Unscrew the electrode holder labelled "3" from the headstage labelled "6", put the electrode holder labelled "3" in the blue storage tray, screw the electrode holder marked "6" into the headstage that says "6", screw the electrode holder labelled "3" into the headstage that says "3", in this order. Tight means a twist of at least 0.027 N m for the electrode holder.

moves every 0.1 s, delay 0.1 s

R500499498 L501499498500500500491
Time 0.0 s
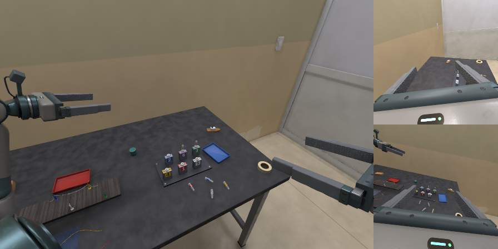C533 R563566325448528581584499554128e640613238 L422563387563527573576499435128e374620298

L509504501
L523514505500500500477
R501499499 L537524510499501504500
L546533513497502511482
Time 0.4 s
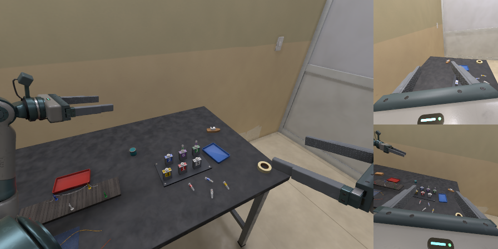C533 R563566325448528581584499554128e640613238 L427567389563527573576499435100e375621298

L549536513496504519500
L547536511494506524485
L543534509492508527500
L538532507491510528486
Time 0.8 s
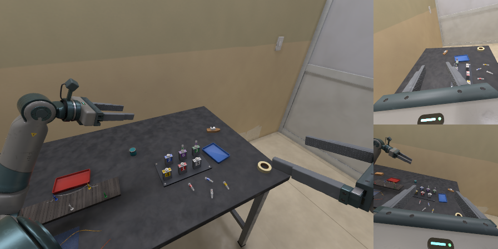C533 R563566325448528581584499554128e640613238 L444580394558545567571512431067e372616302

L531528506492510526500
L525523504492509522500
L521518503493509519500
L517515502494508516488e492423523
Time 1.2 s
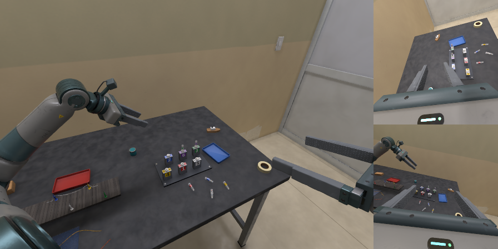C533 R563566325448528581584499554128e640613238 L455590397548568555557523421053e365591314

L513511501495506512500e497440518
L508508500496504508500e504462515
L504506500497503506500e509491514
L504505500497503506500e516512518
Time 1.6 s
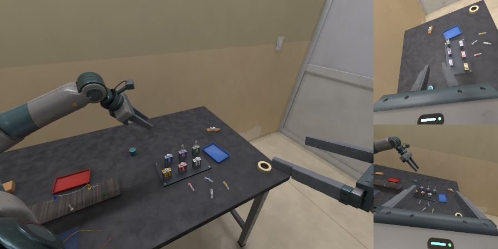C533 R563566325448528581584499554128e640613238 L460595398540579547547526415041e364568323

L506506500497504506500
L508505501497504507500
L509506500497504507490e526526523
L515511501495507511500e542533534
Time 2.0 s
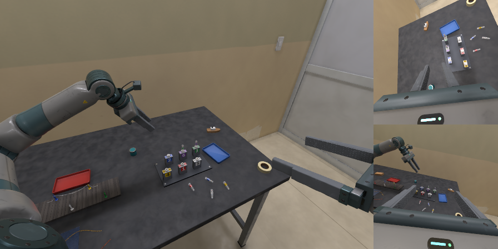C533 R563566325448528581584499554128e640613238 L462597398537583542541526413041e369574328

L522518502491511516485e559533545
L530523504488515520500e570521552
L534525505486517522500e568501550
L536526505485517521500e565487545
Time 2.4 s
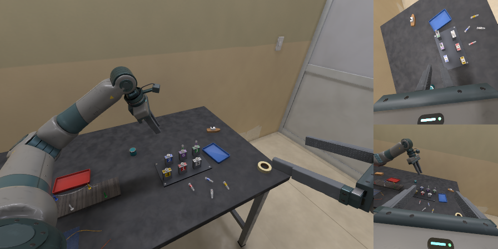C533 R564566325448528581584499554128e640613238 L470604400525593527523521405026e387584342

L538527506484517520500e563480540
L540529507486516517500e560477534
L541529509488513513500e556476528
L537525509493508508500e545480520
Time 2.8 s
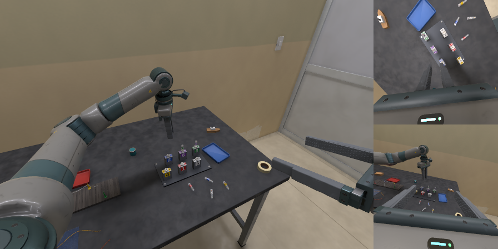C533 R563566325448528581584499554128e639613238 L485616403503600503497503400026e414575359

L530520508e532486513
L519512505e516492506
R499499498 L509506501
hold
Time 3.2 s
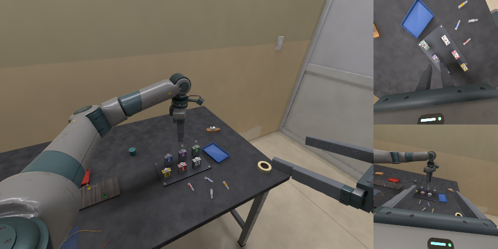C533 R563565325448528581584499554128e639613238 L493622405499600500494500400026e422571362

hold
L500499499500500500500
hold
hold
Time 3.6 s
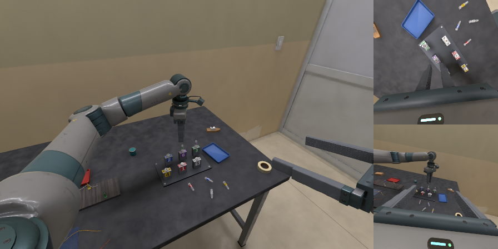C533 R563566325448528581584499554128e639613238 L494622406500600500494500400026e422571363

hold
hold
hold
L499498498
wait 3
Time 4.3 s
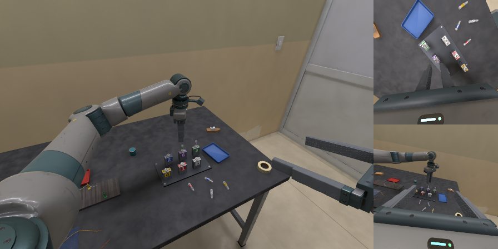C533 R563566325448528581584499554128e639613238 L494622405500600500494500400026e422571363

L501504498500518500500
L502509497500537500500
L502512497500551500500
L502512497500554500497
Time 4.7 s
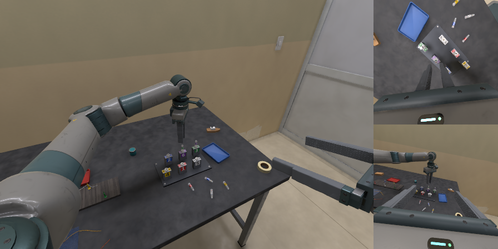C533 R563566325448528581584499554128e639613238 L494624405500600500467500406026e422572362

L501510498500554500500
L501509498500554500500
L501509498500555500500
L501509498500555500500
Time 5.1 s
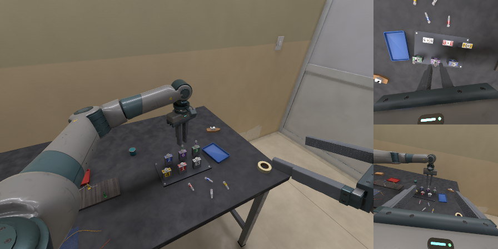C533 R563566325448528581584499554128e639613238 L494628405500600500415500447023e421572362

L500509499500555500500
L500510499500554500500
L500512499500553500500
L500513499500549500500
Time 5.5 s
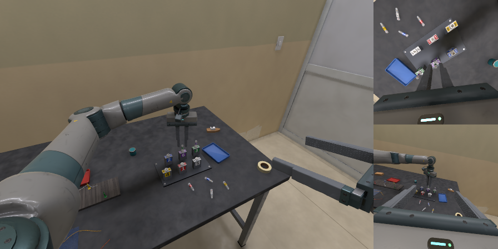C533 R563566325448528581584499554128e639613238 L495632404500600500401500513023e421573362

L500513499500534500500
L500512499
L500507499
L500503499
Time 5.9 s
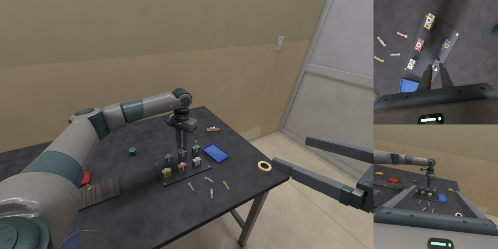C533 R563566325448528581584499554128e639613238 L495637405500600500413500549023e421574362

hold
hold
hold
L500499499500500500477
hold
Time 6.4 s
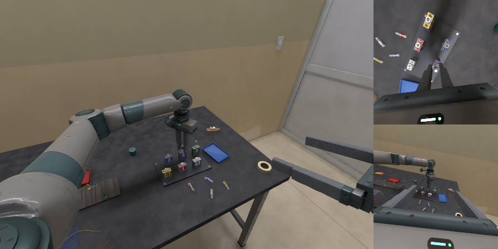C533 R563566325448528581584499554128e639613238 L495637405500600500413500549023e421574362

hold
hold
L500499499500488499500
L500499499500466499500
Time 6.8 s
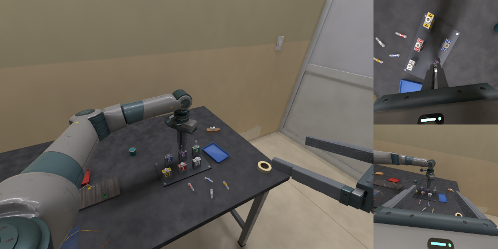C533 R563566325448528581584499554128e639613238 L495638405500600500413500549009e421574362

L500499499500446500500
L500499499500436500500
L500499499500433500500
L500499499500433500500
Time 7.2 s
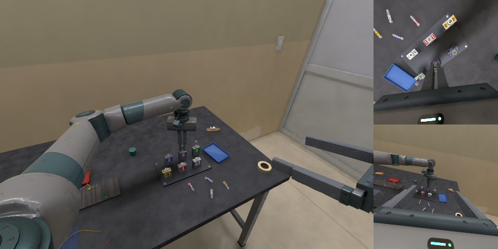C533 R563566325448528581584499554128e639613238 L495637405500600500400500496009e421575362

L500499499500433500500
L500499498500433500500
L500499498500433500500
L500499498500433500500
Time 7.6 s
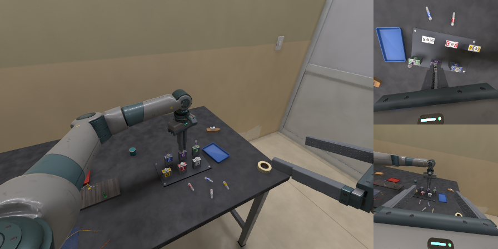C533 R563566325448528581584499554128e639613238 L495637405500600500436500423009e421577361

L500499498500433500500
L500499498500433500500
L500499498500433500500
L500499498500433500500
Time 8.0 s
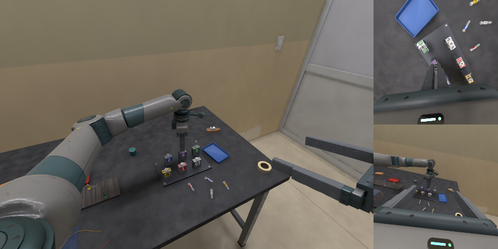C533 R563566325448528581584499554128e639613238 L495637404500600500515500401009e422580361

L500499498500433500500
L500499498500433500500
L500499498500433500500
L500499498500433500500
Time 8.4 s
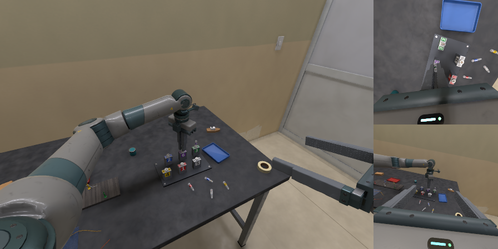C533 R563566325448528581584499554128e639613238 L495637404500600500583500445009e422582360

L500499498500433500500
L500499498500433500500
L500499498499433499500
L500499498499432499500
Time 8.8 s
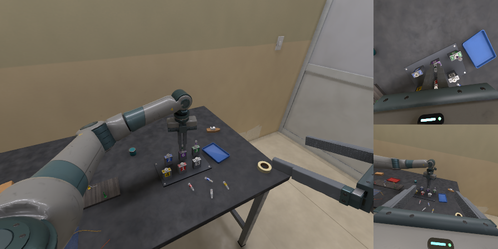C533 R563566325448528581584499554128e639613238 L495637404500600501597500525009e423585360

L500499498499431500500
L500499498500438500500e506505500
L500499498500450500500e502498501
L500499498500467500513
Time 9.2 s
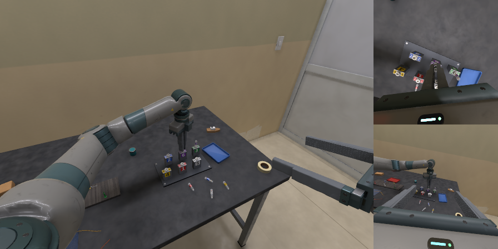C533 R563566325448528581584499554128e639613238 L495637404500600500546500589009e425588359

L500499498499483500500
hold
hold
hold
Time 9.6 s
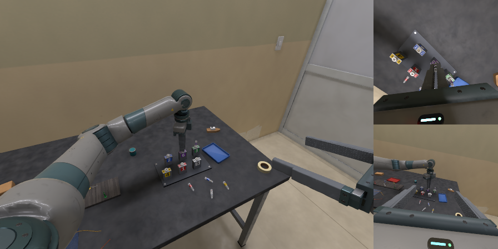C533 R563566325448528581584499554128e639613237 L495637404500600500518500598009e424588359

hold
L500499499500513500500
L500499499501535500500
L500498499501555500500
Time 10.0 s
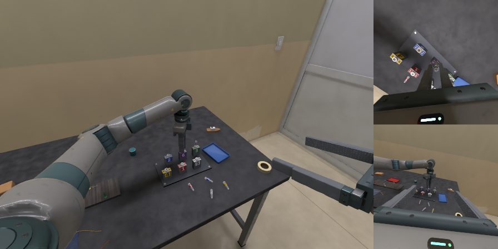C533 R563566325448528581584499554128e639613238 L495638404500600500522500598022e424588359

L500498499500564500500
L500498499500567500500
L499499500500567500500
L499499499500567500500
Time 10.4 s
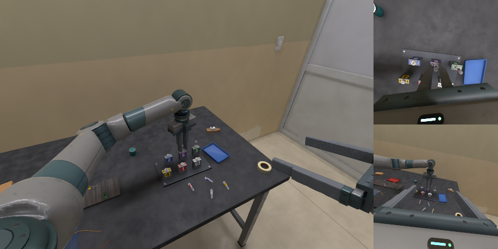C533 R563566325448528581584499554128e639613238 L495637404500600500581500558022e423584360

L500499499500567499500
L500498499500567499500
L500499499500567500500
L500498499501567500500
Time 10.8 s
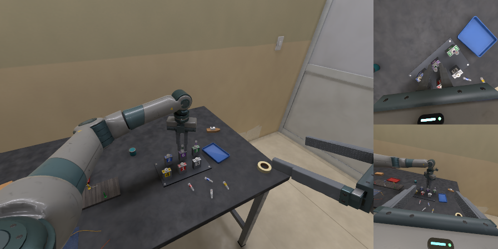C533 R563566325448528581584499554128e639613238 L495638404500600500595500468022e422581361

L500499499501567500500
L500499499500567500500
L500499499500567500500
L500498499500567500500
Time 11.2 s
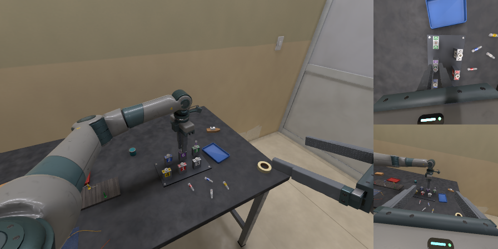C533 R563566325448528581584499554128e639613238 L495638404500600500549500413022e422579361

L500499499500567500500
L500499499500567500500
L500499499500567500500
L500498499500567500500
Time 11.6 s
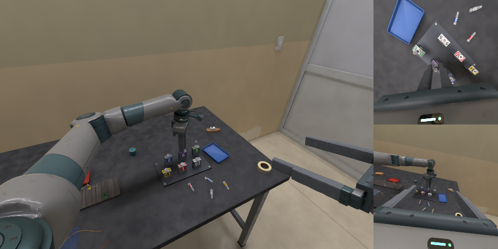C533 R563566325448528581584499554128e639613238 L495638404500600500458500409022e421576361

L499499498500567500500
L499499499500567500500
L500499499500567500500
L500498499500567500500
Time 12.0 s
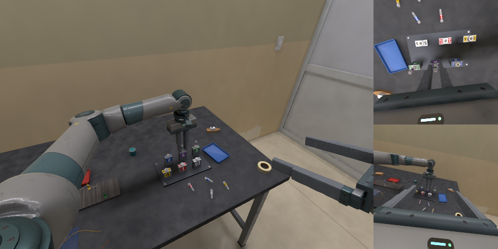C533 R563566325448528581584499554128e639613238 L495638404500600500408500461022e421575362

L500499499500567500500
L500499499500555500500
L500499499500533500500
hold
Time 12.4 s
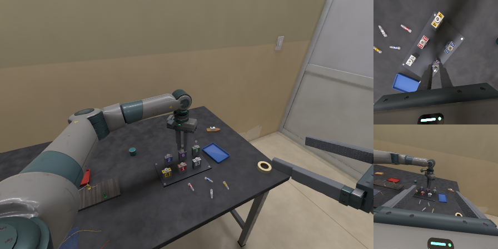C533 R563566325448528581584499554128e639613238 L495638404500600500408500539022e421573362

hold
hold
hold
L500499499501500500479
hold
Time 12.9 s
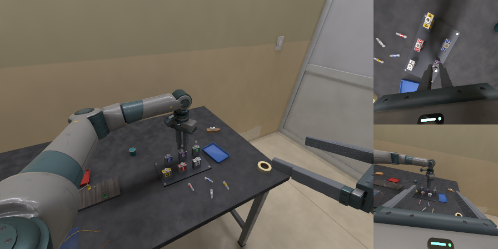C533 R563566325448528581584499554128e639613238 L495637404500600500413500549022e421573362

hold
L500499498
L500499498500487500500
L500498498500465500500
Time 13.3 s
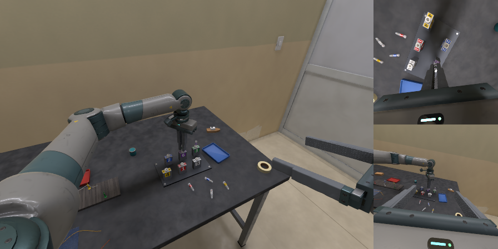C533 R563566325448528581584499554128e639613237 L495637405500600501413500549009e420573362

L500498498500446500500
L500498498500437500500
L500498498500435500500
L500498498500434499500
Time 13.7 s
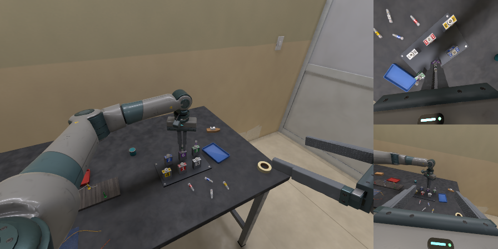C533 R563566325448528581584499554128e639613237 L495637404500600501400500496009e421574361

L500498498500434499500
L500498498500434499500
L500498498500433500500
L500498498500433500500
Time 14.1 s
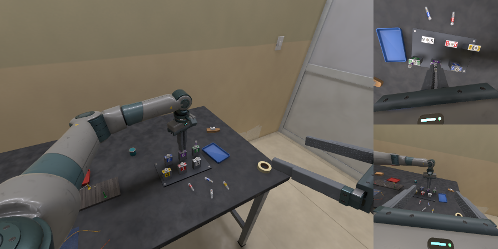C533 R563566325448528581584499554128e639613237 L495637404500600501435501424009e421576361

L500498498500433499500
L500498498500433499500
L500498498500432499500
L500498498500431500500
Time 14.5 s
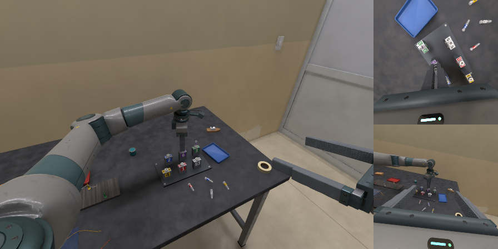C533 R563566325448528581584499554128e639613237 L495637404500600501513501401009e421578361

L500498498500430500500
L500498498500430500500
L500498498500430499500e504505500
L500498498500431499500
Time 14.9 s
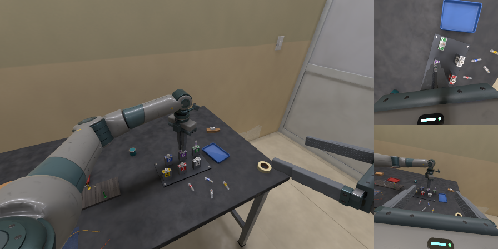C533 R563566325448528581584499554128e639613237 L495637404500600501584500446009e422581360

L500498498500431500500
L500498498500430500500
L500498498500430500500
L500498498500430499500
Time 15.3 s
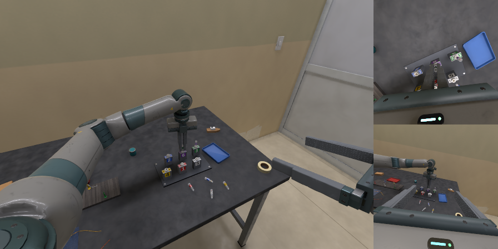C533 R563566325448528581584499554128e639613237 L495637404500600501592500539009e423584360

L500498498500433500500
L500498498500444500500e503499501
L500498498500458500513
L500498498500476500500
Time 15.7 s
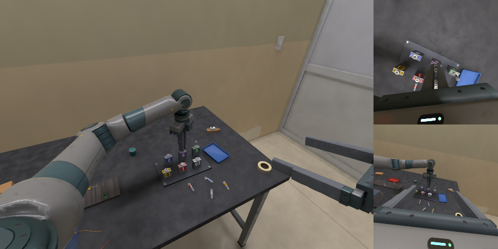C533 R563566325448528581584499554128e639613237 L495637404500600501538499593014e423585360

L500499499500489500500
hold
L500499499500503500500
L500499499500523500500
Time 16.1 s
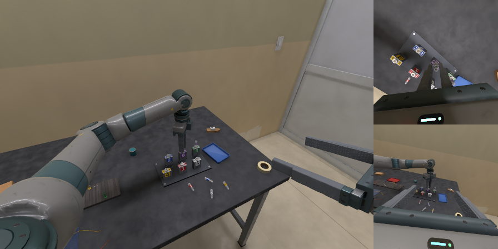C533 R563566325448528581584499554128e639613237 L495637404500600501523499597022e423585360

L500498499500545500500
L499498499500561500500
L500498499500566500500
L500499499500566500500
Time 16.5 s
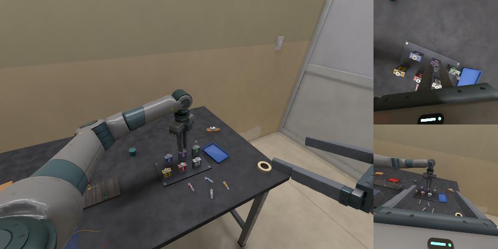C533 R563566325448528581584499554128e639613237 L495637404500600500563500577022e423583360

L500499499500566500500
L500499499500566500500
L500498499501567500500
L500499499501567500500
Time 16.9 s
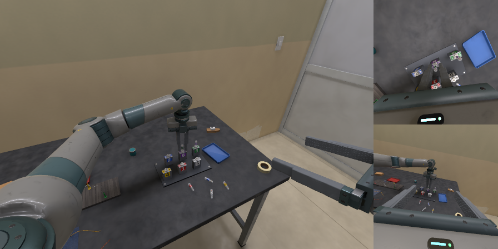C533 R563566325448528581584499554128e639613237 L495637404500600500600500506022e422581361

L499499499500567500500
L500499499500566500500
L500498499500566500500
L500499498500566500500
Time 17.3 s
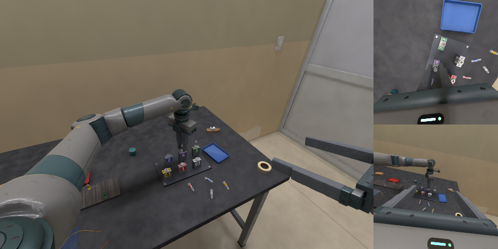C533 R563566325448528581584499554128e639613237 L495637404500600501571500430022e421578361

L500498499500566500500
L500499499500566500500
L500498499500567500500
L499499499500567501500
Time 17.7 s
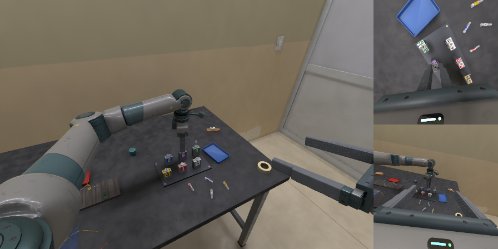C533 R563566325448528581584499554128e639613237 L495637404500600500486501401022e421576361

L499499499500567501500
L500499499500566500500
L500499499500566500500
L500499499500566500500
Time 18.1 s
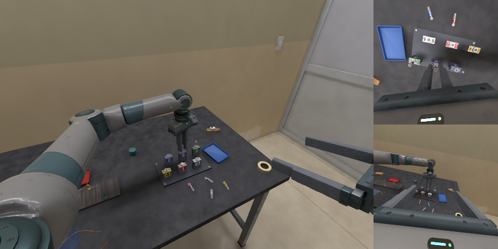C533 R563566325448528581584499554128e639613237 L495637404500600500417500444022e421574362

L500498499500566500500
L500499499500566500500
L500498499500563500500
L500499499501544500500
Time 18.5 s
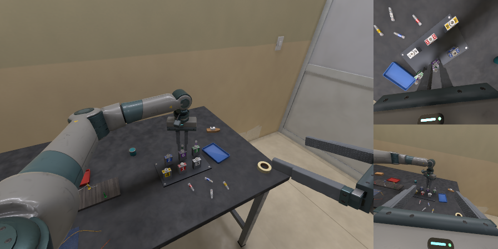C533 R563566325448528581584499554128e639613237 L495637404500600500401500512022e420573362

hold
hold
L500499499500501501500
hold
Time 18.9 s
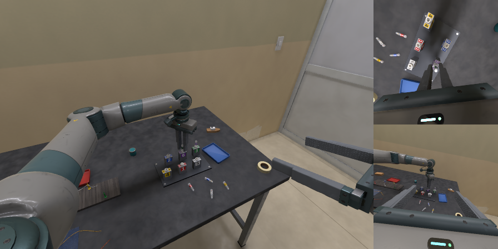C533 R563566325448528581584499554128e639613237 L495637404500600501413500549022e420572362

L500498499500500500500
L500499498500500500479
hold
L500499498
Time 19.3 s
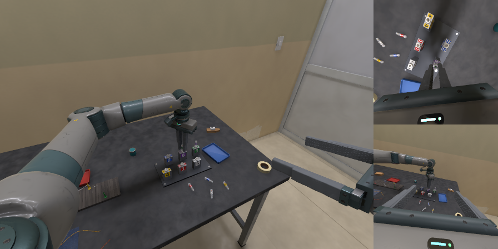C533 R563566325448528581584499554128e639613237 L495637405500600501413500549009e420572362

hold
L500499498500496500500
L500499498500476500500e503500501
L500499498499453500500
L500499498499438500500
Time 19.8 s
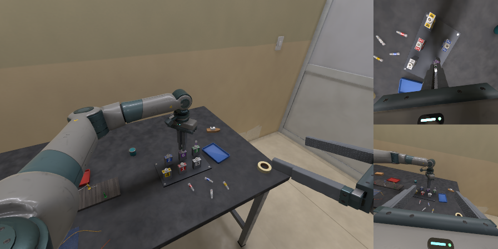C533 R563566325448528581584499554128e639613237 L495637404500600501409500541009e420572362

L500499498499433500500
L500499498500433500500
L500499498500434500500
L500499498500434500500
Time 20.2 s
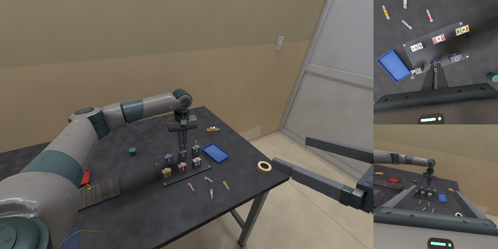C533 R563566325448528581584499554128e639613237 L495637404500600500411500455009e421573362

L500499498500434499500
L500499498500434499500
L500499498500434499500
L500499498499433500500
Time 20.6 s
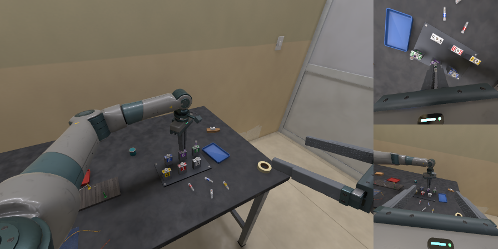C533 R563566325448528581584499554128e639613237 L495637404500600501473501404009e421575361

L500499498499433500500e505503501
L500499498500433500500
L500499498500432500500
L500499498500431500500
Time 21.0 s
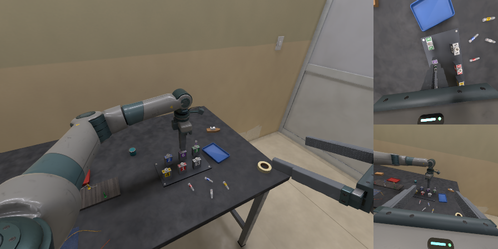C533 R563566325448528581584499554128e639613237 L495637404500600500553500415009e421577361

L500499498500431499500
L500499498500431500500
L500499498500431500500
L500499498500430500500
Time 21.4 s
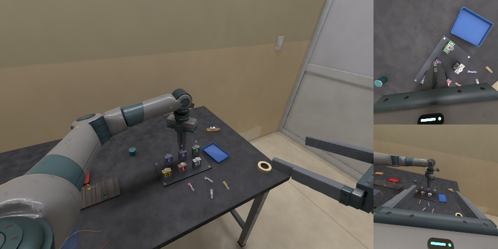C533 R563566325448528581584499554128e639613237 L495637404500600500599500485009e422579361

L500499498500430500500
L500499498500430500500
L500499498500430500500
L500499498500438500500
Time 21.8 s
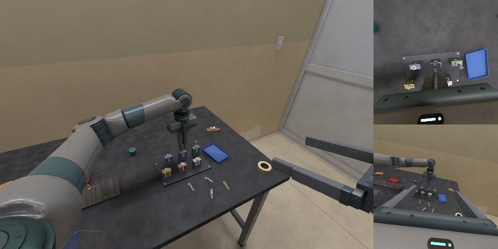C533 R563566325448528581584499554128e639613238 L495637404500600500575500567009e422582360

L500499498500451500500
L500499498499467500513
hold
L500499499500494500500
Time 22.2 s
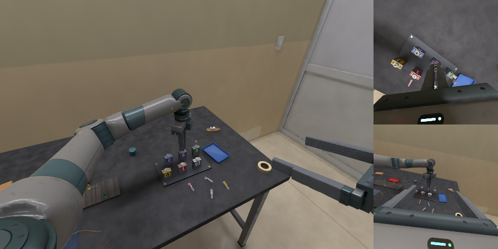C533 R563566325448528581584499554128e639613237 L495637404500600500529500596013e423583360

hold
L500498499500512500500
L500498499500534500500
L500498499500554500500
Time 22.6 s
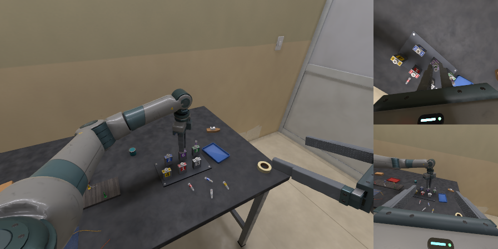C533 R563566325448528581584499554128e639613238 L495637404500600500532500595022e423583360

L500499499500564500500
L500499499500566500500
L500499499500566500500
L500499499500566499500
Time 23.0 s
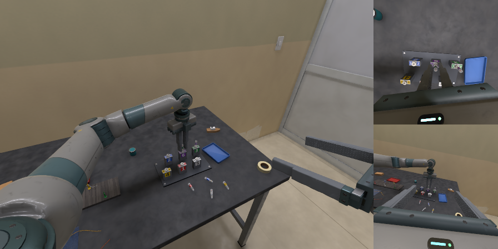C533 R563566325448528581584499554128e639613238 L495637404500600500584501554022e423581361

L500499499500567499500
L500499499500567499500
L500498499500567500500
L500498499500566500500
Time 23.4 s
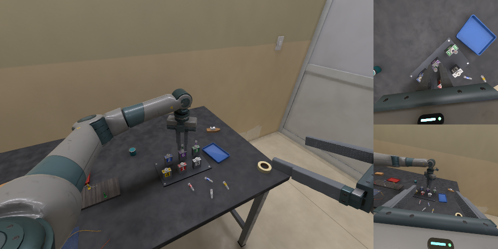C533 R563566325448528581584499554128e639613238 L495637404500600500597500474022e422579361

L500499499500566500500
L500499499500566499500
L499499499500566499500
L499499498500566499500
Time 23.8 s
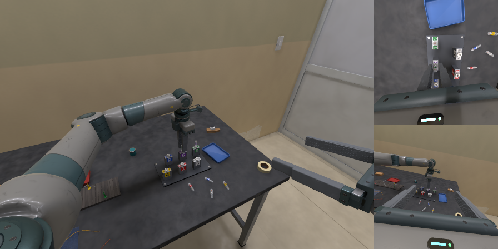C533 R563566325448528581584499554128e639613238 L495637405500600500537500407022e421576362

L500499498500566500500
L500499499501567500500
L500498499500567500500
L500498499500566500500
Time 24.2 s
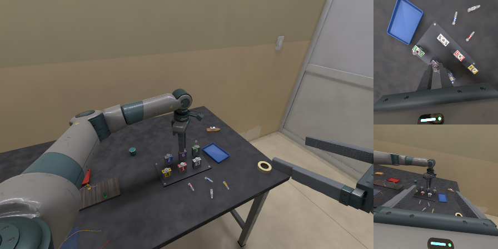C533 R563566325448528581584499554128e639613238 L495637404500600500466500406022e421575362

L500499499500566500500
L500499499500566500500
L500499499500566500500
L500499499500566500500
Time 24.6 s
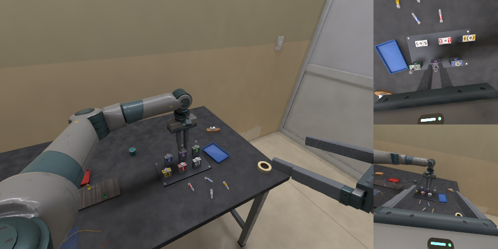C533 R563566325448528581584499554128e639613238 L495637404500600500408500462022e421573362

L500499499500567500500
L500498499500554500500
L500499499500532500500
hold
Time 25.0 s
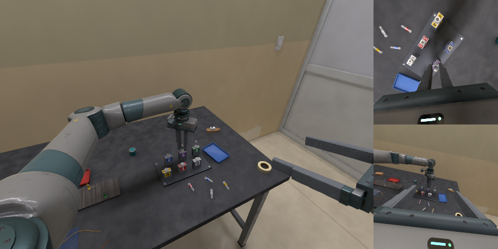C533 R563566325448528581584499554128e639613238 L495637404500600500408500539022e421572362

hold
hold
hold
L500498498500500500479
hold
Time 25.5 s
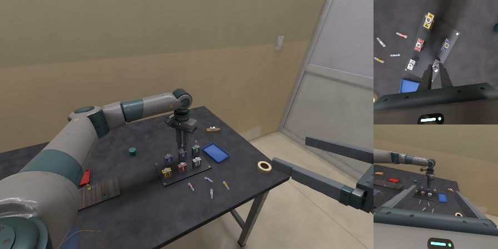C533 R563566325448528581584499554128e639613238 L495637404500600500413500549022e421572362

hold
hold
L500499499500487500500
L500499499501465500500e502498501
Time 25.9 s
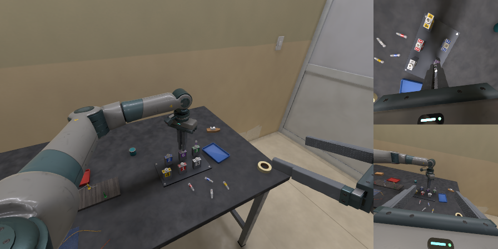C533 R563566325448528581584499554128e639613237 L495637404500600500413500548009e421572362

L500499499501445500500
L500499499501435500500
L500499499500433499500
L499499499500432499500
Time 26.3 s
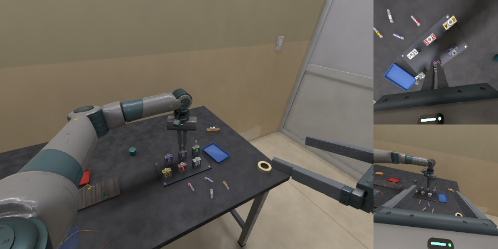C533 R563566325448528581584499554128e639613238 L495637405500600500400500495009e421571362

L499499499500432500500
L499499499500432500500
L499499499500432500500
L499499498500432500500
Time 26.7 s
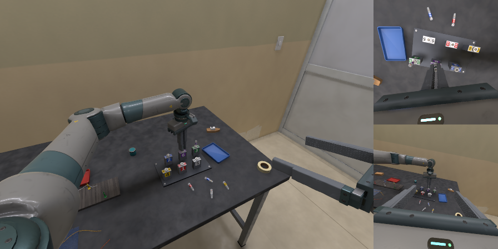C533 R563566325448528581584499554128e639613238 L495637405500600500446500416009e420574362

L499499498500432500500
L499499498500432500500
L499499498500432500500
L499498498500432500500
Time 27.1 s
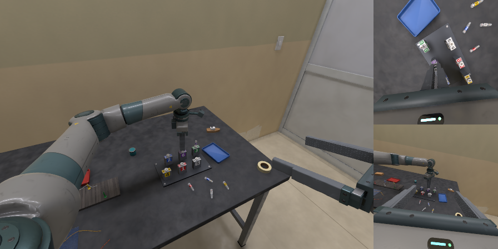C533 R563566325448528581584499554128e639613238 L495636404501600500518500402009e420575361

L499498498500432500500
L499498498499432500500
L499498498499432500500
L500498497499432500500
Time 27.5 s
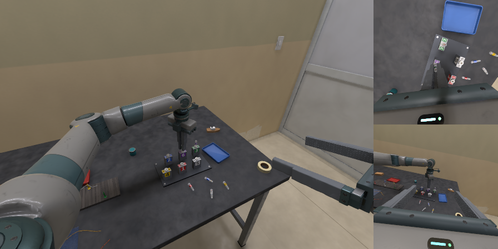C533 R563566325448528581584499554128e639613238 L495636404501600501586500448009e421578361

L500498497500432500500
L500498497500432500500
L500498498499432500500
L500498498499432500500
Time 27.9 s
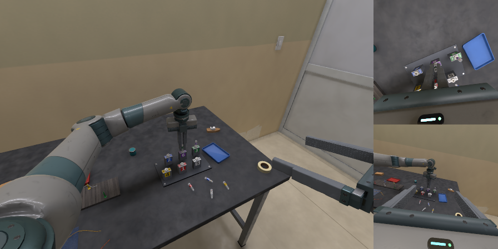C533 R563566325448528581584499554128e639613237 L495636404500600501595499530009e421580360

L500499498500439500500
L500499498500452500500
L500499498500468500512
hold
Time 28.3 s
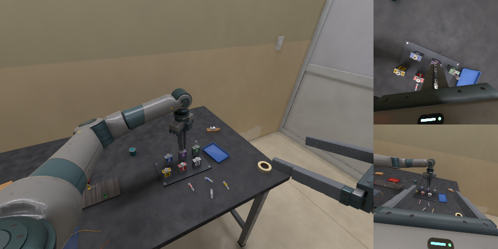C533 R563566325448528581584499554128e639613238 L495636404500600501548499588009e422583360

L500499498500494500500
hold
hold
hold
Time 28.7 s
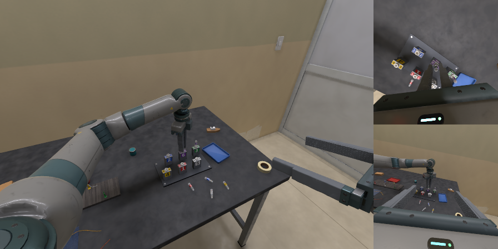C533 R563566325448528581584499554128e639613238 L495636404500600501535499594021e423583360

L500499499500521500504
L500499499500542500500
L499499499500556500500
L499499499501559501500
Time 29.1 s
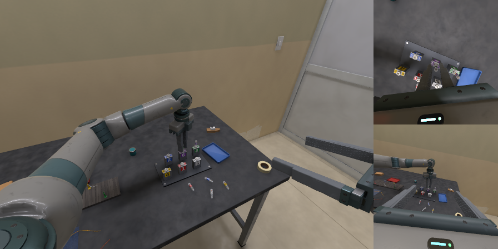C533 R563566325448528581584499554128e639613238 L495636404500600500569499573025e422582360

L500498499504560502500
L501498499509560503500
L500498498515560502500
L498499497520558500500
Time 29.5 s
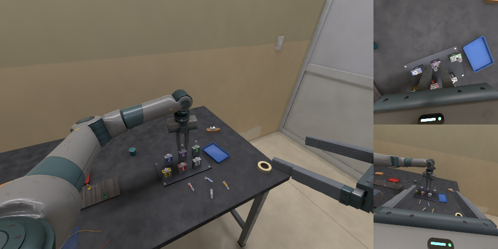C533 R563566325448528581584499554128e639613238 L495636404500599510600499506025e419580360

L498498497523549497500e457495485
L498498497524537494500
L499498498523522491500
L499499498522510489500
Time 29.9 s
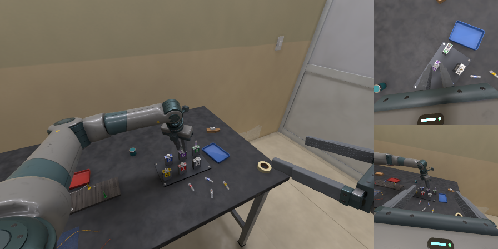C533 R563566325448528581584499554128e640613238 L494636404514594532591501459025e407579356

L500498498521503489500
L501498498521500489500
L501497498519500490500
L500498498516500491500
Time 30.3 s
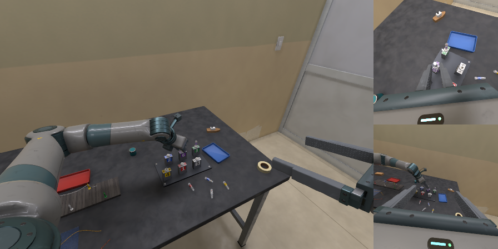C533 R563566325448528581584499554128e640613238 L494636404527579554589501455025e394581348

L500498498510500494500
hold
L501498499
hold
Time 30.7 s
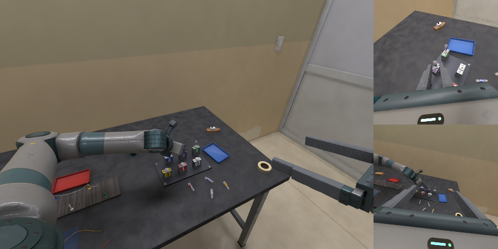C533 R563566325448528581584499554128e640613238 L494636403532571563589500455025e389584344

hold
L500499500
L500499500500500500475
L501499500
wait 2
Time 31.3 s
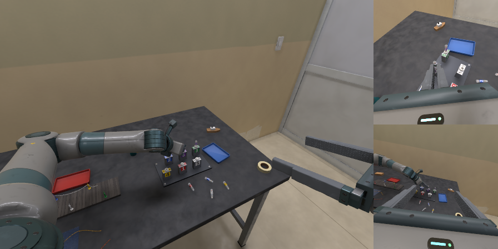C533 R563566325448528581584499554128e640613238 L494636404532571563589500455009e390584344

hold
L500498499500498500500
L500497499500495500500
L500496499500493500500
L500495499500493500500
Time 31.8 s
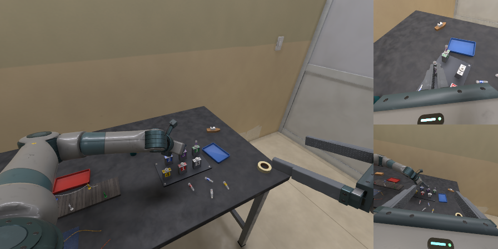C533 R563566325448528581584499554128e640613238 L494635404531571564590500457009e390584344

L500494499
L501494499
L500495499
hold
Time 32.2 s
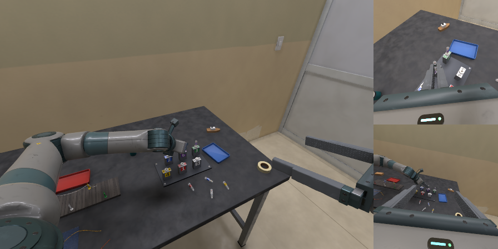C533 R563566325448528581584499554128e639613238 L494634404527571565593500462009e392585346

hold
hold
L504482500502503504500
L510468502504507510500
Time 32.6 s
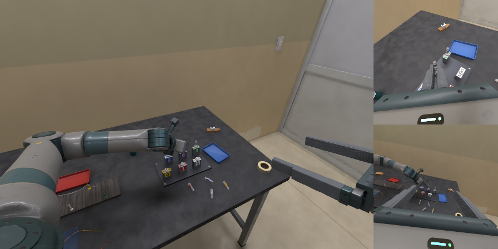C533 R563566325448528581584499554128e640613238 L494633404527571565593500462009e392585346

L521464505507516523500e534485525
L530474508509524534500e549485531
L534486509510529541500e557485532
L533494510509531544500e557486528
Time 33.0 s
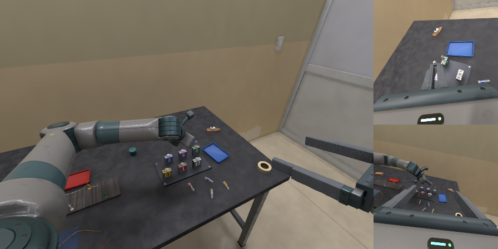C533 R563566325448528581584499554128e640613238 L502623406520572567578530445009e402581353

L531498509508532544500e555484524
L529499508506533545500e555480521
L528500507504533545500e553478518
L527500507502533545500e555476515
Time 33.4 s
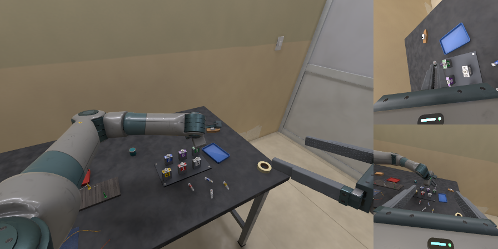C533 R563566325448528581584499554128e639613238 L513623410506573568523565428009e422575362

L527500508500532544500e555476512
L528501508499532544500e556475509
L528503508497532544500
L529506508495533545500
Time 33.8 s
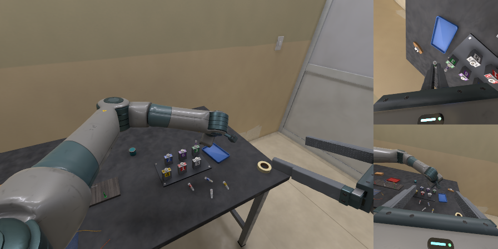C533 R563566325448528581584499554128e639613238 L523623413492573568457559432009e441566367

L528513507493532544500
L527522507492531543500
L523534506492525534500
L519542505494518525500
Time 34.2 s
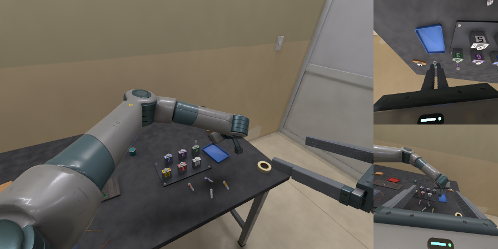C533 R563566325448528581584499554128e639613238 L533629417479571567412517455009e462559367

L513541503496510513500
L509533502
L504519501
L501508499
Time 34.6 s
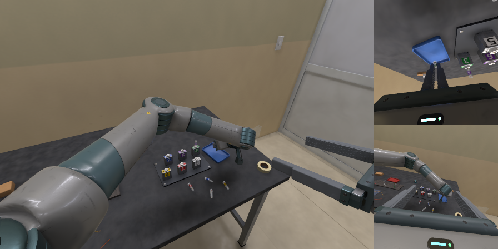C533 R563566325448528581584499554128e639613238 L538644418475570566406499466009e476566364

hold
hold
hold
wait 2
L499499500
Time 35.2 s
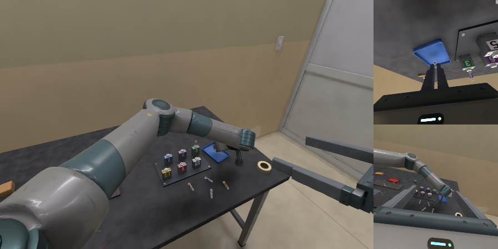C533 R563566325448528581584499554128e639613238 L539644418476571566406500466009e476566364

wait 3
L499508500501500500500
L498516500
L498519499
L499515500
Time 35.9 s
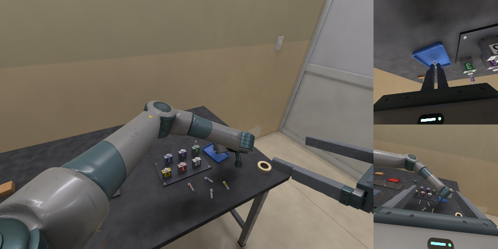C533 R563566325448528581584499554128e639613238 L538648418475570567406500466009e476568364

L500510499
L500507499
L499504499
L499501499500500500512
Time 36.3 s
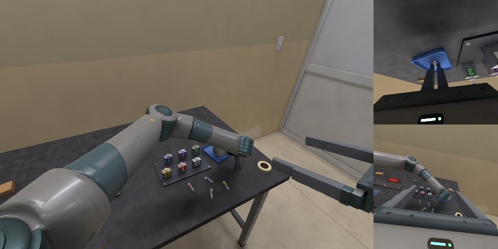C533 R563566325448528581584499554128e639613238 L538652418475570567406500466009e477571363

hold
hold
hold
L499499500
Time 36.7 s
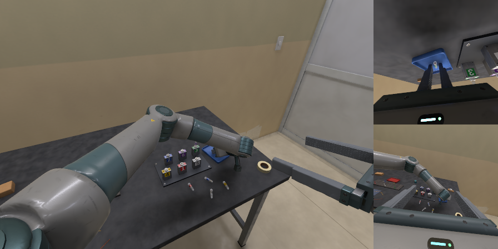C533 R563566325448528581584499554128e639613238 L538652418475570567406500466021e477571363

L499495500
L499489500
L499483499
L499480499
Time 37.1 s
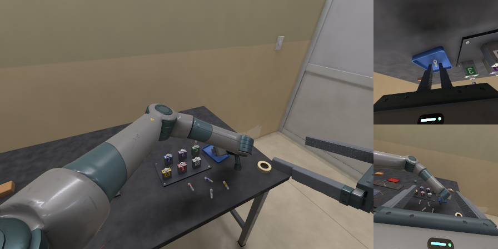C533 R563566325448528581584499554128e639613238 L538650418475570567406500466021e476570363

L499485499
hold
hold
hold
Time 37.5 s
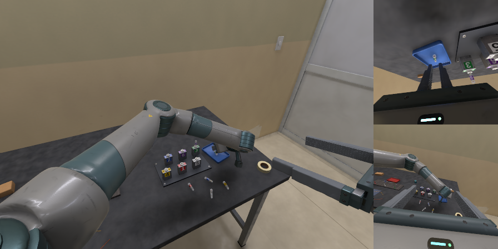C533 R563565325448528581584499554128e639613238 L538646418475570567406500466021e476567364

L499483499497502501500
L499467498492505502503
L497457497485511503500
L493461495478516505500
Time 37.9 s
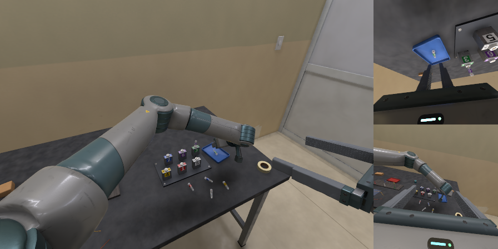C533 R563566325448528581584499554128e639613238 L538637418478575562404495472024e472561365

L487468495474519505500
L482475494473521504500
L477481494473522502500
L474485494474523501500
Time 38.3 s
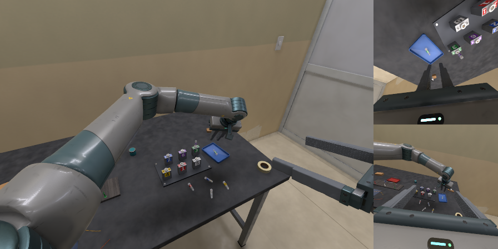C533 R563566325448528581584499554128e639613238 L533628416486591540401485500024e460552367

L471487494475523499500
L469488493475524498500
L464491494477523496500
L462495494479522496500
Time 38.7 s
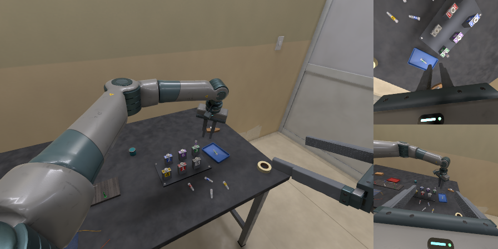C533 R563566325448528581584499554128e639613238 L522624414496599512406492533024e448551368

L466504496486515497500
L474510497
L485511498498502500500
hold
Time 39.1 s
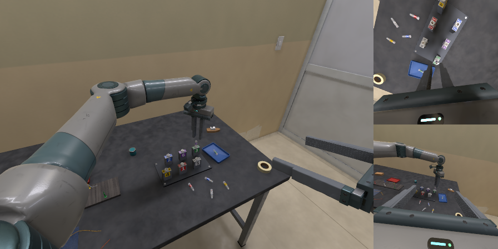C533 R563566325448528581584499554128e639613238 L512626413500600500411500545024e440553367

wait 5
L500498499
hold
hold
hold
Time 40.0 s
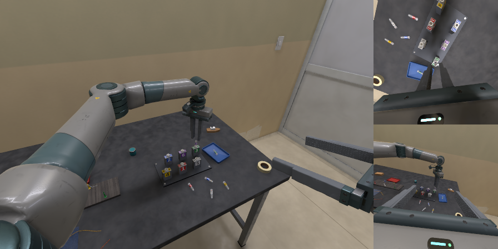C533 R563566325448528581584499554128e639613238 L512627413500600500411500545024e440554367

L500508499
L500517498500500499497
L500523498
L500522499
L499518499500500500500
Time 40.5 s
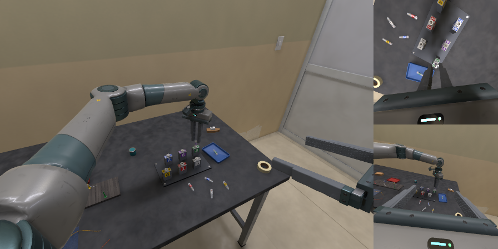C533 R563566325448528581584499554128e639613238 L512632413500600500411500545021e440556367

L500513499500500500479
hold
L500505498
hold
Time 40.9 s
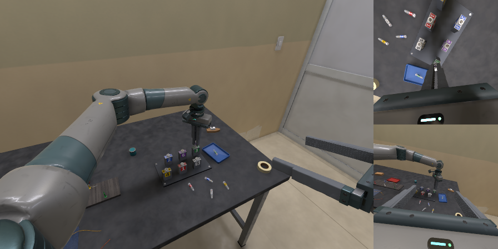C533 R563565325448528581584499554128e639613238 L512636413500600500411500545009e440559367

L500505498500496500500
L500505498500477500500
L500505498500455500500
L500505498499440500500
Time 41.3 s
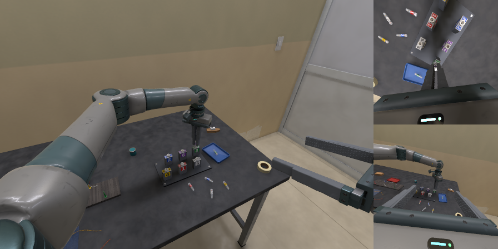C533 R563566325448528581584499554128e639613238 L512636413500600501405500531009e440559368

L500505498499435500500
L500505498499433500500
L500505498500433500500
L500505498500433500500
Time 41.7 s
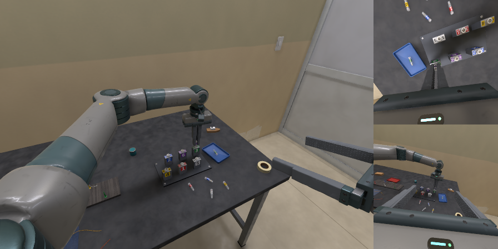C533 R563566325448528581584499554128e639613238 L512636413500600500407500463009e440559368

L501505498500433499500e501502500
L501505498500433499500e504501501
L501505498500433500500e503501500
L501505499499433500500e502502499
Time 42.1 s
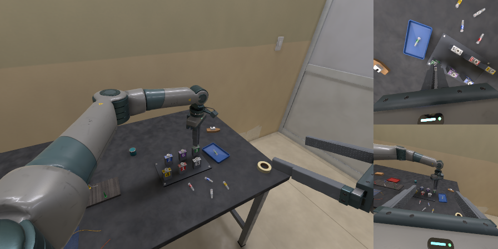C533 R563566325448528581584499554128e639613238 L512636413500600500475500403009e441559368

L501505499500433499500
L501505499500433499500
L501505499500433500500
L501505499500433500500
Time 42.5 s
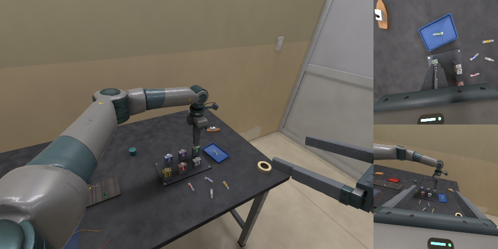C533 R563566325448528581584499554128e639613238 L512636413500600500546500411009e440559368

L501505499500433500500
L501505499500433500500
L501505499500433499500
L500505499500433499500e502501501
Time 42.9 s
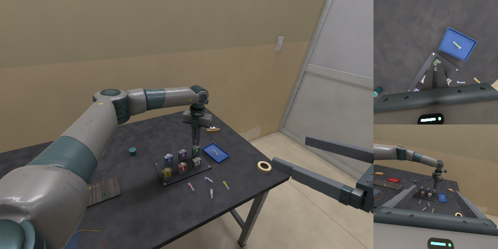C533 R563566325448528581584499554128e639613238 L512636413500600500596500474009e441559368

L500505499500433500500
L500505499500433500500
L500505499500433500500
L500505499500434500500
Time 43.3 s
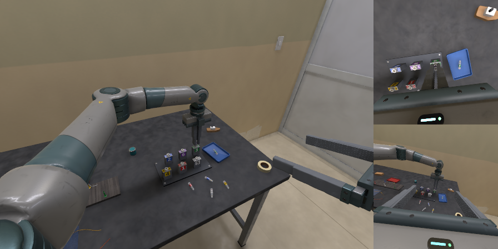C533 R563565325448528581584499554128e640612239 L512635413500600500579500562009e440557368

L500505499500444500500
L500505499500457500513
L500505499500474500500
hold
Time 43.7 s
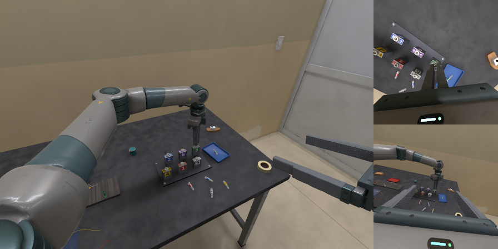C533 R563565325448528581584499554128e640612239 L512636413500600500525500597022e440558368

L500499499500496499500
L500497498500502499500
L499497498500521500500
L499499499500543500500
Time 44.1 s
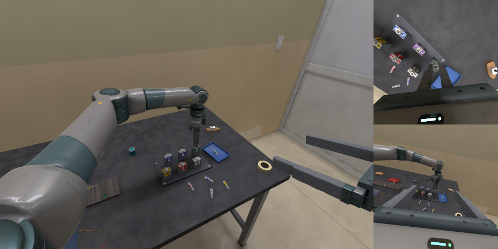C533 R563565325448528581584499554128e640612238 L512636413501600500520500598022e440558367

L500500499500559500500
L500500499500565500500e504499500
L500499499501566500500
L500498499501566500500
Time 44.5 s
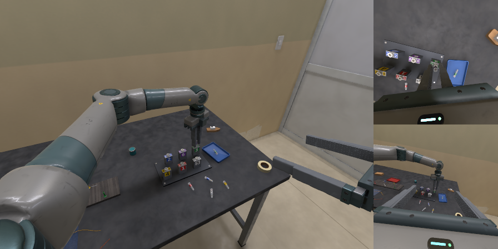C533 R563565325448528581584499554128e639612238 L512637413500600499573500568022e440559367

L499499499500566500500
L499499499500567500500
L500499499500567499500
L500499499500567499500
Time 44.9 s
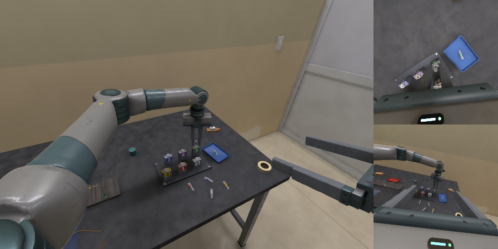C533 R563565325448528581584499554128e639613238 L512637413500600500598500481022e440559367

L500499499500566500500
L500499499501566500500
L500498499501567500500e502498500
L500498499500567500500
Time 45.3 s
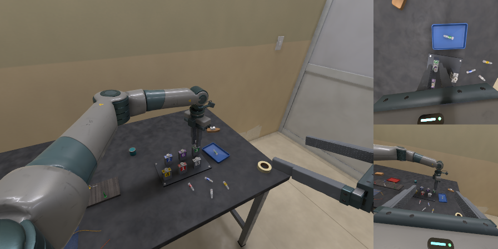C533 R563565325448528581584499554128e639613238 L512637413500600500561500421022e440560367

L499498499500567500500
L499499498500566500500
L499500499500566500500
L500499499500566500500
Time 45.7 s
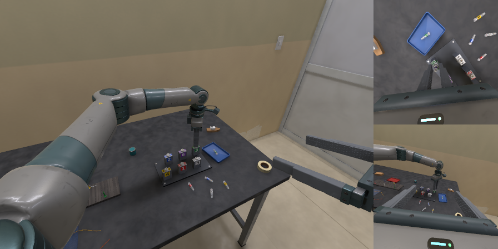C533 R563565325448528581584499554128e639612238 L512636413500600500472500404022e440559367

L500499499500567500500
L500499499500567500500
L500499499500567500500e504499500
L500499499500566500500
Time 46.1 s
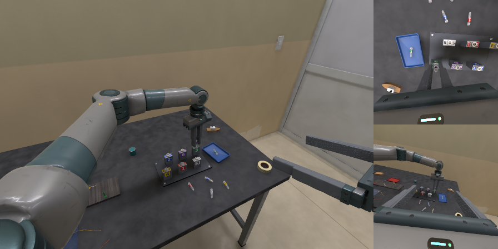C533 R563565325448528581584499554128e639612238 L512637413500600500410500456022e440559367

L500498499500566500500
L500499499500564500500
L500499499500546500500
hold
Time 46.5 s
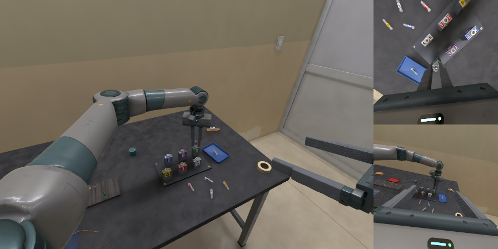C533 R563566325448528581584499554128e639613238 L512637413500600500403500526022e440560367

L499499499500507500500
hold
hold
L500499498501500500500
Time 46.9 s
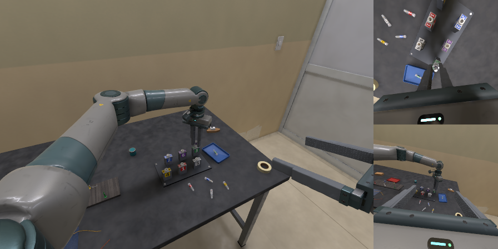C533 R563566325448528581584499554128e639613237 L512637413500600499411500546022e440560367

L499499498501500500479
hold
hold
hold
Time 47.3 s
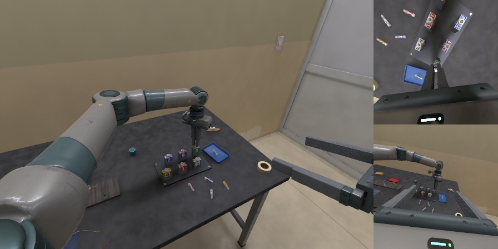C533 R563566325448528581584499554128e639613237 L512637413500600500411500546009e440560367

L500499499500496500500
L500499499500477500500
L500499499500455500500
L500499499500440500500
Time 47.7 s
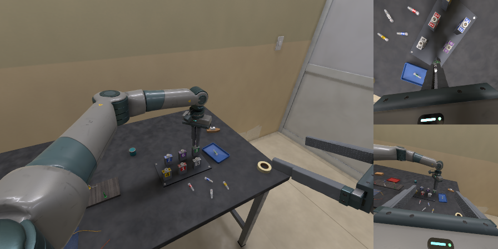C533 R563566325448528581584499554128e639613238 L512637413500600500405500531009e440560367

L500499499500435500500e503498500
L500499499500434500500
L500499499500434500500
L499499499500434500500
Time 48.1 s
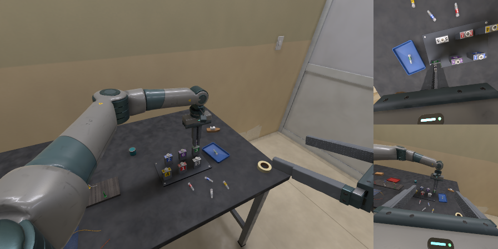C533 R563565325448528581584499554128e639612238 L512637413500600500417500444009e440559367

L499499499501433500500
L499499499501433500500
L499499499500433500500
L499499498500434499500
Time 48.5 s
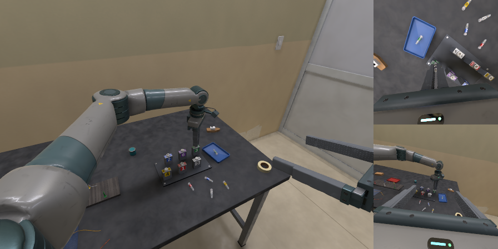C533 R563565325448528581584499554128e639612238 L512637413500600501475500403009e440559367

L499499498500434500500
L499499498500434500500e503499500
L499499498500434500500
L499499498500434500500
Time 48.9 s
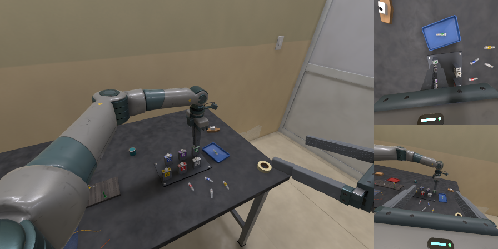C533 R563565325448528581584499554128e639613238 L512637413500600500555500416009e440560367

L499499498500434500500
L499498498500434500500
L499498498500433500500
L500498498500433500500
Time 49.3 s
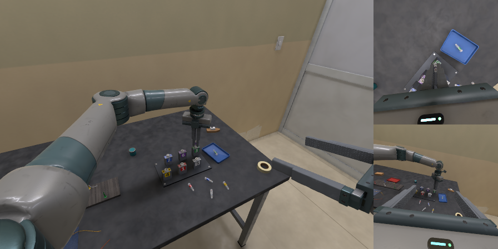C533 R563566325448528581584499554128e639613237 L512637413500600501600500494009e439560367

L500498498500434500500e504499500
L500498498500434500500
L500498498500434499500
L500498498500435499500
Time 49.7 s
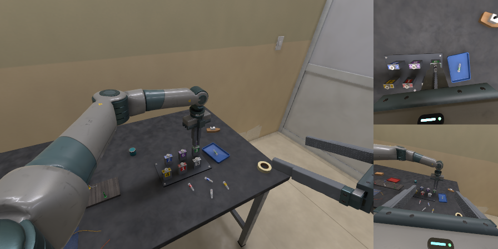C533 R563566325448528581584499554128e639613237 L512637413500600501578500562009e440559367

L500498498500445500500
L500499498500458500513
L500499498500475500500
L500499498500488500500
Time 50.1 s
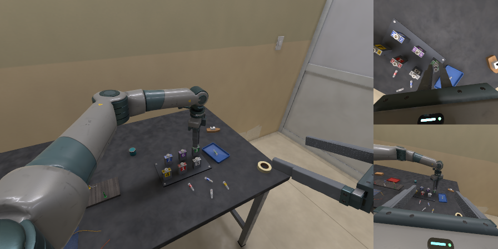C533 R563566325448528581584499554128e639613237 L512637413500600501525499597022e440560367

hold
L500499499500502500500
L500499500500521500500
L500498499500543500500e503498500
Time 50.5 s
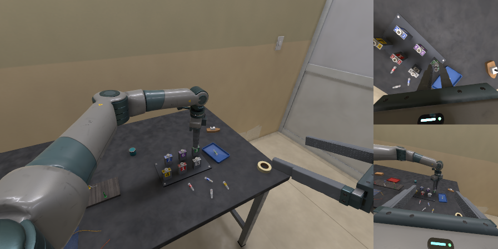C533 R563566325448528581584499554128e639613238 L512637413500600500526500596022e440560367

L499498499500560500500
L499498499500565500500
L499499499500566500500
L500499499500566500500
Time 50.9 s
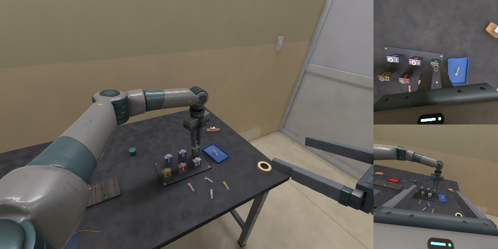C533 R563566325448528581584499554128e639613237 L512637413500600500586500551022e440560367

L500499499500567500500
L500499499500567500500
L500499499501567500500
L500499499501566500500
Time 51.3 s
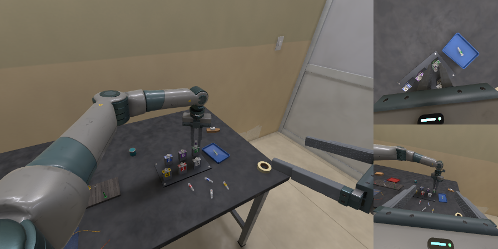C533 R563566325448528581584499554128e639613237 L512637413500600500598500481022e440560367

L499499499500566500500e502498500
L499499499500566500500
L500499499500567500500
L500498499500567500500
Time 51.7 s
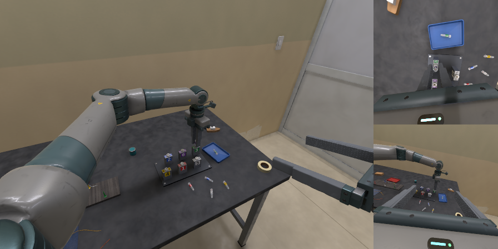C533 R563565325448528581584499554128e639612238 L512636413500600501552500415022e440558367

L500499498500566500500
L499499499500566500500
L499499499500566500500
L500499499500566501500
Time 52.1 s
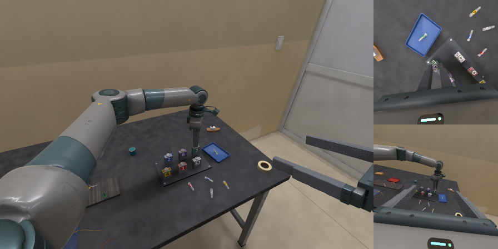C533 R563565325448528581584499554128e640612238 L512636413500600500472500404022e439559367

L500499499501566500500e505498501
L500499499501567500500
L499498499500567500500
L499499498500567501500
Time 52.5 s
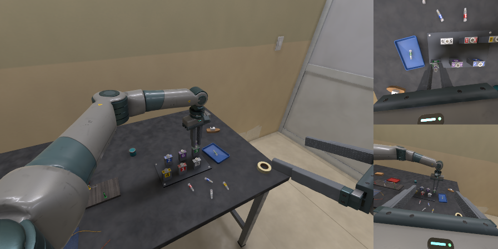C533 R563566325448528581584499554128e639614237 L512638413500600501406501466022e439560367

L500499499500566501500
L500499499500564500500
L500499499500545500500
L500499499500523500500
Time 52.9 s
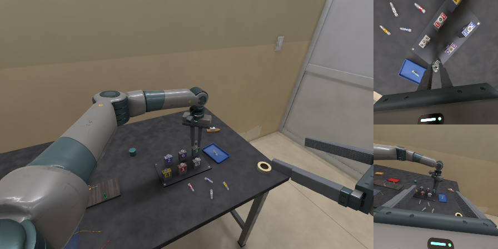C533 R563566325448528581584499554128e639613237 L512638413500600500406500535022e440560367

hold
hold
hold
L499499499501500500479
hold
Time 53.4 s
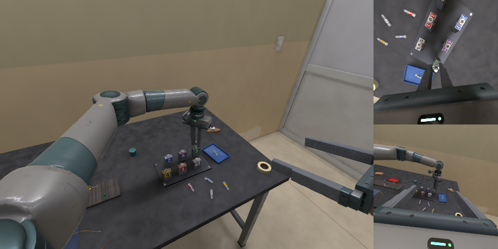C533 R563566325448528581584499554128e639613237 L512638413500600500411500545022e440560367

hold
hold
L500498499500498500500
L500498499500479500500
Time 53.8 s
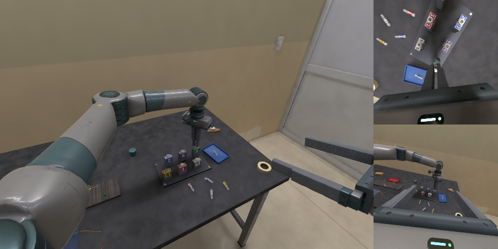C533 R563566325448528581584499554128e639613237 L512638413500600501411500545009e439560367

L500498499500457500500
L500498499500441500500
L500498499500436500500e504500500
L500498499500434500500
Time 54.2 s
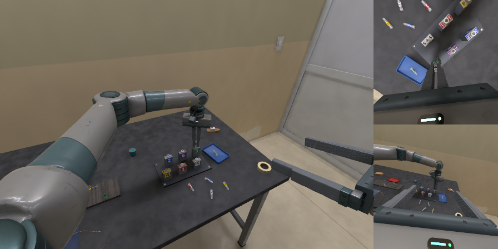C533 R563566325448528581584499554128e639613237 L512638413500600500400500505009e440561367

L500498499500434500500
L500498499500434500500
L500498499501434499500e503499501
L500498499501434500500
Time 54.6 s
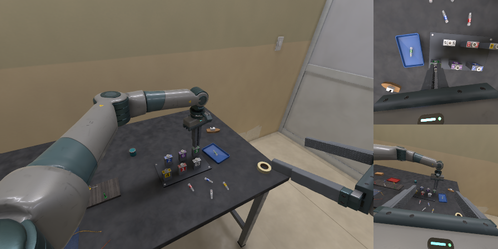C533 R563567325448528581584499554128e639614237 L512638413500600500429500430009e440561367

L500498499501434500500
L500498499500434500500
L500498499500434499500
L500498499500434499500
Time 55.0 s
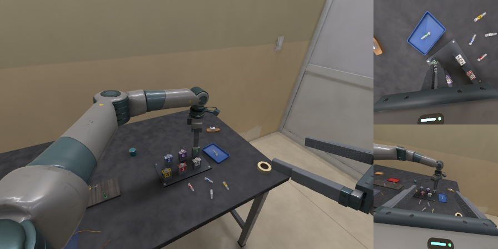C533 R563566325448528581584499554128e639613237 L512638413499600500503500400009e440560367

L500498499501434500500
L500498499501434500500e502498500
L500498499501434500500
L500498499500434499500
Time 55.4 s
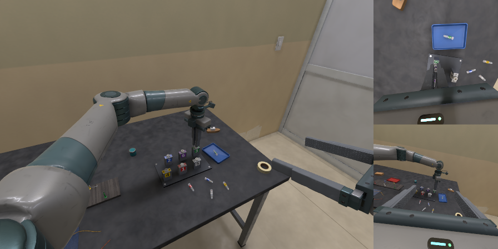C533 R563566325448528581584499554128e639613238 L512637413500600501582501443009e440559367

L500498499500434499500
L500498499500434500500
L500498499501434500500
L500498499500434500500
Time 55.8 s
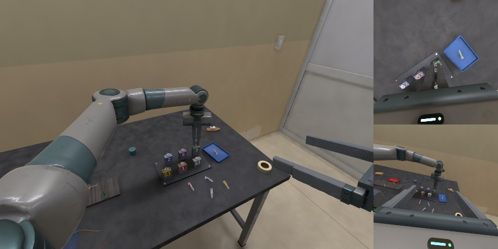C533 R563565325448528581584499554128e640612238 L512636413500600500599500511009e440559367

L500498499501434500500e501498499
L500498498500435500500
L500498498500444500500
L500498499500456500512
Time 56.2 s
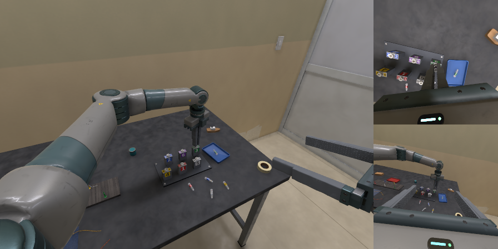C533 R563566325448528581584499554128e639613237 L512637413500600500551500586009e440559367

L500498499500473500500
hold
hold
L499499499500501500500
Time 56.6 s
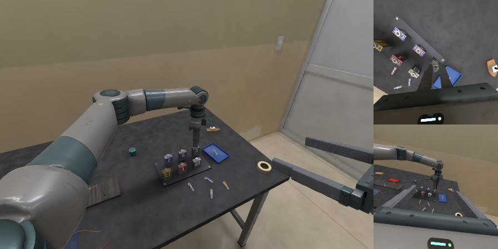C533 R563566325448528581584499554128e639613237 L512637413500600500522500598021e440559367

L499499498500518500500
L500499498500541500500
L500499499500558500500
L500499499500565500500
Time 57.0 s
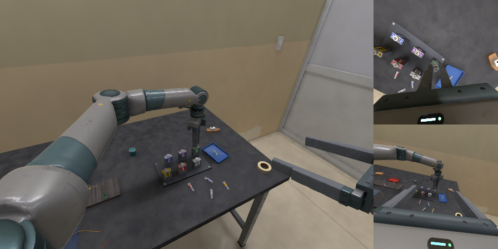C533 R563566325448528581584499554128e639613237 L512637413500600500550500587021e440560367

L500499499500566500500
L500499499501566500500
L500499499501566500500e504498501
L499499499500566500500
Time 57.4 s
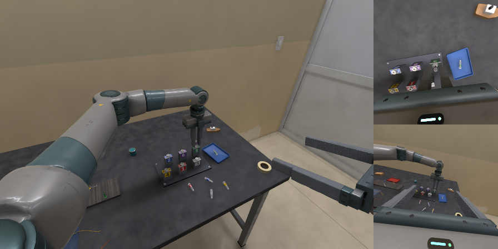C533 R563566325448528581584499554128e639613237 L512637413500600500595500532021e440560367

L499499499500566500500
L499499499500566500500
L500499499500566500500
L500498499500566500500
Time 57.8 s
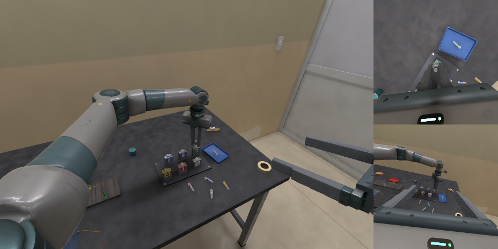C533 R563566325448528581584499554128e639613237 L512637413500600500588500452021e440559367

L500498499500566500500
L500499499500566500500
L499499499500566500500
L499499499500566500500
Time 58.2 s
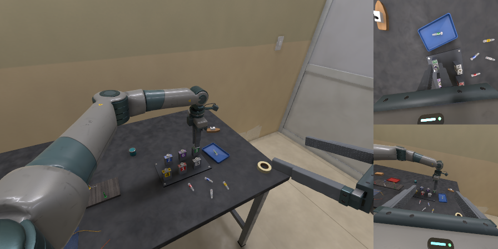C533 R563566325448528581584499554128e639613237 L512637413500600500524500403021e440560367

L499499499500566500500e505498501
L500499499500566501500
L500499499500566500500
L500499499500567500500
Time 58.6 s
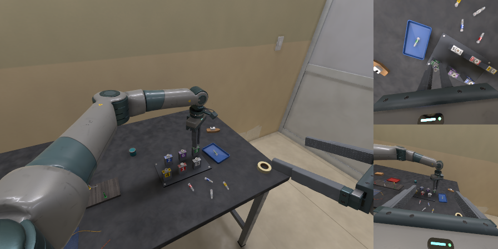C533 R563566325448528581584499554128e639613237 L512637413500600500445500416021e440560367

L500499499500566500500
L500498499500566500500
L500499498500566500500
L499499499500565500500
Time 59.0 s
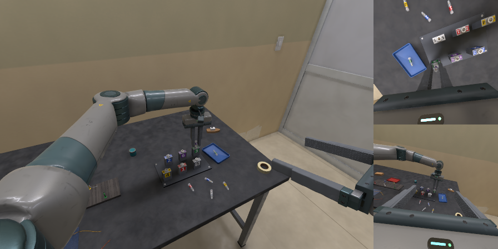C533 R563566325448528581584499554128e639613237 L512637413500600500401500484021e440560367

L499499499501548500500
L499499499501525500500
hold
hold
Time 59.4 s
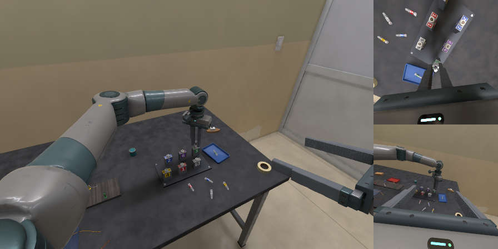C533 R563566325448528581584499554128e639613237 L512637413500600501410500544021e439560367

hold
L500499499500500500479
hold
hold
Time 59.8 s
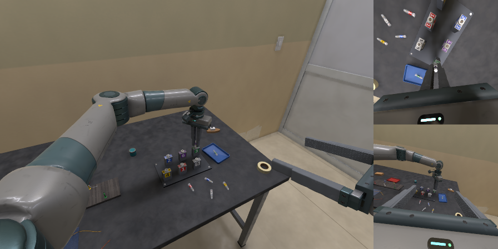C533 R563566325448528581584499554128e639613237 L512638413500600501411500545009e439560367

hold
L500499499500491500500
L500499499499469501500
L500499499499448501500e506498500
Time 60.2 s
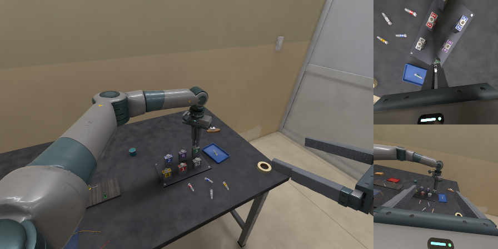C533 R563566325448528581584499554128e639613237 L512638413500600501408500539009e440560367

L500499499500436500500
L500499498500434500500
L500499498500434500500
L500499498500434500500
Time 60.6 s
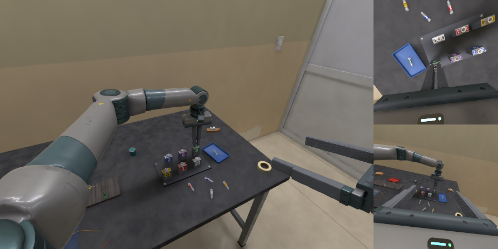C533 R563566325448528581584499554128e639613238 L512637413500600500407500464009e440559367

L500499498500434500500
L499499498500434500500
L499499498500434500500
L499499498500434500500e505499501
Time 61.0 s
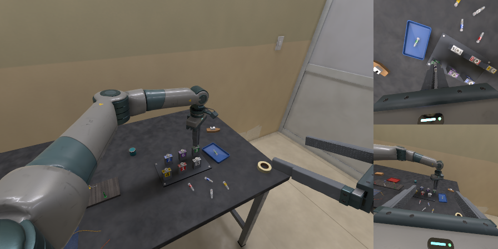C533 R563566325448528581584499554128e639613238 L512637413499600500463500407009e440559367

L499499498500434500500
L500499498500434500500
L500499498500434500500
L500499498500433500500
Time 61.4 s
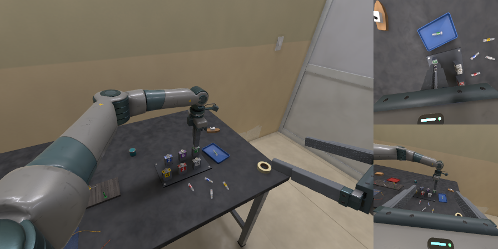C533 R563566325448528581584499554128e639613237 L512637413500600500543500410009e440559367

L500499498500433500500
L500499498500434500500
L500499498500434500500e505499501
L500499498500434500500
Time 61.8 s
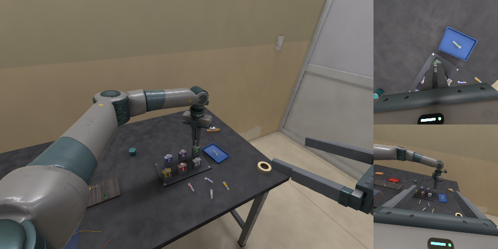C533 R563566325448528581584499554128e639613237 L512637413500600500596500471009e440560367

L500499498500434500500
L500499498500434501500
L500499498500434501500
L500499498500434501500
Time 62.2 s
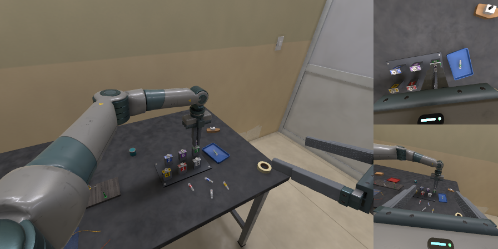C533 R563566325448528581584499554128e639613237 L512637413500600500580501559009e440559367

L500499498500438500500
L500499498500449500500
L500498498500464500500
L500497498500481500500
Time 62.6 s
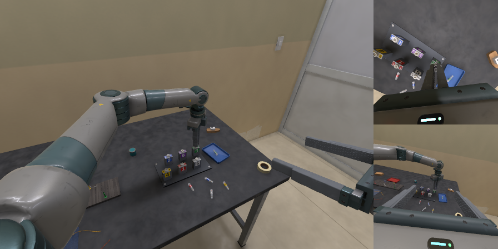C533 R563566325448528581584499554128e639613237 L512637413500600500527500596009e440560367

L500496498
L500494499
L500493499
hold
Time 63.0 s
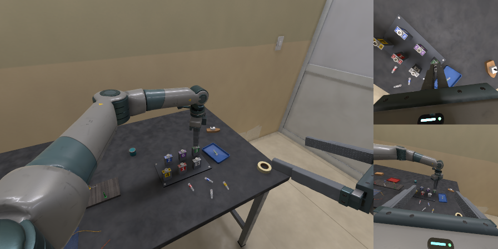C533 R563566325448528581584499554128e639613237 L512636413500600500521500598009e440559367

hold
hold
L498490498e502492501
L494483496e497488500
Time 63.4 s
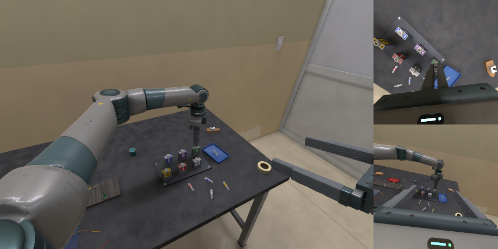C533 R563566325448528581584499554128e639613237 L512635413500600500521501598009e440559367

L481482490e480490498
L467488484
L460495481500501500500
L462498482
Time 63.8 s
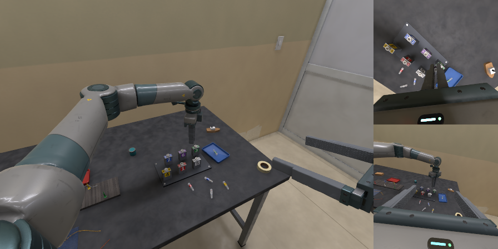C533 R563565325448528581584499554128e639613238 L504630409500600500521500598009e433555366

L472503486
L483507491
L492510495500500500500
L497509497
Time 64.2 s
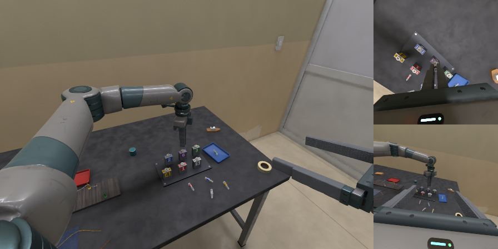C533 R563566325448528581584499554128e639613238 L495632405500600500522500598009e421556363

hold
L499502499
hold
L500499499
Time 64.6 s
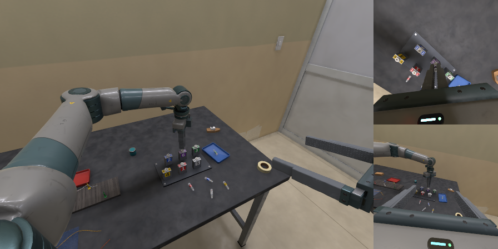C533 R563566325448528581584499554128e639613238 L494634405500600500522500598009e420556363

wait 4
L501499499
hold
hold
hold
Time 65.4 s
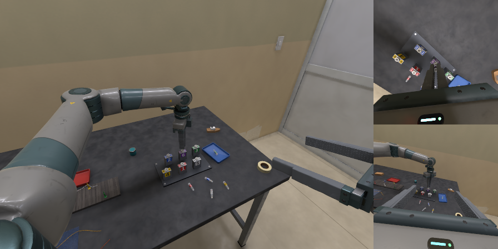C533 R563565325448528581584499554128e639613238 L495633405500600500522500598009e420556363

L500501498
L500504498
L500505499
L500504499
L500503499
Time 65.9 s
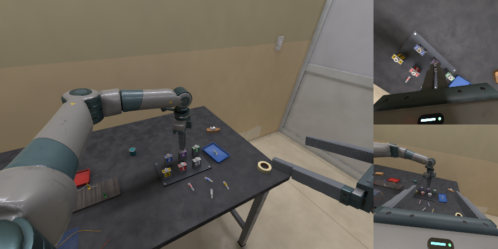C533 R563566325448528581584499554128e639613238 L495635405500600500522500598009e420557363

L499502499
L499502499
L499502499500504500500
L500502499500523500500
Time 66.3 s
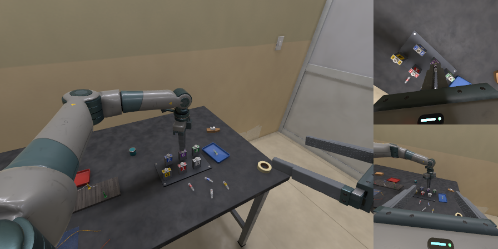C533 R563565325448528581584499554128e639613238 L495636405500600500522500598009e420558363

L500501498500545500500
L500501498500560500500
L500501498500565501500e504499501
L500501498500566500500
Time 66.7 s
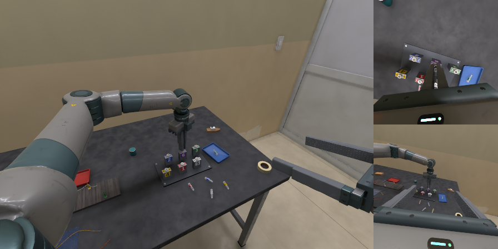C533 R563566325448528581584499554128e639613238 L495636405500600500569500572009e420558363

L500501498500567500500
L499501498500567500500
L499501498500567500500
L499501498500566500500e503500501
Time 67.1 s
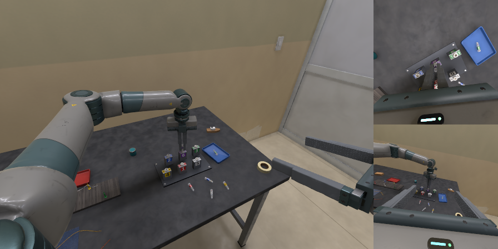C533 R563566325448528581584499554128e639613237 L495637405500600500600500498009e421558363

L499501498500566500500
L499501498500567500500
L499501498500567500500
L499501498500567500500
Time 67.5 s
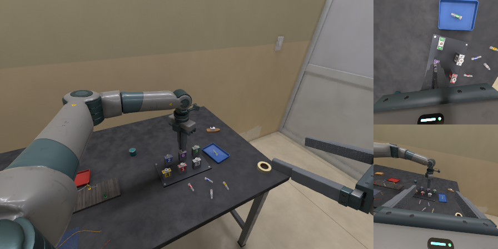C533 R563566325448528581584499554128e639613237 L495637405500600500566500425009e420558363

L499501499500567500500e503500501
L499501499500567500500
L499501499500567500500
L499501499500566500500
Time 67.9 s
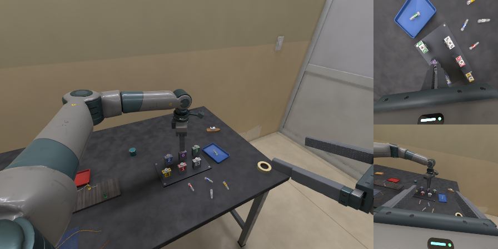C533 R563566325448528581584499554128e639613238 L495637405500600500490500401009e420558364

L499501499500566500500
L499501499500566501500e504500501
L499501499500567501500
L499501499500567500500
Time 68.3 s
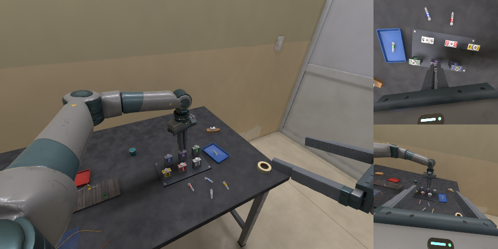C533 R563566325448528581584499554128e639613238 L495637405500600500420500440009e420559363

L499501499500567500500
L499501499500565500500
L499501499500556501500
L500501499500543501500e504499501
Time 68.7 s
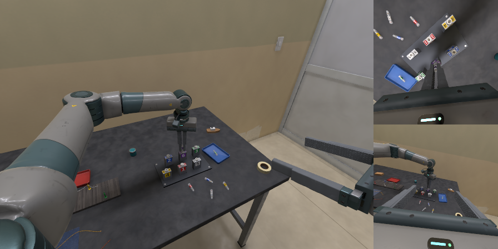C533 R563566325448528581584499554128e639614237 L495638405500600500401500517009e420559363

L500501499500526500500
hold
hold
hold
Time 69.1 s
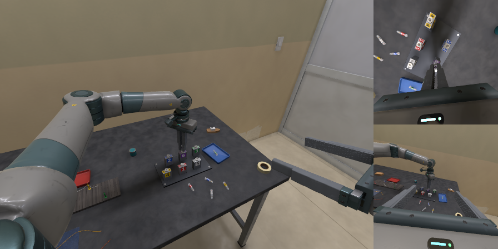C533 R563566325448528581584499554128e639613237 L495638405500600500411500546009e421558364

hold
L500500499
L500499499500500500513
hold
hold
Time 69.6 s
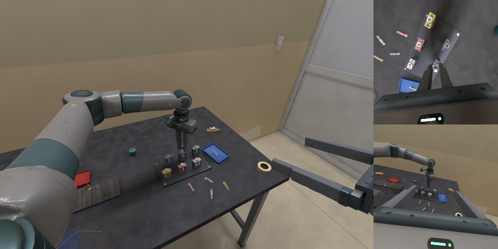C533 R563566325448528581584499554128e639613237 L495638405500600500411500546022e421558363

hold
L499498499500496500500
L499498499500477500500
L500498498500455500500
L500499498500439500500
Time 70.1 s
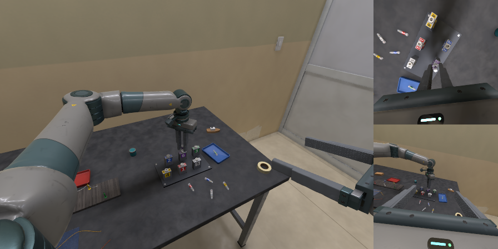C533 R563566325448528581584499554128e639613237 L495637405500600500408500538022e420558363

L500499498500434500500e503500501
L500499499500433500500
L500499499500433500500
L500499499500433500500
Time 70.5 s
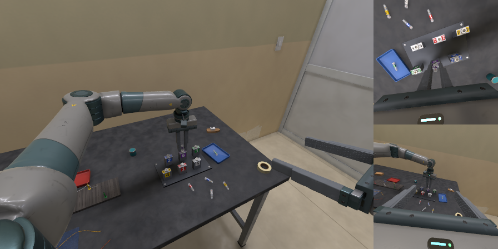C533 R563566325448528581584499554128e639613237 L495637404500600500407500462022e420558363

L500499499500432500500e503499501
L500499499500432500500
L500498499500433500500
L500498499500433500500
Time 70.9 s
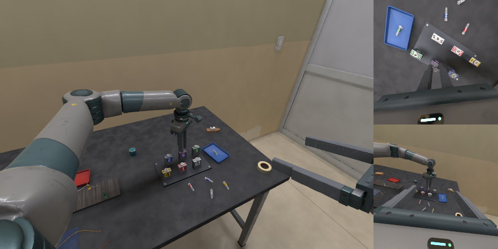C533 R563566325448528581584499554128e639613238 L495637404500600500467500406022e421558363

L500499499500433500500
L500499499500433500500e503498501
L500499498500433500500
L500499498501433500500
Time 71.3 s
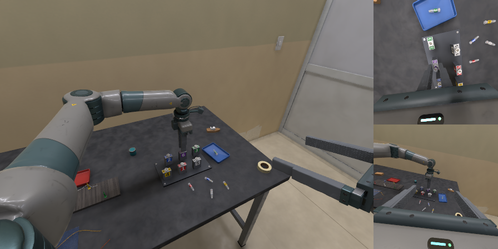C533 R563565325448528581584499554128e639613238 L495637405500600500548500412022e421558363

L500499498500433500500
L500499499500433500500
L500499500500432500500
L500499499500432501500
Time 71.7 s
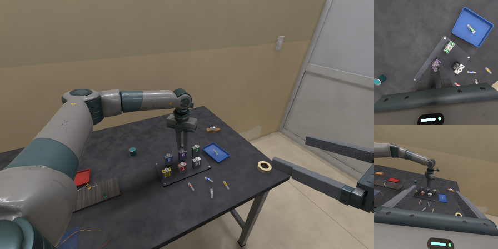C533 R563565325448528581584499554128e639613238 L495636404500600500599500487022e420558363

L500499499500433501500e504499501
L500499499500433500500
L500498499501433500500
L499498498500434500500
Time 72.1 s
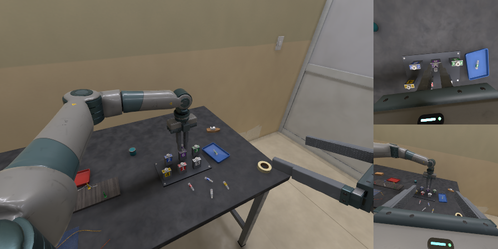C533 R563565325448528581584499554128e639613238 L495637404500600500575500566022e420558363

L499499499500444500500
L499499499500457500479
L500499499500474501500
hold
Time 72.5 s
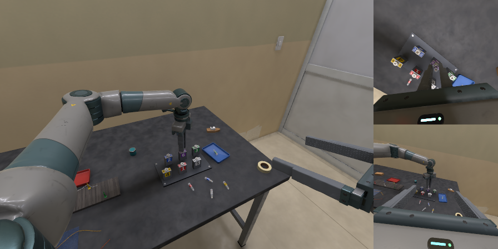C533 R563566325448528581584499554128e639613238 L495637405500600500519500598009e420558363

hold
L500499498500502500500
L500499498500521500500e503497501
L500499498500544500500
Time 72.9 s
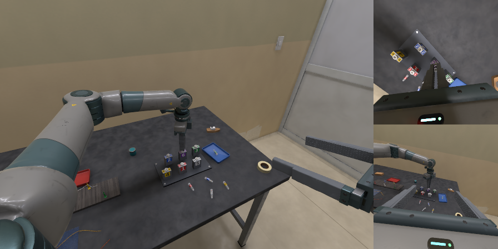C533 R563566325448528581584499554128e639613238 L495637404500600500514500599009e421558363

L500499498500561500500
L500499498500566500500
L500499498500568500500
L500499498500568500500
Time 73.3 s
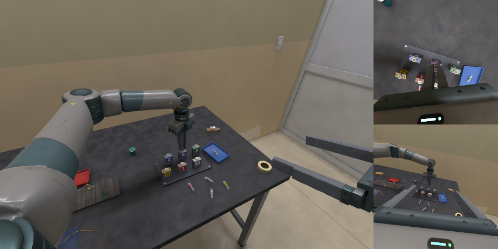C533 R563565325448528581584499554128e640612238 L495636404500600500570500572009e420557363

L500499498500568500500e503498501
L500499498499568500500
L500499498499568500500
L500499498500568500500
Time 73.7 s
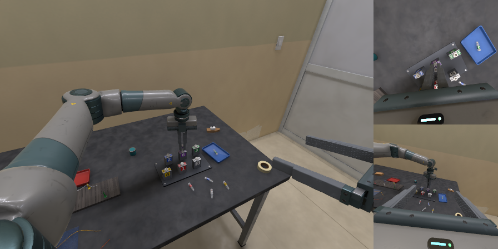C533 R563565325448528581584499554128e639613238 L495636405500600500600500496009e421557363

L500499498500568500500
L500499498500568500500
L500499498500568500500e503498501
L500499498500568500500
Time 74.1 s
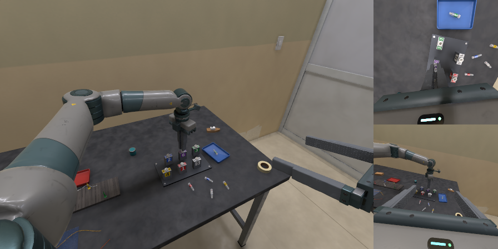C533 R563565325448528581584499554128e639613238 L495636404500600500563500423009e421558363

L499499498499567500500
L499499498499567500500
L499499498499567500500
L499499498500567500500
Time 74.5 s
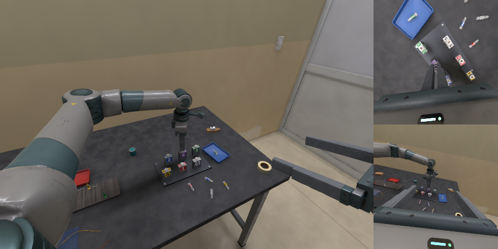C533 R563565325448528581584499554128e639613238 L495637404500600500484500401009e420557363

L500499498500567500500e503499501
L500499498500567500500
L500499498500568500500
L500499498499568501500
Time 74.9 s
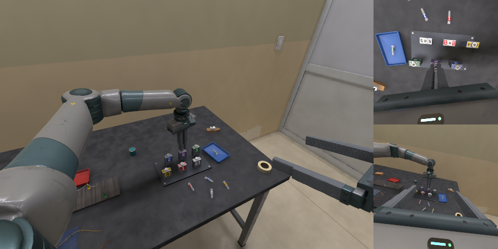C533 R563565325448528581584499554128e640612238 L495636404500600501411500455009e420557363

L500499498499567501500
L500499498500557500500
L500499498500544500500e503498501
L500499499500527500500
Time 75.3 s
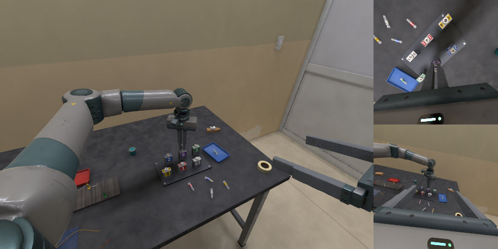C533 R563565325448528581584499554128e640612238 L495636404500600500403500524009e420557363

hold
hold
L500499498500501500500
hold
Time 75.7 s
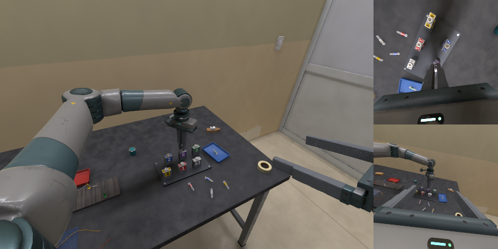C533 R563565325448528581584499554128e640612238 L495636405500600500411500546009e421557363

hold
L500499498499500500512
hold
hold
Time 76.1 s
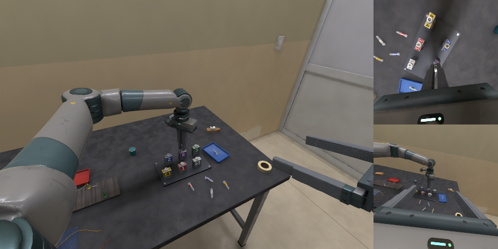C533 R563565325448528581584499554128e640612238 L495636404500600500412500547010e421557363

hold
L500499500501498500500
L500499500501481500500
L500499499500459500500
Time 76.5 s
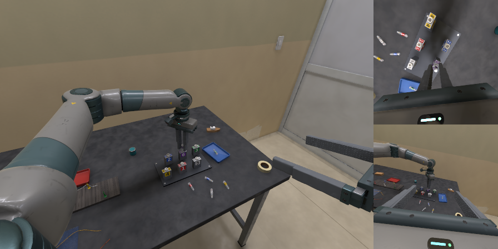C533 R563565325448528581584499554128e640612238 L495636404500600500409500541021e421557363

L500498499500442500500
L499499499500436500500
L499499499500435500500
L499499499500434500500e503498501
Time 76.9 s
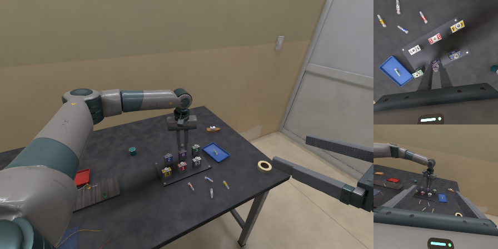C533 R563565325448528581584499554128e640612238 L495636404500600500403500477021e421557363

L500498499500434500500
L500498499500434500500
L500499498500434500500
L500499499500434500500
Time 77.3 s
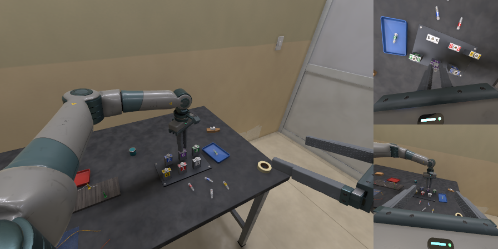C533 R563565325448528581584499554128e639613238 L495637405500600500451500413021e421557363

L500499499500434500500
L500499499501434500500
L500499498501434500500e503500501
L500499498500435500500
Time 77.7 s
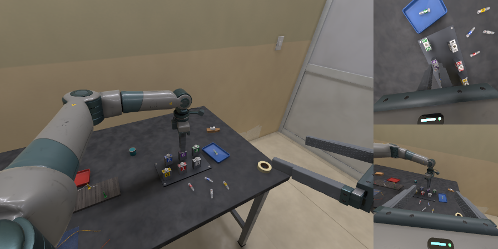C533 R563566325448528581584499554128e639613238 L495637404500600500540500408021e420558363

L500499499500434500500
L500499499500434500500
L500499499500434500500e503499501
L500499499500434500500
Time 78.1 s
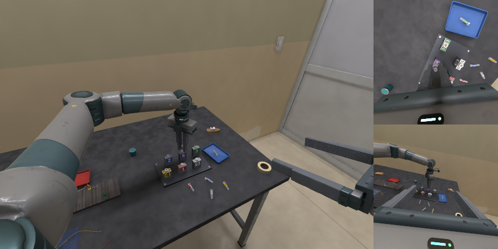C533 R563566325448528581584499554128e639613237 L495638404500600500594500467021e420559363

L500498499500434500500
L500498499500434501500
L500499499500435501500
L500499499500435500500e503500501
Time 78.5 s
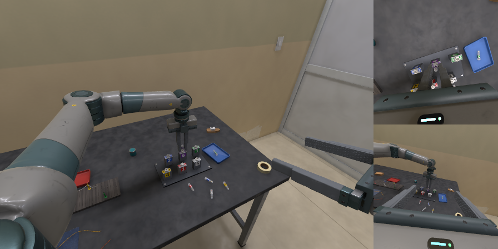C533 R563566325448528581584499554128e639613237 L495637404500600500588500547021e421559363

L500499499501434500500
L499498499501435500500
L500499499500444500500
L500499499500457500479
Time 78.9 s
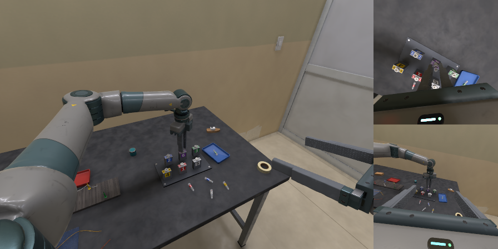C533 R563566325448528581584499554128e639613237 L495637404500600500537500593021e420558363

L500499499500474500500
hold
hold
L500499498500501500500
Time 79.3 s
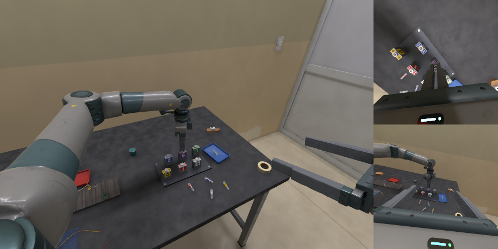C533 R563566325448528581584499554128e639613237 L495637405500600500506500600009e420559363

L500499498500518500500
L500499498500541500500e503499501
L500499498500558500500
L500499498500564500500
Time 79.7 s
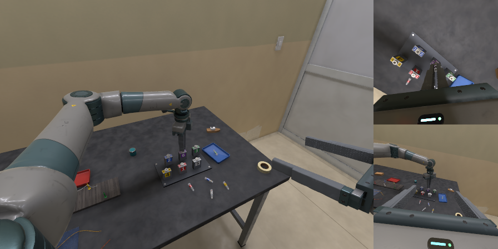C533 R563566325448528581584499554128e639613237 L495637404500600500545500589009e420558363

L500499498500566500500
L500499498500566500500e503498501
L500499498500566500500
L500499498500566500500
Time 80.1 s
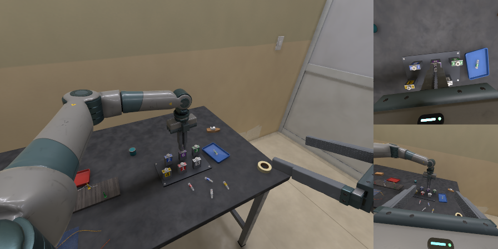C533 R563565325448528581584499554128e639612238 L495637404500600500592500538009e420558363

L500499498500567500500
L500499498500567500500
L500499498500566500500
L500499498500566500500e503498501
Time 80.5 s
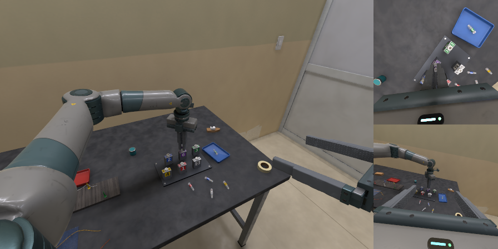C533 R563565325448528581584499554128e640612238 L495636404500600500591500458009e420557363

L500499498500566500500
L500499498500566500500
L500499498500566500500
L500499498499567500500
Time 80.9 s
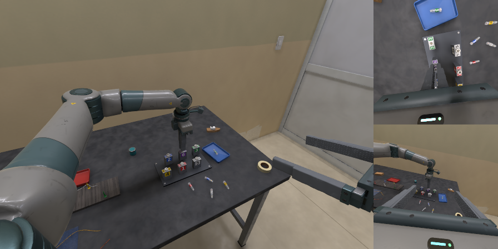C533 R563565325448528581584499554128e640612238 L495636404500600501521501402009e420557363

L500499498499567500500
L500499498500566500500e503498501
L500499498500566500500
L500499498500566500500
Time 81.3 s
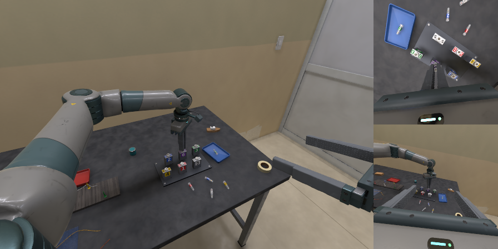C533 R563565325448528581584499554128e640612238 L495637404500600501451500413009e420557363

L500499498499566500500
L500499498499566500500
L500499498500566500500
L500499498500565500500e504500501
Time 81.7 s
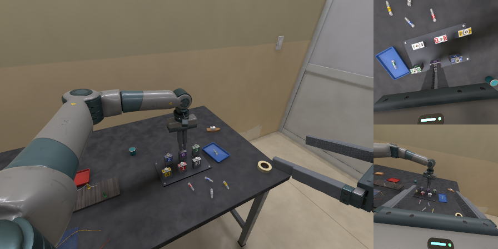C533 R563565325448528581584499554128e640612238 L495637404500600500403500477009e420557363

L500499498500556500500
L500499498500543500500
L500499498500526500500
hold
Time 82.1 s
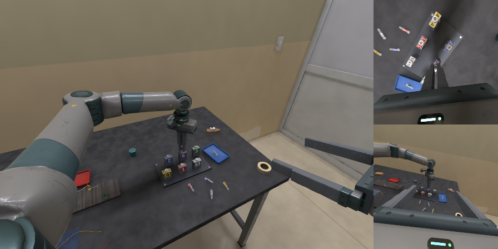C533 R563567325448528581584499554128e639614237 L495638405500600501409500541009e420559363

hold
hold
L500499498500500500512
hold
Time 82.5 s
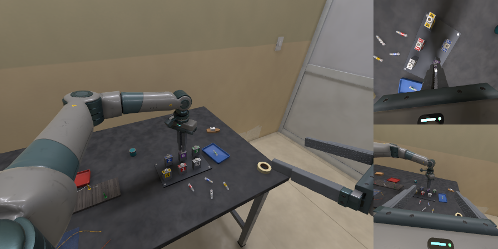C533 R563567325448528581584499554128e639614237 L495638404500600500412500547014e420559363

hold
hold
L500499499500498500500
L500499499500481500500
L500499499500458500500
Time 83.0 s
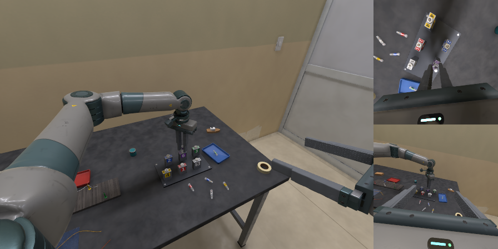C533 R563567325448528581584499554128e639614237 L495638404500600500411500545021e420559363

L500499499500441500500e503500501
L500499499500435500500
L500498499500433500500
L500498499500433500500
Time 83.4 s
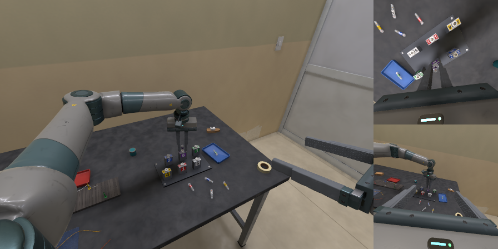C533 R563566325448528581584499554128e639613237 L495638404500600500401500486021e421558363

L500499499500433500500e503498501
L500499499500433500500
L500499499500433500500
L500498499500433500500
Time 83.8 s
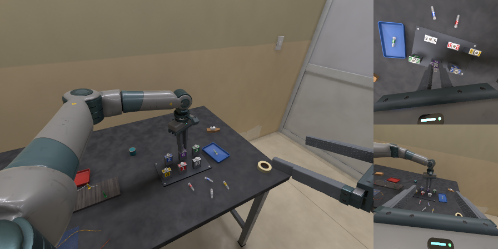C533 R563565325448528581584499554128e640612238 L495637404500600500444500417021e421557363

L500499499500433500500
L500499499500433500500
L500499499500433500500
L500499499501433500500e501499500
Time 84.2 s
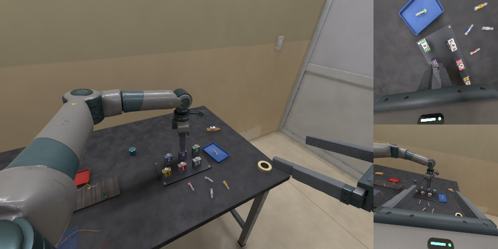C533 R563565325448528581584499554128e640612238 L495637404500600500524500403021e421557363

L499499499501433500500
L499499498500433500500
L500499498500433500500
L500499499500433500500
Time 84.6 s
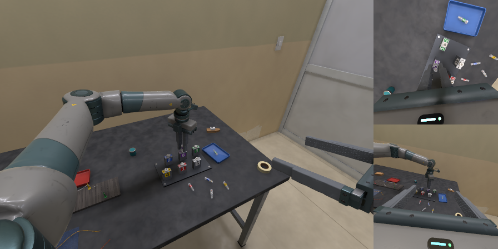C533 R563566325448528581584499554128e639613238 L495637404500600500588500453021e420558363

L500499499500433500500e503499501
L500499499500433500500
L500498499500433501500
L500498499500433501500
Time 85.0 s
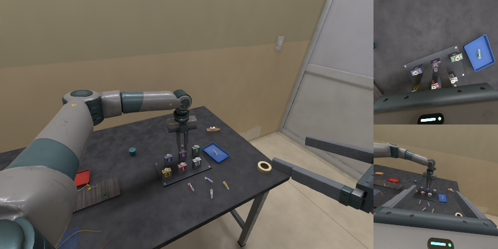C533 R563566325448528581584499554128e639613237 L495638404500600500594500534021e420558363

L500499499500433500500
L500499499500442500500
L500499499500454500497e503500501
L500499499500471500500
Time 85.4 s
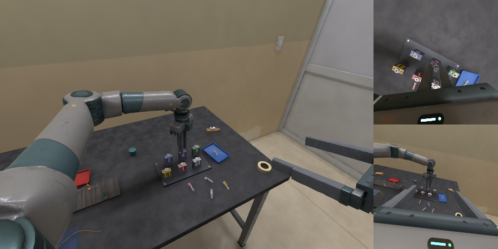C533 R563566325448528581584499554128e639613238 L495637404500600500540500592021e420559363

L500499499500486500497
hold
L499498499500499500497
hold
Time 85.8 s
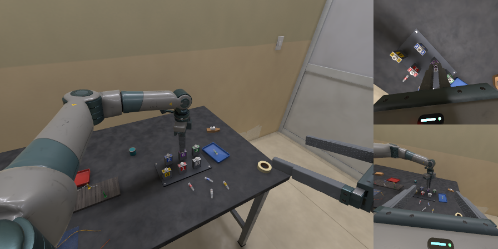C533 R563565325448528581584499554128e639613238 L495637404500600500515500599015e421558363

L500498499500500500497
hold
L500499498500501500500
L500499498501517500497
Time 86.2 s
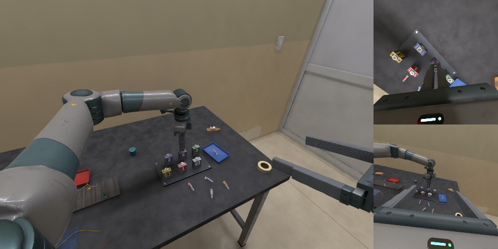C533 R563565325448528581584499554128e639613238 L495637405500600500515500599009e421558363

L500499498500540500500
L500499498500558500500
L500499498500565500500e503499501
L500499498500567500500
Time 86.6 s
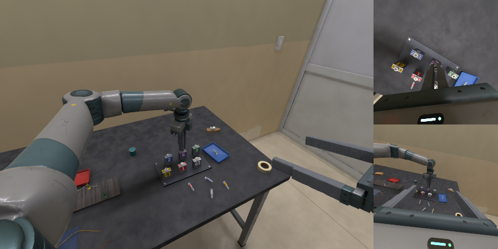C533 R563565325448528581584499554128e639613238 L495637404500600500551500586009e421558363

L500499498500568500500
L500499498500568500500
L500499498500568500500
L500499498500567500500e503498501
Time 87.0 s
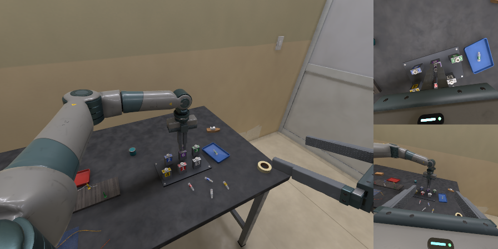C533 R563565325448528581584499554128e639613238 L495637405500600500598500520009e421558363

L500499498500567500500
L500499498500568500500
L500499498500568500500
L500499498500568500500
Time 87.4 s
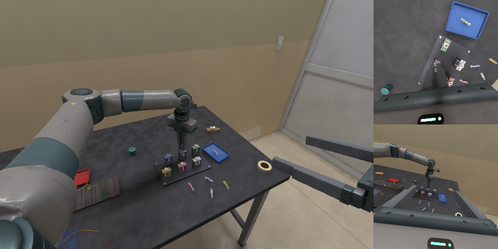C533 R563565325448528581584499554128e640612238 L495637405500600500573500432009e421557363

L500499498500567500500
L499499498500567500500e503499501
L499499498499567500500
L499499498499567500500
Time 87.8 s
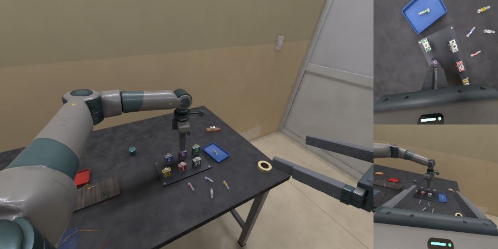C533 R563565325448528581584499554128e639612238 L495637404500600501509501400009e421558363

L499499498500567500500
L500499498500567500500
L500499498500567500500
L500499499499567500500e504499501
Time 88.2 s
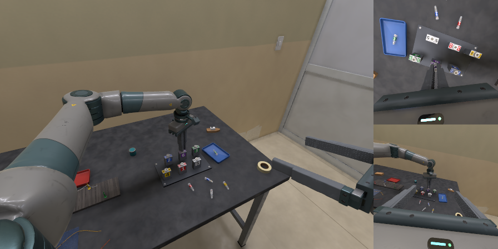C533 R563566325448528581584499554128e639613237 L495638404500600501432500427009e420558363

L500499499500567500500
L499499499500567500500
L500499499500560500507
L500499499500548500500
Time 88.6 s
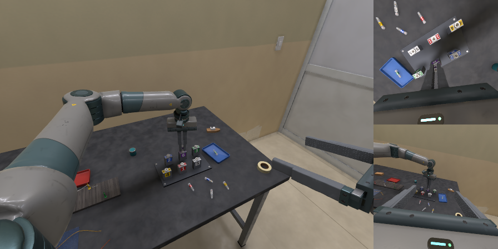C533 R563566325448528581584499554128e639613238 L495638404500600500400500501009e420558363

L500499499500531500500
hold
L500499499500505500500
hold
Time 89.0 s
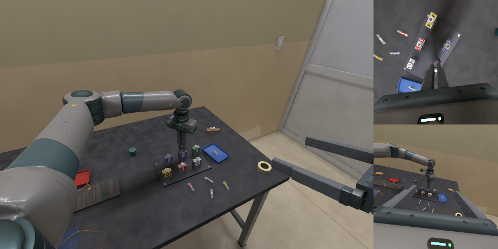C533 R563566325448528581584499554128e639613237 L495638404500600500411500545009e421559363

hold
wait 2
L500499499501500500512
hold
hold
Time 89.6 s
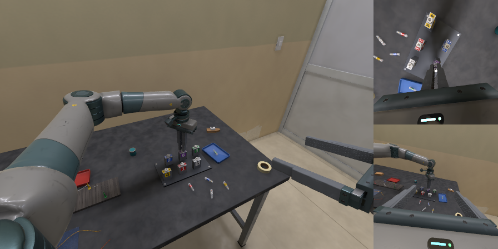C533 R563566325448528581584499554128e639613238 L495638404500600500411500546018e421559363

hold
L500495499
L500480499
Re499501501 L504465500501499501500e505482501
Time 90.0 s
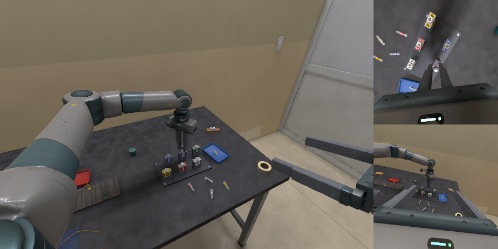C533 R563566325448528581584499554128e639613237 L495637404500600500411500546021e420558363

L517460504507493502500
L532467508513486504503
L544482511519479505500
L547494513522476504500
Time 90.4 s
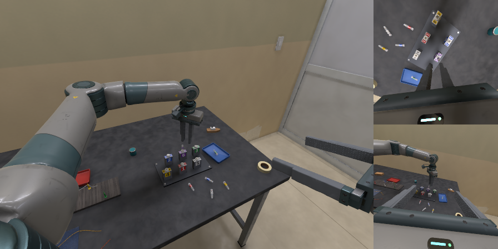C533 R563566325448528581584499554128e639613238 L504624407495599513406491532024e429550365

L546502513524475503500
L543503513526476501503
L542503512527477499500
L542504512527478497500
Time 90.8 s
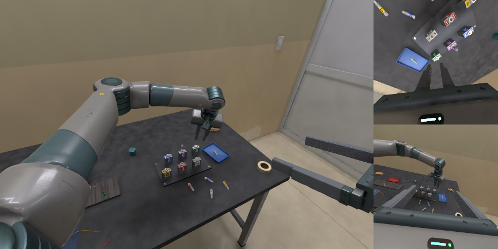C533 R563566325448528581584499554128e639613238 L520625412484591539401484498027e448550368

L541512512527478495500
L539522511527480494500
L531535509523484495500
L522542506517489496500
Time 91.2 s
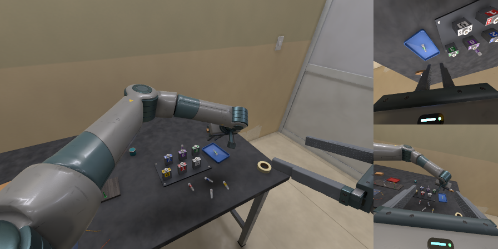C533 R563566325448528581584499554128e639613238 L533631417477577559404493472027e464555367

L513540503510494497500
L508531501
L504517500
hold
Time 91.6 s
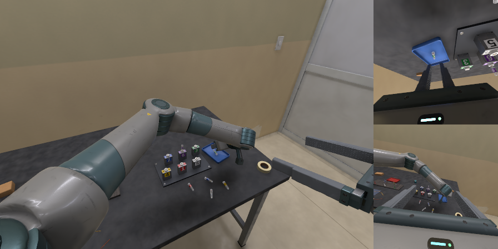C533 R563566325448528581584499554128e639613238 L538644418474570566407500464027e475566364

hold
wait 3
L498500500
L497500500
hold
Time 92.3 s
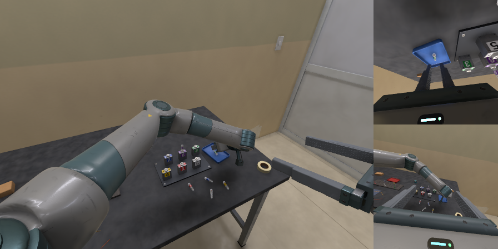C533 R563566325448528581584499554128e639613238 L538645418475571566407500464027e476567364

hold
hold
L500506499500500500497
L500513498
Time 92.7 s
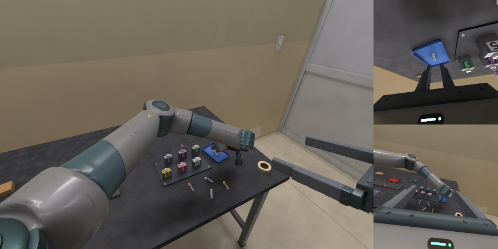C533 R563566325448528581584499554128e639613238 L538646418474571566407500464024e476568364

L500516498
L500513499500501500500
L500509499
L499506499
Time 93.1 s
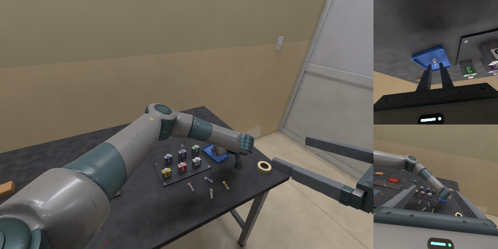C533 R563566325448528581584499554128e639613238 L538651418475571566406500465024e477571363

L499503499
hold
hold
L500499499500500499476
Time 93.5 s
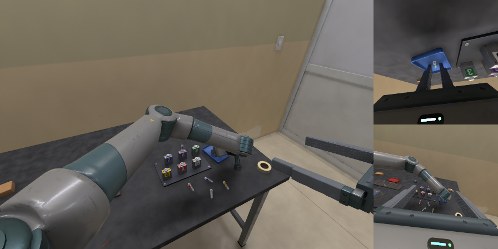C533 R563566325448528581584499554128e639613238 L538652418475571566406500465024e477572363

hold
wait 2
L499498500
L499495500
L499490500
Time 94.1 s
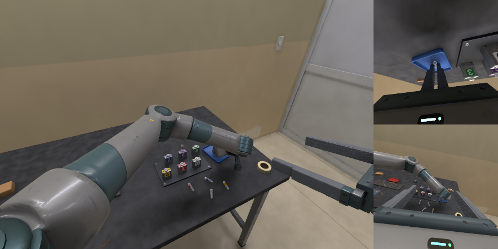C533 R563566325448528581584499554128e639613238 L538652418475571566406500465009e476572363

L499485499
L499483499
L499488499
hold
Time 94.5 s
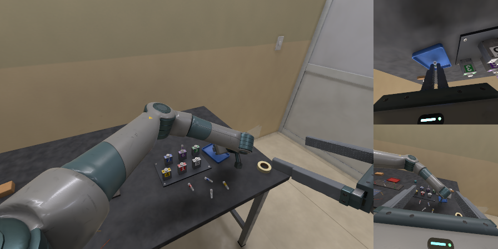C533 R563566325448528581584499554128e639613238 L538647418476571566406500465009e475568364

hold
hold
L497482499500498496500
L495466499501495491500
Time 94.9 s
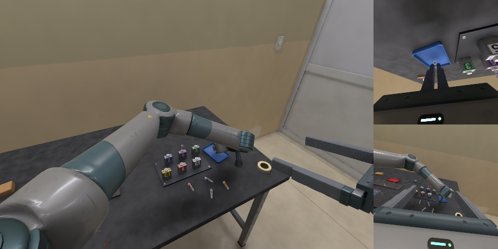C533 R563566325448528581584499554128e639613238 L538646418476571566407501464009e475568364

L495457499501490479500
L496460497500485468500
L496466498499481461500
L495471498497479458500
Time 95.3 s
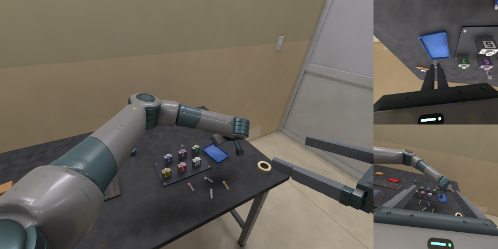C533 R563566325448528581584499554128e639613238 L537633417487576564416526453009e465562367

L492476498494479459500
L489479497492479459500
L486482496489478460500
L483486495487478461500
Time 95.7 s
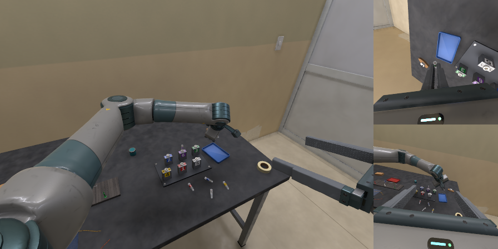C533 R563566325448528581584499554128e639613238 L534624417512580558454556431009e445564367

L481490495484478462500
L480493495482478464500
L479495495480478465500
L477495495478478466500
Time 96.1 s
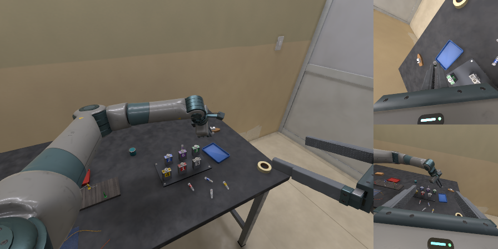C533 R563566325448528581584499554128e639613238 L527621415537580547509548412009e419572362

L474497494475479467500e449511479
L471501494474480469500
L470511494478485475500
L472522495484489483500
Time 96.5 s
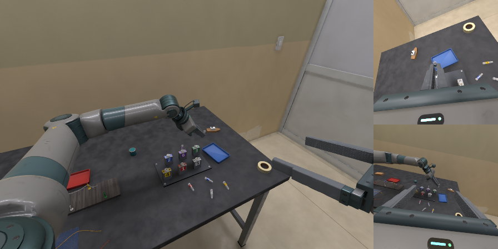C533 R563566325448528581584499554128e639613238 L517622413557574535543510410009e401576354

L480526497492495491500
L488524498
L494518498
L497512498
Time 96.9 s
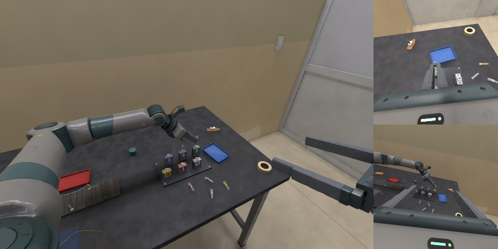C533 R563566325448528581584499554128e639613238 L511631412561572532547500412009e395579349

L498506498
hold
hold
hold
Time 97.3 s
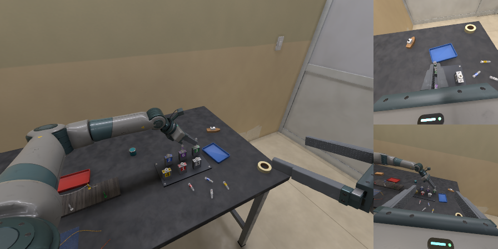C533 R563566325448528581584499554128e639613238 L511633412561572533547500412009e395580349

hold
hold
L501498498
L502498498
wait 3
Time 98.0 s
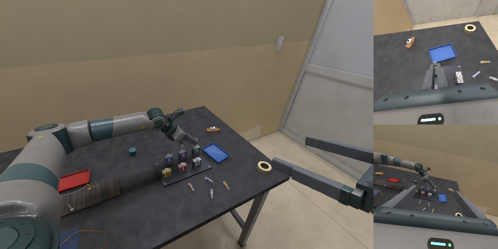C533 R563566325448528581584499554128e639613238 L511632412561572533547500412009e395580349

L500501499499499499500
L499504499
L499505499
L499504499
L500503499
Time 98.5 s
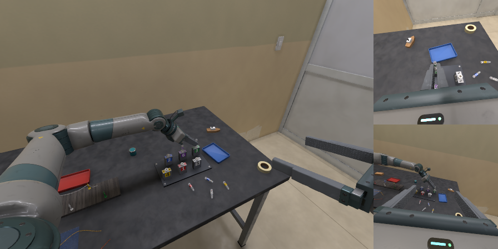C533 R563566325448528581584499554128e639613238 L511634412562572532548499412009e395581349

L500503499
L500503499
L500503499500501500500
L500502499500504500500
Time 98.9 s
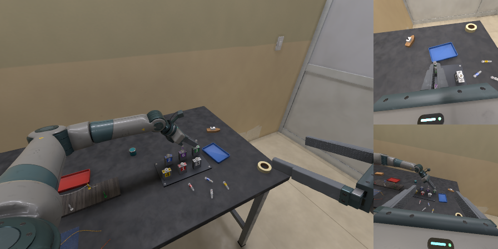C533 R563566325448528581584499554128e639613238 L511635412562572532548499412009e395581349

L500501499500508500500
L500501499500510500500
L500501499500511500500
L500501499500511501500
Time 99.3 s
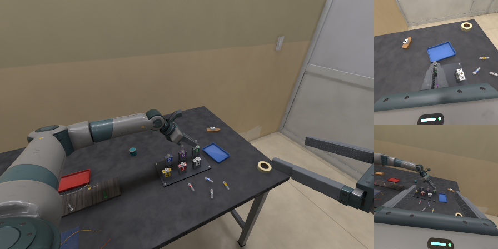C533 R563566325448528581584499554128e639613238 L511636413565571526539498408009e395581349

L500500499500510501500e507498505
L501500499500507501500
hold
hold
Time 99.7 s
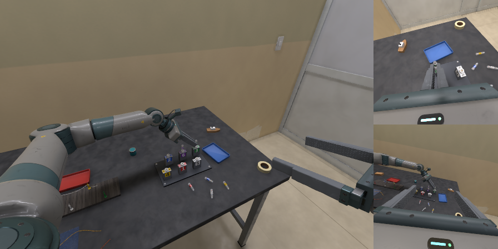C533 R563566325448528581584499554128e639613238 L511635413567572519528498404009e397580350

hold
hold
L501499499500500500516
hold
hold
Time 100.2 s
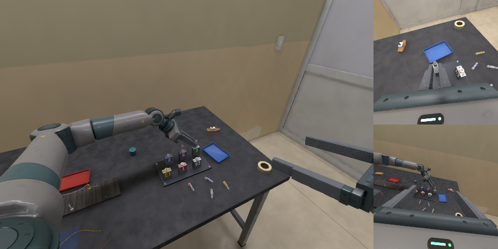C533 R563566325448528581584499554128e639613238 L511635413567572519528498404025e397580350

L500498498
L500498498500500501500
L500499498499500506500
L501500499497500512500
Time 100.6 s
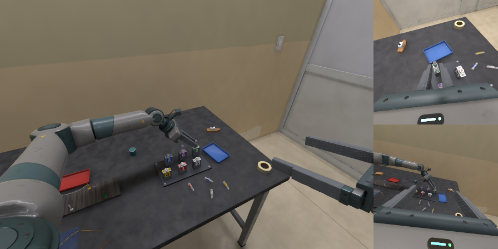C533 R563566325448528581584499554128e639613238 L511635412567572518528498404025e397580350

L501499500495500518500
L501499500494500522500
L501500499494500524500
L501500499493498526500
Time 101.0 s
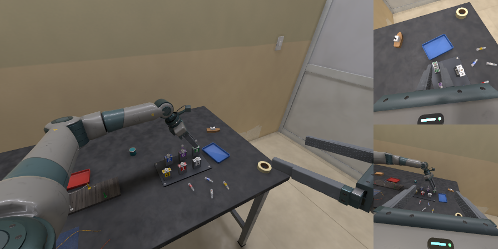C533 R563566325448528581584499554128e639613238 L511636413546588512528499404025e409576357

L501499500491484526500
L502499499489467525500
L502499499487450522500
L502499499486441518500
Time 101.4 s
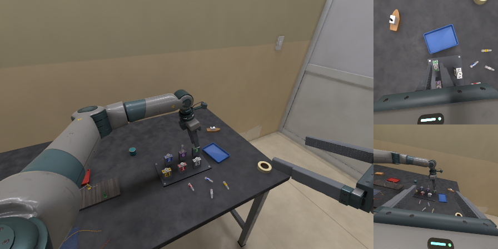C533 R563566325448528581584499554128e639613238 L512636413518598509551498414025e423572363

L501499500488437512500
L500499500491436507500
L499499499495436503500
L499499498498435501496
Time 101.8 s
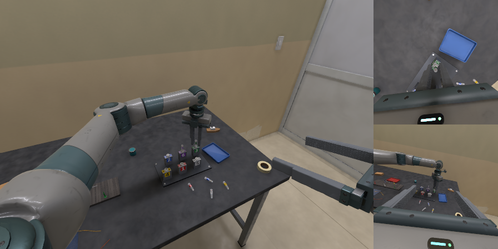C533 R563566325448528581584499554128e639613238 L512636413501600500597499476025e439570366

L499499498500435501500e504501500
L500499499500436501500
L501499500500436501500
L501499499500436500500
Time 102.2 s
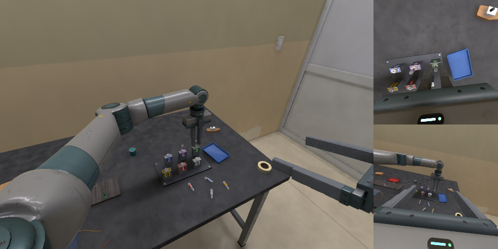C533 R563565325448528581584499554128e639613238 L512636413500600499585500553021e440570366

L500499499500435500500
L499499499500439500500
L499499499500458500500
L500499498500479501500
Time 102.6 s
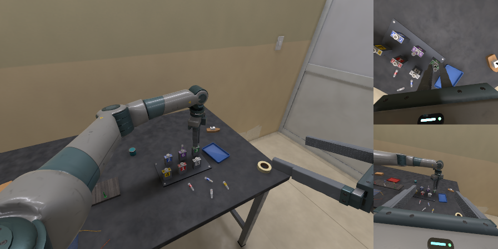C533 R563566325448528581584499554128e639613238 L512636413501600499518500598021e440572366

hold
L500499499
hold
L499499499500501500479
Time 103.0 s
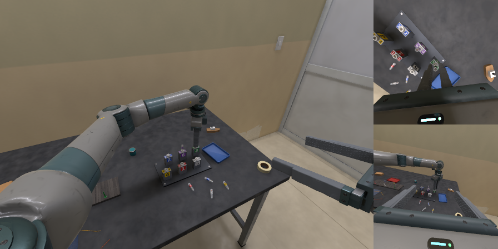C533 R563566325448528581584499554128e639613238 L512636413500600499513501599021e441572366

hold
hold
hold
L500499499500504500500
L499499499501524499500
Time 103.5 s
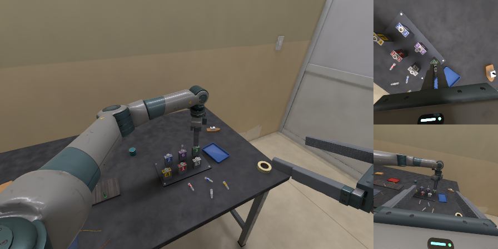C533 R563566325448528581584499554128e639613238 L512636413500600499513501599009e441572366

L499499498501547499500
L499499498501562500500
L499499498500567500500
L499499498500567500500
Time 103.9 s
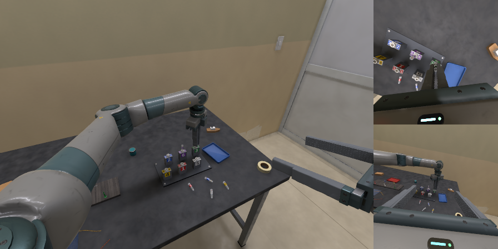C533 R563566325448528581584499554128e639613238 L512636413500600500556499583009e440572366

L499499498500567500500
L499499498500567500500
L499499499500567500500
L499499499500567500500
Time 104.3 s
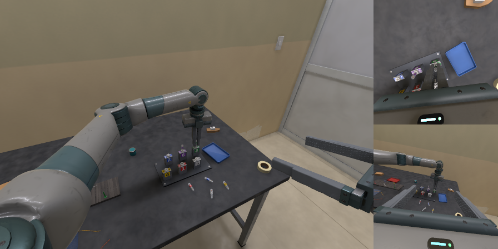C533 R563566325448528581584499554128e639613238 L512637413500600500599500513009e440570366

L499499499500567500500
L499499499500567500500
L499499499500567500500
L499499499500567500500
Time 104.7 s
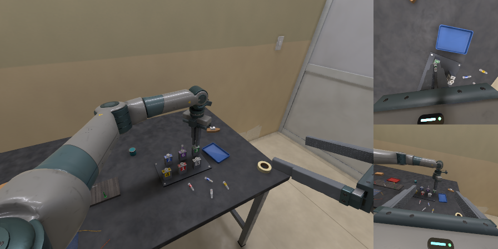C533 R563566325448528581584499554128e639613238 L511637413500600500576500435009e439569366

L499499499500567500500
L499499499500567500500
L499499499500567500500
L499499499500567500500
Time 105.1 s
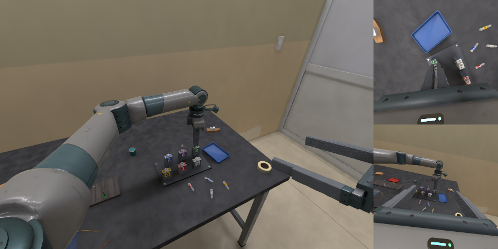C533 R563566325448528581584499554128e639613238 L511637413500600500502500400009e439568366

L499499499500567500500
L500499499500567500500
L500499499500567500500
L500499499501567500500
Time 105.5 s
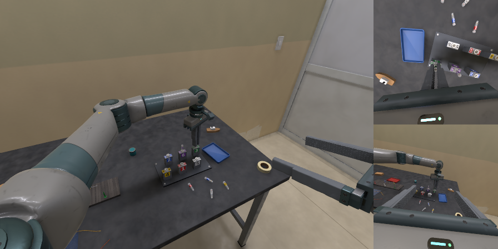C533 R563566325448528581584499554128e639613238 L511637413501600500427500431009e439567366

L500499499501567500500e504496501
L500499499500565500500
L500499499500555501500
L500499499500541500500
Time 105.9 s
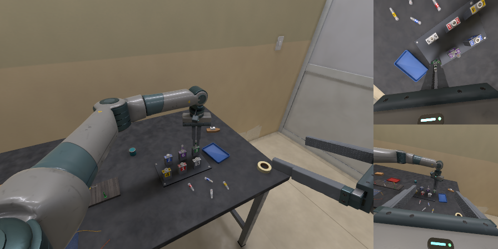C533 R563566325448528581584499554128e639613238 L512637413501600500400501508009e439566367

L500499499501524500500
hold
hold
hold
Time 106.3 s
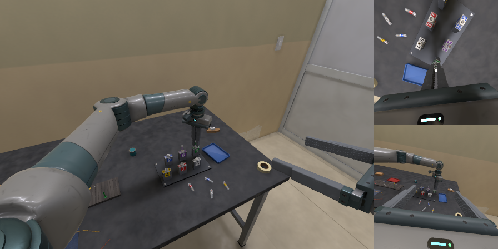C533 R563566325448528581584499554128e639613238 L512637413500600500410500544009e440566367

L499499499500500500500
hold
L499499499500500500512
hold
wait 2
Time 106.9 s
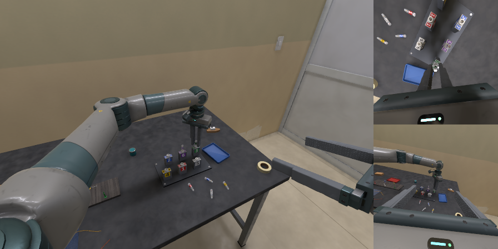C533 R563566325448528581584499554128e639613238 L512637413500600500410500544021e440566367

L500499499500488500500
L500499498500466500500
L499499498500446500500
L499499498500436500500
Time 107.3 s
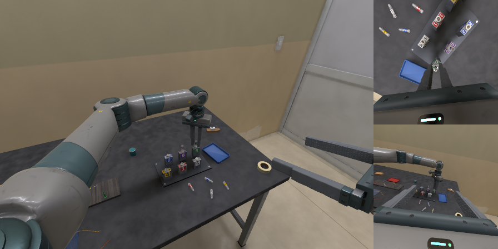C533 R563566325448528581584499554128e639613237 L512637413500600500402500521021e440566367

L499499499500434500500
L500499499500433500500
L500499499500433500500
L500499499500433500500
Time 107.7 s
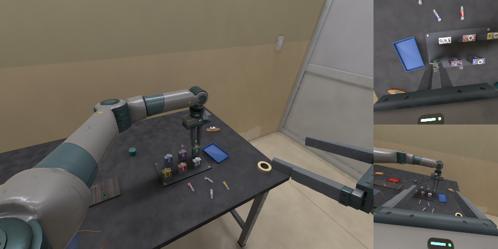C533 R563566325448528581584499554128e639613238 L511637413500600500425500434021e440567366

L500499499500434500500
L500499499500434500500e503500500
L500499499500434500500
L500498499501433500500
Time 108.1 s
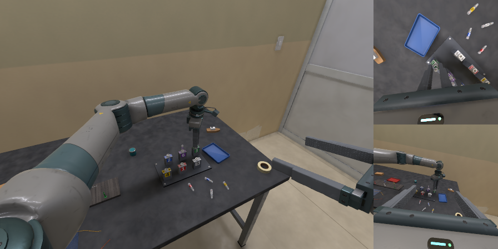C533 R563566325448528581584499554128e639613237 L512637413500600500487500401021e440568366

L499499498500433500500
L499499498500434500500
L499499499500434500500
L500498499501434500500
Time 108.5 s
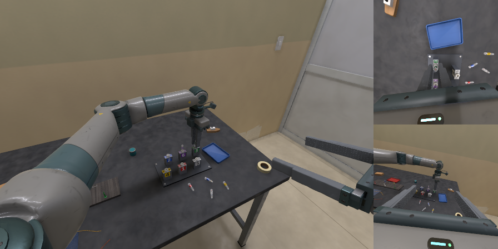C533 R563566325448528581584499554128e639613238 L511637413500600500565500424021e440568366

L500499499501433500500
L500499499500433500500
L500499499500433499500
L500499499500434500500
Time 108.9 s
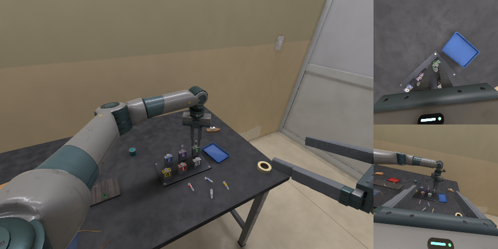C533 R563566325448528581584499554128e639613238 L511637413500600500600500497021e440570366

L499499499500434500500
L500498499500434500500
L500499499500433500500
L500499499500439500500
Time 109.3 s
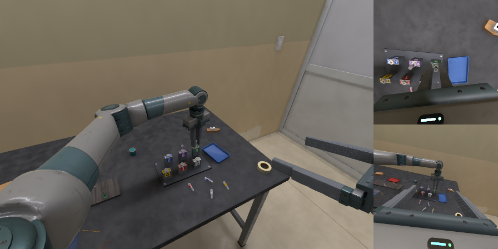C533 R563566325448528581584499554128e639613238 L511637413500600500562500578021e440572366

L500499499500450500500
L500499499500466500479
L500499499500482500500
hold
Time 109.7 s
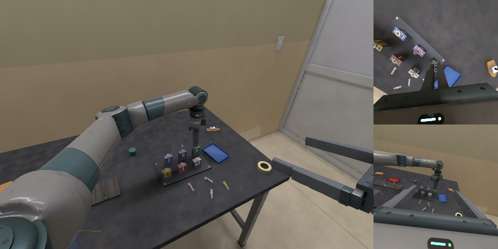C533 R563566325448528581584499554128e639613238 L512637413500600500519500598009e440573366

hold
L500499499500511500500
L500499499500532500500
L500499499500552500500
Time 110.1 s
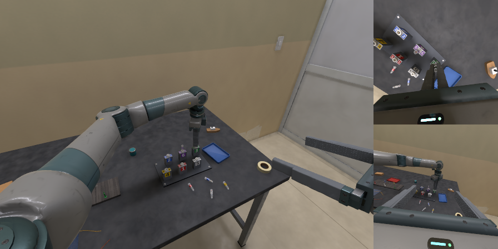C533 R563566325448528581584499554128e639613238 L512637413500600500531500595009e440573366

L500499499500563500500
L500499499501566500500
L499499498501567500500
L499499498500567500500
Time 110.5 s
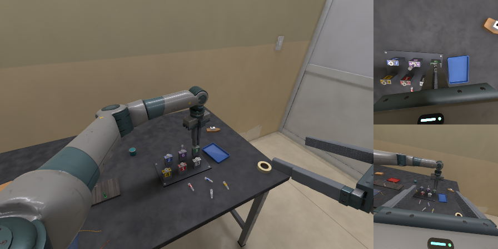C533 R563566325448528581584499554128e639613238 L512637413500600501590500544009e440571366

L499499498500566500500
L499499498500566500500
L499499498500566500500
L499499498500567500500
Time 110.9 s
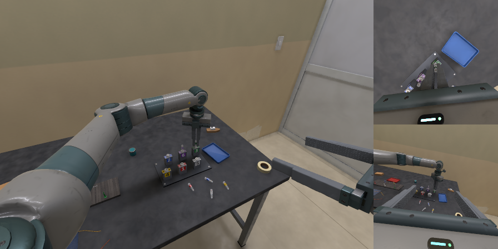C533 R563566325448528581584499554128e639613237 L512637413501600500593500464009e439570366

L499499498500567500500
L499499498500567500500e503495501
L499499499500566500500
L499499499500566500500
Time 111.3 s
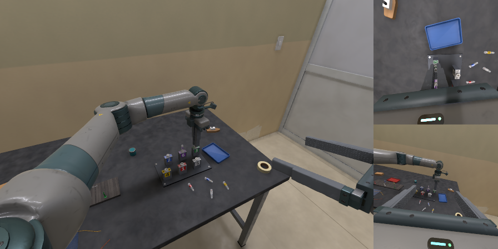C533 R563566325448528581584499554128e639613238 L512637413501600500545500411009e439569366

L498499499500566500500
L498499499501567500500
L498499499501567500500
L498499499501566500500
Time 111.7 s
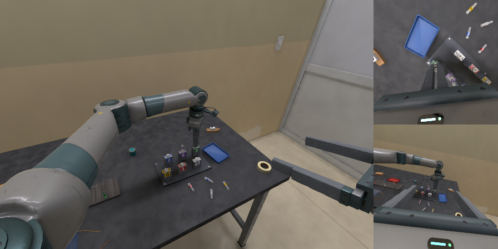C533 R563566325448528581584499554128e639613238 L512637413501600500464501407009e439568366

L499499499500566501500
L499499499500566501500
L499499499500567501500
L499499500500567500500
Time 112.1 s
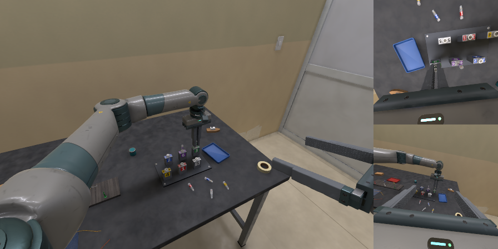C533 R563566325448528581584499554128e639613238 L512637413500600500407500463009e440567366

L499499500500562500500
L499499500500550500500
L499499500501536500500
L499499500501520500500
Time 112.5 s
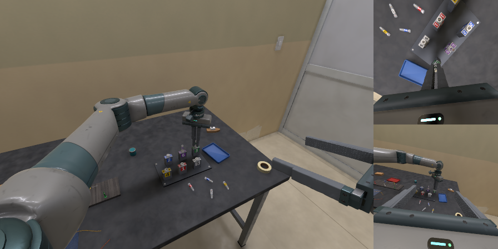C533 R563566325448528581584499554128e639613238 L512637413500600500406500534009e440566367

hold
hold
hold
L499499500500499500513
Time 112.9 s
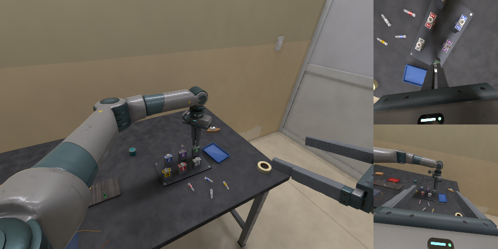C533 R563566325448528581584499554128e639613238 L512637413500600500411500545009e439566367

hold
L500499499
hold
L500498498500498500500
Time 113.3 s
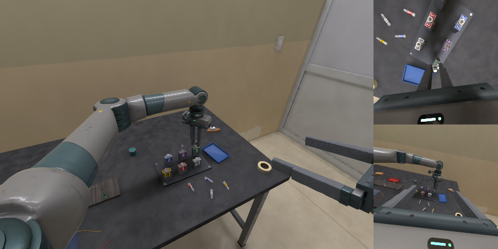C533 R563566325448528581584499554128e639613238 L511637413500600500410500544022e439566366

L500498499500481500500
L499499499500459500500
L500499499500443500500
L499499499500436500500
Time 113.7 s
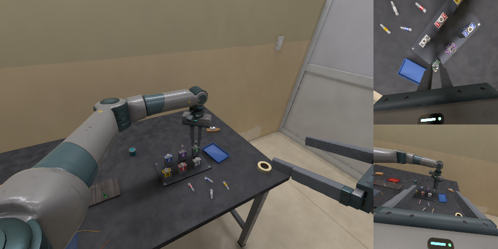C533 R563566325448528581584499554128e639613238 L511637413500600500401500515022e440566367

L500499499500434500500e503500500
L500499499500434500500
L500499499500434500500
L500499499500434500500
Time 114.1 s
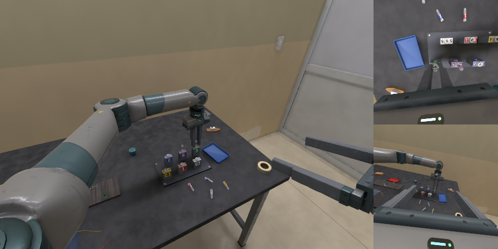C533 R563566325448528581584499554128e639613238 L512637413500600500421500438022e440567367

L500499499500434500500
L500498499500434500500
L499499498500434500500
L499499498500434500500
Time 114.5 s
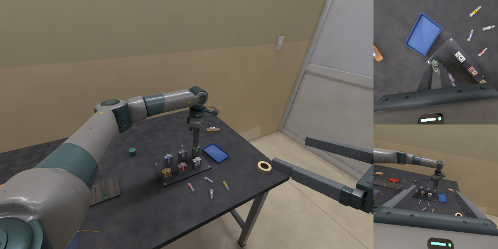C533 R563566325448528581584499554128e639613238 L512637413500600500492500400022e440568366

L499499498500434500500
L500499499501434500500
L500499499501434500500
L500499499500434500500
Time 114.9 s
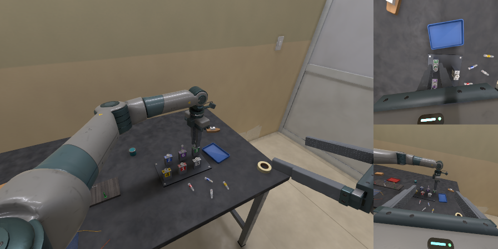C533 R563566325448528581584499554128e639613238 L511637413500600500568500427022e439569366

L500499499500434500500
L500499499500434500500
L500499499500434500500
L499499499500434500500
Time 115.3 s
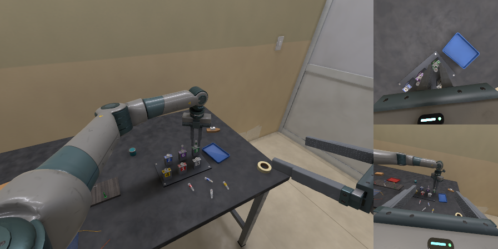C533 R563566325448528581584499554128e639613238 L511637413500600500599500511022e440571366

L500498499500434500500e503501500
L500499499500433500500
L500498499500433500500
L499499499500442500500
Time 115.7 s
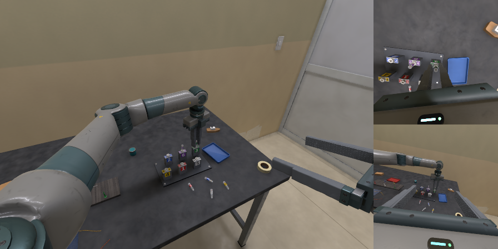C533 R563565325448528581584499554128e639613238 L512637413500600500567500574022e440571366

L499499499500455500479
L500499499500473500500
L500499499500487500500
hold
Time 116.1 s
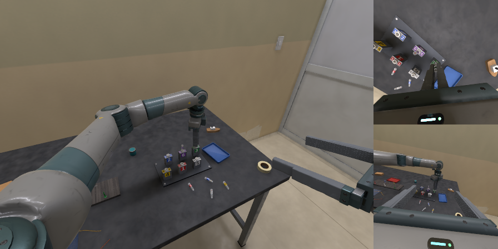C533 R563565325448528581584499554128e639613238 L511637413500600500522500598009e440572366

L500499499500501500500
L500499499500520500500
L500499499500543500500
L500499499501560500500
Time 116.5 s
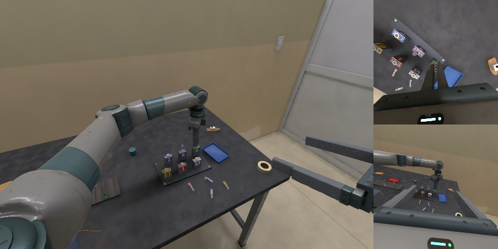C533 R563565325448528581584499554128e639613238 L511637413500600500533500594009e440572366

L500499498501565500500
L500499498500566500500
L500499498500566500500
L500499498500566500500
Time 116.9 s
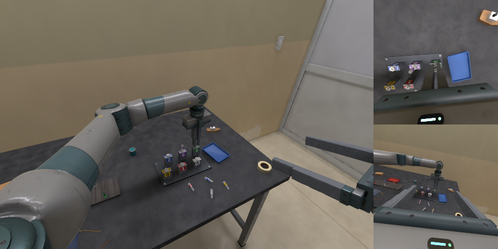C533 R563565325448528581584499554128e639613238 L512637413500600500591500542009e440571366

L499499498500566500500
L499499498500566500500
L499499498500566500500
L499499498500566500500
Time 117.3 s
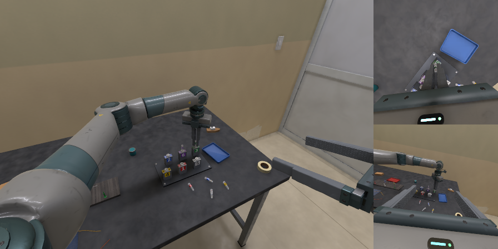C533 R563565325448528581584499554128e639613238 L512637413500600500592500461009e440569366

L499499498500566500500
L498499498500566500500
L498499498500566500500
L498499498500566501500
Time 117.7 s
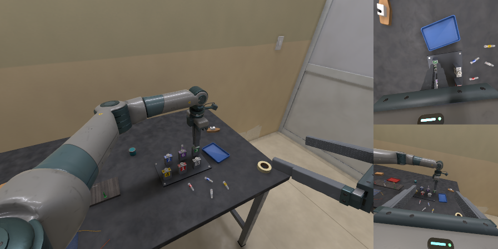C533 R563565325448528581584499554128e639613238 L512637413501600500534500406009e439568366

L498499499500566501500
L498499499500566500500
L498499499500566500500
L498499499500566500500
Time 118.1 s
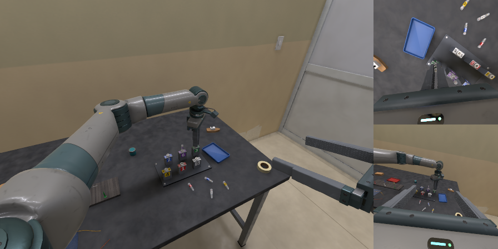C533 R563565325448528581584499554128e639613238 L512637413501600500445501417009e439567366

L498499499500566501500
L498499500500566500500
L498499500501566500500
L499499500501565500500e503494501
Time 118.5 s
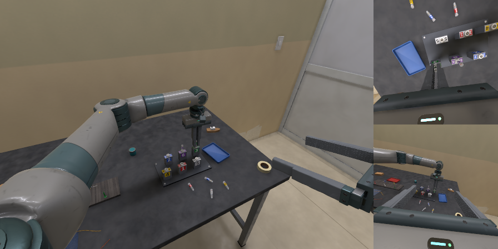C533 R563565325448528581584499554128e639613238 L512637413501600500401501484009e439567367

L499499500501556500500
L499499500500544501500
L499499500500527500500
hold
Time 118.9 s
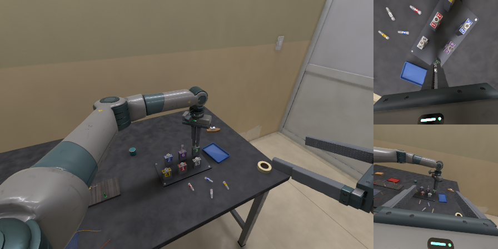C533 R563566325448528581584499554128e639613238 L512637413500600500409500542009e440565367

hold
hold
L499499500501500500512
hold
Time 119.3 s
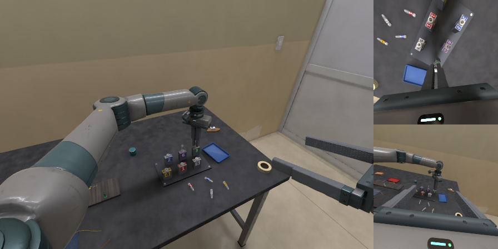C533 R563566325448528581584499554128e639613238 L512637413500600500411501545009e439565367

hold
L500499499500499500500
L500499498500498500500
L500499498500481500500
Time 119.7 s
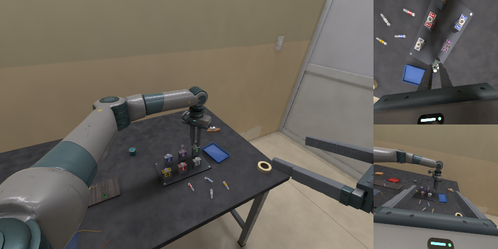C533 R563566325448528581584499554128e639613238 L511637413500600500410500544021e439565367

L500499499500459500500
L500499499500442500500
L500499499500435500500
L500499499500434500500
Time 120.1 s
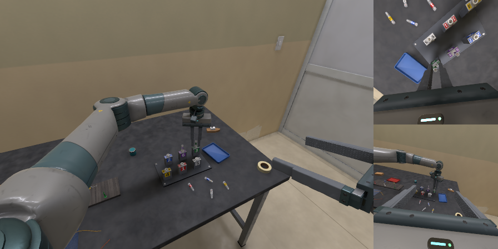C533 R563566325448528581584499554128e639613238 L511637413500600500400500495021e439566367

L500498499500434500500
L499498499500434499500
L499499499500433499500
L499499499500433500500
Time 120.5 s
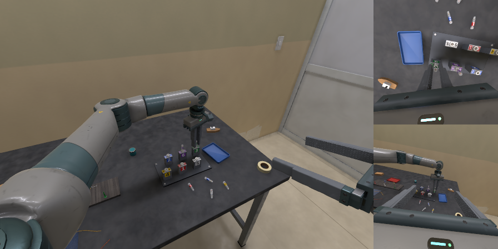C533 R563566325448528581584499554128e639613238 L511637413500600500436500423021e439567366

L500499499500434500500
L500499499500434500500
L500499498500434500500
L500499498500433500500
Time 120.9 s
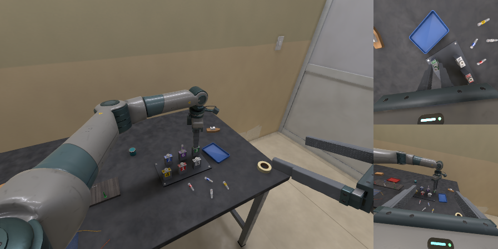C533 R563566325448528581584499554128e639613238 L511637413500600500514500401021e439568366

L500498499500433500500
L500499499500434500500
L500499499500434500500
L500499499500434500500
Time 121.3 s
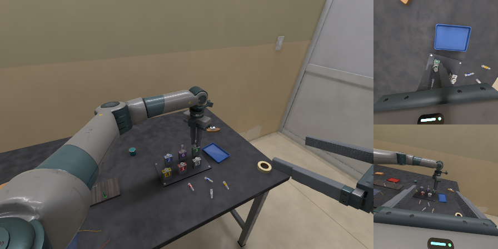C533 R563566325448528581584499554128e639613238 L511637413500600500588500452021e440570366

L500499499500434500500
L499499499500434500500e502500500
L499499499500433500500
L499498499501433500500
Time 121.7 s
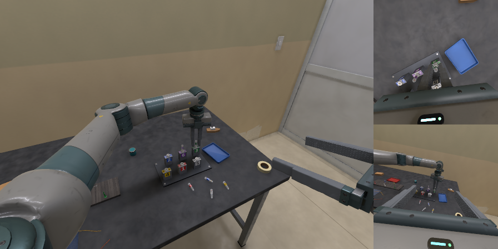C533 R563566325448528581584499554128e639613238 L511637413500600500595500533021e440570366

L500499498500433500500
L500499499500434500500
L500499499500443500500
L500499499500455500497
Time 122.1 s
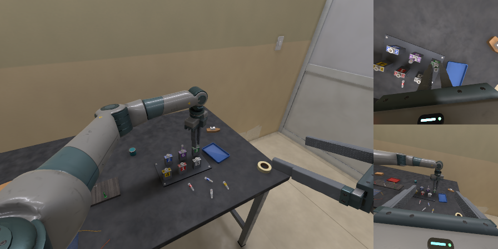C533 R563566325448528581584499554128e639613238 L511637413500600500542499591021e440572366

L500499499500472500500
L500499499500486500497
hold
L500499499500499500497
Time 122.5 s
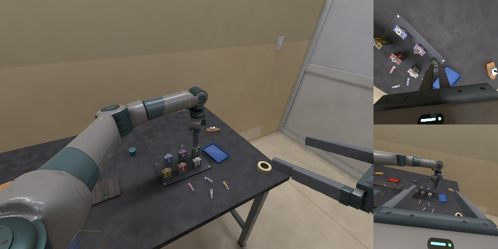C533 R563566325448528581584499554128e639613238 L512637413500600500518500598015e440572366

hold
L499499499500500500497
hold
L499499499500501500500
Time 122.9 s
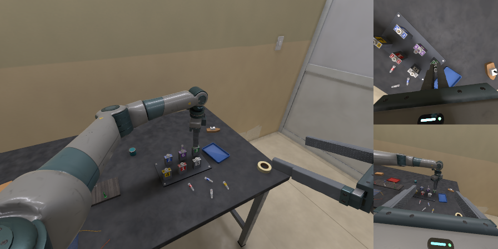C533 R563566325448528581584499554128e639613238 L512637413500600500518500598009e440572366

L499499499500517500497
L499499499500539500500
L499499499500557500500
L499499499500564500500
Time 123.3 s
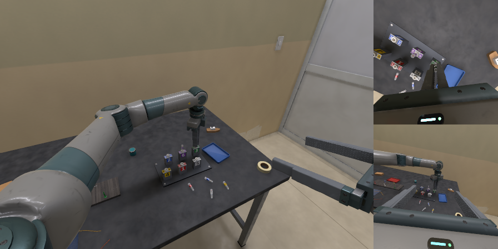C533 R563566325448528581584499554128e639613238 L511638413501600500545500589009e440572366

L499499498501566500500
L499499498501566500500
L499499498501567500500
L499499498500567501500
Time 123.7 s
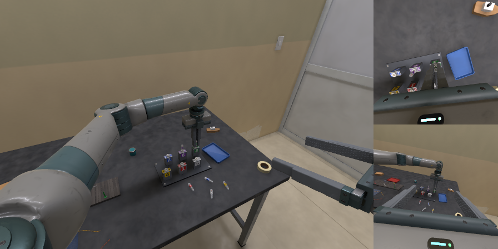C533 R563566325448528581584499554128e639613238 L511638413501600500596499528009e439571366

L499499498500567501500
L499499498500566501500
L499499498500566500500
L499499498500566500500
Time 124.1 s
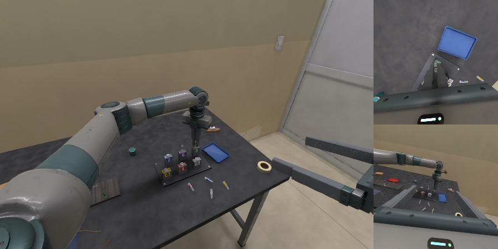C533 R563566325448528581584499554128e639613238 L512638413500600500585500448009e439569366

L499499499500566500500
L499499499500566500500
L499499499500567500500
L499499499500567500500
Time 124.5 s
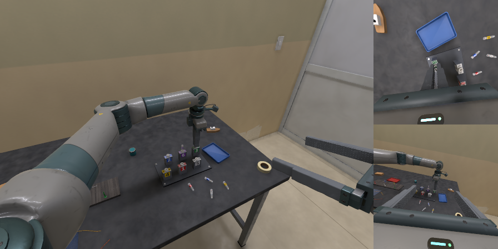C533 R563566325448528581584499554128e639613238 L512638413500600500519500402009e439568366

L499499499500566500500
L499499499500566500500
L499499499501566500500
L499499499501567500500
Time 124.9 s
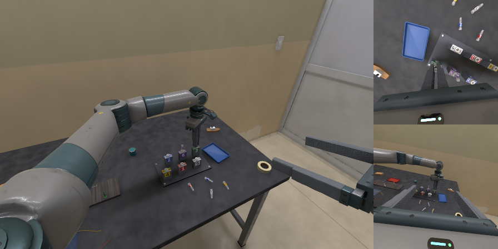C533 R563566325448528581584499554128e639613238 L512638413500600500441500420009e440568366

L499499499500567500500
L499499499500567500500
L499499498500566500507
L499499498501559500500
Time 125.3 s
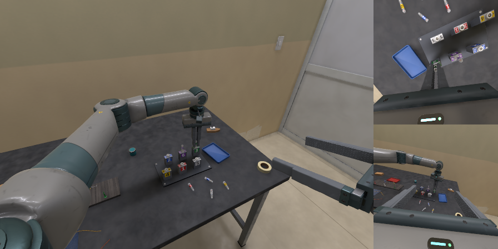C533 R563566325448528581584499554128e639613238 L512638413501600500400501500010e439567366

L499499499500547501500
L499499499500531501500
hold
hold
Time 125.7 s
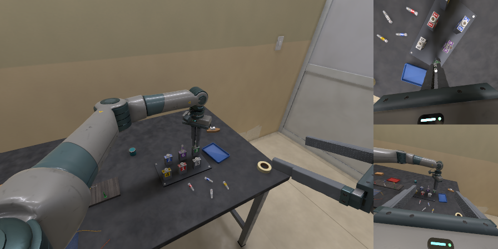C533 R563566325448528581584499554128e639613238 L512638413500600500409500542010e440566367

hold
L499499499500500500512
hold
hold
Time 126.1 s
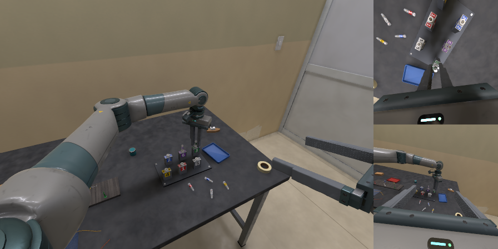C533 R563566325448528581584499554128e639613238 L511638413500600500410500544021e440566367

L500490499
L500476499500500500514
L500460498e500478501
L498450495500500500519
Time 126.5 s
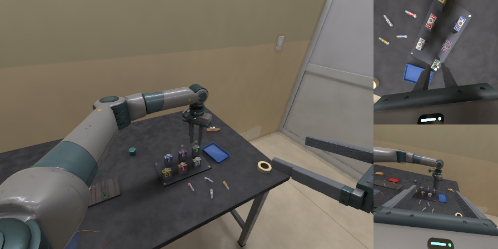C533 R563566325448528581584499554128e639613238 L511633413500600500410500544035e439565367

L496447490
L494451485500500500506
L493460483
L493470483
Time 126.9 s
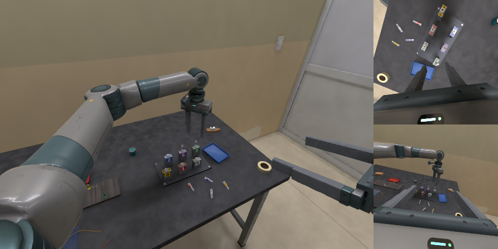C533 R563566325448528581584499554128e639613238 L510615409500600500410500544060e437555367

L495480488
L498490493
hold
hold
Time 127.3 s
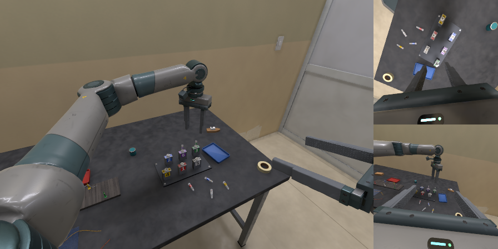C533 R563566325448528581584499554128e639613238 L509609406500600500410500544060e433552366

hold
hold
hold
hold
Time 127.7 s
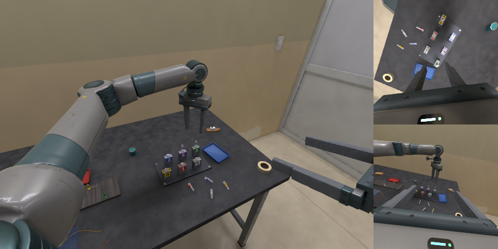C533 R563566325448528581584499554128e639613238 L509609406500600500410500544060e433552366

L499499499
hold
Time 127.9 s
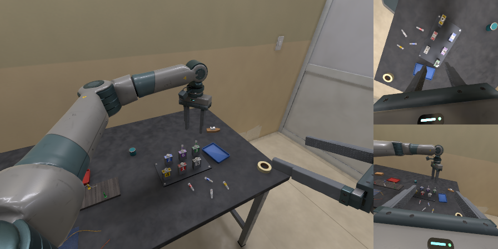C533 R563566325448528581584499554128e639613238 L509609406500600500410500544060e433552366

hold
hold
hold
hold
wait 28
done
